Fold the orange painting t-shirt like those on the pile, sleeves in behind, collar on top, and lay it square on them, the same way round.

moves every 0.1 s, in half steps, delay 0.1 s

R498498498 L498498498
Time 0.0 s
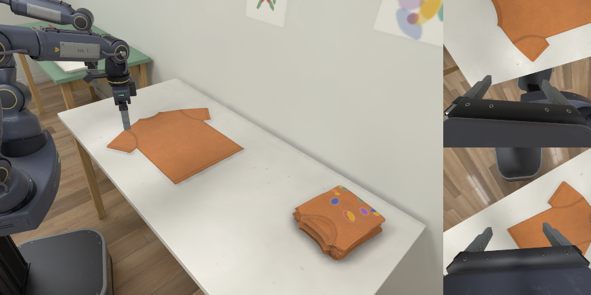C537 R427637467500600500468500595110e377557410 L379636536500600500532500405110e305556523

B502497505
B507489517
B515478534
B522467550
B527460561
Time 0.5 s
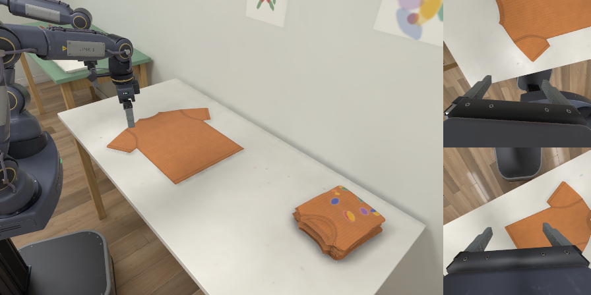C537 R430636470500600500462500592110e383557410 L379636536500600500538500408110e306556519

B531455571
B532455572
B532456571
B528460563
B523466553
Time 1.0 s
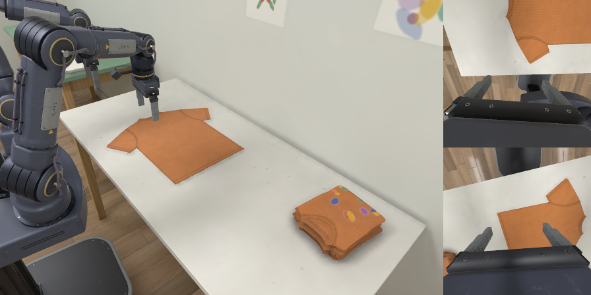C537 R444637481500600500441500580110e411557411 L378636533500600500559500419110e310556499

B515477536
B508488519
hold
L496500500
hold
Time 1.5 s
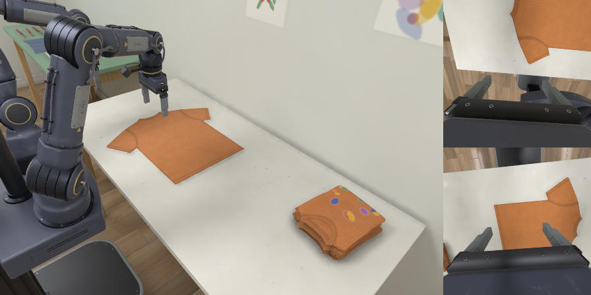C537 R448637486500600500434500575110e424557414 L377636532500600500566500425110e314556490

hold
hold
R500500498
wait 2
R503504492500494500497 L503504494500506500500
R509510487500488500494 L509510489500512500494
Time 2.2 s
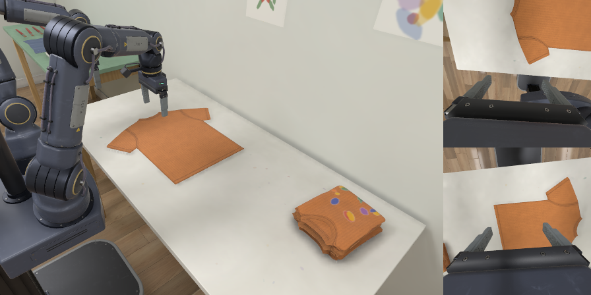C537 R448637486500600500434500575110e424557415 L377636532500600500566500425110e314556491

R515516483500484500500 L513516487500518500500
R514518481500480500489 L515518485500520500490
R516520478500478500500 L517522482500522500500
R518522476500476500495 L517524482500524500484
R520526474500472500500 L519526482500526500500
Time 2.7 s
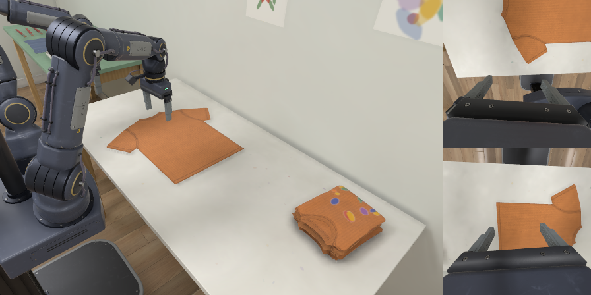C537 R451641483500600500423500564099e426557413 L381640529500600500554500416100e316556492

R520530476502470500494 L521530482500530498494
R520534474500468500500 L518534480500532498500
R520536474500466500493 L518536480500534500494
R520536474500466500500 L518538480502534500500
R520538474500466500493 L519540482502536500493
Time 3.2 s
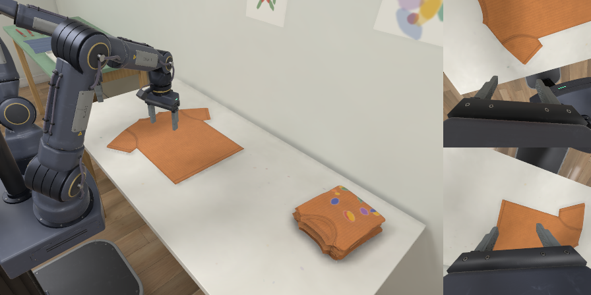C537 R457649477500600500409500541081e430558411 L385649525500600499530499405082e321556496

R520540476500464500500 L519542482500538500500
R520544476500462500494 L519544482500538500494
R516546478502462500500 L517546484500538498500
R514546481502462500493 L515546485500538498493
R515548483500462500500 L513548485500538500500
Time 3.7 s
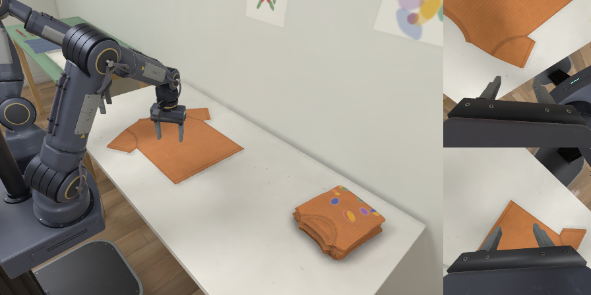C537 R462660471500600500400500510068e435560410 L390660521500600500497500400069e329558502

R515550483500460500493 L513550487500540500494
R511550485500462500500 L511548489500538498500
R509546487500464498494 L507546489500536498494
R507546489500466500500 L505548492502534500500
R505546490500466500495 L505548493502534500494
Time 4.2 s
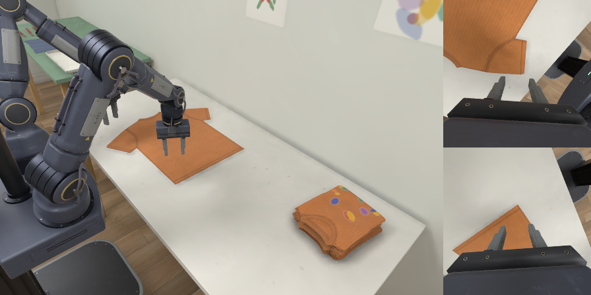C537 R466673467500600500403500476048e441564413 L394673518500600499464500407050e337560508

R505544492502468500500 L505544493500532500500
R503542494502470500495 L503542494500530500496
R501540494500472500500 L502540496500528500500
R502538496500474500496 L502538498500526498496
R500532496500476500500 L500532498500524498500
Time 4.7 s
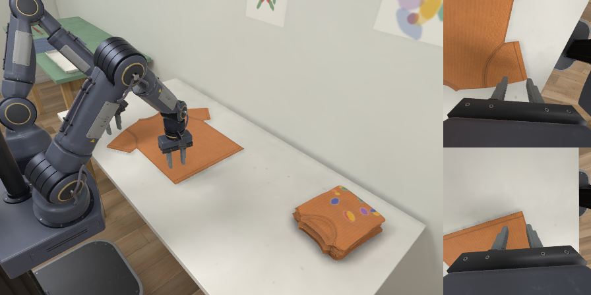C537 R467685466499600500414499450038e447568417 L395685517500600500439500421040e346565515

R500530498500480500500 L500530498500522500500
R500526498500482498500 L500526498500518500500
R500522498502486498500 L500522498500514500500
R498512498502492500500
R498504498500496500497 L498504498502502500497
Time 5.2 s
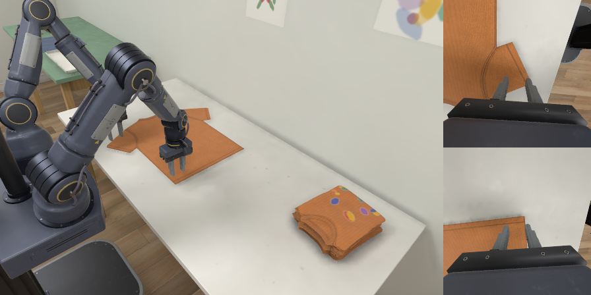C537 R467692465500600500424500435034e451572420 L396692517500600499426500433036e351569519

R500498498500500500497 L498498500502500500497
hold
L500498498
hold
hold
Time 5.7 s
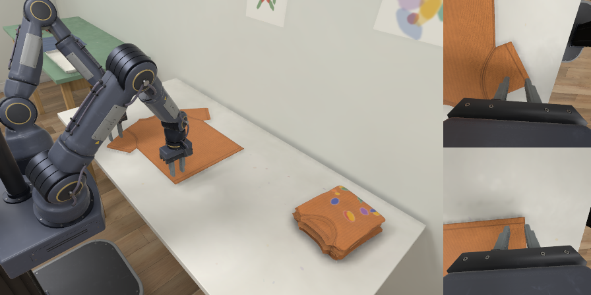C537 R467693465500600500425500434031e452573419 L395693517500600500425500434033e352569519

hold
hold
hold
R498498498
L498498498
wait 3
R500502500 L498502500
R498506500 L498506500
R498514500 L498514500
R498520500 L500520498
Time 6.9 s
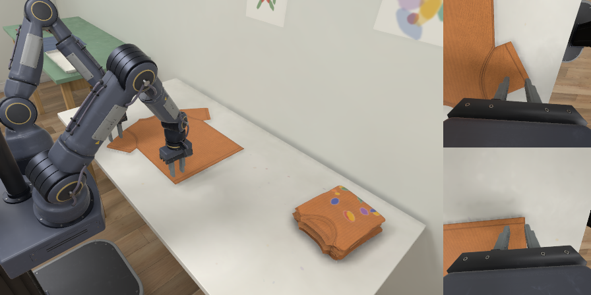C537 R467694465500600500425500434031e452573420 L395694517500600500425500434033e352569519

R498526500 L500526498
R498528502 L500528500
R498528502 L498528500
R498522502 L498524500
R498516500 L498518498
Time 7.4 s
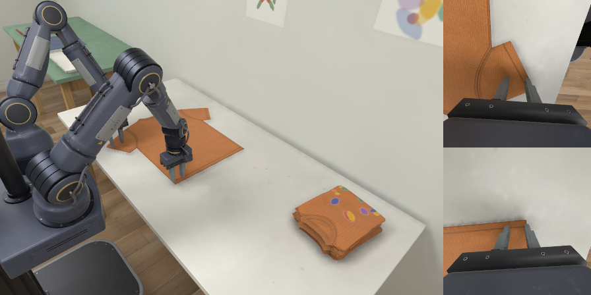C537 R467701466500600500425500434031e454577424 L395701517500600500425500434033e358572521

R498510500 L498510498
R498506498 L498504498
hold
hold
R500504500498500500497 L500502500500500500497
R500504502498500500493 L502502502500500500492
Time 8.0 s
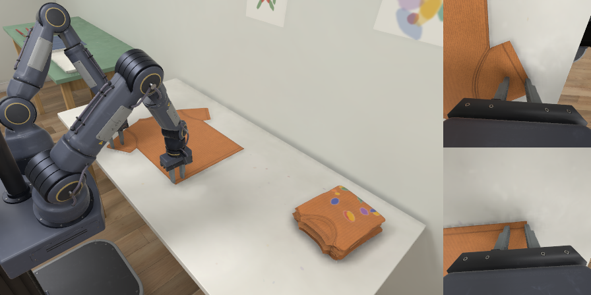C537 R467702466500600501425501434031e454578426 L395702517500600500425500434033e360574522

R502504502
R502502502500498502490 L502500504500500500490
R500502500 L502500504
R500502500500500502497 L502502504500500500497
L502502502
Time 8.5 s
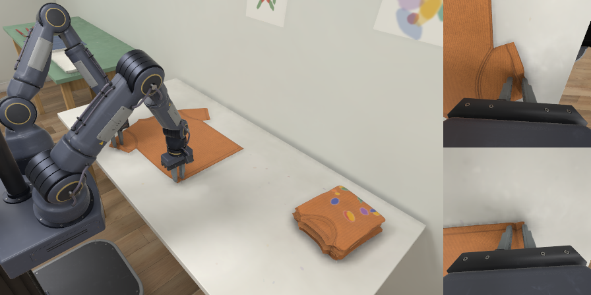C537 R468702467500600500425500434020e455578426 L396702518500600500425500434020e360574522

R502502500500500500495 L502500502500500500496
R502504502 L502500502
R502502502500500500493 L504502502500500498493
R504502504500500500494 L504502504500500498493
R504504504 L507500505
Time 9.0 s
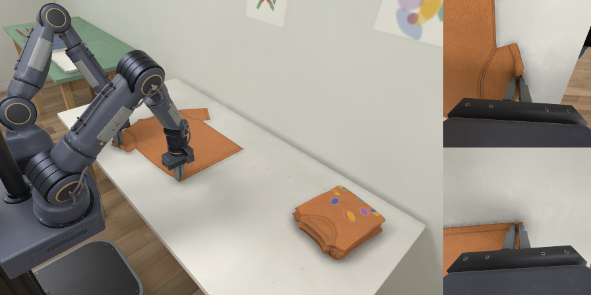C537 R468702468500600500425500434005e455579426 L397702518500600500425500434005e360575523

hold
hold
hold
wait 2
R500496500498500502500 L500488500500500502500
R502490500 L502474502
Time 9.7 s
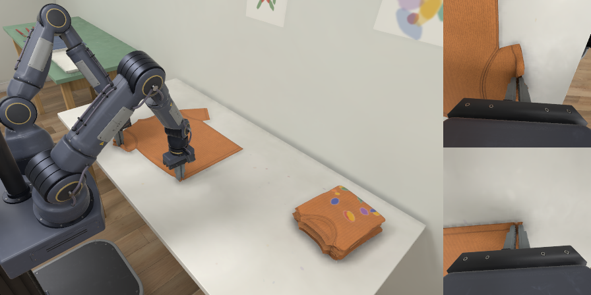C537 R469702468500600500425500434005e455579426 L398702519500600500425500434005e360575523

R502486502498500504500 L504464504498500502500
R500486500496500504500 L507464505496500504500
R502484502496500504500 L509464507496500504500
R502484504496500504500 L513460511496500504500
R504484504497500506500 L515458513496500504500
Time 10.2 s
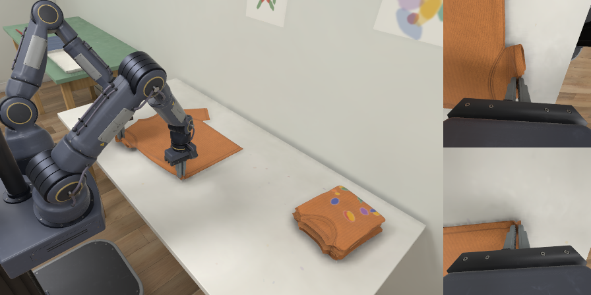C537 R470699469496600497425495434005e456579425 L400694521497600497425496434005e355572522

R506484503495500507500 L520458516496500504500
R508482505495500507500 L524458520496500504500
R507482507495500507500 L528460524496500504500
R509484507495500507500 L533462527494500505500
R511486509495500507500 L537464531495500507500
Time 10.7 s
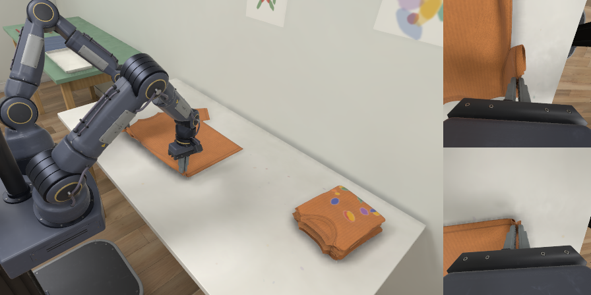C537 R472695471491599492425488434005e457580424 L406683526493600494425491434005e352572522

R513488509495500507500 L539468535495500507500
R513490511493500507500 L541474535497500506500
R513490511493500507500 L544482538496500504500
R513492513495500507500 L546488540496500504500
R515496511495500507500 L548496542495500507500
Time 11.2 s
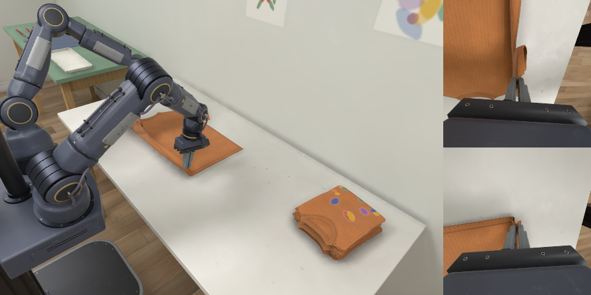C537 R475692474485598487426480435005e459583427 L417677536488599489426484435005e358576525

R515498511493500509500 L548500540495500507500
R513502511493500509500 L546510538494500505500
R513504511495500507500 L543516536496500504500
R513506511495500507500 L541522535497500506500
R511508509495500507500 L537526533497500506500
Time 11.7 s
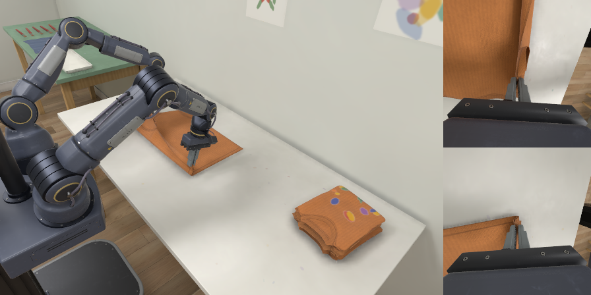C537 R479693477478596481428471437005e462590431 L429679546483597484427477436005e370588530

R509510509495500507500 L533532529496500504500
R509510507495500507500 L530534525496500504500
R507510505495500507500 L524536520496500504500
R507512505494500505500 L522538518496500504500
R504512504496500504500 L517538515
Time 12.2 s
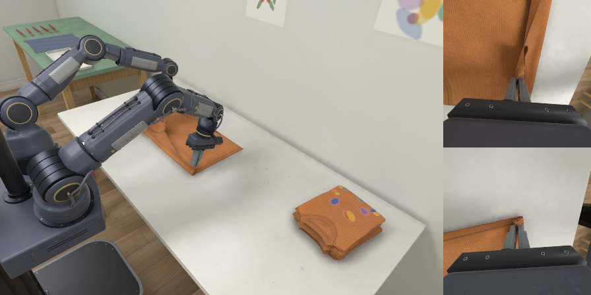C537 R482695479473593476430464438005e464597436 L437687553478596480428471437005e382603532

R504512504496500504500 L513536513498500502500
R502512502496500504500 L509534509498500504500
R502512502496500504500 L507532507498500504500
R500510500496500504500 L506528503498500502500
R500508500 L504524502498500502500
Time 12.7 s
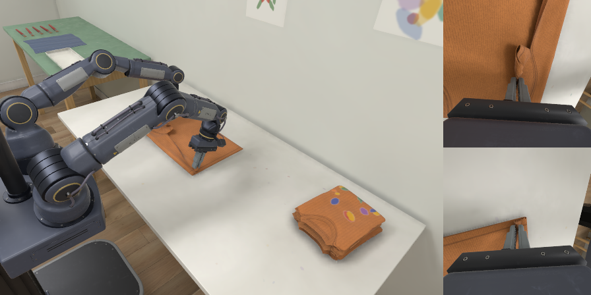C537 R483699480469591473431459440005e466604439 L440697556475594478429467438005e389616532

L500514500
hold
R500498498500500500500
hold
hold
R500498500504500496505 L500498500504500496506
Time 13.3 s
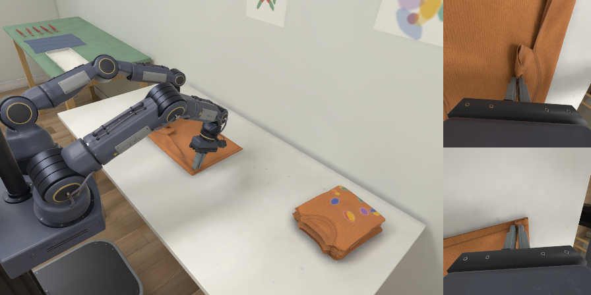C537 R483700481468591472432458440005e466606440 L440699557474594478429466438005e391621532

R502498502507500491515 L502496502507500491516
R504496504511500487500 L502496502509500489500
R507496505513500485519 L504498504509500487519
R511496509513500485500 L509498507511500487500
R511498511513500485500 L511498509513500487500
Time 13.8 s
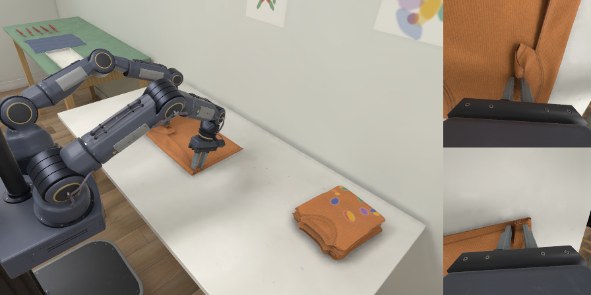C537 R484699482476595479429468438024e465601437 L441699557481597483427474436020e387615533

R513500511513500485500 L513500511513500487500
R515500511513500485500 L515498513511500487500
R517502513513500485500 L518500517509500487500
R517500515513500485500 L520500518509500489500
R518500517513500487500 L520500518509500489500
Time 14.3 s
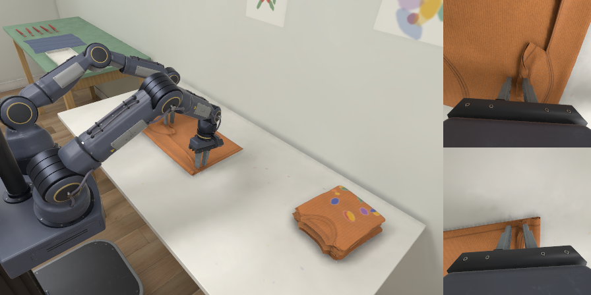C537 R488700485488599489426484435024e464596435 L445699561492599493425489434024e385610533

R518498517511500489500 L522498516507500491500
R517498515509500489500 L520496516507500491500
R520494516509500489500 L520494516505500493503
R518486517 L515488515504500496500
R515480515504500498505 L513482511502500498507
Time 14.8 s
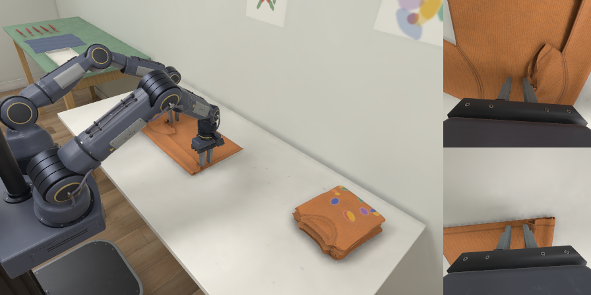C537 R493699489498600499425498434024e463594435 L451699566499600499425499434024e386611533

R511472511 L511472507
R509466507 L508466505
R507464505 L504464504
R504470502 L500468502
R502476500 L500474500
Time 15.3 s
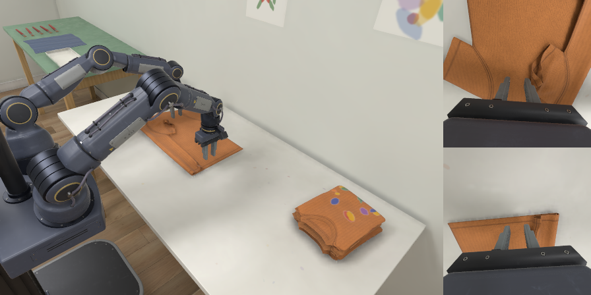C537 R496693492499600500425500434029e462593434 L454693568500600500425500434031e387612531

R498484498 L500484498
R498490500 L498492498
hold
R500498498 L498498498
hold
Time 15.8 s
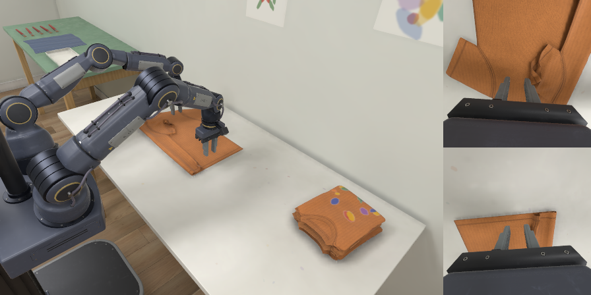C537 R497689493499600500425500434029e462591434 L454689568500600500425500434031e387610531

hold
hold
L485498491
L472496482
L460498473
L451502466
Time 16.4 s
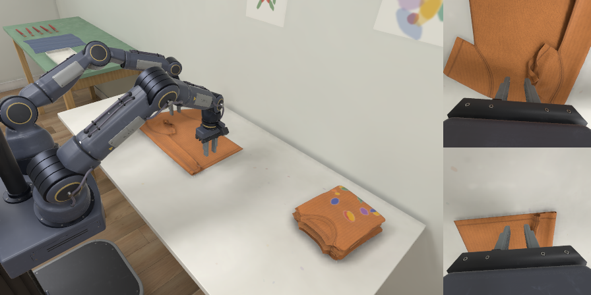C537 R497689492499600500425500434029e462591433 L451689567500600500425500434031e385607532

L446506461
L446510459e458462506
L448518460
L453524464
L463528471
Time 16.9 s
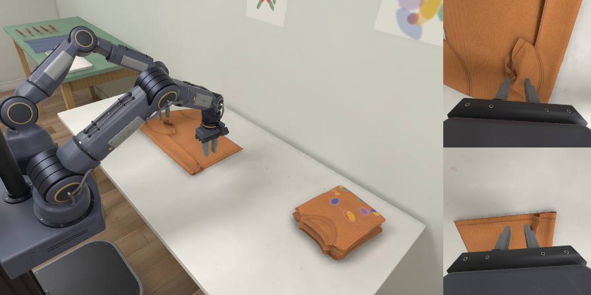C537 R497689492499600500425500434029e462592433 L439692557500600500425500434031e374595533

L474532478
L485528489
L496520496
L504512504
L511506507
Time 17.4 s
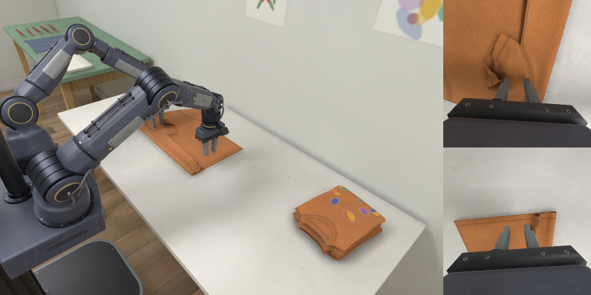C537 R497689492499600500425500434029e462592433 L433699553500600500425500434031e372594533

L517502513
L522500518
L524498520
L526498522
L526498522
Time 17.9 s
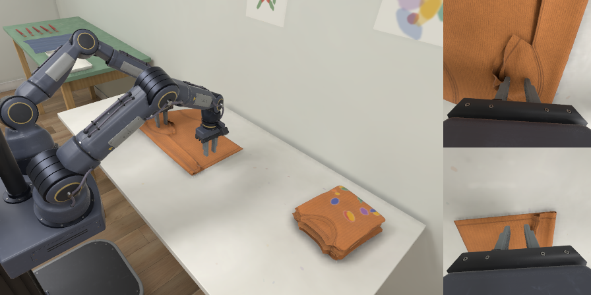C537 R497689492499600500425500434029e462592433 L438700557500600500425500434031e376599534

L526500524
L526500522
L526500522
L526500522
L526500522
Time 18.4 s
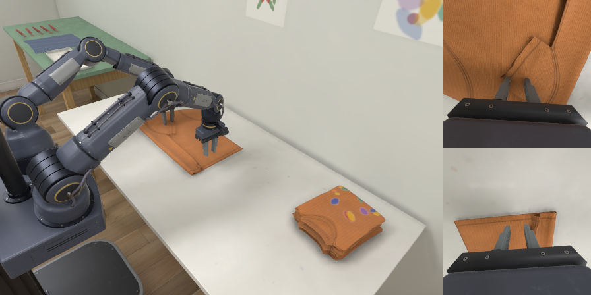C537 R497689492499600500425500434029e462592433 L445700563500600500425500434031e381606534

L526498520
L526498518
L523490514
L519482510
L512470505
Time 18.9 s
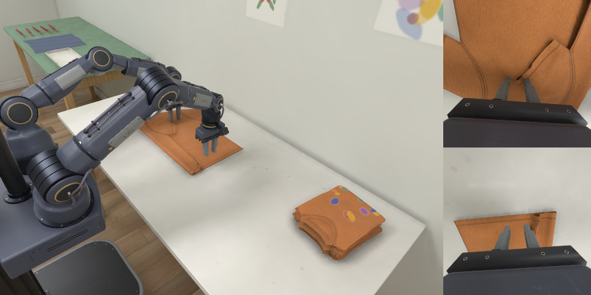C537 R497689492499600500425500434029e462592433 L452700568500600500425500434031e387614533

L506462499
L502458498
L497462494
L495472494
L496480496
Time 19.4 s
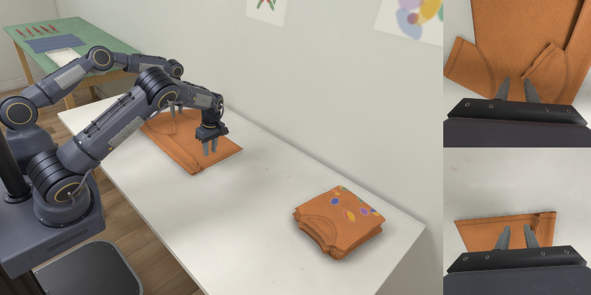C537 R497689492499600500425500434029e462591433 L454691569500600500425500434031e387612532

hold
hold
hold
R498494498 L498494498
R498482498e497486508 L498482498e502490502
R498466500e497468508 L498464498e502472502
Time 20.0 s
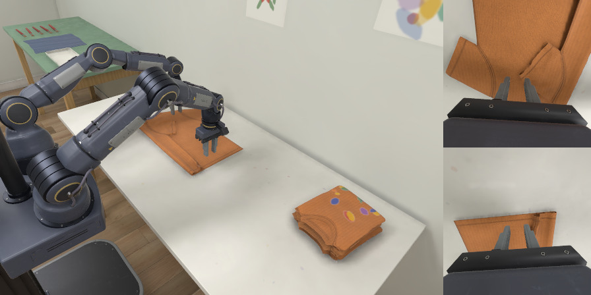C537 R497689492499600500425500434029e462591433 L454689569500600500425500434031e387610531

R498450500e499456506 L498450498e502458500
R498444498e500456502 L498444498e504456498
R500446498e500458500 L498446498e504460498
R500452498e500462502 L498452498e504462500
R498460498e502464504 L498460498e504466500
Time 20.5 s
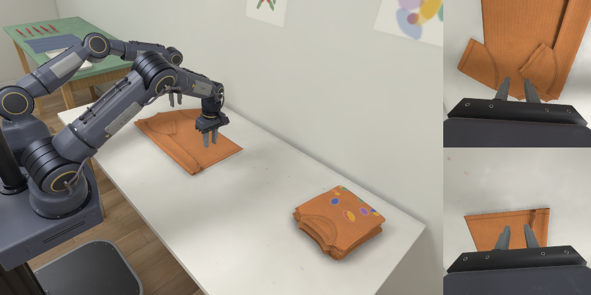C537 R497677492500600500425500434029e461580434 L454677569500600500425500434031e387599531

R498460498e502464504 L498460498e504466500
R498468498e505468506 L498468498e504470502
Re505484506 L498484498e504486502
hold
hold
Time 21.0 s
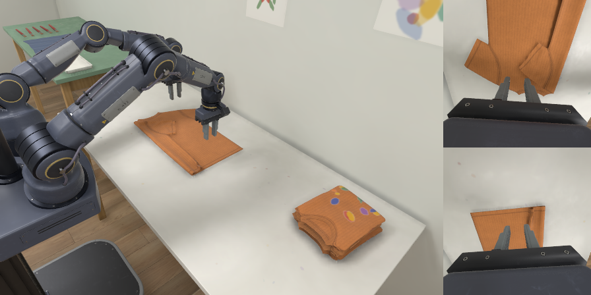C537 R497669492499600500425500434029e461571434 L454669569500600500425500434031e387590532

hold
hold
B501500500
B507503500
B518509500
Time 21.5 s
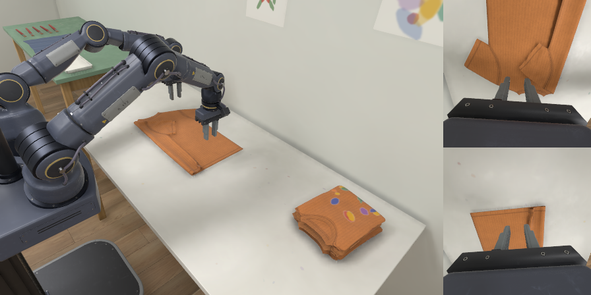C537 R497669492499600500425500434029e461571434 L454669569500600500425500434031e387590532

B532516500
B543521499
B551526499
B556528499
B557529500
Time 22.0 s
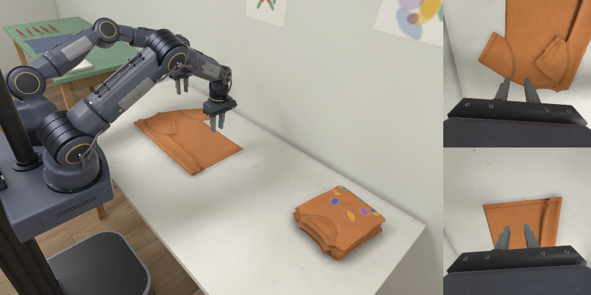C537 R504669509499600500425500434029e469572451 L461669586500600500425500434031e394591549

B554527500
B548524499
B539519499
B526513500
B513507500
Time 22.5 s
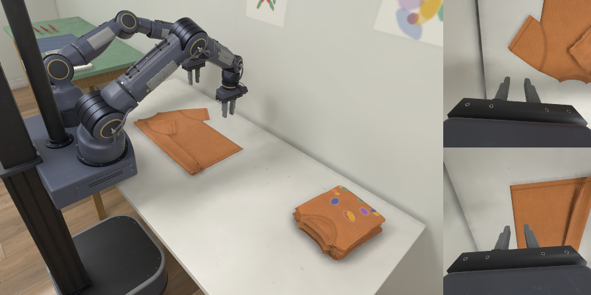C537 R515670537499600500425499434029e479571478 L472670613500600500425500434031e405590576

hold
hold
L500498498
hold
hold
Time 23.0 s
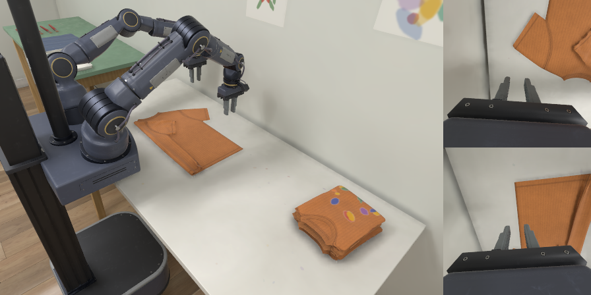C537 R516669539500600500425500434029e480571481 L473669616500600500425500434031e406590579

hold
hold
R499500494 L499500494
R503504490 L503504490
R506510481 L507508483
R510514475 L508514477
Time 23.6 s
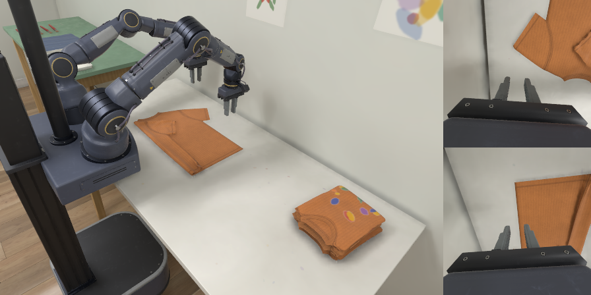C537 R517670539499600500425500434029e481571481 L474670615500600500425500434031e407590579

R513518469 L511520471
R515522465 L515524467
R517530460 L517530464
R517536460 L517536464
R517542462 L517540464
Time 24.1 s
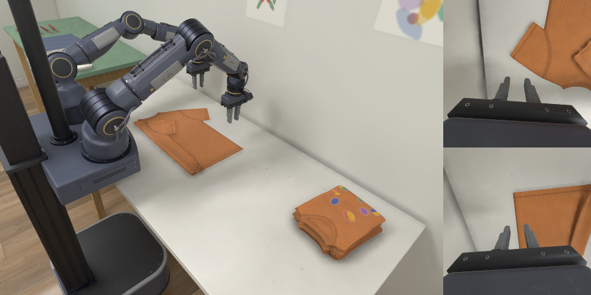C537 R520675531499600500425500434029e484572477 L478675608500600500425500434031e409592577

R515544465 L515544467
R513548467 L513548471
R510550473500498498500 L512552475
R508552479 L508550479
R507550483 L507550483
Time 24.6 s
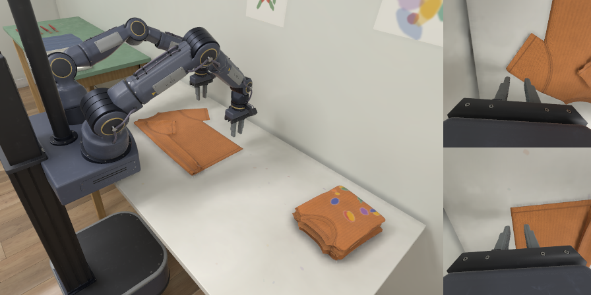C537 R525687523500600500425500434029e488578475 L482687601500600500425500434031e414598574

R503546488 L503546490
R501542492 L501546492
R499536494 L500538496500498500500
R500530496 L498532496
R500520498 L498520498
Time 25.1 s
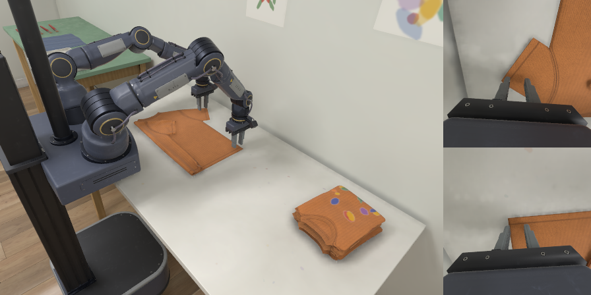C537 R526699520500600500425500434029e491585476 L483700598500600500425500434031e417606573

R500512498 L498512498
L498504500
hold
hold
R496504498500500500497 L496502498500500500497
R496504496500500500504 L496502496500500500493
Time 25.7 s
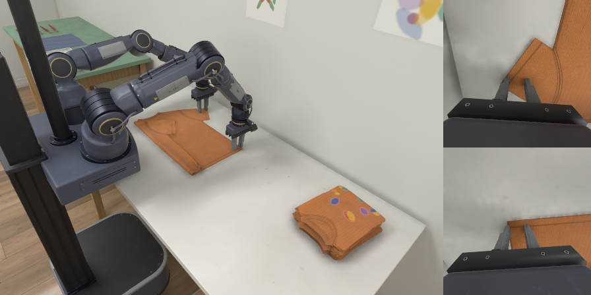C537 R526702520500600500425500434029e492587476 L483702598500600500425500434031e418608573

L494502497
R493502495500500500504 L493502495500500500490
L494502497
R494504497500500500496 L494502497500500500497
R493504495 L493502495
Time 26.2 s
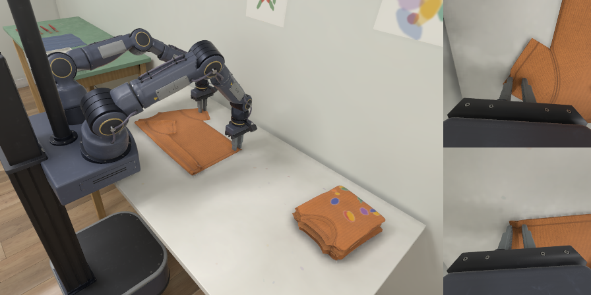C537 R526702519500600500425500434020e492587476 L483702597501600500425500434019e417607573

R493504495500500500497 L493502495500500502497
L492502495
R493504495500500500493 L492502495500502500493
R491504493500500500493 L491502493500502500493
R491504493 L491502493
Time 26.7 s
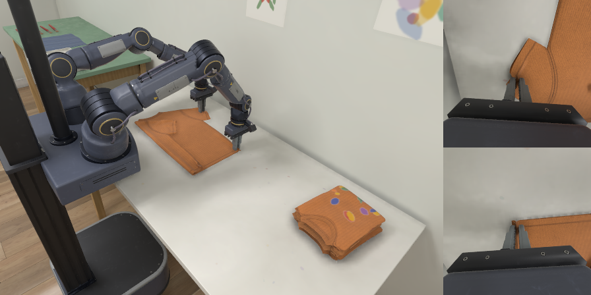C537 R525702519500600500425500434005e492586476 L482702597500600500425500434004e417606574

L493502493500500500495
hold
L496502496
hold
hold
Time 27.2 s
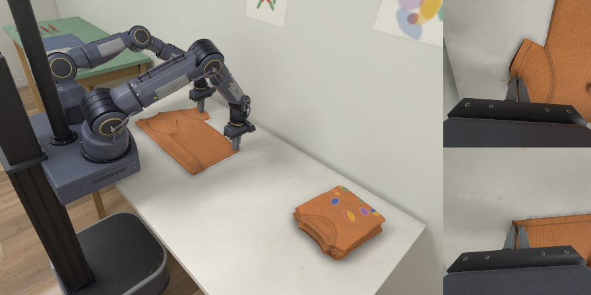C537 R524702518500600501425501434005e492585476 L481702596501600500425501434002e416604574

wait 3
Le509500489
Le517498482
Le522496476
R494502497 L498500496e518494476
R494496497500500498500 L496488496e507484483
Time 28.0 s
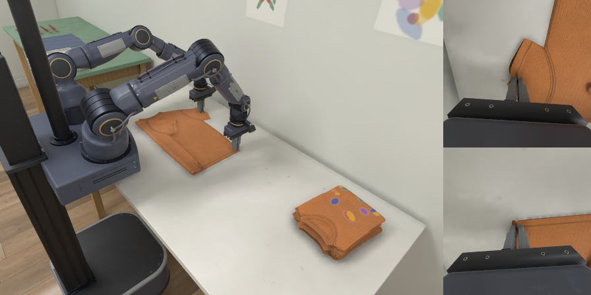C537 R524702518500600501425501434005e492585475 L481702596501600500425501434002e418603571

R494490497502500496500 L493474495502500498500
R494484497506500495500 L492462495506500495500
R494482497505500493500 L489460491505500493500
R493482495505500493500 L487458489505500493500
R492482497507500493500 L483458487505500493500
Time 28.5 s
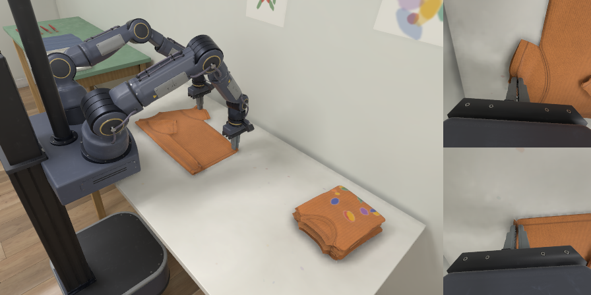C537 R523700517503600503425505434005e490582474 L480696595503600503425504434002e418593569

R493480493507500491500 L480454484507500491500
R491480491507500489500 L478454480507500491500
R489480491507500489500 L472454478507500491500
R487480491509500491500 L469454473507500491500
R485480487509500491500 L463456469507500491500
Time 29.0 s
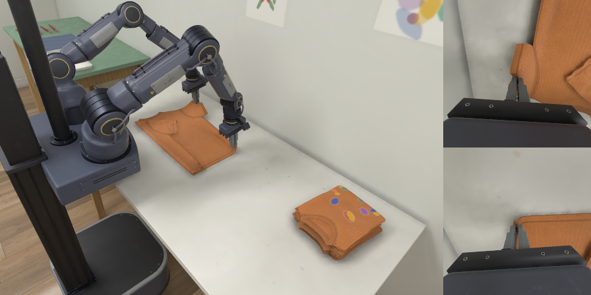C537 R522695516511599509426514435005e487574472 L475685591510599509426514434002e412577566

R483482485509500489500 L461460465507500491500
R480484484509500489500 L455466464509500491500
R478486484509500489500 L452470460509500491500
R478488484509500489500 L452478458509500489500
R478492482509500489500 L450484456509500489500
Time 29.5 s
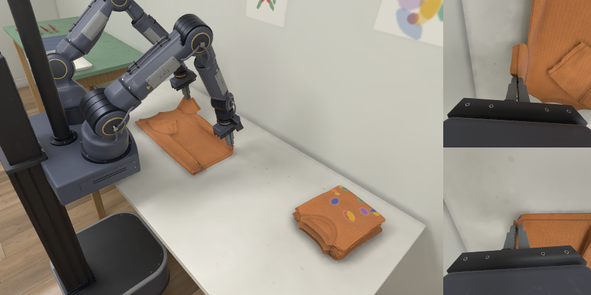C537 R518691512520596518428526436005e482566471 L465676582518597516427525436002e404560557

R478496482509500489500 L448492456509500489500
R478498482509500487500 L448498454509500489500
R478502484509500489500 L450508458509500491500
R478504484509500489500 L450516458509500491500
R482508483509500489500 L456522462509500491500
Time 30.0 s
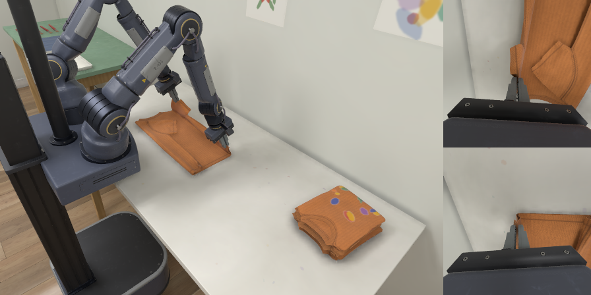C537 R512691508529592526431539439005e474562478 L453675571528593524430537438002e403551540

R483508485509500489500 L459528463509500491500
R485512485509500489500 L461534467509500491500
R487512487509500489500 L465534473509500489500
R487516489507500489500 L470538477509500489500
R487514491507500489500 L474540478507500491500
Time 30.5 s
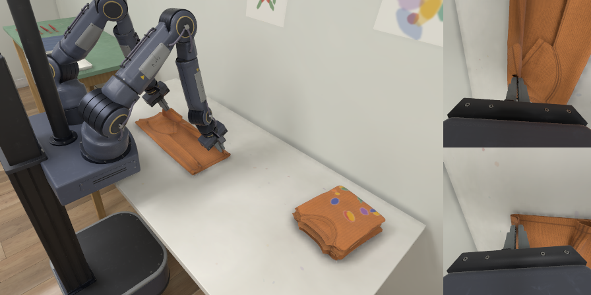C537 R509693504537587533435550443004e470566488 L443682562535588531434547442002e416558513

R489514493507500491500 L480540482507500491500
R492514495507500491500 L483538485505500492500e536566457
R495514494507500493500 L485536489505500493500e530558475
R494512497505500493500 L487534493505500493500e526554480
R496512496505500493500 L491532493505500493500e522554478
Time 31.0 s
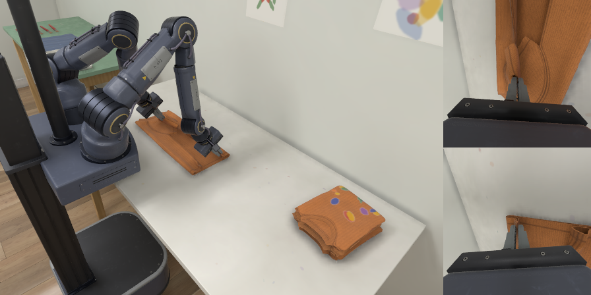C537 R507697502543582538439558446004e470573495 L438692558541584536437555445002e426575499

R496508498503500494500 L493528495504500496500e516550478
R498506498 L496518496502500498500e509530487
R498500500 Le504510498
hold
hold
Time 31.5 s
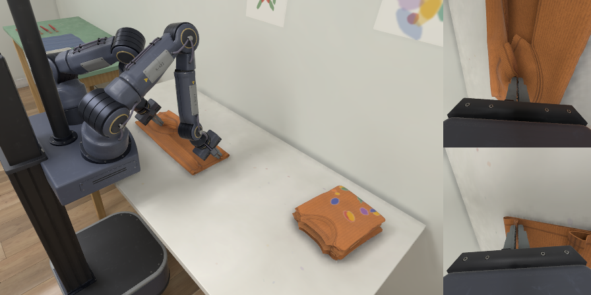C537 R506699502546579540441561448004e471578498 L437698557544581539439558446002e429585495

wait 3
R496500500
hold
hold
R498498500
hold
R496498500498500502505 L496498498498500500510
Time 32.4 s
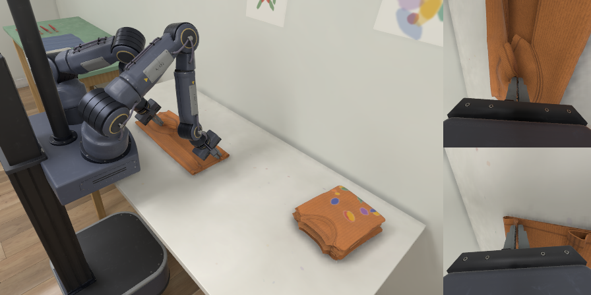C537 R506700502546579540441561448004e471578498 L437698557544581539439558446002e429585495

R494498499495500508500 L494498497494500505508
R494498497487500515513 L492500495491500511516
R491498493484500520500 L492500495487500515500
R487498491480500522517 L489500491484500520515
R485500489478500524500 L487500489482500522500
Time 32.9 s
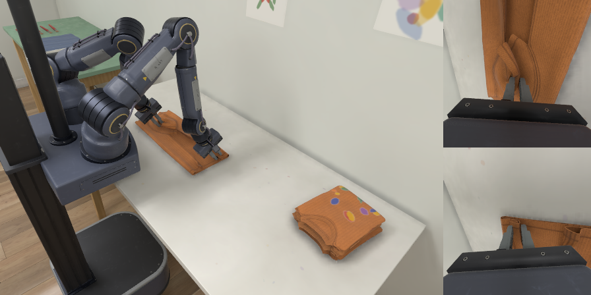C537 R505700501537587533435549442021e471573494 L436698556537587532435549442010e428579501

R485502487478500526500 L485500489482500522500
R485502485478500526500 L483500487480500522500
R482500483478500526500 L481502486480500522500
R480500484478500524500 L480502484480500522500
R480500484482500522500 L478500482482500522500
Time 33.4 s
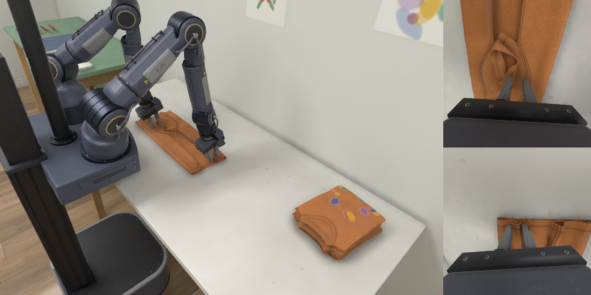C537 R501700498516598515427522435021e477567480 L432698552519597517427525436022e422566523

R478500484483500518500 L476500482482500520500
R478500484487500515500 L476500480485500517500
R481498488489500513500 L476500482487500513500
R485494487493500511503 L478498482489500511500
R487488489495500507500 L480494484491500509500
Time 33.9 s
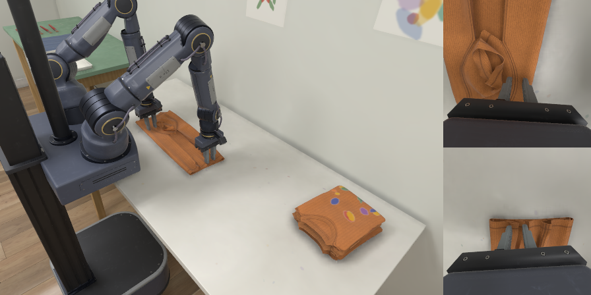C537 R497700494502600502425503434022e484567471 L427699548504600503425505434022e415562543

R489478491496500504506 L483484485495500507506
R494468497 L483474491
R498458500500500500510 L482464500500500500510
R499452508 L483458508500500500500
R499452512 L483456514
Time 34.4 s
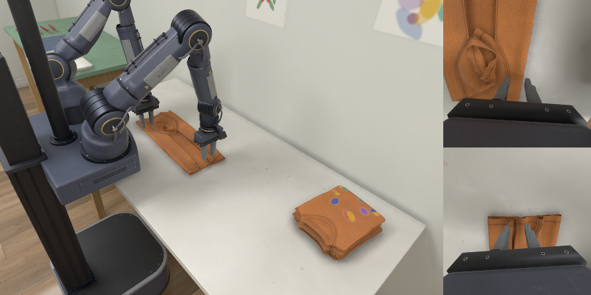C537 R495693493500600500425500434032e482563466 L423693546500600500425500434032e408558548

R499458516 L483458518
R499468514 L485468515
R499484508 L491484509
hold
hold
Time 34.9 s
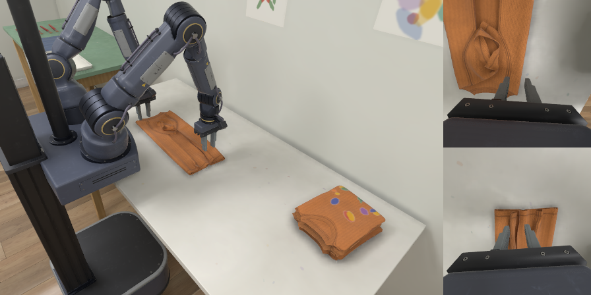C537 R495685496500600500425500434032e479558462 L420685549500600500425500434032e397552552

hold
R504500502500500500497 L510498505500488500500
R510502505 L525496514500476500500
R517506509 L534498517500470500500
R521508512 L534498519500468500500
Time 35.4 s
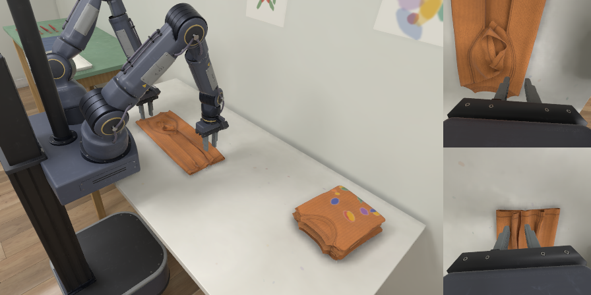C537 R497686497500600500425500434031e479559462 L423685551500600500432500426032e398552552

R525512514500500500491 L534498519500466500500
R527518514500500500484 L534498519500464500500
R525524512 L534500517500462500500
R521526510500500498496 L534500517500462498500
R517530509 L534502517500460498500
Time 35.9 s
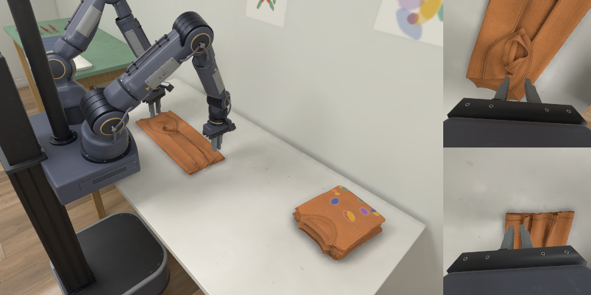C537 R504691500500600500425500434007e484564465 L432685556500600500459500409032e400554553

R513530507 L532502517500460500500
R508532503 L531504515500458500500
R504528502500500500492 L529506513500458500500
R502524500 L525508514502458500500
R500518500 L523508512500458500503
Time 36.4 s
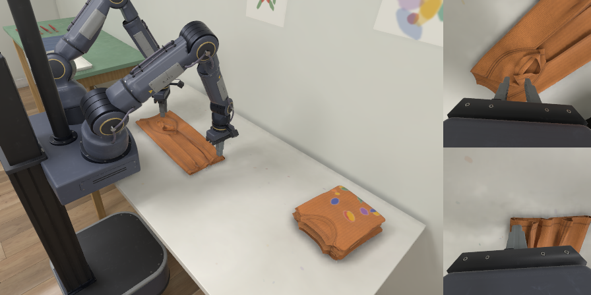C537 R507699502500600499425500434000e487571468 L441686560500600500494500400032e405558552

R498512500 L523508510500460500500
R498510498 L521510510500460500500
R498506498 L519510506502460500500
R498504498 L515512507500462500500
R500502500 L514512505500464498500
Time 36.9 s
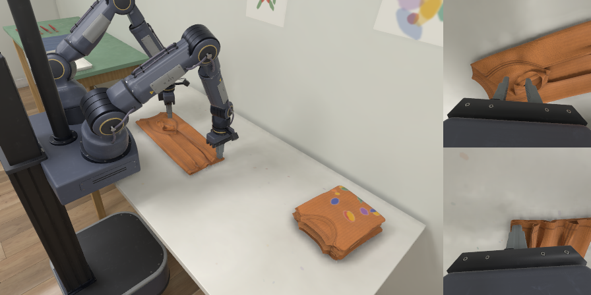C537 R507701502500600500425500434000e488574470 L446689562499600500530500405035e411561550

R502502504 L512514505500464498500
R505500506 L510512503500466500500
R507500507 L508512501500466500500
R507500509 L508512499500468500500
R507500509 L504514500500472500500
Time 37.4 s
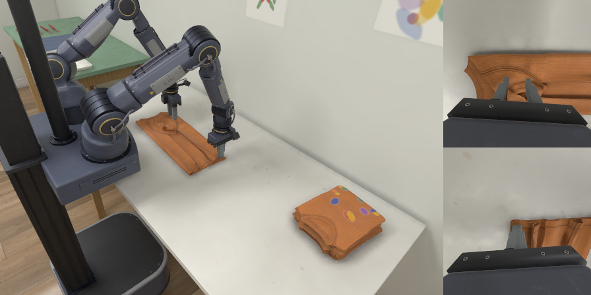C537 R508702503500600499425500434000e489574470 L450693563500600500558500419035e415565548

R507500509 L500520500500482500500
R507500509 L498524498
R505500510 L491522493
R505500508 L485514487
R503500506502500500500 L478504482
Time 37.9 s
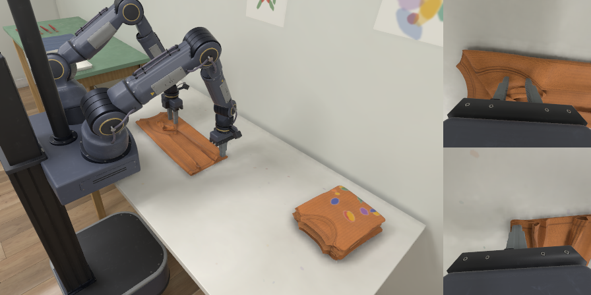C537 R510702505500600499425500434000e489576471 L449698563500600500566500425035e418569547

R502500504 L474500478
R500494502 L472498476
R498486502 L470500475
R498474500 L470498475
R498468500500500500510 L470498475
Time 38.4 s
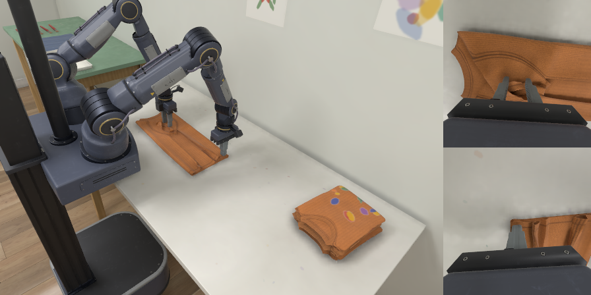C537 R511700506500600500425500434000e489575470 L443699557500600500566500425035e418567545

R498470500500500500506 L467498473
R498476500500500500509 L467500473
R496476500 L470500475
R496472500500500500507 L470500477
R494470503 L472500476
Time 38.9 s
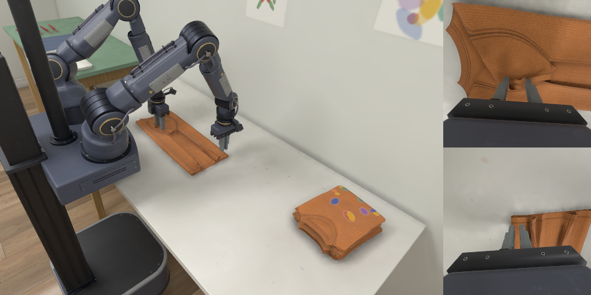C537 R511693506500600500425500434012e487571467 L436699550500600500566500425035e417564542

R494468503500500500506 L472500478
R492468505 L474496480
R490468505500500500506 L473490484
R489470507 L475478492
R489474507500500500504 L476468500
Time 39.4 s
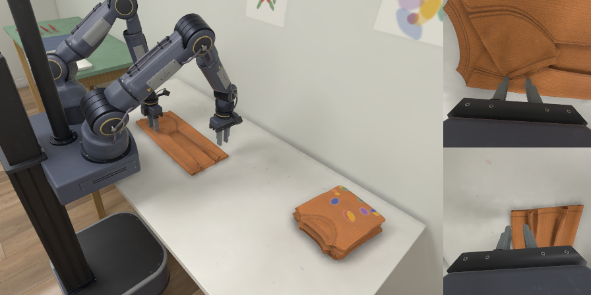C537 R509685507500600500425500434025e484566465 L429697545500600500566500425035e416562540

R489478507 L477458508
R489482507500500500503 L475454516
R489486507 L478460518
R490488505 L483472516
R494492503 L491484509
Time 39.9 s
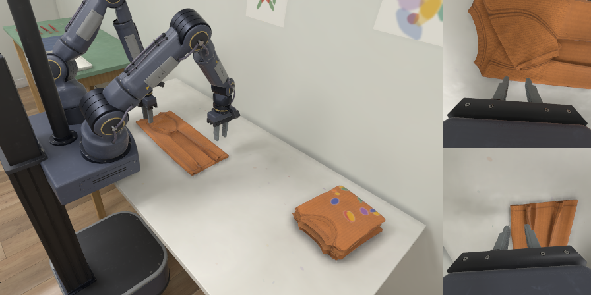C537 R507681509500600500425500434032e482562465 L424688548500600500566500425035e407553540

hold
hold
hold
R482498520500492500500 L498500500
R465498541500486500500 L496500502
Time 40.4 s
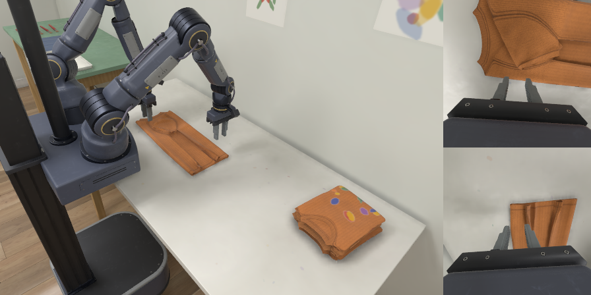C537 R506680509500600500425500433032e482562465 L423686549500600500566500425035e405552540

R455498556500480498500 L494502505
R451498563500478498500 L492502505
R446498565500474500500 L492502505
R442500569500472500500 L492502505
R438500576500468500500 L491504507
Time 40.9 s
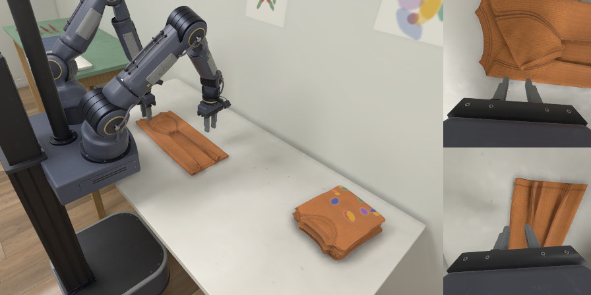C537 R494680524500600500440500420032e478563473 L422687550500600500566500425035e405552542

R439500578500468500500 L489504507
R435502580500466500500 L489504509
R437504578500466500500 L489504509
R437504578502464500500 L489504509
R437506578502460500503 L489506509
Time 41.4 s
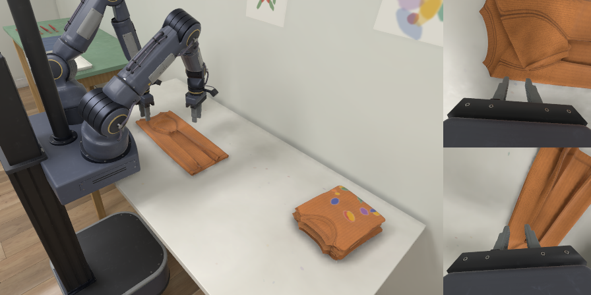C537 R478681545500600499466500406032e473568487 L420688553500600500566500425035e404553544

R436506574500460500500 L487506509
R436508574500460500500 L487506509
R442510569500460500500 L487504511
R446512565502460500500 L489504511
R449512559502462500500 L489506509
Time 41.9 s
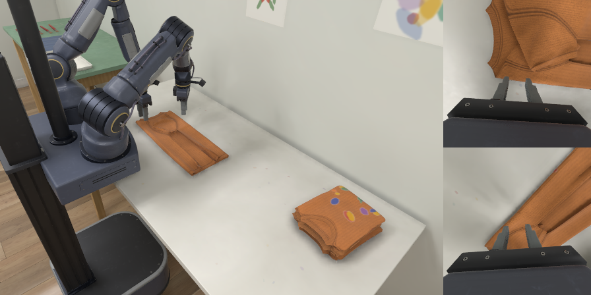C537 R463684564500600499501499400035e467576500 L417690556500600500566500425035e404554548

R453512554502462500500 L489506507
R454512550500462500500 L487506509
R458514546500462500500 L489504509
R462514542502464500500 L489504509
R469514533502470500500 L490502505
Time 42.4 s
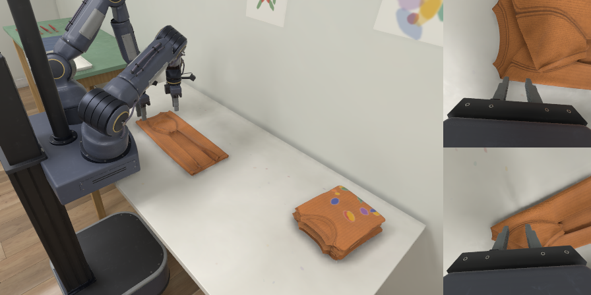C537 R451687577500600499535499406035e460586510 L414692558500600500566500425035e403555551

R480508520500480500500 L494502503
hold
hold
hold
hold
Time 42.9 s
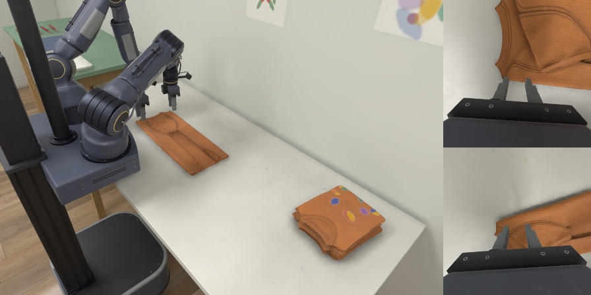C537 R447689581500600499545499411035e457591514 L413692559500600500566500425035e403556553

hold
hold
R502498496
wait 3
R498498500
R494500505502496500500 L498500498
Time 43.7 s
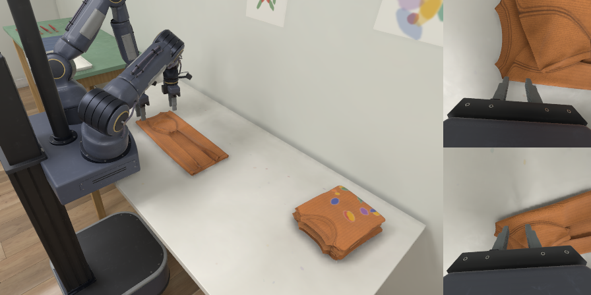C537 R448689581500600500545499411035e458591514 L413692559500600500566500425035e403556552

R491504507500492502500 L498504500
R489506509500490500500 L496506500
R487510511500490500500 L496508500
R487514513500488500500 L496512500
R489520511500486500500 L498516500
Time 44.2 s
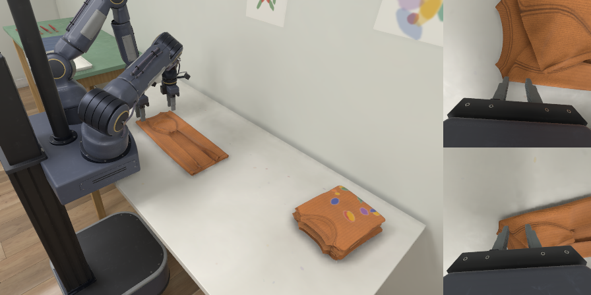C537 R445691583500600500551500414035e456593515 L412694559500600500566500425035e403557554

R489524511502484500503 L498520500
R491526509502486500500 L498520500
R492530505500486500500 L498520498
R496530500500488500500 L498520498
R498528500500490500500 L498520498
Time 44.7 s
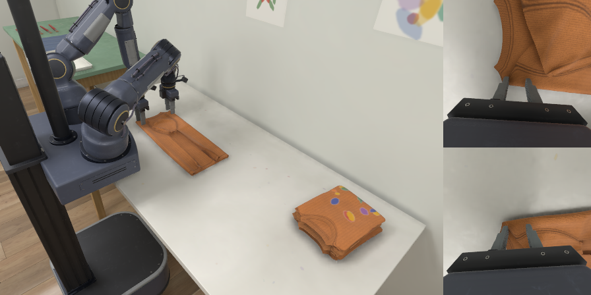C537 R443698586500600500562500422038e454600518 L412699560500600500566500425035e407562556

R500520498500492500500 L500514498
R498512498500494500497 L500508498
R498506498 L500504498
hold
R500502498502500500509
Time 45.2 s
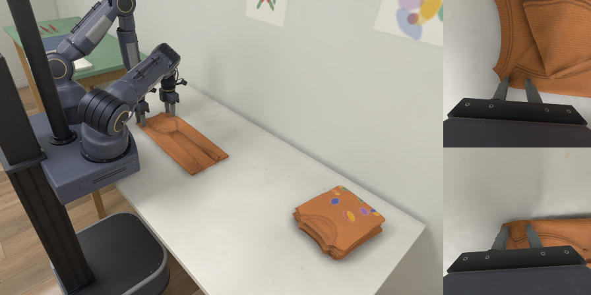C537 R443702586500600500566500425038e453604519 L412702560500600500566500425035e409565558

hold
hold
hold
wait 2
R502502496500500500496 L502502496500500500497
R503502494500500500490 L503502494500500500493
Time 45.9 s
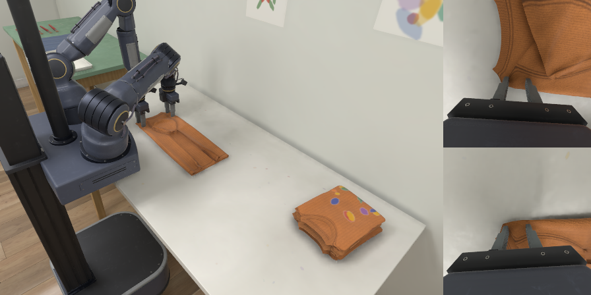C537 R443702586500600500566500425036e453604519 L412702560500600500566500425035e409565558

R505502492500500500490 L503502494
R505502492500500500490 L503502494502500500490
R503502494500500500497 L503502494
R503502494500500500493 L501502494500500500495
R503502492 L503502494
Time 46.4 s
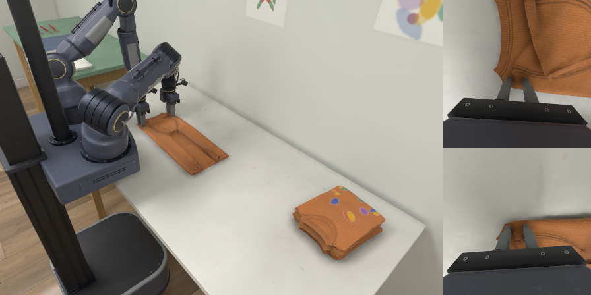C537 R444702585500600500566500425027e454603518 L413702559500600500566501425021e410565556

R505502492500500500490 L504502496500500498496
R505502492 L503502494
R503502494500500500495 L501502494500500500495
R503502494 L503502494
R503502494
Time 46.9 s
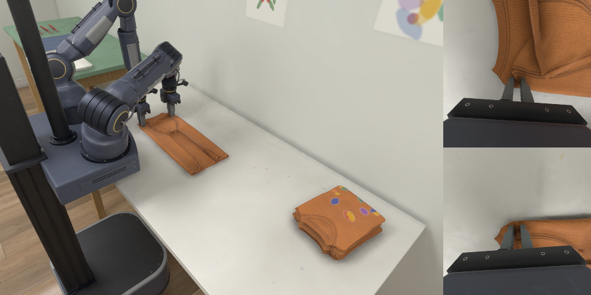C537 R445701584500600500567500425013e455602518 L413702558500600500566500425013e410565556

R503502494 L502502496
hold
hold
R502502496500502500493 L500502498500498500494
R502502496500502500493 L500502498500498500494
R502502496500500500493 L502502496500500500494
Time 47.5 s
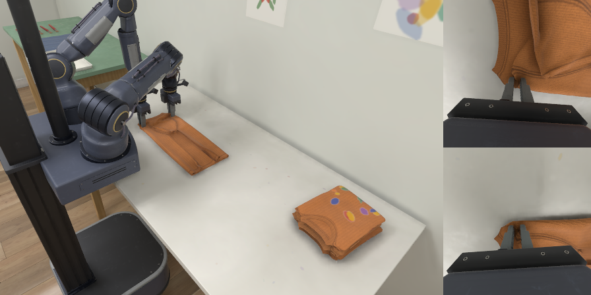C537 R445701584500600501566500425013e456602518 L414702558500600500566500425013e410565555

hold
hold
hold
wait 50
R505490490 L503488492
R511476483 L509474485
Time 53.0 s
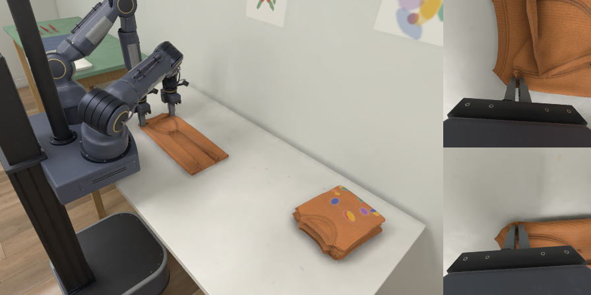C537 R445701584500600501566500425006e456602517 L414702557500600500566500425006e410565555

R514464479500502500490 L514466481
R514462479 L514464479
R516462477 L516462477
R518460474 L518460474
R520458472 L520458472
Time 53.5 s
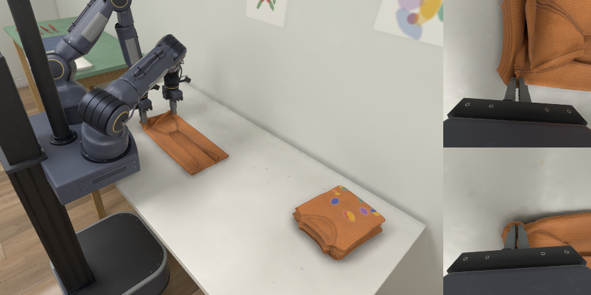C537 R449694579500600500566500425004e460594513 L417694553500600500566500425006e408558548

R522456472 L519456470
R523454470 L521454470
R523452468 L525454468
R523452468 L525454466
R525452466 L525454466
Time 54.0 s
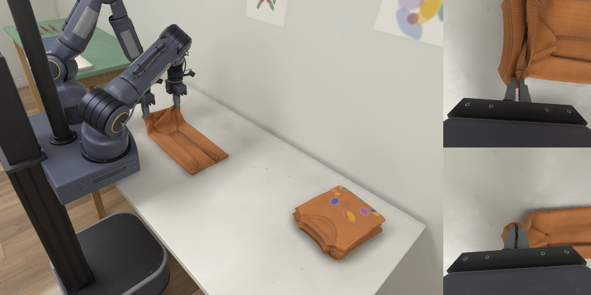C537 R455683572500600500566500425004e465583506 L423683546500600500566500425006e403549536

R527452463 L527452463
R527452463 L527452463
R529452463500500502500 L529452461502500500500
R529452461502500504500 L529454461504500502500
R529456459507498505500 L531456459507500505500
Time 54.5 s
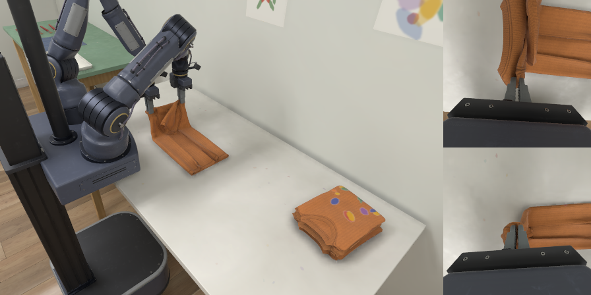C537 R462671564500600501566501425004e470573496 L430671537500600500566500425006e396543526

R531458459508500505500 L531458459507500507500
R531462459509500507500 L531462459509500509500
R531464459509500507500 L531466459509500507500
R531470459509500509500 L532472457509500507500
R530476457509500509500 L532478457509500509500
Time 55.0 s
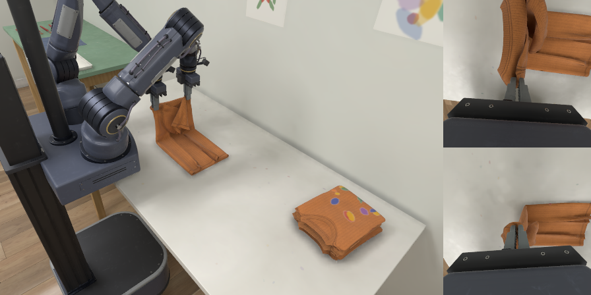C537 R470660553494600507566509425004e477565480 L439660527494600507566509425006e394541512

R532494457509500509500 L530494457511500509500
R533508459509500507500 L530508457511500507500
R530522457509500507500 L532520457509500507500e538538448
R531526459511500507500 L531526459509500507500
R531530459511500509500 L529532459509500507500
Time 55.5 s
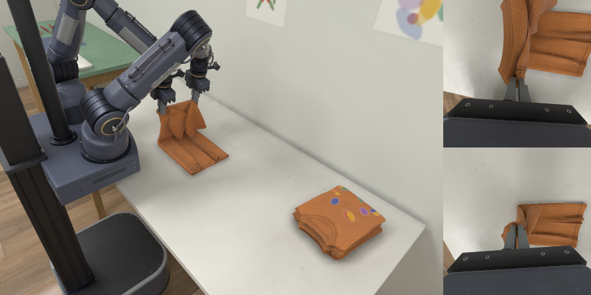C537 R478660543487598515565520426004e483564466 L448660516486598515565521427006e400547500

R529534461509500509500 L529536459509500507500
R527538461509500507500 L529538461509500507500
R527540463509500507500 L529540463507500507500
R527540463509500507500 L527540463507500507500
R527542463509500507500 L527542463509500507500
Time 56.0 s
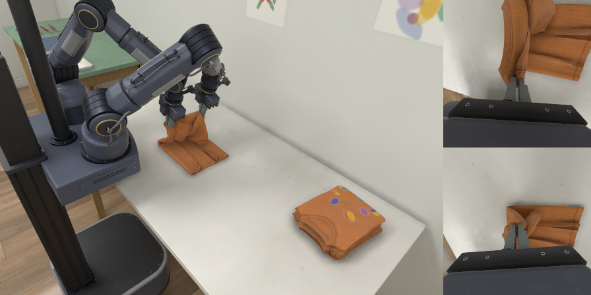C537 R487669533480595523563531429004e490570454 L456669506479595523563531429006e410560489

R525542464508500505500 L525544464508500505500
R523540466508500505500 L523544466507500505500
R521542468507500505500 L523542468507500505500
R523542470507500505500e525552462 L523542470507500505500
R522540472507500505500e526562454 L522540472507500505500
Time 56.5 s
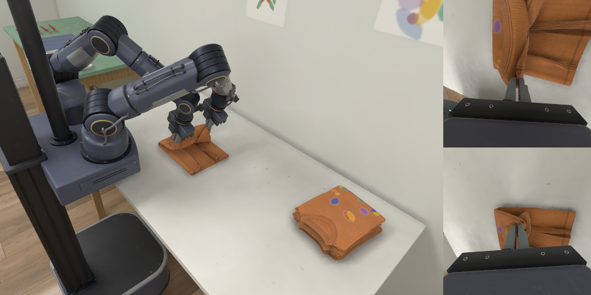C537 R494680524474592530561539431004e497580445 L463680497473592530561540431006e419575482

R520538474507500505500e522562452 L518538474506500503500
R518538474507500505500e518564456 L518538474504500504500
R516534477507500505500e514562457 L516536475504502504500
R516532478e510560457 L516534478504500504500
R514530481504500504500e506558459 L514530479504500504500
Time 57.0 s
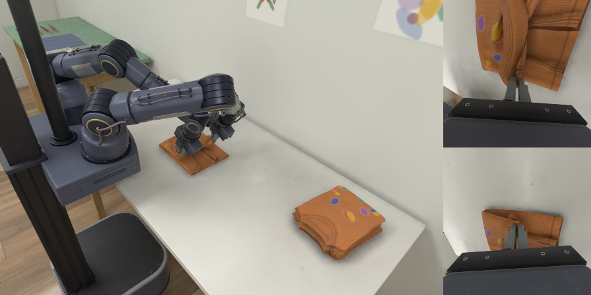C537 R499691517469589535559546434004e502595434 L469691490469589534559546433006e425591478

R513528483504502504500e505560467 L513528483504500504500
R511524483 L509524485
R505516490502500502500 L505516492
L500506496500500500500
hold
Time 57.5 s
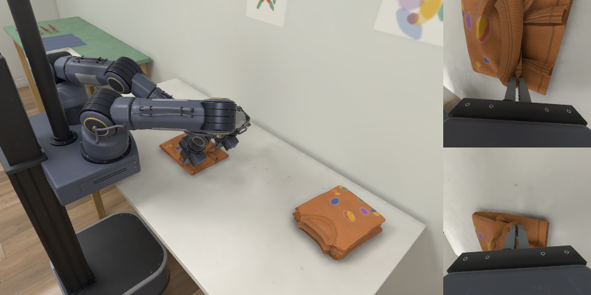C537 R503697513467587537557550435004e503606426 L472697486467587537557550435006e427603478

hold
L498498500
hold
R496498500
R494498503
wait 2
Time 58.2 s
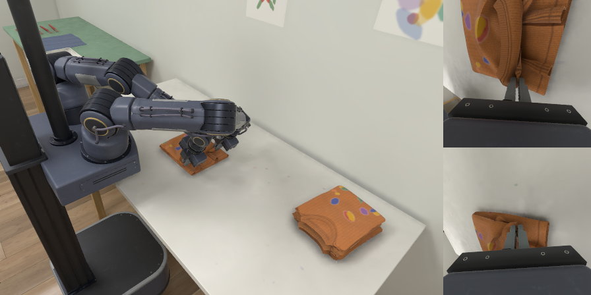C537 R503698513467586538557550435004e503607426 L472698486467587537557550435006e427603478

hold
R496496502498500496510 L496496500498500498508
R494494505493500495524 L494494503493500495523
R493492509493500493500 L493492507491500493500
R491492509493500493538 L491492509493500493534
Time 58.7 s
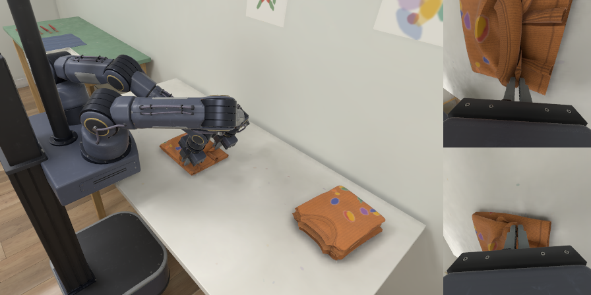C537 R502697514469588535558547434009e503605428 L472697486469588535558547434015e427601478

R489490509493500493500 L489490509493500493500
R489490509491500493526 L489490509493500493519
R489492509489500493500 L489490511491500493500
R489490511489500491513 L489492511489500491513
R489492509487500487500 L489492511485500487500
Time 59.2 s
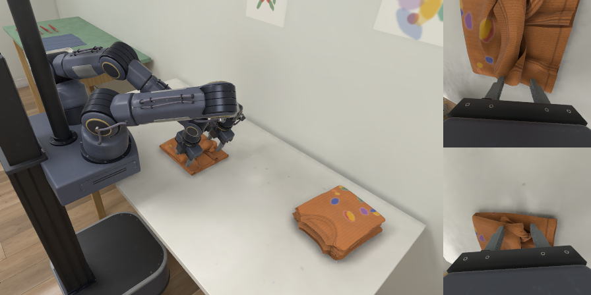C537 R500695516475592529561538431062e503598434 L470695489475592529561538431062e425591479

R489496509483500485504 L491496511483500485504
R491502507480500484500 L495500510480500484500
R492506503478500482500 L497504508480500482500
R494506501478500480500 L498506504478500480500
R496506498478500480500 L498506502478500482500
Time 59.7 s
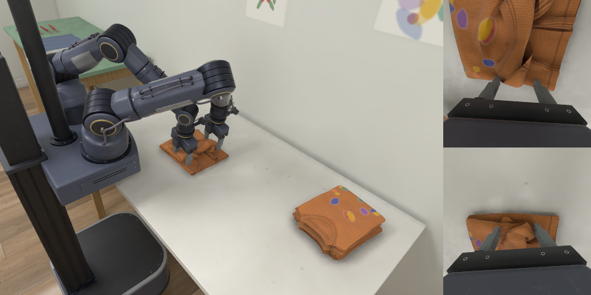C537 R498695518488598513565518426072e501589447 L469695491489598514565518426072e423580485

R499506494480500482500 L504506498480500484500
R505504490485500485500 L509504491485500485500
R513502483491500493500 L515502483491500491500
R518500476 L516502478
R521500470498500500497 L522502472
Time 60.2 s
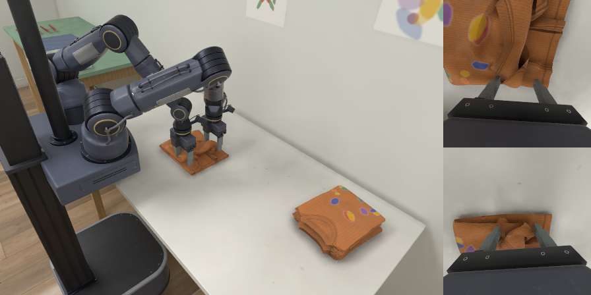C537 R500697515500600501566501425072e497585458 L471697489500600500566500425072e424575493

R523500470 L525500470
R525500470 L525500468
R527500467 L525500468
R527500465 L527500467
R527500465 L527500467
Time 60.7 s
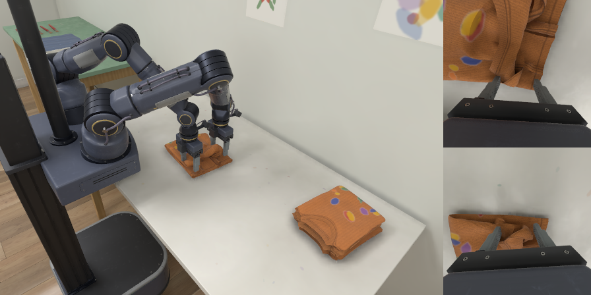C537 R507697507500600500566500425069e498585452 L478697481500600501566501425072e425580489

R525500468 L525502468
R527502467 L525500466
R525502468500500498503 L525500468
R525500470 L525500470
R522498472500500500500e504508472 L524500472
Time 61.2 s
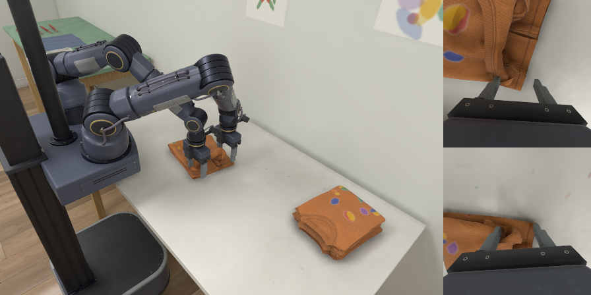C537 R514698499500600500566500425069e499585445 L485698473500600501566501425072e427587485

R520496474 L520496474
R514488481 L514488481
R509476487 L509478487
R500464498 L500464498
R493454507 L493454507
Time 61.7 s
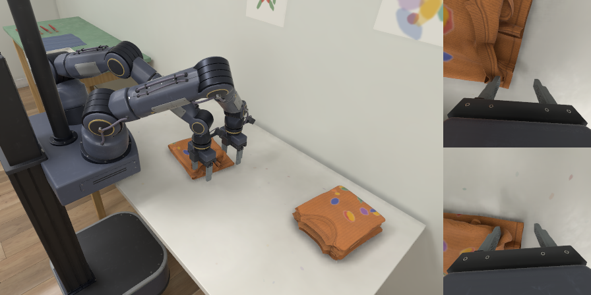C537 R519695494500600500566500425072e499584439 L490695468500600501566500425072e427592483

R483450518 L483450516
R478452524 L478452522
R474460526 L474458528
R474470526 L474470526e485464507
R483482518 L483484518e490482503
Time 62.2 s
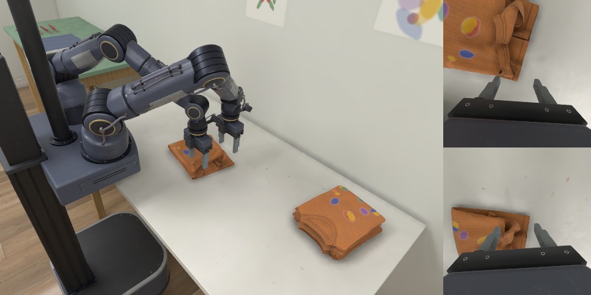C537 R514684498500600500566500425072e496577440 L486684473500600500566500425072e424580486

Le498496500
hold
hold
hold
L496498500
R498498500500504500500 L491498507500504498500
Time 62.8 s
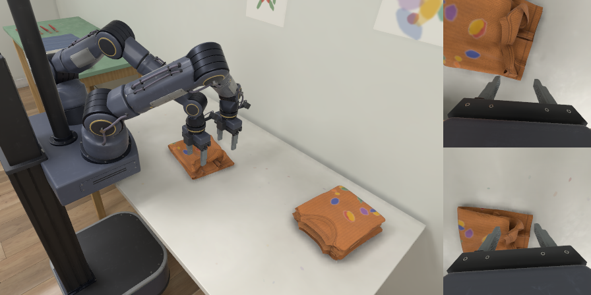C537 R513683500500600500566500425072e495576441 L484683474500600500566500425072e422577486

R498498500500512500500 L483498516498512496500
R498498500500518500500 L476496526497518494500
R498496502500522498500 L473496531499522494500
R498496500500524498500 L471496533499524494500
R496498500500526500500 L469498535499526492500
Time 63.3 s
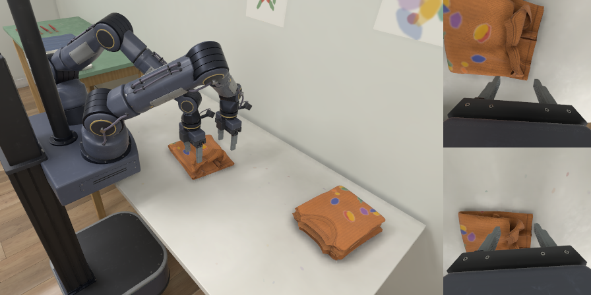C537 R513683500500600500557500418072e495575442 L481683479503600499557497418072e420572490

R496498500500528500500 L471498537499526492500
R494498501500530500500 L471498537499528492500
R492496501500530500500 L471498539499530492503
R492498499500532500500 L471498541499532490500
R492498499500534500503 L475498538499532490500
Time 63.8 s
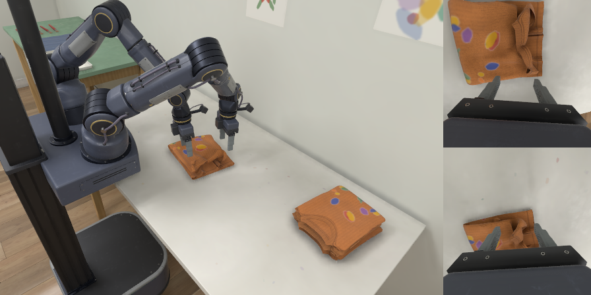C537 R513683500500600500535500406072e494574443 L474683488510599497535494407072e418564499

R488498501500534500500 L477500540499534490500
R486498501500534500500 L479500538497534490500
R484500499500536500500 L479502540497534490500
R482500500500536500500 L483502538499536490500
R480500500500538498500 L487504537499536490500
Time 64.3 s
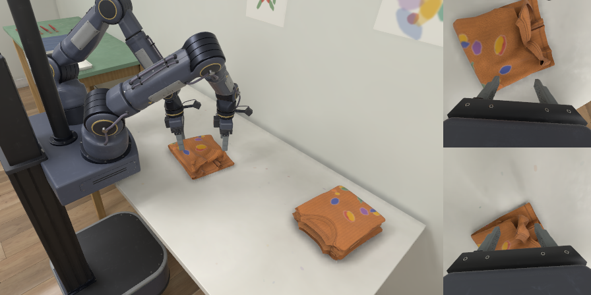C537 R510683500500600500505500400075e492571445 L468683498517598491505490401075e417559513

R478498500498536498500 L491502537499536490500
R476500498498538500500e495492507 L493504537499536490500
R476500498500536500500 L495504535499536488503
R474502496500536500500 L499506532497536488500
R472500500500536500503 L501506532497536490500
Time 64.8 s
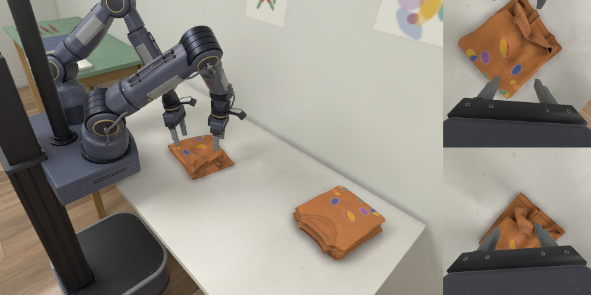C537 R505683500500600500472500404075e490568447 L467684507522596484472490404075e416560531

R470500501500536500500 L505508530499534490500
R472500498500534500500 L506508528499534490500
R470502497500534500500 L508508525499532490500
R468502499500532500500 L512508525497532490500
R468502499500530500500 L512508521497530492500
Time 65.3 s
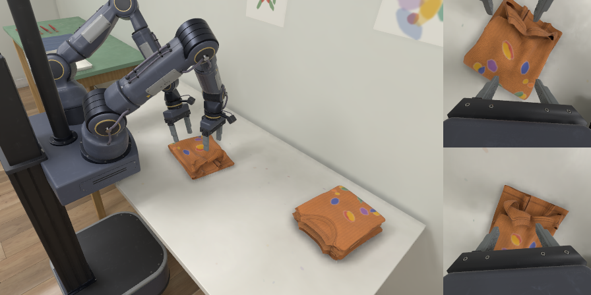C537 R498684499500600500443500418078e487565451 L468686514524594475443493418078e415566549

R468502499500530500500 L514508521499530492500
R468502499500530500500 L514508519499528492500
R470500499500526500500 L516508517499526492500
R470500499500524500500 L518508517499524492500
R472502498500522500500 L517508513499522492500
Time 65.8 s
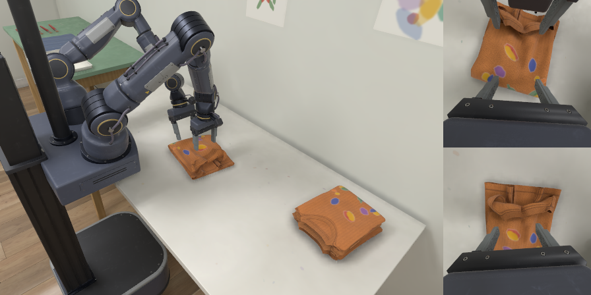C537 R491685499500600500424500435078e484562455 L472689520523592468424497435078e413575563

R472502498500522500500 L517506511497520492500
R480502500500516500500 L513504507497516494500
R488500499 L505502506500508498500
R496500498500502500500
R498498498 L498498498
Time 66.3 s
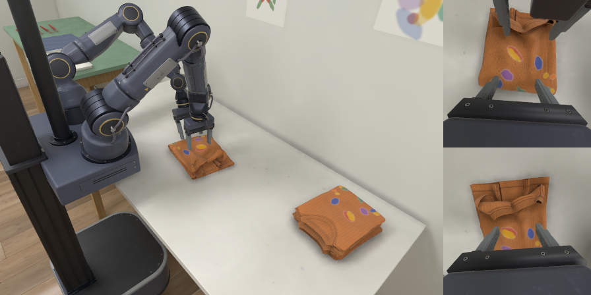C537 R486685499500600500415500447078e481560458 L476690522522590464415500448078e413583569

hold
hold
R496506504500500500507 L498502500
R495516508500500500513 L498506498
R495524512 L498514498
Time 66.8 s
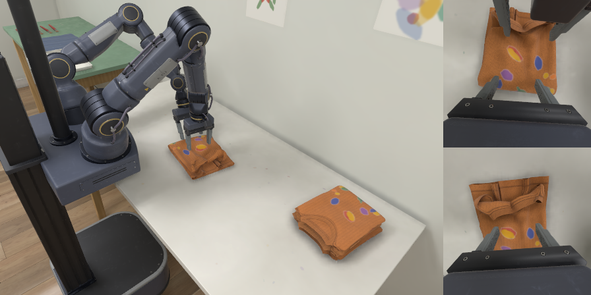C537 R485686499500600500415500448078e482560458 L476691522522591464415500448078e413583569

R495528512500500500518 L498518498
R495528510 L498522500
R497524508 L500524500
R498518504 L500524498
R498512500 L498522498
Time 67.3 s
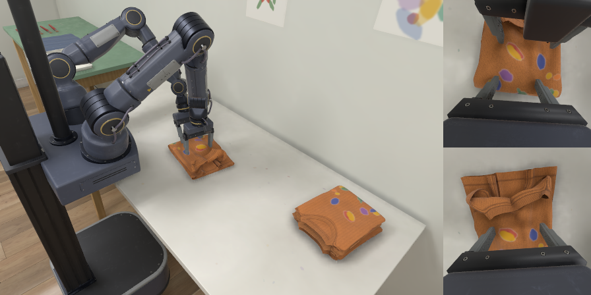C537 R485693502500600500415500448096e484565465 L476696522522591464415500447078e415586569

R500504496 L498514498
R501502494 L498508500
R503500490
R507500485
R510500479
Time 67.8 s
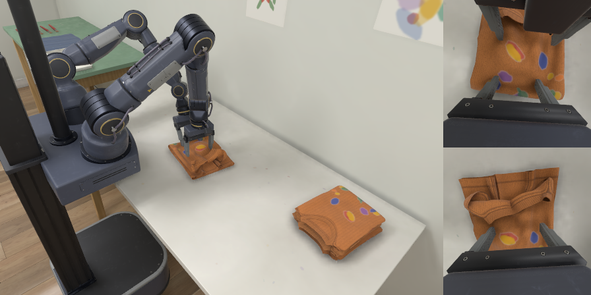C537 R486695501500600500415500448096e484566465 L476699522522591464415500448078e416589569

R514500477 L498500498
R516500475
R516502475500500500504
R518504474
R518504476500500498508
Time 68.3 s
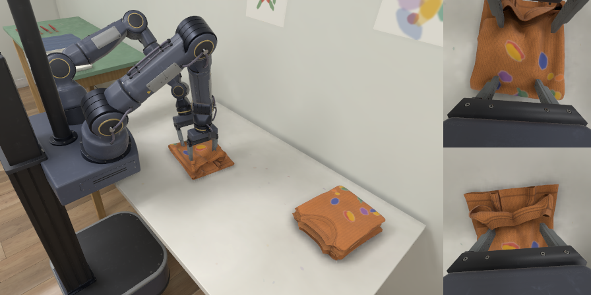C537 R490695495500600500415500448097e486566461 L476699522522591464415500448078e416589568

R520504474
R518504474500500500505
R520504474
R518504476
R520504476
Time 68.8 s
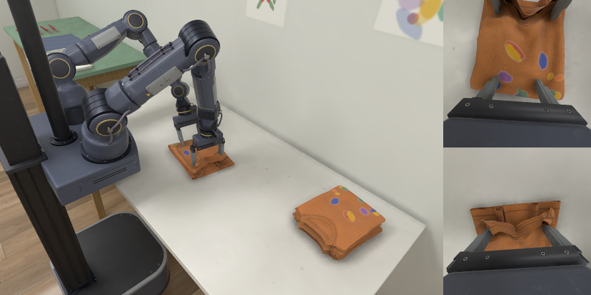C537 R495697488500600500415500448109e488567455 L476699521522591464415500448078e416589568

R518506476
R518504474
R516504475
R516502475
R514504473
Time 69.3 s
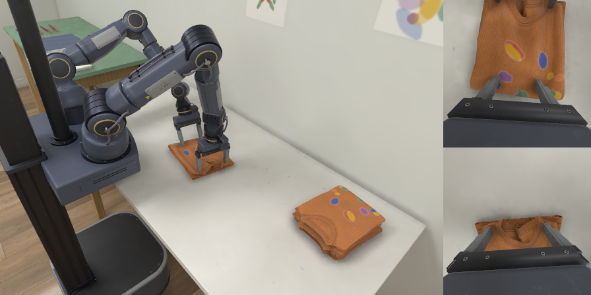C537 R500698482500600500415500448109e490569450 L476699521522591464415500448078e416589568

R514502473
R514500473
R514498475
R512496477
R510488481
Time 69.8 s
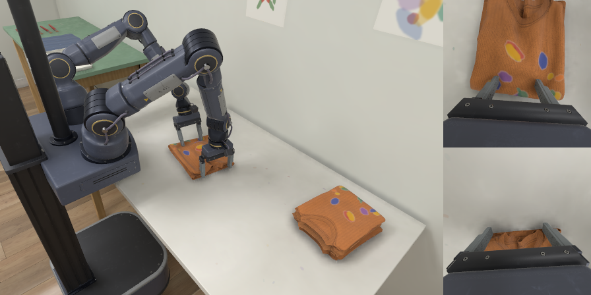C537 R504699475500600500415500448109e491569444 L476699521522591464415500448078e416589568

R507478485
R500464496
R494452503
R491446513
R486446519
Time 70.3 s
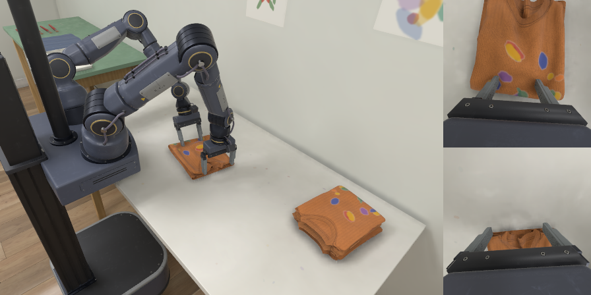C537 R505691473500600500415500448109e488565439 L476699521522591464415500448078e416589568

R484454523
R486464521
R491482513
R494494505
hold
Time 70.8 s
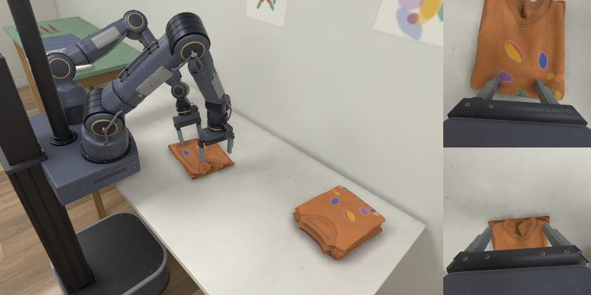C537 R503682478500600500415500448109e483559438 L476699521522591464415500448078e416589568

hold
R492504503500500500475
R489510507500500500460
R485516511500500500460
R485520513500500500460
R485524511500500500460
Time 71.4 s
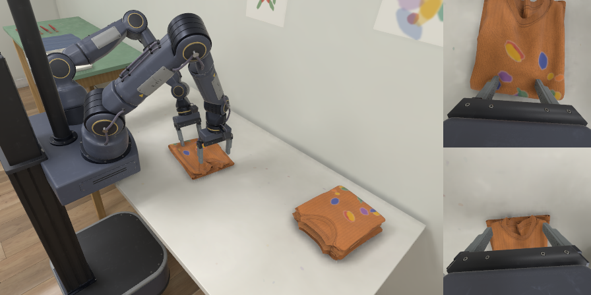C537 R501684479500600500415500448103e484560440 L476699521522591464415500448078e416589568

R485524511500500498460
R485526509500500498460
R487528509500500500460
R491528507500500500468
R494526505
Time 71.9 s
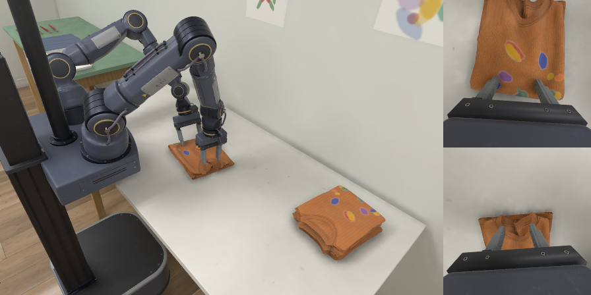C537 R498691482500600500415500448045e487564447 L476699522522591464415500448078e416589568

R496526502e515522513
R498524500
R498520500
R498514500
R498508500
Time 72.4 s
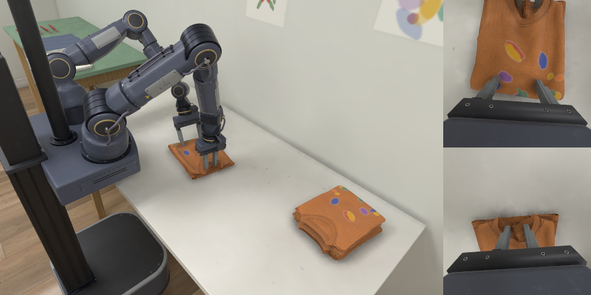C537 R498698483500600500415500448028e490568450 L476699521522591464415500448078e416589568

R498504500500500500508
hold
hold
hold
R500498500500500500509
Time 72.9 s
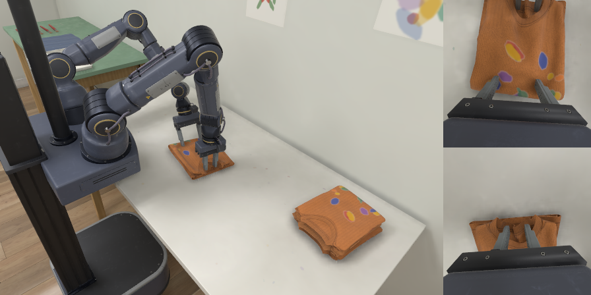C537 R498700483500600500415500448036e490570451 L476699521522591464415500448078e416589568

hold
R500498500500500500509
hold
R498498502500500500509
hold
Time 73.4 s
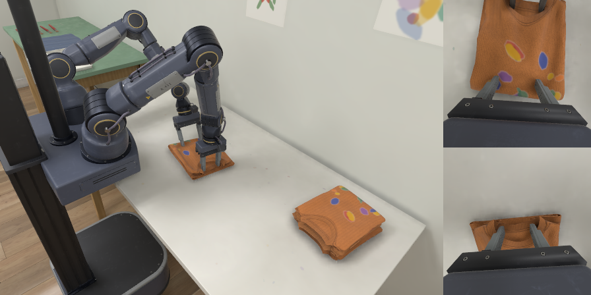C537 R498700483500600500415500448054e491570451 L476699521522591464415500448078e416589568

R500498502500500498509
hold
R498500500500500500508
R498500500
R500498500 L498498500
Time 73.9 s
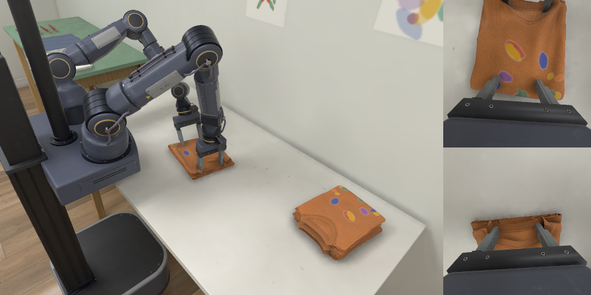C537 R498699483500600500415500448080e490570451 L476699522522591464415500448078e416589568

L496486504502500502500
R498496500500500500493 L491474509504498504500
R498488500 L487464513508496505500
R498480500 L481460518508496505500
R496470500500500500504 L478456522509496507500
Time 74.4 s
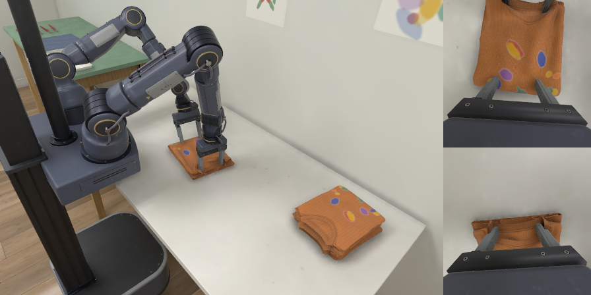C537 R498699483500600500415500448080e490569450 L475695523521592467416500446078e415584567

R494466505500500500507 L472456527511494507500
R493462509 L467454533511494509500
R489462515500500498517 L459456538511496509500
R486466521 L452460544511494509500
R482472526500500500512 L446464549513494509500
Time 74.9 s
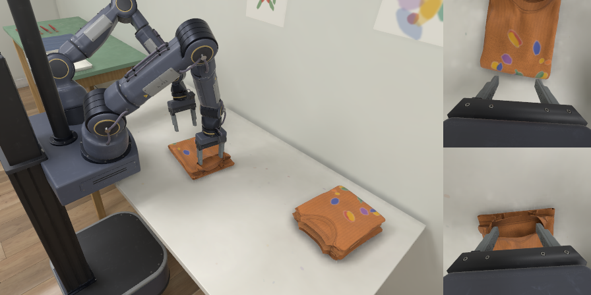C537 R497690485500600500415500448088e487564447 L468684530515596476418499443078e408571564

R482480528 L441468555513494509500
R481484530500500500510 L433470560513494509500
R481492530 L429476562513494509500
R480494528 L425478565513496509500
R482498524 L424482567511496509500
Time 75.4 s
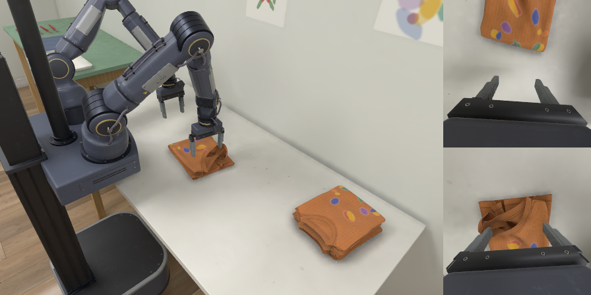C537 R493686492500600500415500448110e484561451 L452676545509599488421499438078e397559564

R486500521 L424486567511494509500
R489502517 L427490563511494507500
R491504511 L429494558509496507500
R493504507 L435496556509498507500
R494502505 L444498549507496505500
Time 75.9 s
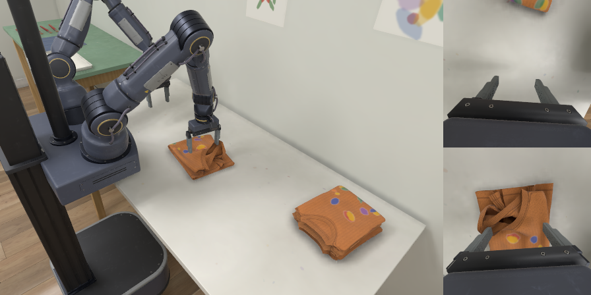C537 R490686497500600500415500448110e484562455 L434673561503600497424500435078e384552565

L464498529504498504500
hold
hold
hold
hold
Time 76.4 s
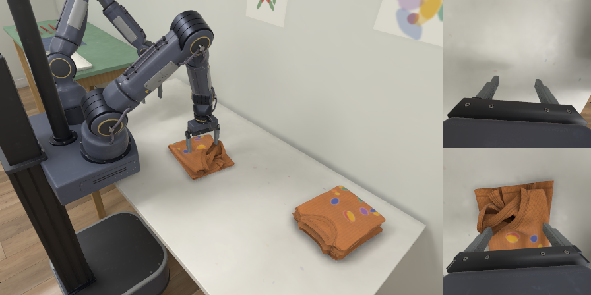C537 R490687498500600500415500448110e484562456 L426673568500600500425500434078e379551566

hold
hold
R500498498
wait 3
R506498501500500500485
R514496501500500500468
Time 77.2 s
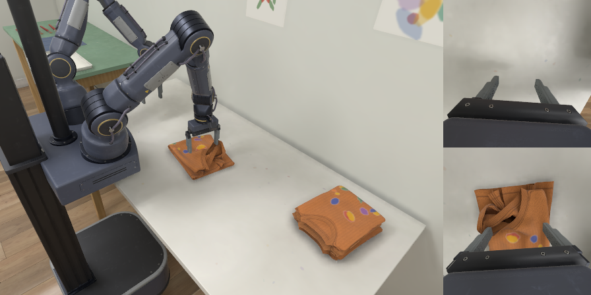C537 R490686498500600500415500448110e484562456 L426673568500600500425500434078e379551566

R520494498
R522494496500500500460
R523496490500500500463
R527498484500500500465
R526502478
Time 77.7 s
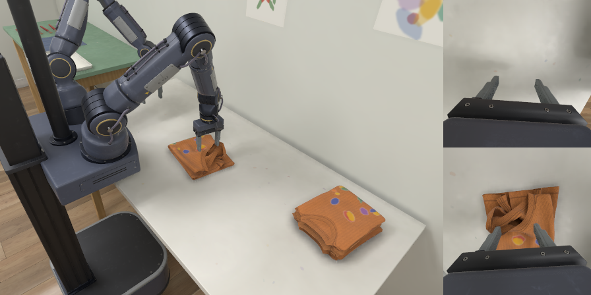C537 R495686497500600500415500448063e485563453 L426673568500600500425500434078e379551566

R522506474500500500486
R520510474
R518514474
R516522473
R512526473
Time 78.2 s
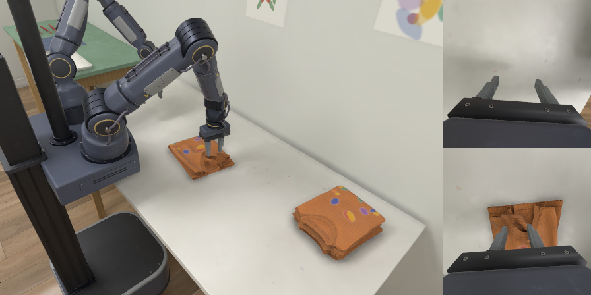C537 R501688490500600500415499448042e487565449 L426673568500600500425500434078e379551565

R510528475
R506530479500500498497
R505526484
R501522488
R499516492
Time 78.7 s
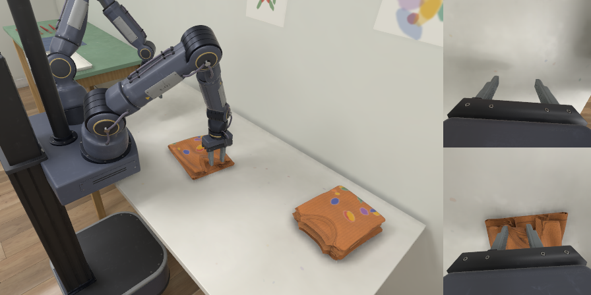C537 R504696485500600499415500448039e490569449 L426673568500600500425500434078e379551565

R500512496
hold
hold
hold
R498490500
R496482500500500500507
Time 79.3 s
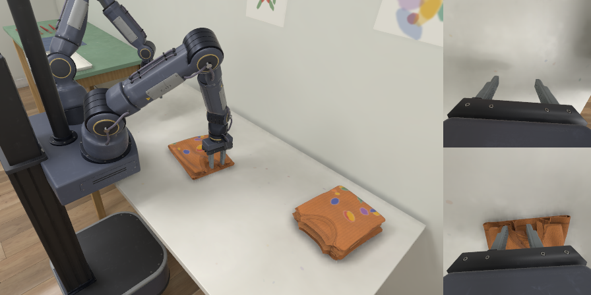C537 R504698484500600499415500448039e491570449 L426673568500600500425500434078e379551565

R494476501
R490474501502500500523
R486480499
R482486496500500500527
R480494496
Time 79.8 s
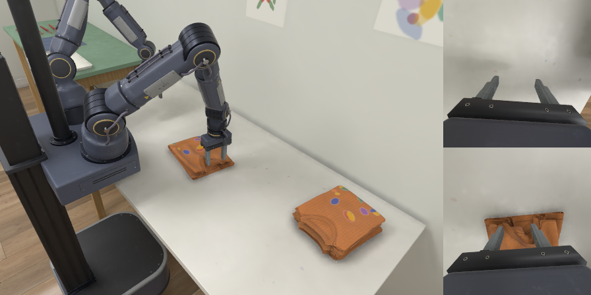C537 R503693485500600500415501448062e489567447 L426673568500600500425500434078e379551566

R480500496500500500504
R486508495
R492514497
R496520500
R496522500
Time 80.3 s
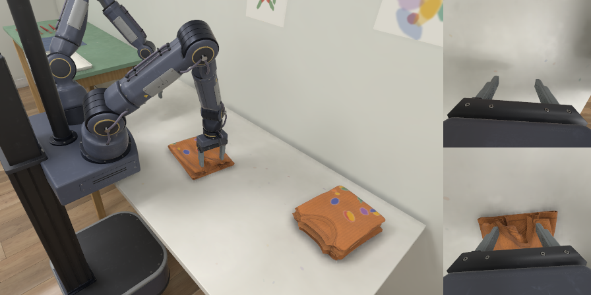C537 R499694484500600500415500448080e488566449 L426673568500600500425500434078e379551566

R498520500
R498518498
R498512500
R498506498500500500505
R500502498
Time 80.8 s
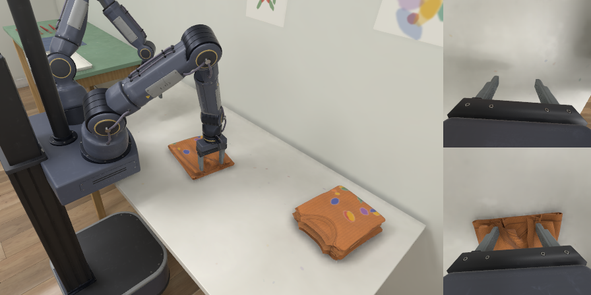C537 R499699484500600500415500448079e490569452 L426673568500600500425500434078e379551566

hold
R498500498
R498500498500500500505
hold
R498500498500500500505
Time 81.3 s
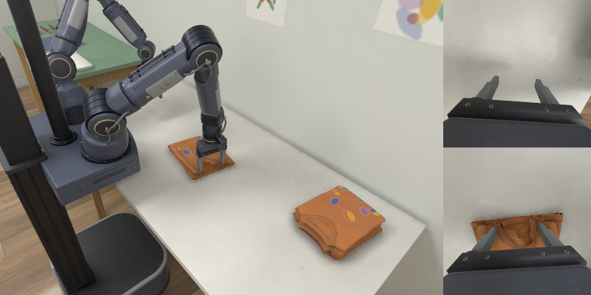C537 R499699484500600500415500448089e490570452 L426673568500600500425500434078e379551566

hold
R498498496500500500506
hold
R498498498500500500505
R498500498
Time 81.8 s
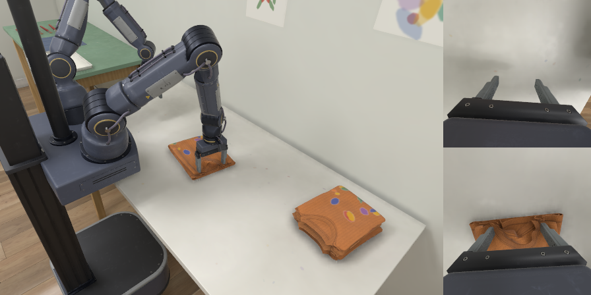C537 R499699483500600500415500448100e490569451 L426673568500600500425500434078e379551566

R498500498500500500505
R498500496
hold
hold
hold
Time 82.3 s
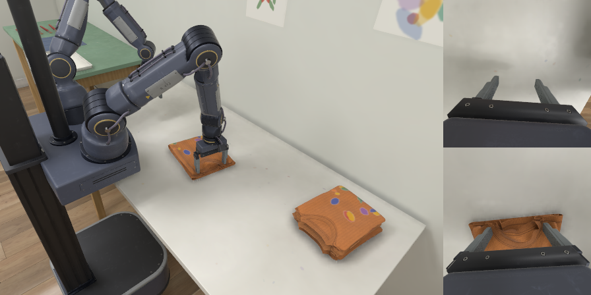C537 R498699483500600500415500448110e490569451 L426673568500600500425500434078e379551566

hold
R498498498
R498492498
R498482500
R498472500
R500462500
R498456500
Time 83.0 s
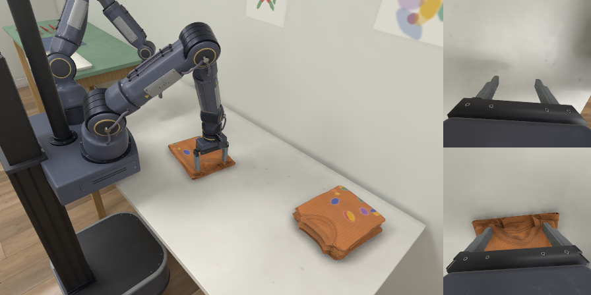C537 R498695483500600500415500448110e489567450 L426673568500600500425500434078e379551566

R498456498
R498462500
R498472498
R498484500
hold
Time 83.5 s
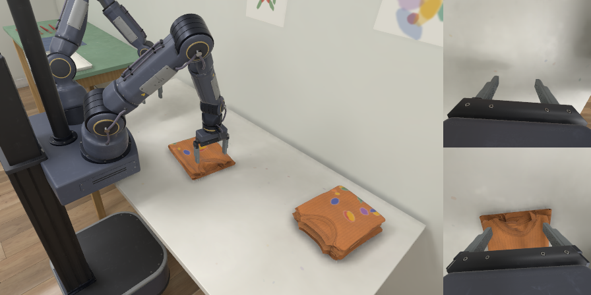C537 R498686483500600500415500448110e485561444 L426673568500600500425500434078e379551566

hold
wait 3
R500500502 B499499500
R501500506 B498499500
R501498508 B497498500
R501498508 B496497500
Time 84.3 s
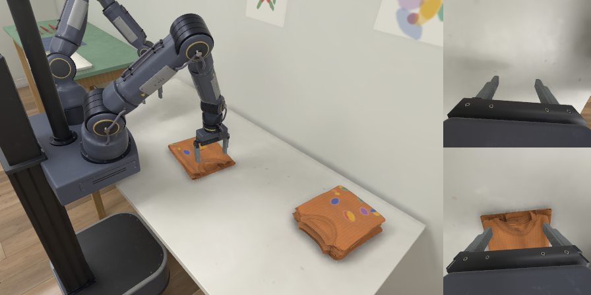C537 R499686483500600500415500448110e485561444 L426673567500600500425500434078e379551565

R501498510 B495497500
R503498512 B494496500
R503498516 B493496500
R504498518 B492495500
R504500520 B491495500
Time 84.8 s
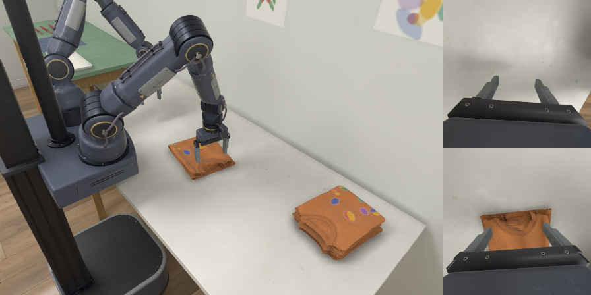C537 R499686483500600500415500448110e484562443 L425673564500600500425500434078e378551562

R504498522 B491494500
R506498522 B490494500
R508498523 B489493500
R506500524 B488493500
R506500528 B488492500
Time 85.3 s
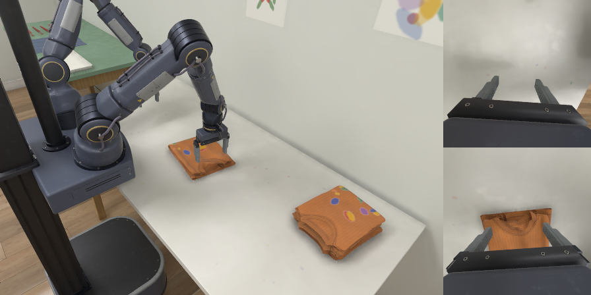C537 R499686483500600500415500448110e484564440 L423673559500600500425500434078e377551557

R506498528 B487492500
R508498527 B487492500
R509498531 B486492499
R509498531 B486491499
R509500533 B486491500
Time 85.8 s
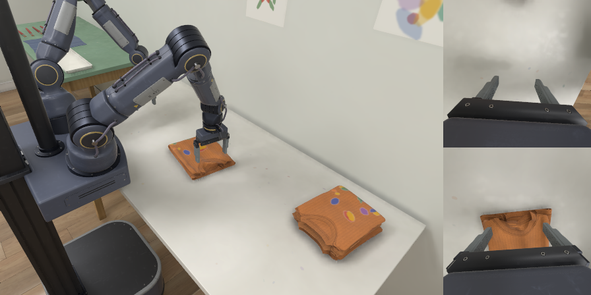C537 R499686483500600500415500448110e483566437 L421673551500600500425500434078e374551549

R509500531e511518515 B486491500
R509498533 B485491500
R509498533 B484490500
R509498535 B484490500
R509498533 B485490500
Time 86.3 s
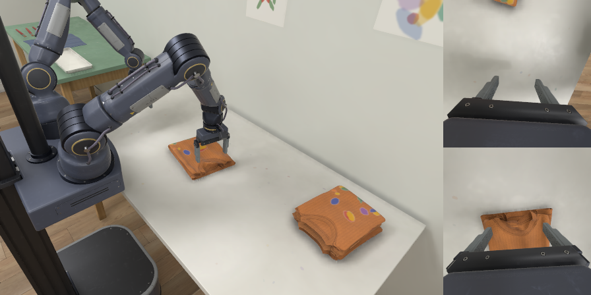C537 R499686483500600500415500448110e482570433 L419673543500600500425500434078e372551541

R511500533 B485490500
R509500535 B484490500
R509498533 B484491500
R509496533 B485491500
R509498535 B485490500
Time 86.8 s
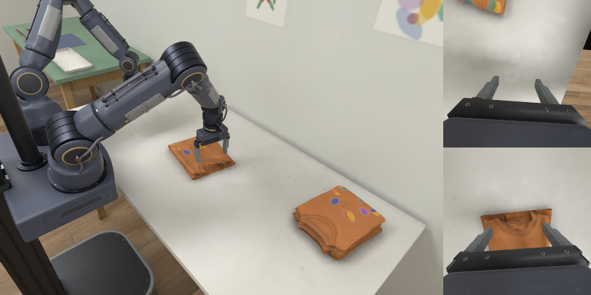C537 R499686483500600500415500448110e480574429 L416673534500600500425500434078e369551532

R509500533 B485490500
R509500529 B486491500
R509498529 B486492499
R509498531 B486492499
R509498529 B487492500
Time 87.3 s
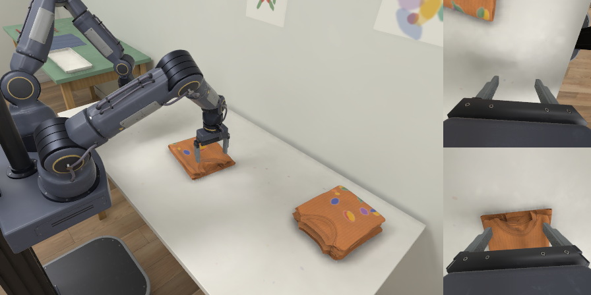C537 R499686483500600500415500448110e478578426 L414673525500600500425500434078e367551523

R506498528 B488492500
R508500527 B488492500
R506498526 B488492500
R506498522 B489493500
R506498522 B490494500
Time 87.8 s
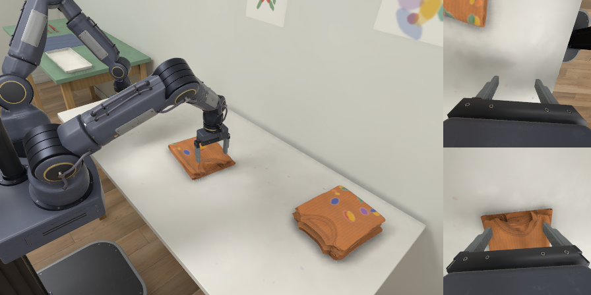C537 R499686483500600500414500448110e476582424 L411673518500600500425500434078e365551516

R506500520 B491495500
R504498520 B492495500
R503498516 B492495500
R503498514 B493495500
R503498512 B494496500
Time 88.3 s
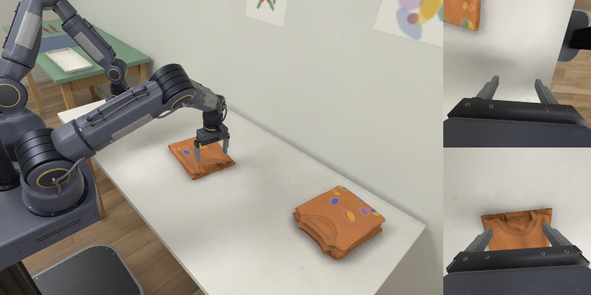C537 R499686483500600500415500448110e474585422 L410673513500600500425500434078e363551511

R501498510 B495497500
R503498508 B496498500
R501500508 B497498500
B498498500
hold
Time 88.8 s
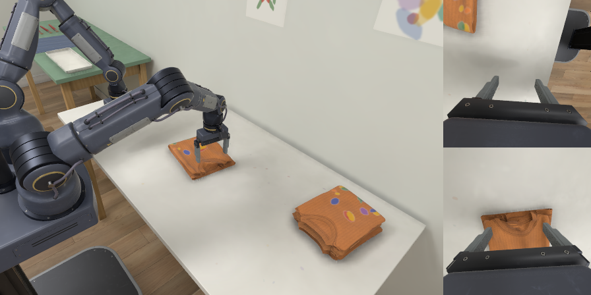C537 R499686483500600500415500448110e473587421 L409673510500600500425500434078e362551508

hold
R500498500
hold
hold
R498498498
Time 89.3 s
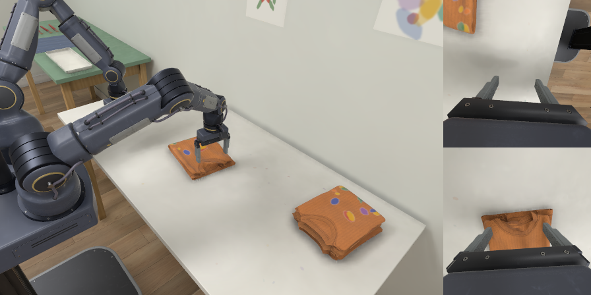C537 R499686483500600500415500448110e473587421 L409673510500600500425500434078e362551507

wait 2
R494498505
R491496511
R486496519
R482496526
R479498532
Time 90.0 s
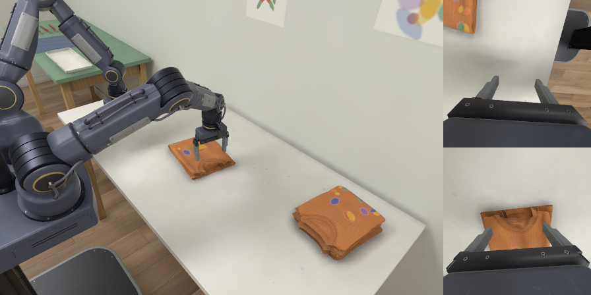C537 R497686486500600500415500448110e472587423 L409673510500600500425500434078e362551507

R479502534500498500500
R477508534
R479514532
R480520528
R484526523
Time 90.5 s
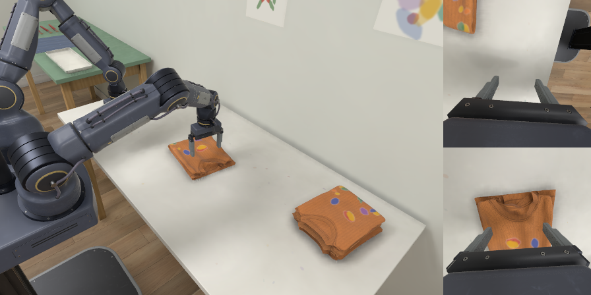C537 R492688495500600500415500447110e469590429 L409673510500600500425500434078e362551507

R487532515
R491534511500498500500
R495532507
R496528504
R496524500
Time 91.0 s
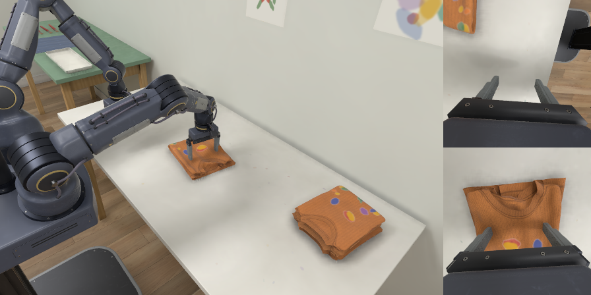C537 R490697498500600500416500446110e468597435 L409673510500600500425500434078e362551507

R498516498
R500508498
hold
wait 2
R498502498
R498504498
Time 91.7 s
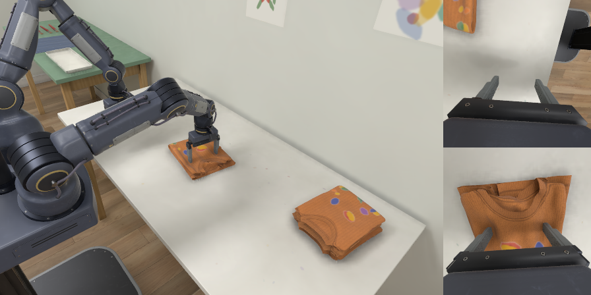C537 R490699499500600500416500447110e468600435 L409673510500600500425500434078e362551507

R498506498
R498504498500500500500
R498502496500502500500
R495502492500506500500
R493502491500508502500
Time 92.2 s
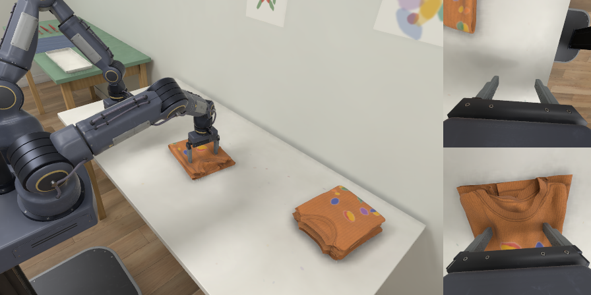C537 R490700499501600500415501447110e468599435 L409673510500600500425500434078e362551508

R491502489498510502500
R489504487498514502500
R489502485498516500500
R486502483498516500500
R484502481498518502500
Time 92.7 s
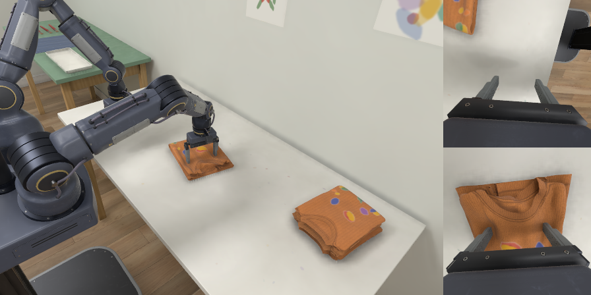C537 R488700497501600501410501456110e468597435 L409673510500600500425500434078e362551507

R482504479500520502500
R482502478500524502500
R480502478498524502500
R478502476498526502500
R476502476498526500500
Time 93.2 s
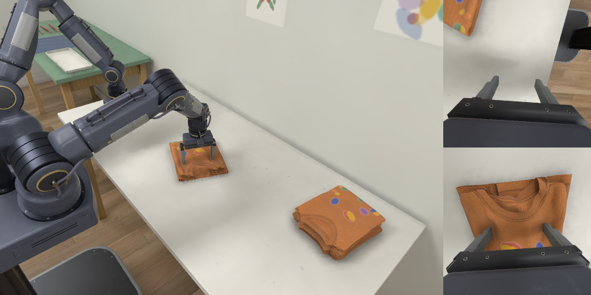C537 R484700493500600501404501472110e467592433 L409673510500600500425500434078e362551507

R473502472498528500500
R473502472498528502500
R471502472500530502500
R469502471500530502500
R467502469498530502500
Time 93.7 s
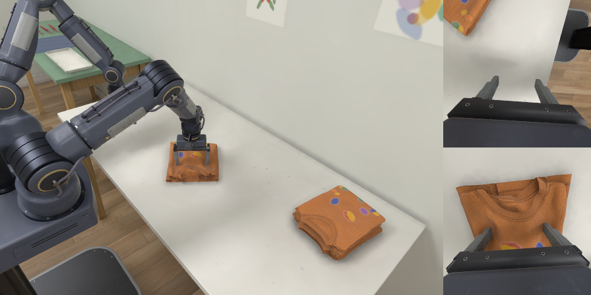C537 R479700487501600501400501496110e465586433 L409673510500600500425500434078e362551507

R465502467498530502500e492480497
R463502467498532502500e490480499
R463502465498532502500e488480501
R461502467498532502500e484480503
R459502465500530502500
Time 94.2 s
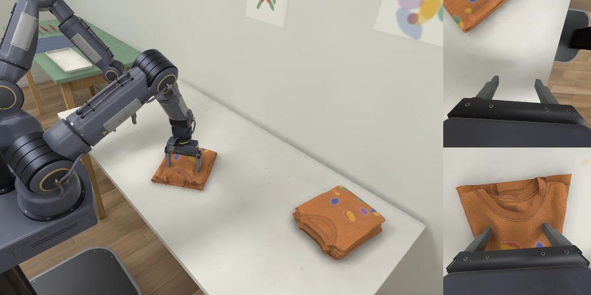C537 R471700480501600500403501523110e462579432 L409673510500600500425500434078e362551508

R457502466500530500500
R457502466498530500500
R457502466498530502500
R457502466500530502500
R457502466500528502500
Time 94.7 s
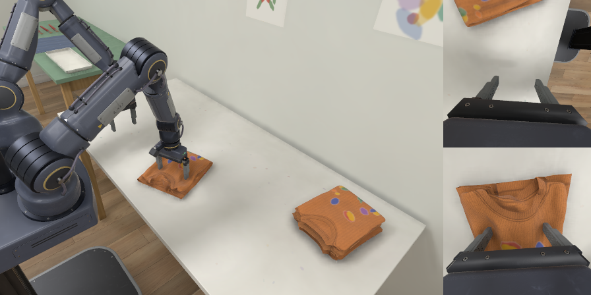C537 R461700472501600500412501547110e455573434 L409673510500600500425500434078e362551507

R455502466500526502500
R455502466500526502500
R457502468500524502500
R457502470498522502500
R457502470498522502500
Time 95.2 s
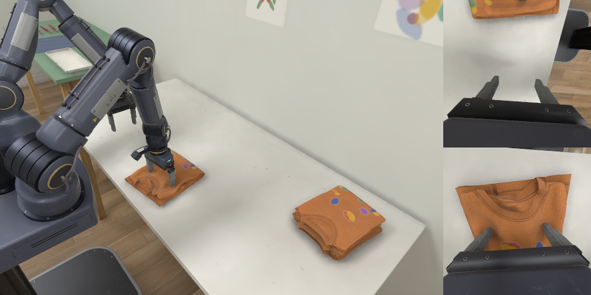C537 R451700465501600501425500566110e447568437 L409673510500600500425500434078e362551508

R459502471500518500500
R461502471500512500500
R461502473
R466502475
R468502477
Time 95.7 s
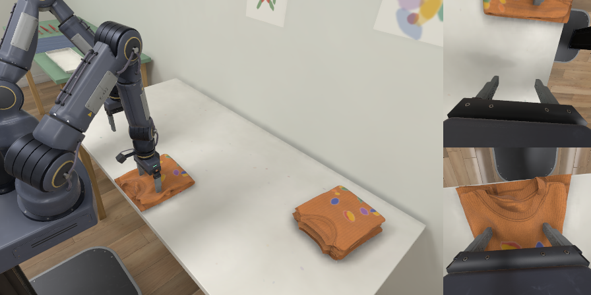C537 R441700458501600500433501575110e439565441 L409673510500600500425500434078e362551508

R472502478
R474502480
R476502482
R477502484
R481502488
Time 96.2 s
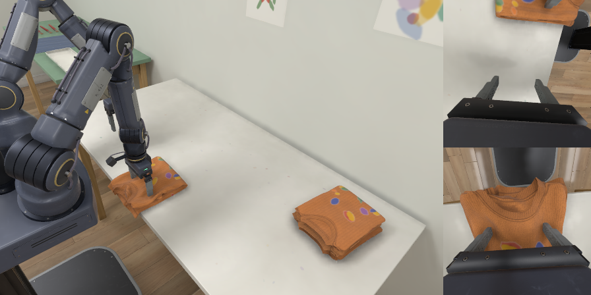C537 R435700454501600500433501575110e433564443 L409673510500600500425500434078e362551508

R485502489
hold
hold
hold
hold
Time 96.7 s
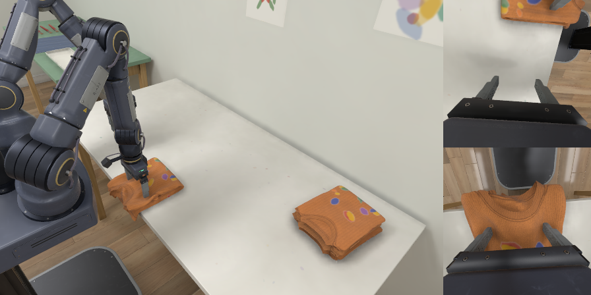C537 R432700452501600500433501575110e431564444 L409673510500600500425500434078e362551508

hold
hold
hold
hold
hold
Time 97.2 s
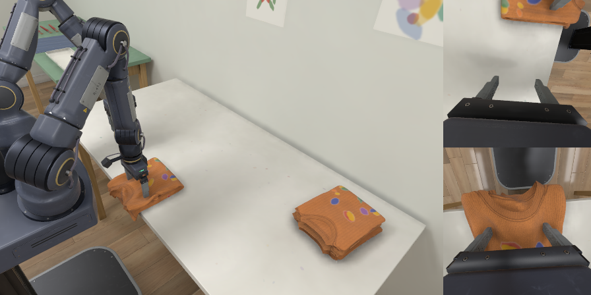C537 R432700452501600500433501575110e431564444 L409673510500600500425500434078e362551508

hold
hold
hold
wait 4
R498494496
R498486496
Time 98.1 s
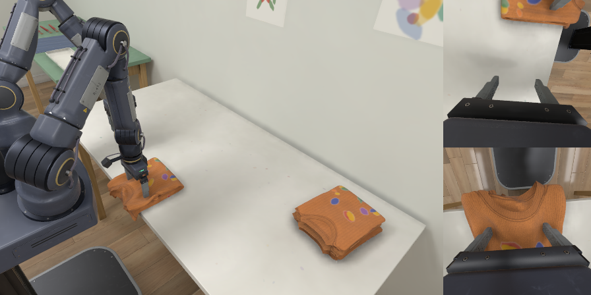C537 R432700452501600500433501575110e431564444 L409673510500600500425500434078e362551508

R498474498
R498462498
R498452498
R500450498
R500454498
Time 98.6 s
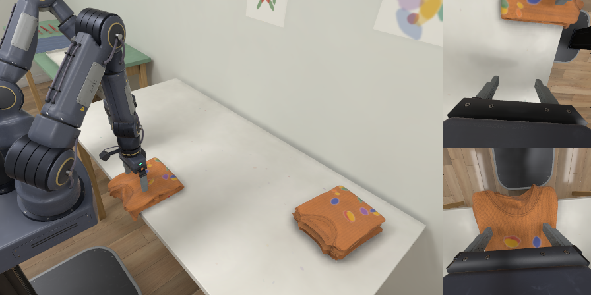C537 R432691452501600500434500575110e431557438 L409673510500600500425500434078e362551508

R500458500
R498466500
R500478498
R500488498
hold
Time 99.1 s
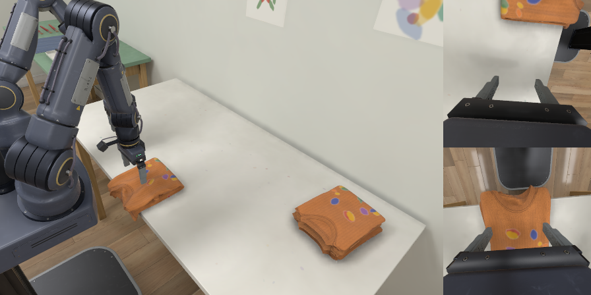C537 R432683452500600500433500575110e430550429 L409673510500600500425500434078e362551508

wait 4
R500500496
hold
hold
hold
B497499500
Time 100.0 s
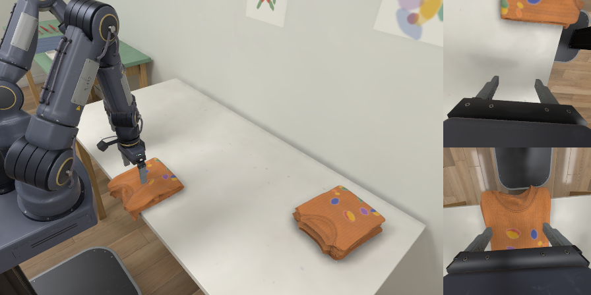C537 R432683452500600500433500575110e431550428 L409673510500600500425500434078e362551508

B490497500
B479495500
B467492501
B457489501
B448486501
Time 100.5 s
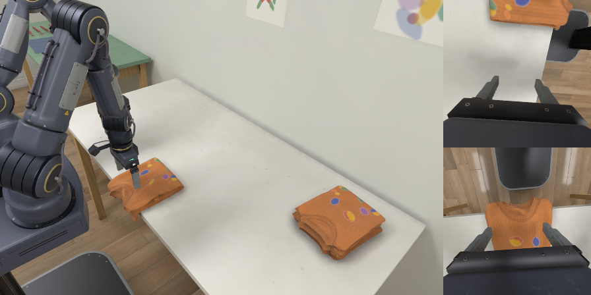C537 R426683443500600500433501575110e426549422 L403673502500600500425500434078e358551501

B442485501
B435484501
B433483501
B433483501
B433483501
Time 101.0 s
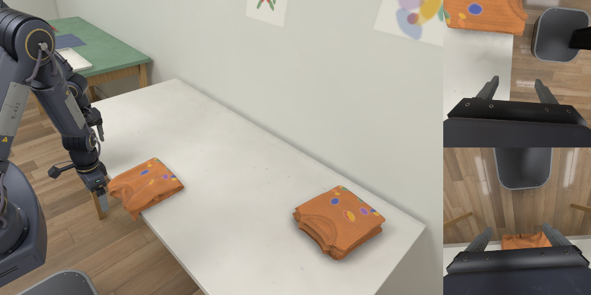C537 R408683417500600500433501574110e408549396 L384673475500600500425500434078e340551475

R500500498 B437484501
B442485501
B450487501
B458489500
B469492500
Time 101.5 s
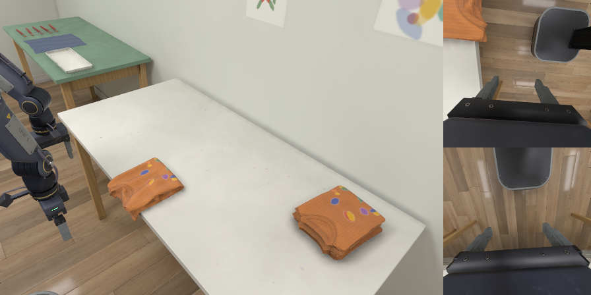C537 R390683391500600500433500574110e390550370 L366673449500600500425500433078e321551449

B480495500
B491498500
hold
hold
hold
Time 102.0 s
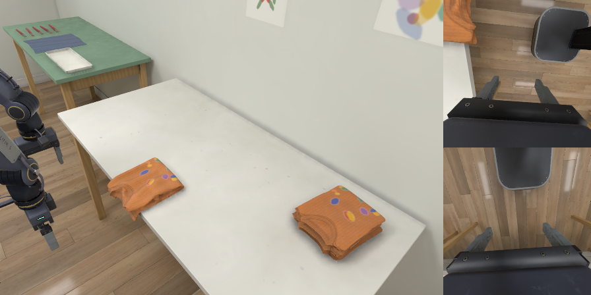C537 R386683385500600500433500574110e385550362 L362673443500600500425500433078e316551441

hold
R508500499506494499500 L498502502501500494503
R520502502512488499500 L501506510501500490500
R528502504514484499500 L501508512501500486500
R528502504514482497500 L501508512501502486500
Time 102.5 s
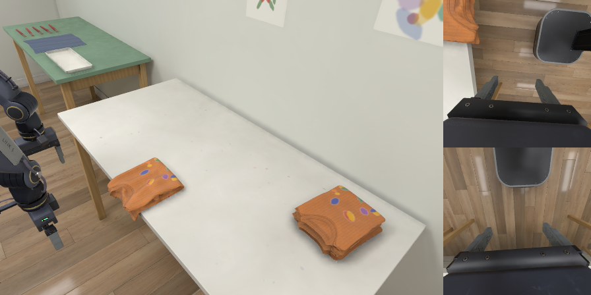C537 R389683386501600505429497570110e387550361 L363674445504600500426503433081e315551441

R528502504516482497500 L501508512501502484500
R528504504516482495497 L503510514501502484500
R531504505518480494500 L503510514500502482500
R531504505518478494496 L505512514500502482500
R531504507517478492500 L505512512500502482500
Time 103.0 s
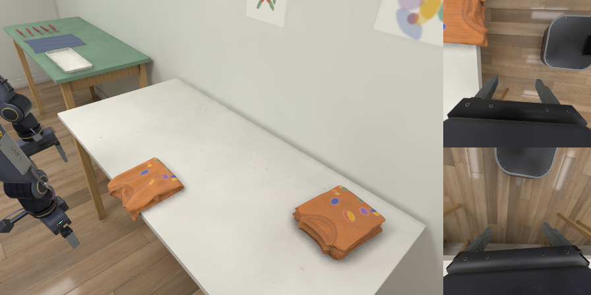C537 R397685388502598519418491556110e393551358 L363677449519598500426515435081e312552444

R531504507519478490500 L505512510502504482500
R531506507519478490500 L505512512502504480500
R531506507519478488500 L507512511502502478500
R531506511521476486500 L509514509504502478500
R531506511521476484497 L509514509504502478503
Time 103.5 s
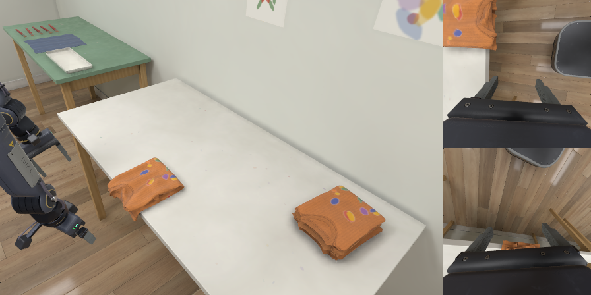C537 R405686390505593535407491537106e398554358 L365680452536593501428529437081e309555448

R531506509521478482500 L511514507504502478500
R527506512521478482496 L511514507504502478500
R525508514520476480500 L512514505506502477500
R527508514520476478500 L514514505508502477500
R525510514520478474500 L516516503508502475500
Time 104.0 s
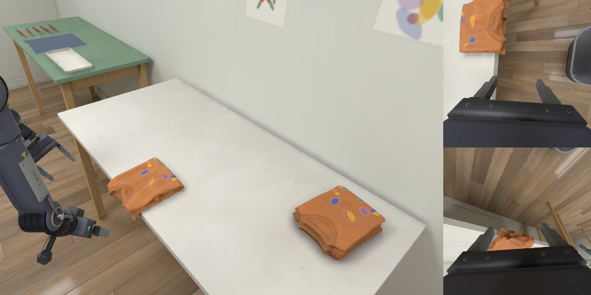C537 R412688394509584553401501515102e400560365 L368684454554584504434545440084e313559451

R523510514520480472500e504548544 L514516503508502475500
R519510514518480472500e504552544 L514516503510500477500
R520510516517480470496e506556542 L516516501512500477500
R518510517517482468500 L518516496512500477500
R515512515517484466495 L518516496514500477503
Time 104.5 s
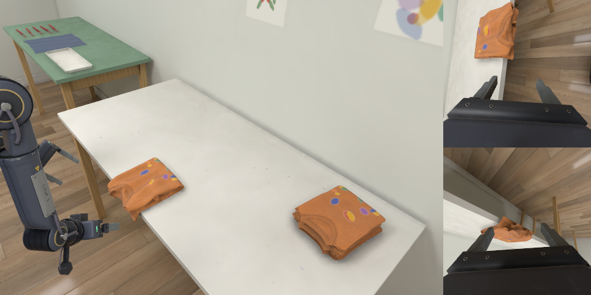C537 R418691398517571568403524499102e401572375 L373689455570571510445563445084e322568456

R514510517517486464500 L520516496514498479500
R512510517515486465500 L520514496514498479500
R510512517513488463500 L519514492516498478500
R510512517511490461500 L519514492518496480500
R505512516509492461500 L521516490518496480500
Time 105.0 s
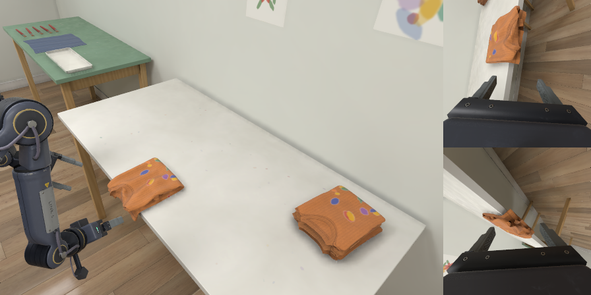C537 R421694403528554579416554492097e402588384 L378693454582554520459579454087e329583461

R503512516509492461497 L521516490518496480500
R501512516509494461500 L519516488519494482500
R502512518507496461496e474562526 L519514488519494484500
R499512516505498461500 L519512486519494484500
R499512516503500462500 L519512486519494486500
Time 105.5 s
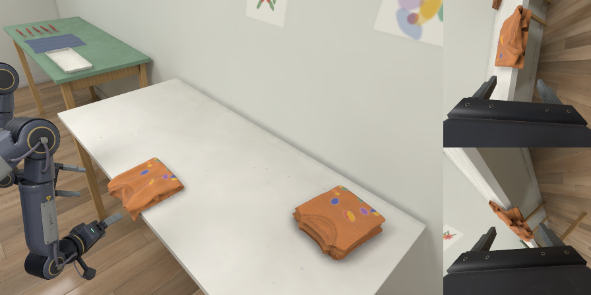C537 R422698407539537584440580493093e397604391 L383697452588537531473591467087e337601462

R499512514503502462500 L521512486519492486500
R497512514501502464500 L521512486519492488503
R495510514501502464500 L519512486519492488500
R493510515499504466497 L517512484519492490500
R493512513499506468500 L517512484519492490500
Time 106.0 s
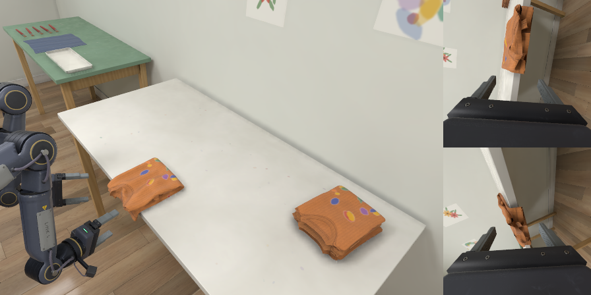C537 R422701412550521584469595494093e390617395 L389700449588521542485597481090e343617459

R493510513497506470500 L517510484517492490500
R493508511498506472500 L517508484515492491500
R495508508500506476500 L513508487511492493500
R496506504501504486500 L507504491508496495500
hold
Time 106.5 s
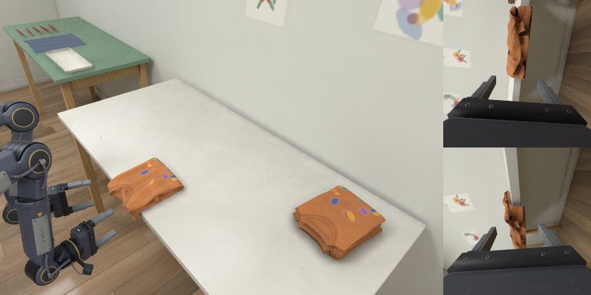C537 R420704415558509581493600494090e384626397 L393703445586509550493600494090e348629454

hold
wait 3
R507498507502500498496 L510500503502500498496
R515498515504500496492 L521500508502500496492
R522498520 L527498514504500496500
R524498522502500498488 L530498517504500498495
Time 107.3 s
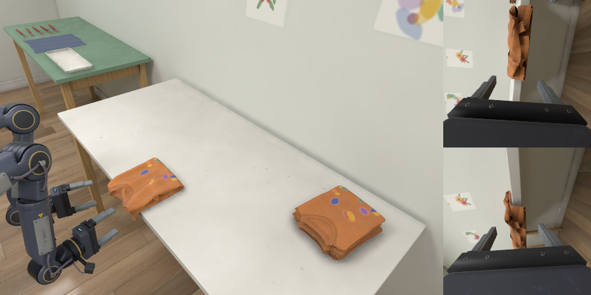C537 R422703417558507581495600495090e383627397 L395703446586507550495600495083e349630453

R528498526504500496500 L532498521504500498500
R531498529 L536498525504500496500
R531498529504500498500 L536496523e498498502
R529494528504500496500 L534494521502500496500
R524496522504500496500 L526494520504500496500
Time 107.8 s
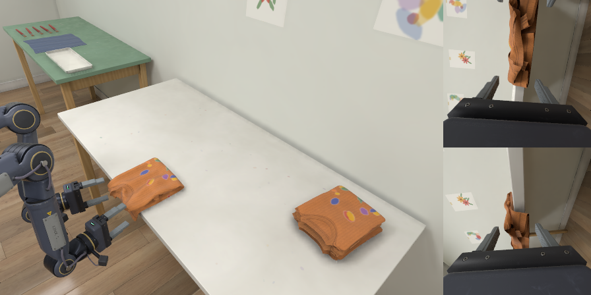C537 R429703424558503581497600498078e385627396 L404703452587503550498600498078e349629452

R520496518 L520496516
R513494511502500498500 L513496511
R509492507 L509492507
R504492502 L504490504
R500490500 L500490500
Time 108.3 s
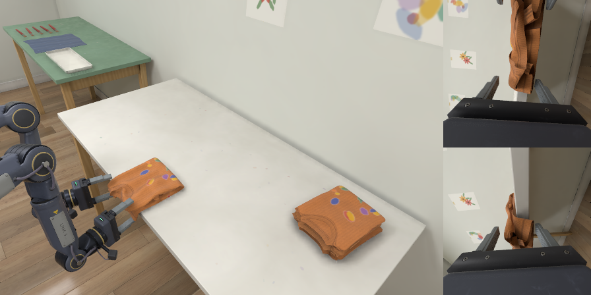C537 R434702428558500581500600500078e386627396 L409702456587500550500600500078e349629452

R496490496 L498490496
R493488495 L493488495
R493488493 L493488493
R493488493 L491488491
R491486493 L493486491
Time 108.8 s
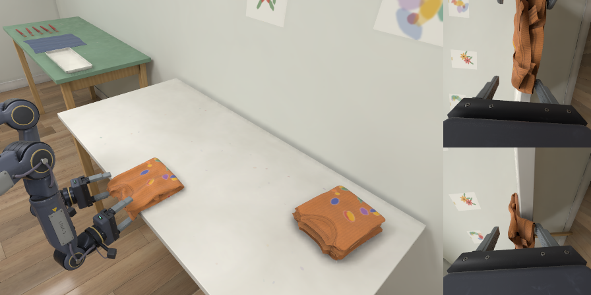C537 R433700428558500581500600500078e386625396 L408700456587501550500600500078e349626453

R491484493 L491486491
R493484493 L493484493
R493484493 L493484493
R493484493 L493484495
R493484495 L493484495
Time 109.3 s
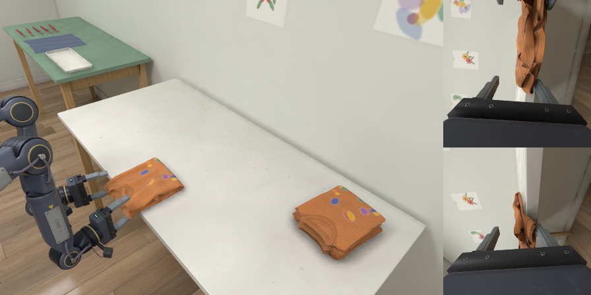C537 R432697426558500581500600500078e385622397 L406697454587500550500600500078e349624453

R496484496 L495484494
R498486496 L498486496
R500488496 L498488498
R500492498 L500490500
L500494498
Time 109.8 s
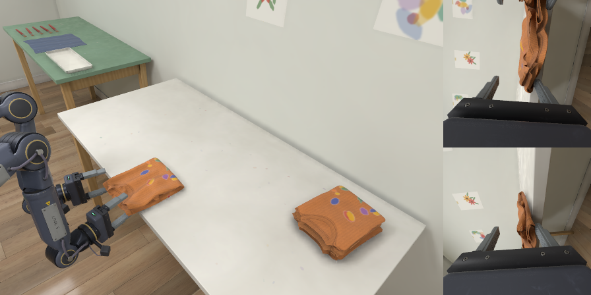C537 R431693425558500581500600500078e385619397 L405693453587500550500600500078e349621453

hold
R498498498
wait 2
R500498498
L498498500502500498500
R500496498504500496500 L498496498505500493500
R498494496507500491496 L498496496509500491496
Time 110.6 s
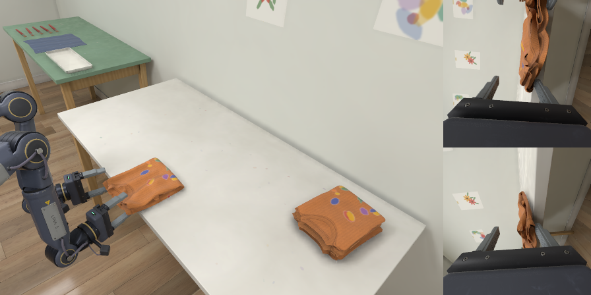C537 R431693425558500581500600500078e385618397 L406693453587500550500600500078e349620453

R498496496511500489500 L498496496509500489500
R500496498511500489492 L500496498509500489492
R502498500509500489500 L502498502509498491500
R502500502507500491496 L502500502507500493492
R504502504 L504502504504500496500
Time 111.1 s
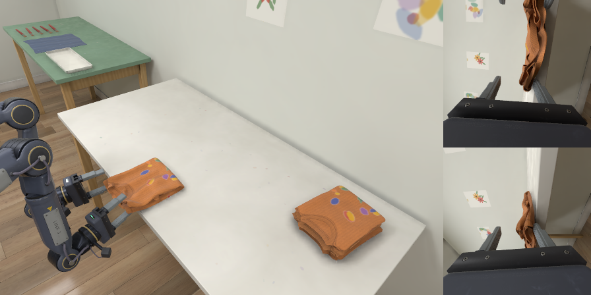C537 R431692425558489581508599508070e385624397 L406692453586489550508599508070e350626452

R507504505500500500496 L507502505502500498496
R507504505 L507504505498500500500
R508506505498500502496 L507506505496500502496
R508506505496500504500 L508506505496500504500
R508508505493500509496 L508506505495500508496
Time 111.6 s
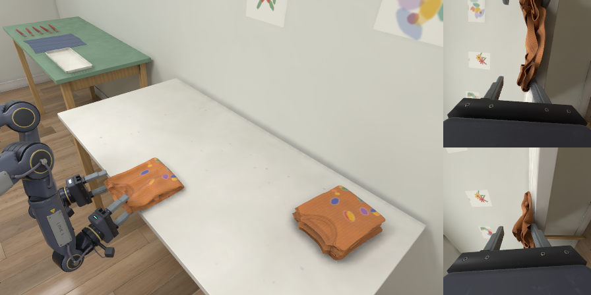C537 R433693427558488581510599509058e385626397 L407693455586487550510599508058e350627451

R505508506491500511500 L507506505493500509500
R505508506491500511500 L505508506491500511500e491486511
R504504504493500509500 L504506504491500509500
R502502502495500507500 L502502502493500509500
R500502498496500504500
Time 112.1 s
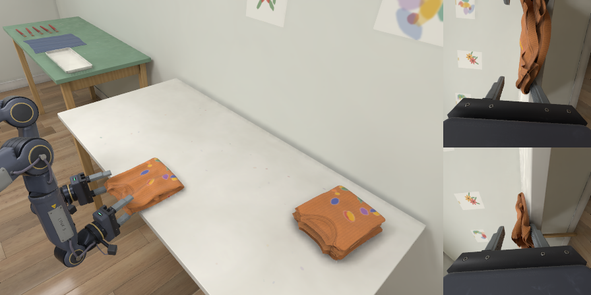C537 R434696429558497581502600502054e386622397 L409696457586497550502600502054e349624453

hold
R500498498
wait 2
R498498498500500500492 L500498498500500500492
R500502498 L500502498
R500506500500500500484 L500506498500500500484
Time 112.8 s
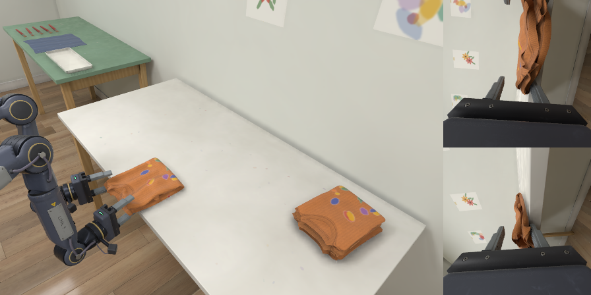C537 R435696429558500581500600500054e386621397 L409696457586500550500600500054e349623453

R500508500 L500508498
R498508498500500500492 L498508498500500500492
R498508496 L498508498
R500508498500500500490 L498508500500500500490
R500508498500500500490 L500508500500500500490
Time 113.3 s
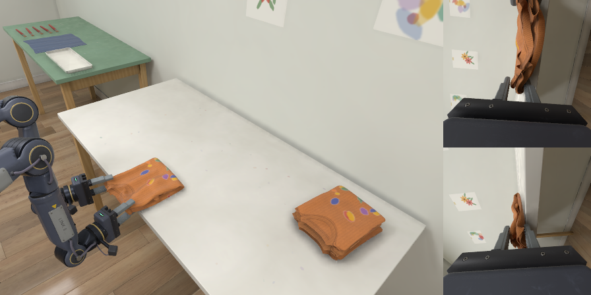C537 R434698429558500581500600500030e386623397 L409698457586500550500600500030e349625453

R500508498500500500494 L500508498500500500494
R498508498 L500508498
R498508500500500500490 L498508498500500500490
R498504500500500500490 L498504498500500500490
R500502498500500500492 L500502498500500500490
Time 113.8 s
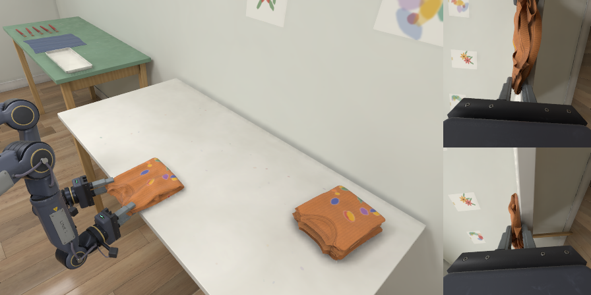C537 R435700429558500581500600500017e386625396 L409700457587500550500600500020e349627453

R500500498500500500494 L500500498500500500494
R500500498500500500494 L500500498500500500494
R498498498500500500494 L498498498500500500494
hold
hold
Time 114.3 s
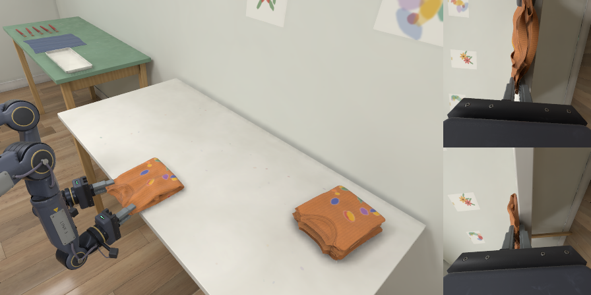C537 R435701429558501581500600500008e386625396 L409701457587500550500600500008e349627452

R500498500 L500498500
hold
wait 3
R500494498 L498494498
R498488498 L498488498
R498482498498500502500 L500482498498500502500
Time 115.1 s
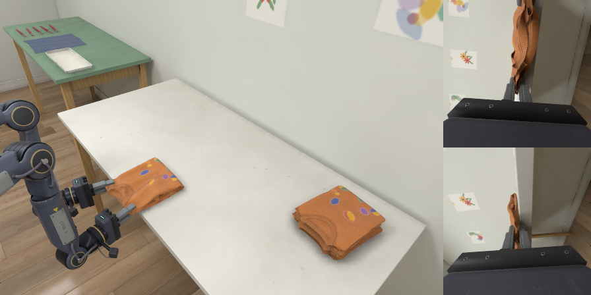C537 R435701429558501581499600500008e386625396 L409701457587500550500600500008e349627453

R500478498 L500478498
R502474498496500504500 L500474498496500504500
R502470500496500504500 L502468500496500504500
R502462502496500504500 L504462502496500504500
R502460502494500505500 L504460502494500505500
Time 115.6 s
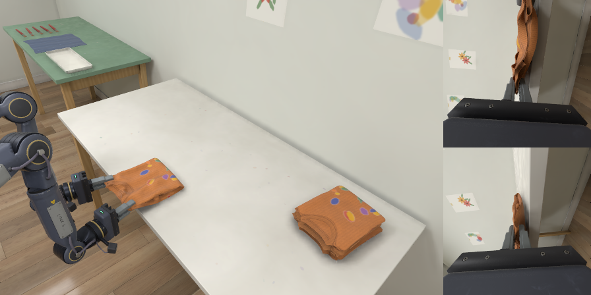C537 R435695429558504581497600497008e386618397 L409695457586504550497600498008e349620454

R504454502495500507500 L504454502495500507500
R506452503495500507500 L504450504495500507500
R509448507495500507500 L508448505495500507500e483436508
R511444507493500507500 L511446507493500509500
R511442509493500509500 L511442509493500509500
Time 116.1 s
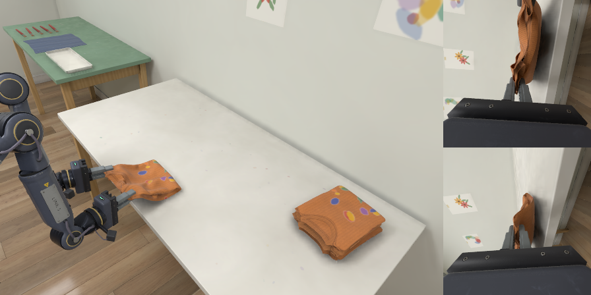C537 R436684430558511581492599492008e384603396 L411684458586510550492599493008e347605455

R513440509493500509500 L511438511493500509500
R513438511493500509500 L513436511493500509500
R513436511493500509500 L513438511493500509500
R513434511493500509500 L513436511491500509500
R511436509491500509500 L511436509491500509500e463428487
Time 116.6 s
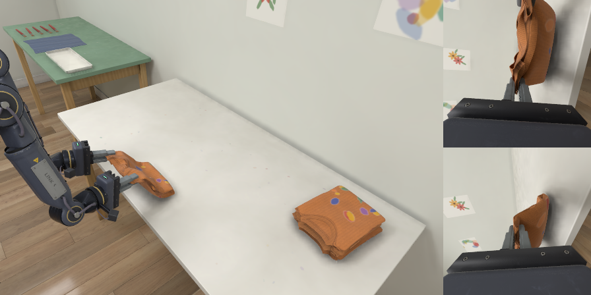C537 R440669433557520580484598486008e382582391 L414668461585520549484598486008e341585454

R511436509491500509500 L511434507493500509500e461432485
R511436507493500509500 L509436507493500509500
R507438505493500509500 L508438505493500509500
R504438504493502509500 L506438503493500509500
R502440502493500509500 L504438502493500509500
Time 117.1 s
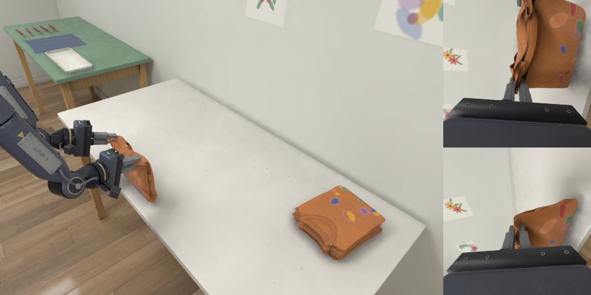C537 R442653436555530578477595479008e379564380 L417653464583530547477595479008e331567449

R502444500493500509500 L500444500493500509500
R502446498493500509500 L500446500493500507500
R500448498495500507500 L498448498493500507500
R498452498495500507500 L498452498495500507500
R498456500495500507500 L500456498495500507500
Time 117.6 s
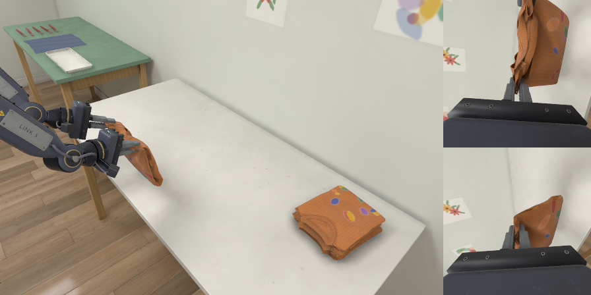C537 R443639436552539576470592473008e377550367 L418639464581539545471592473008e322554441

R500462500495500507500 L500462500497500506500
R500466500496500504500 L500464498496500504500
R498470498496500504500 L498472498496500504500
R498474498 L498476498
R498480498498500502500 L500480498498500502500e491492493
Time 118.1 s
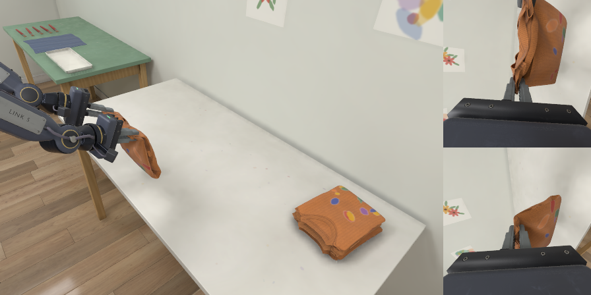C537 R443630436550545574466589469008e376544357 L418630464579544543467589470008e317547435

R498486498498500502500 L498484498498500502500
hold
hold
hold
hold
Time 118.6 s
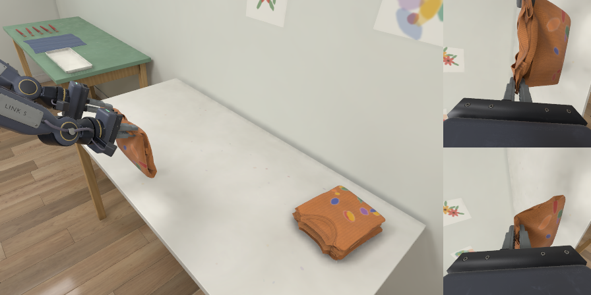C537 R443627436550546573465588468008e376542354 L417627464578546543465588469008e315546433

hold
L500498498
B502498499
B507493498
B514487497
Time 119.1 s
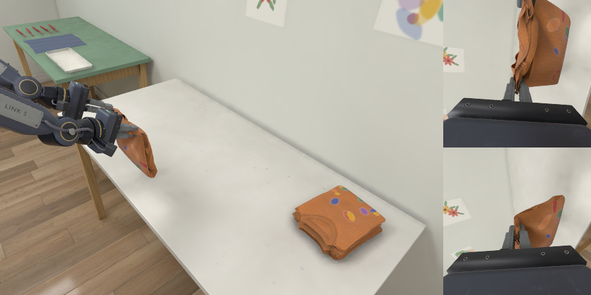C537 R443627436550546573465588468008e377542354 L418627464578546543466588469008e315546433

B521481496
B526476494
B532471493
B537466491
R502498496 B542461490
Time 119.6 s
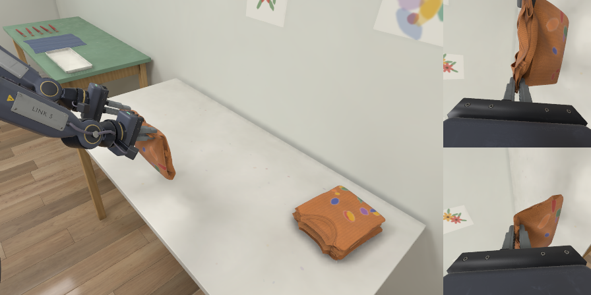C537 R460627434551546572465588469008e392543353 L435627462579546541465588469008e332546433

B547456489
B550454489
B551453488
B554450488
B556448487
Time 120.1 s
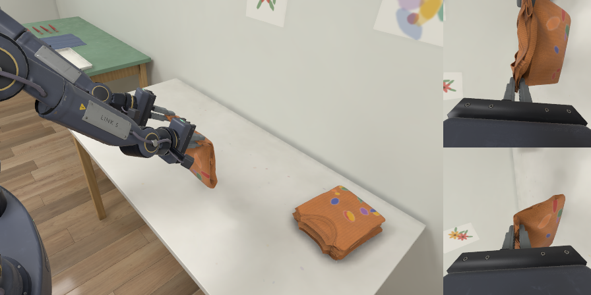C537 R495627427554546571463588470008e424542349 L472627456580546538464588471008e367546431

B554449487
B555449487
B554450488
B552452488
B548456489
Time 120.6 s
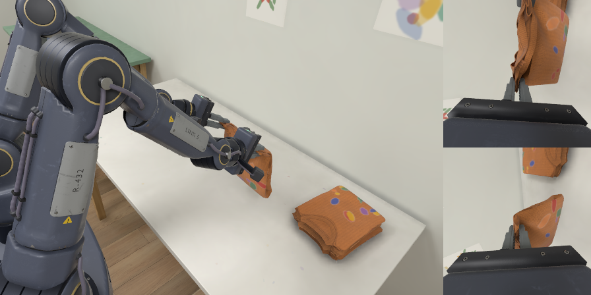C537 R537627417557546568462588472008e463542342 L515627447582546534463588472008e410546427

B545459490
B541462491
B535467492
B531471492
B525477494
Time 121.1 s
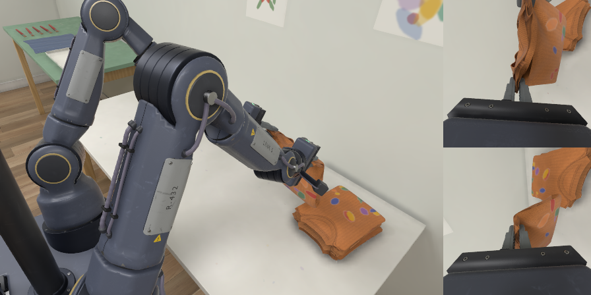C537 R570627408559546566461588473008e493542336 L549627439583546532461588474008e443546422

B519482496
B512489497
B506495498
hold
hold
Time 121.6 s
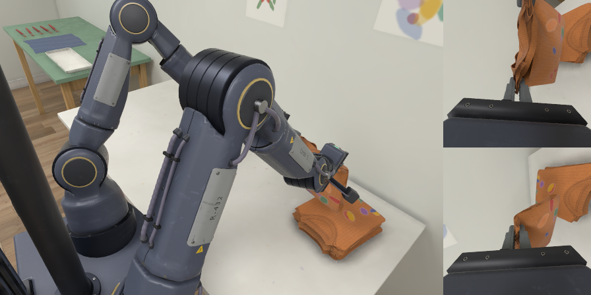C537 R583627404560546565461588474008e505542333 L562627435584546530461588474008e456546420

hold
hold
hold
hold
hold
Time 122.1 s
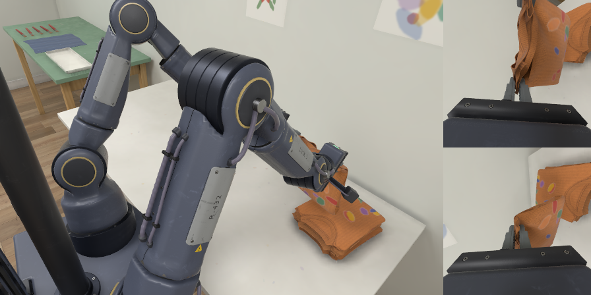C537 R583627404560546565461588474008e505542333 L562627435584546530461588474008e456546420

hold
hold
hold
hold
hold
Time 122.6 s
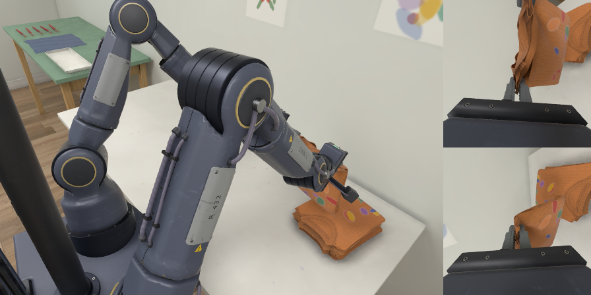C537 R583627404560546565461588474008e505542333 L562627435584546530461588474008e456546420

hold
hold
hold
R504498498500502500500 L506498499
R510498499 L512498501500502500500
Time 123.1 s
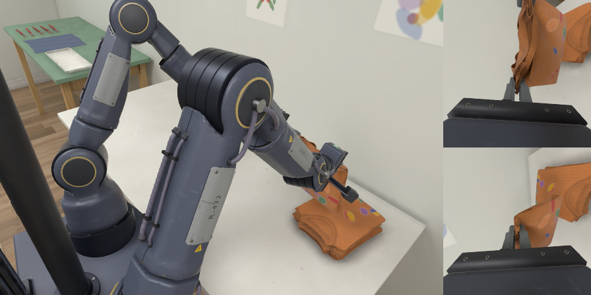C537 R583627404560546565461588474008e505542333 L562627435584546530461588474008e456546420

R520498500 L522500500
R528498500 L528500502
R538498501502500498500 L536498501
R542500502 L542498500
R549500504 L549500504502500498500
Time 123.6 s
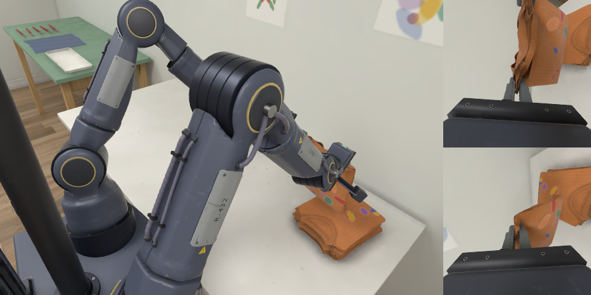C537 R589627404561545565461589475008e509544333 L568627436584546529461588474008e460548420

R553500503 L553500503
R557502505 L557502505
R561502505502500498500 L561500507502500498500
R561502507 L561502507
R561504507502502498500 L559504509
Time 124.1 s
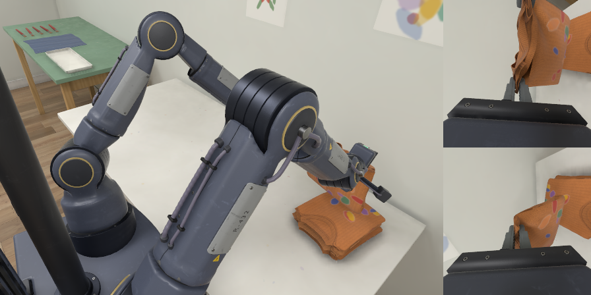C537 R603627406562545565462589475008e520549332 L583627438585544530462589475008e471553417

R559504509 L559504507500500498500e547536490
R555506509502500498500 L555506509502500498500
R555506509 L553508511502500498500
R551510510502500498500 L551508510502500498500
R547508510502500498500 L547508510
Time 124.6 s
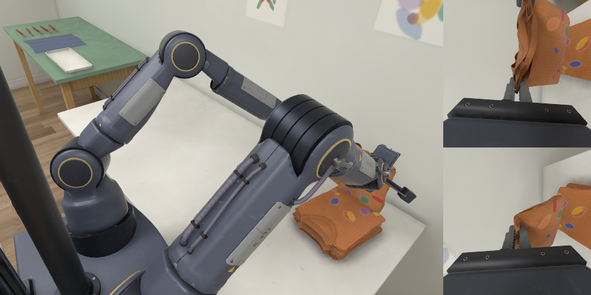C537 R619629409562543565463590476008e533558331 L598629441585543530463590476008e483561413

R541510510 L543508510502500498500
R537510509502500498500 L537510511
R533510509 L533510509502500498500
R527510512 L527510512
R523508510500500498500 L521510510500500498500
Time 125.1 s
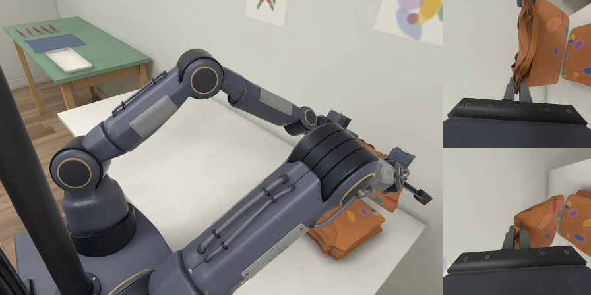C537 R630633412563541566464591477008e542567329 L610632443586541531464591477008e492570409

R517510509 L517510511
R515508509502500498500 L513508509502500498500
R512506505 L511506507502500498500
R507504505 L508506505
R502502504 L504504504
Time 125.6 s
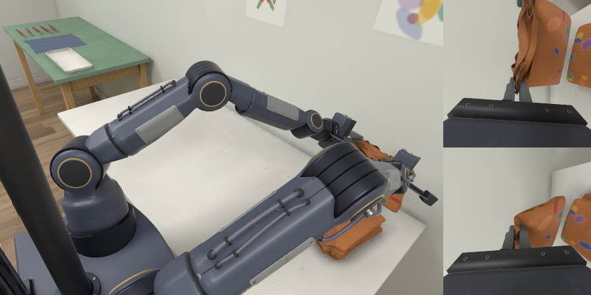C537 R635635414563540566466591478008e547574329 L615635446586540531466591478008e496576408

R502502502 L502502502
R500500500
hold
hold
hold
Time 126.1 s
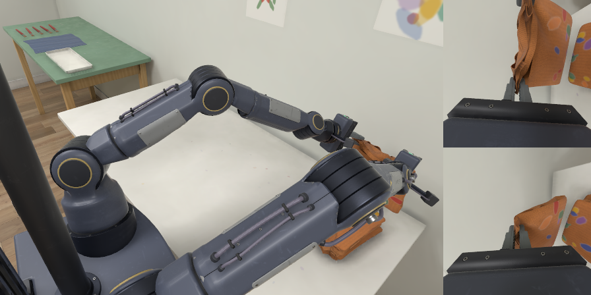C537 R637636415564540566466591478008e548576328 L616636447586540531466591478008e497578408

hold
R496498500
R494498503
L494498501
hold
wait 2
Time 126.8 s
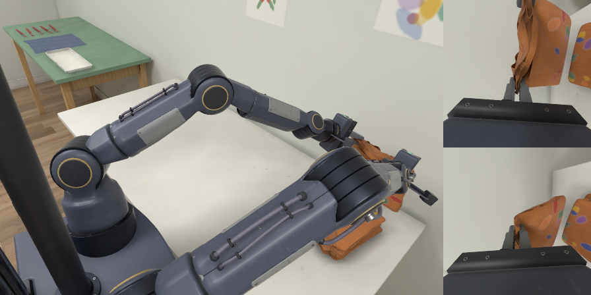C537 R636636415563540566466591478008e548575329 L616636447586540531466591478008e497578408

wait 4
R494502499 L496502500
R494506499 L496506500
R494510501 L496510500
R496512498 L494512499
R496514498 L494516499
R494516499 L494518499
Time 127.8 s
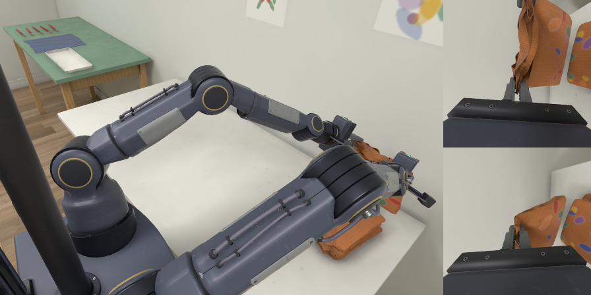C537 R636638415563540566466591478008e548576331 L616638446586540531466591478008e497579409

R492520499 L494520497
R490522497 L490522497
R487522493 L486522495
R483518491 L483518491e493508529
R477514486 L479514488e488502527
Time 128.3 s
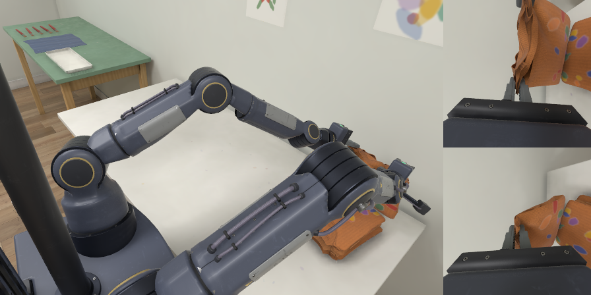C537 R635644414563540566466591478008e546577334 L614644446586540531466591478008e496581414

R472512482 L473512484
R468510481 L468512481
R468510481500500498500 L468510481
R466510481 L468510481500500498500
R466512479502500498500 L466512479502500498500
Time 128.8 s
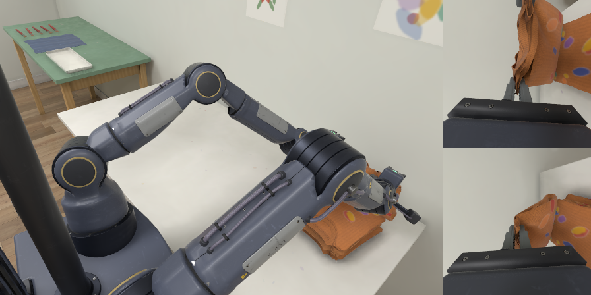C537 R628647410564540566466591478008e542573337 L608648442586540531466591478008e493579420

R466512479 L466512479502500498500
R466516479502500498500 L466514477502500498500
R468516479 L466516479
R466520479 L466520479
R468520479502500498500 L468522481502500498500
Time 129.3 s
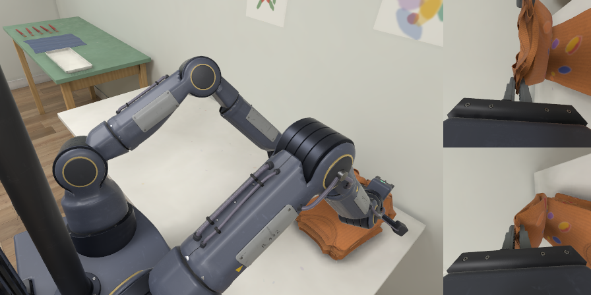C537 R620651405564538567468592479008e538570339 L600651436587538532468592479008e490577423

R466522481 L468524481e497512516
R468526481 L468524481
R470524483500500498500 L468524481500500498500
R470526483 L470526481
R470528483502500498500 L470528483502500498500
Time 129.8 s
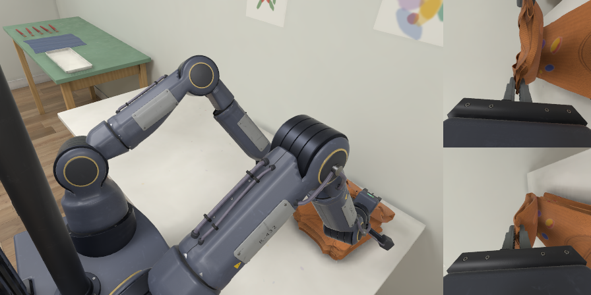C537 R613658400565536567469593480008e537570342 L592657432587536532469593480008e489578426

R470528483 L472528482
R474528482502500498500 L474530482502502498500
R477528486 L477530486
R479532486502500498500 L479532488502500498500
R481530490 L481532488
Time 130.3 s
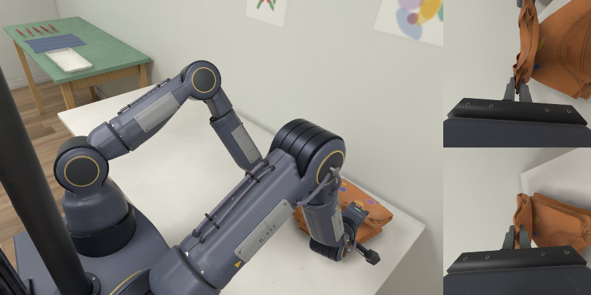C537 R606665396565535567470594481008e538573344 L586665427588534532471594481008e490582427

R481532488502500498500 L481530490502500498500
R483528489 L483530489502500498500e509530507
R485528491502500498500 L485528491502500498500
R487528493 L487528491
R489526493502502498500 L489524493502500498500
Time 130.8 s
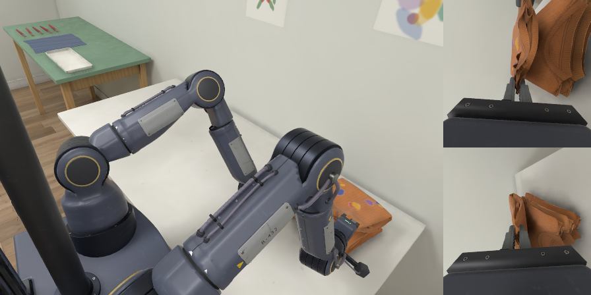C537 R602673393566532568472594482008e540580347 L582674425589533533472594482008e493589428

R490524495 L490524495
R490522495 L492522497
R494520497 L494520497500500498500
R496518496502500498500 L496518496
R496518498 L496518496
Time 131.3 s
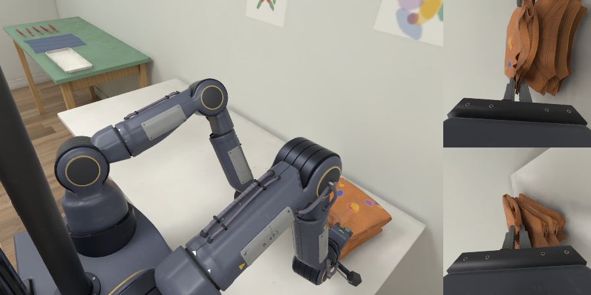C537 R600680392567531568473595483008e541586349 L580680423589531533473595483008e495594428

R496516498 L496516498502500500500
R498510498 L496510498
R498508498 L498508498
L498504498500500498500
R498502500 L498502500
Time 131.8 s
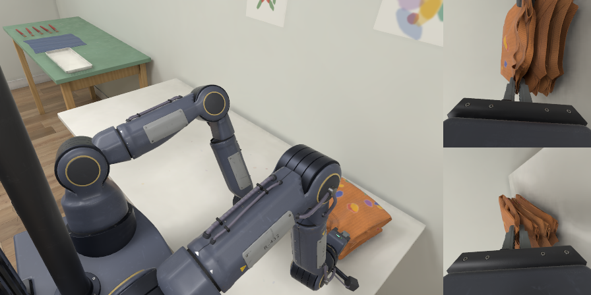C537 R600684392567530568474595484008e543590350 L579684423589531533474595483008e496598427

hold
hold
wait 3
L500498500
hold
L500498498
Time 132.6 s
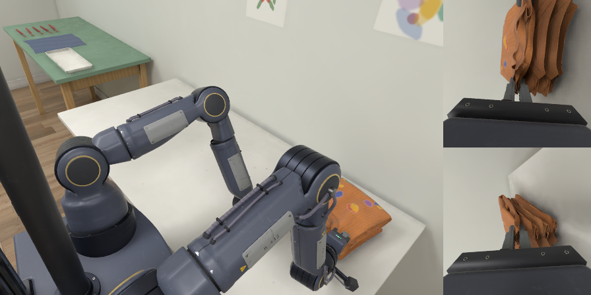C537 R600684392567530568474595483008e543590350 L579684423589530533474595483008e496598427

hold
hold
hold
R498496500500498500509 L500494500500500500510
R500492500500498500520 L500490502500500500520
R502488500 L500488502
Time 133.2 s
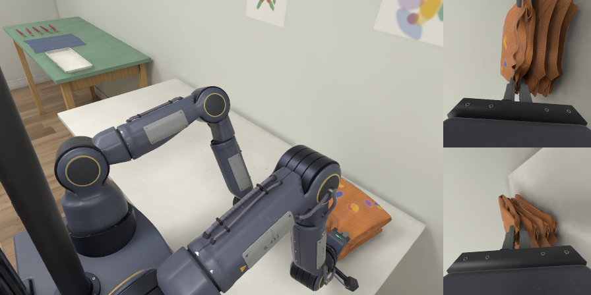C537 R600684392567530568474595483008e543590350 L580684423589530533474595483008e496598427

R502486502500502500529 L500488502500500500530
R500486502 L502486500
R500486502500500500535 L502486500500500500520e495494507
R500488500 L500492500
R500490500 L498494500
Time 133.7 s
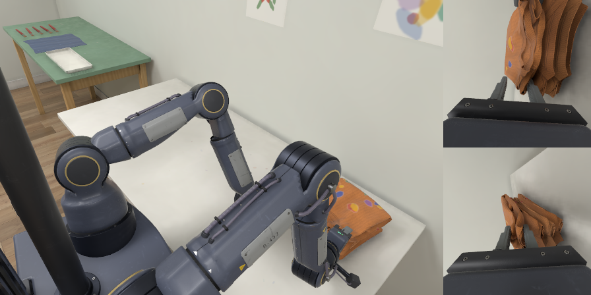C537 R600681392567531568474595483033e542587350 L580681424589530533475595483043e495596428

R496496496 L494492499
R491496493 L490496495
R487498487 L485498493
R485498485 L481498492
R482498483 L477498492
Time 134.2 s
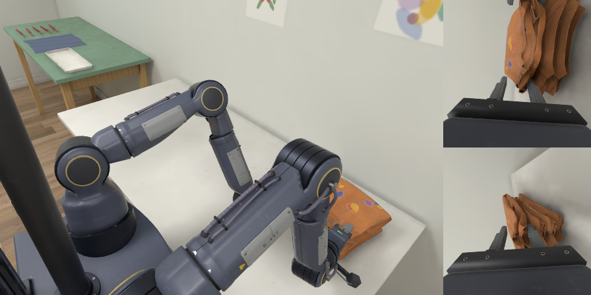C537 R599680391567531568474595483043e542586349 L579680423589530533474595483044e495595428

R482498481 L475498490
R480498480 L475498490
R480498480 L473496490
R478498480 L473496490
R478496478 L471498489
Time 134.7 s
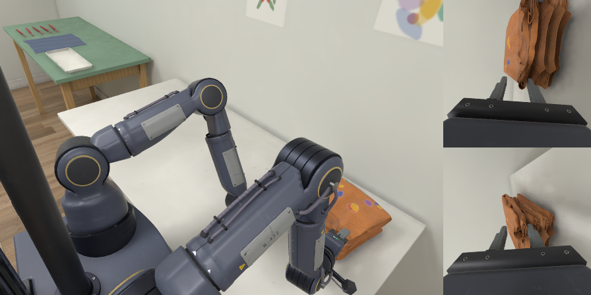C537 R595680387567531568474595483043e542585348 L573680421589530533474595483044e494593428

R476496478 L469498487
R474496476 L467496487
R474494478 L469494487e495498507
R478492480 L471492489
R483492485 L477492492
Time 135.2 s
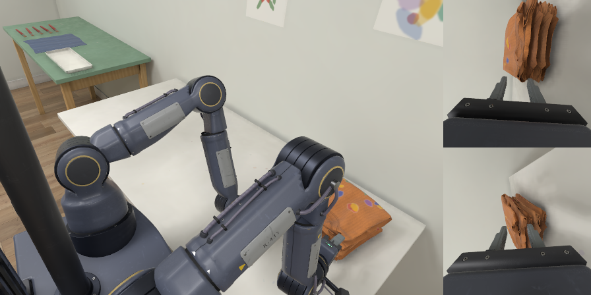C537 R589679381567531568474595483043e542584347 L565679418589530533474595483044e493592429

R485492487 L483492493
L492494495
hold
R498498500 L498498498
hold
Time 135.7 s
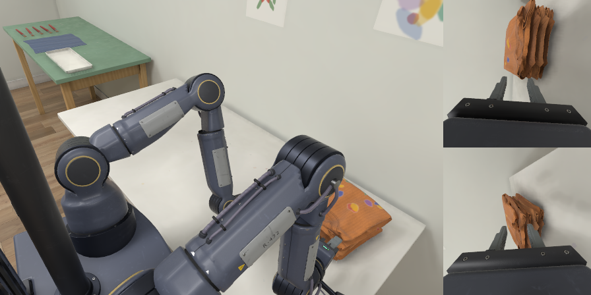C537 R586678379567531568474595483043e541582347 L562678416589530533474595483044e492591429

hold
hold
R500498498
R502498498
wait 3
R496494498500500500503 L496492500500500500503
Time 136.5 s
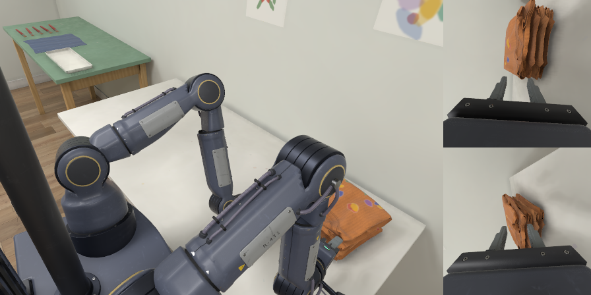C537 R587678378567531568474595483043e542582347 L562678416589530533474595483044e492591429

R496486496500500500508 L496486500500500502508
R495478494498500502500 L494478499498500504500
R495472492496500504515 L492472499496500504515
R495466490497500506500 L488466499496500504500
R495460490497500506509 L488462501496500504509
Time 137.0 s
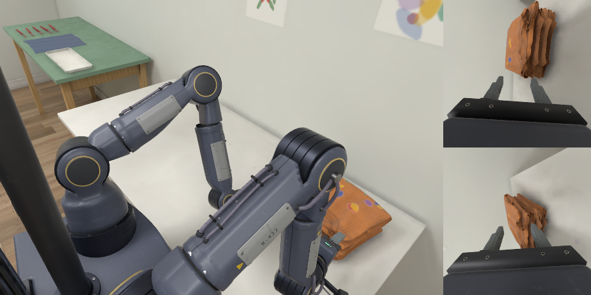C537 R586673377566533567472594481058e540578345 L561673416589533533472594481059e490586429

R495456488497500506500 L488456501497500506500
R495452488497500506509 L486452501497500508509e464446505
R493450489495500507500 L486448499495500508500
R495448486495500508510 L486448501495500507510
R495446486495500508500 L486446501495500507500
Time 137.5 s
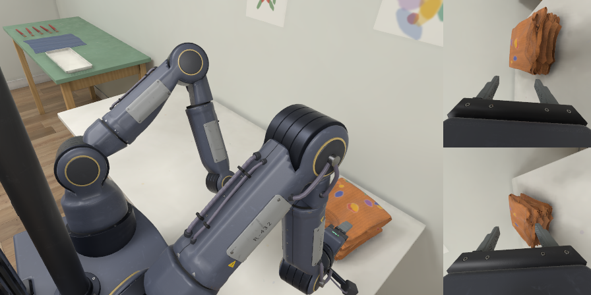C537 R585662374564540566466592478083e534563338 L558662417586540531466591478084e482573430

R497444488495500508508 L488444501495500508508
R497448490495500508500 L490448503495500508500
R499450490495500507507 L490450505495500508507
R499454492497500506500 L490454503495500507500
R499458492497500506505 L492458503497500506505
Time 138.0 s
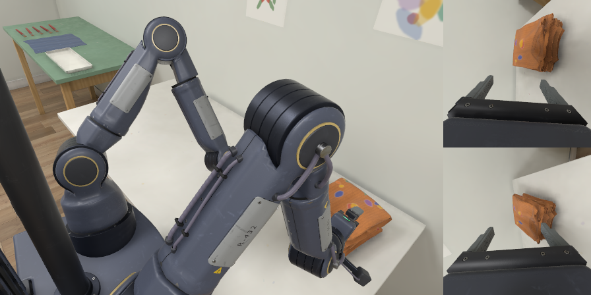C537 R585649372561547564460588474102e525549325 L555649417583547529460588474102e471558426

R501464494497500506500 L494464505499500506500
R502468496496500504503 L496468504498500504503e469478493
R500476498 L496476502498500502500e478486498
R500482498498500502500 L496482502498500502500
R500488498
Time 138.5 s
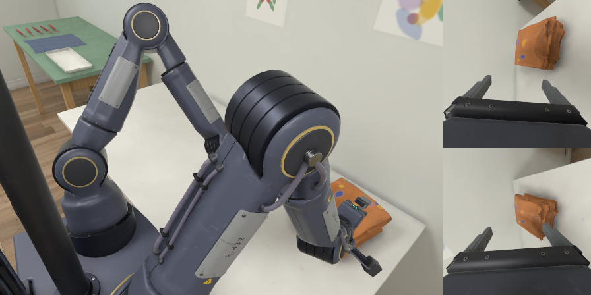C537 R585641371559551563456585472110e518543316 L554641418581551528456585472110e462551424

hold
hold
hold
hold
hold
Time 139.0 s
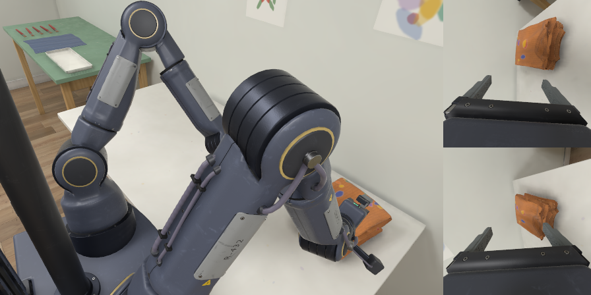C537 R585640370558552562456585471110e518542314 L554640418581552528456585472110e461550423

hold
hold
hold
hold
hold
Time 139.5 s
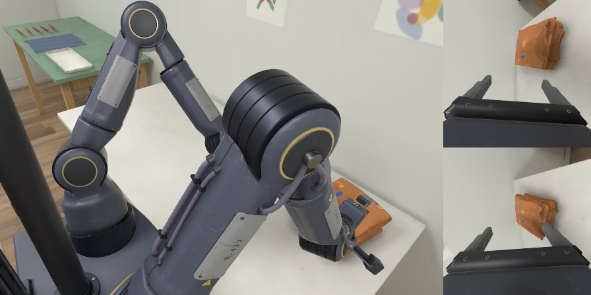C537 R585640370558552562456585471110e518542314 L554640418581552528456585472110e461550423

done
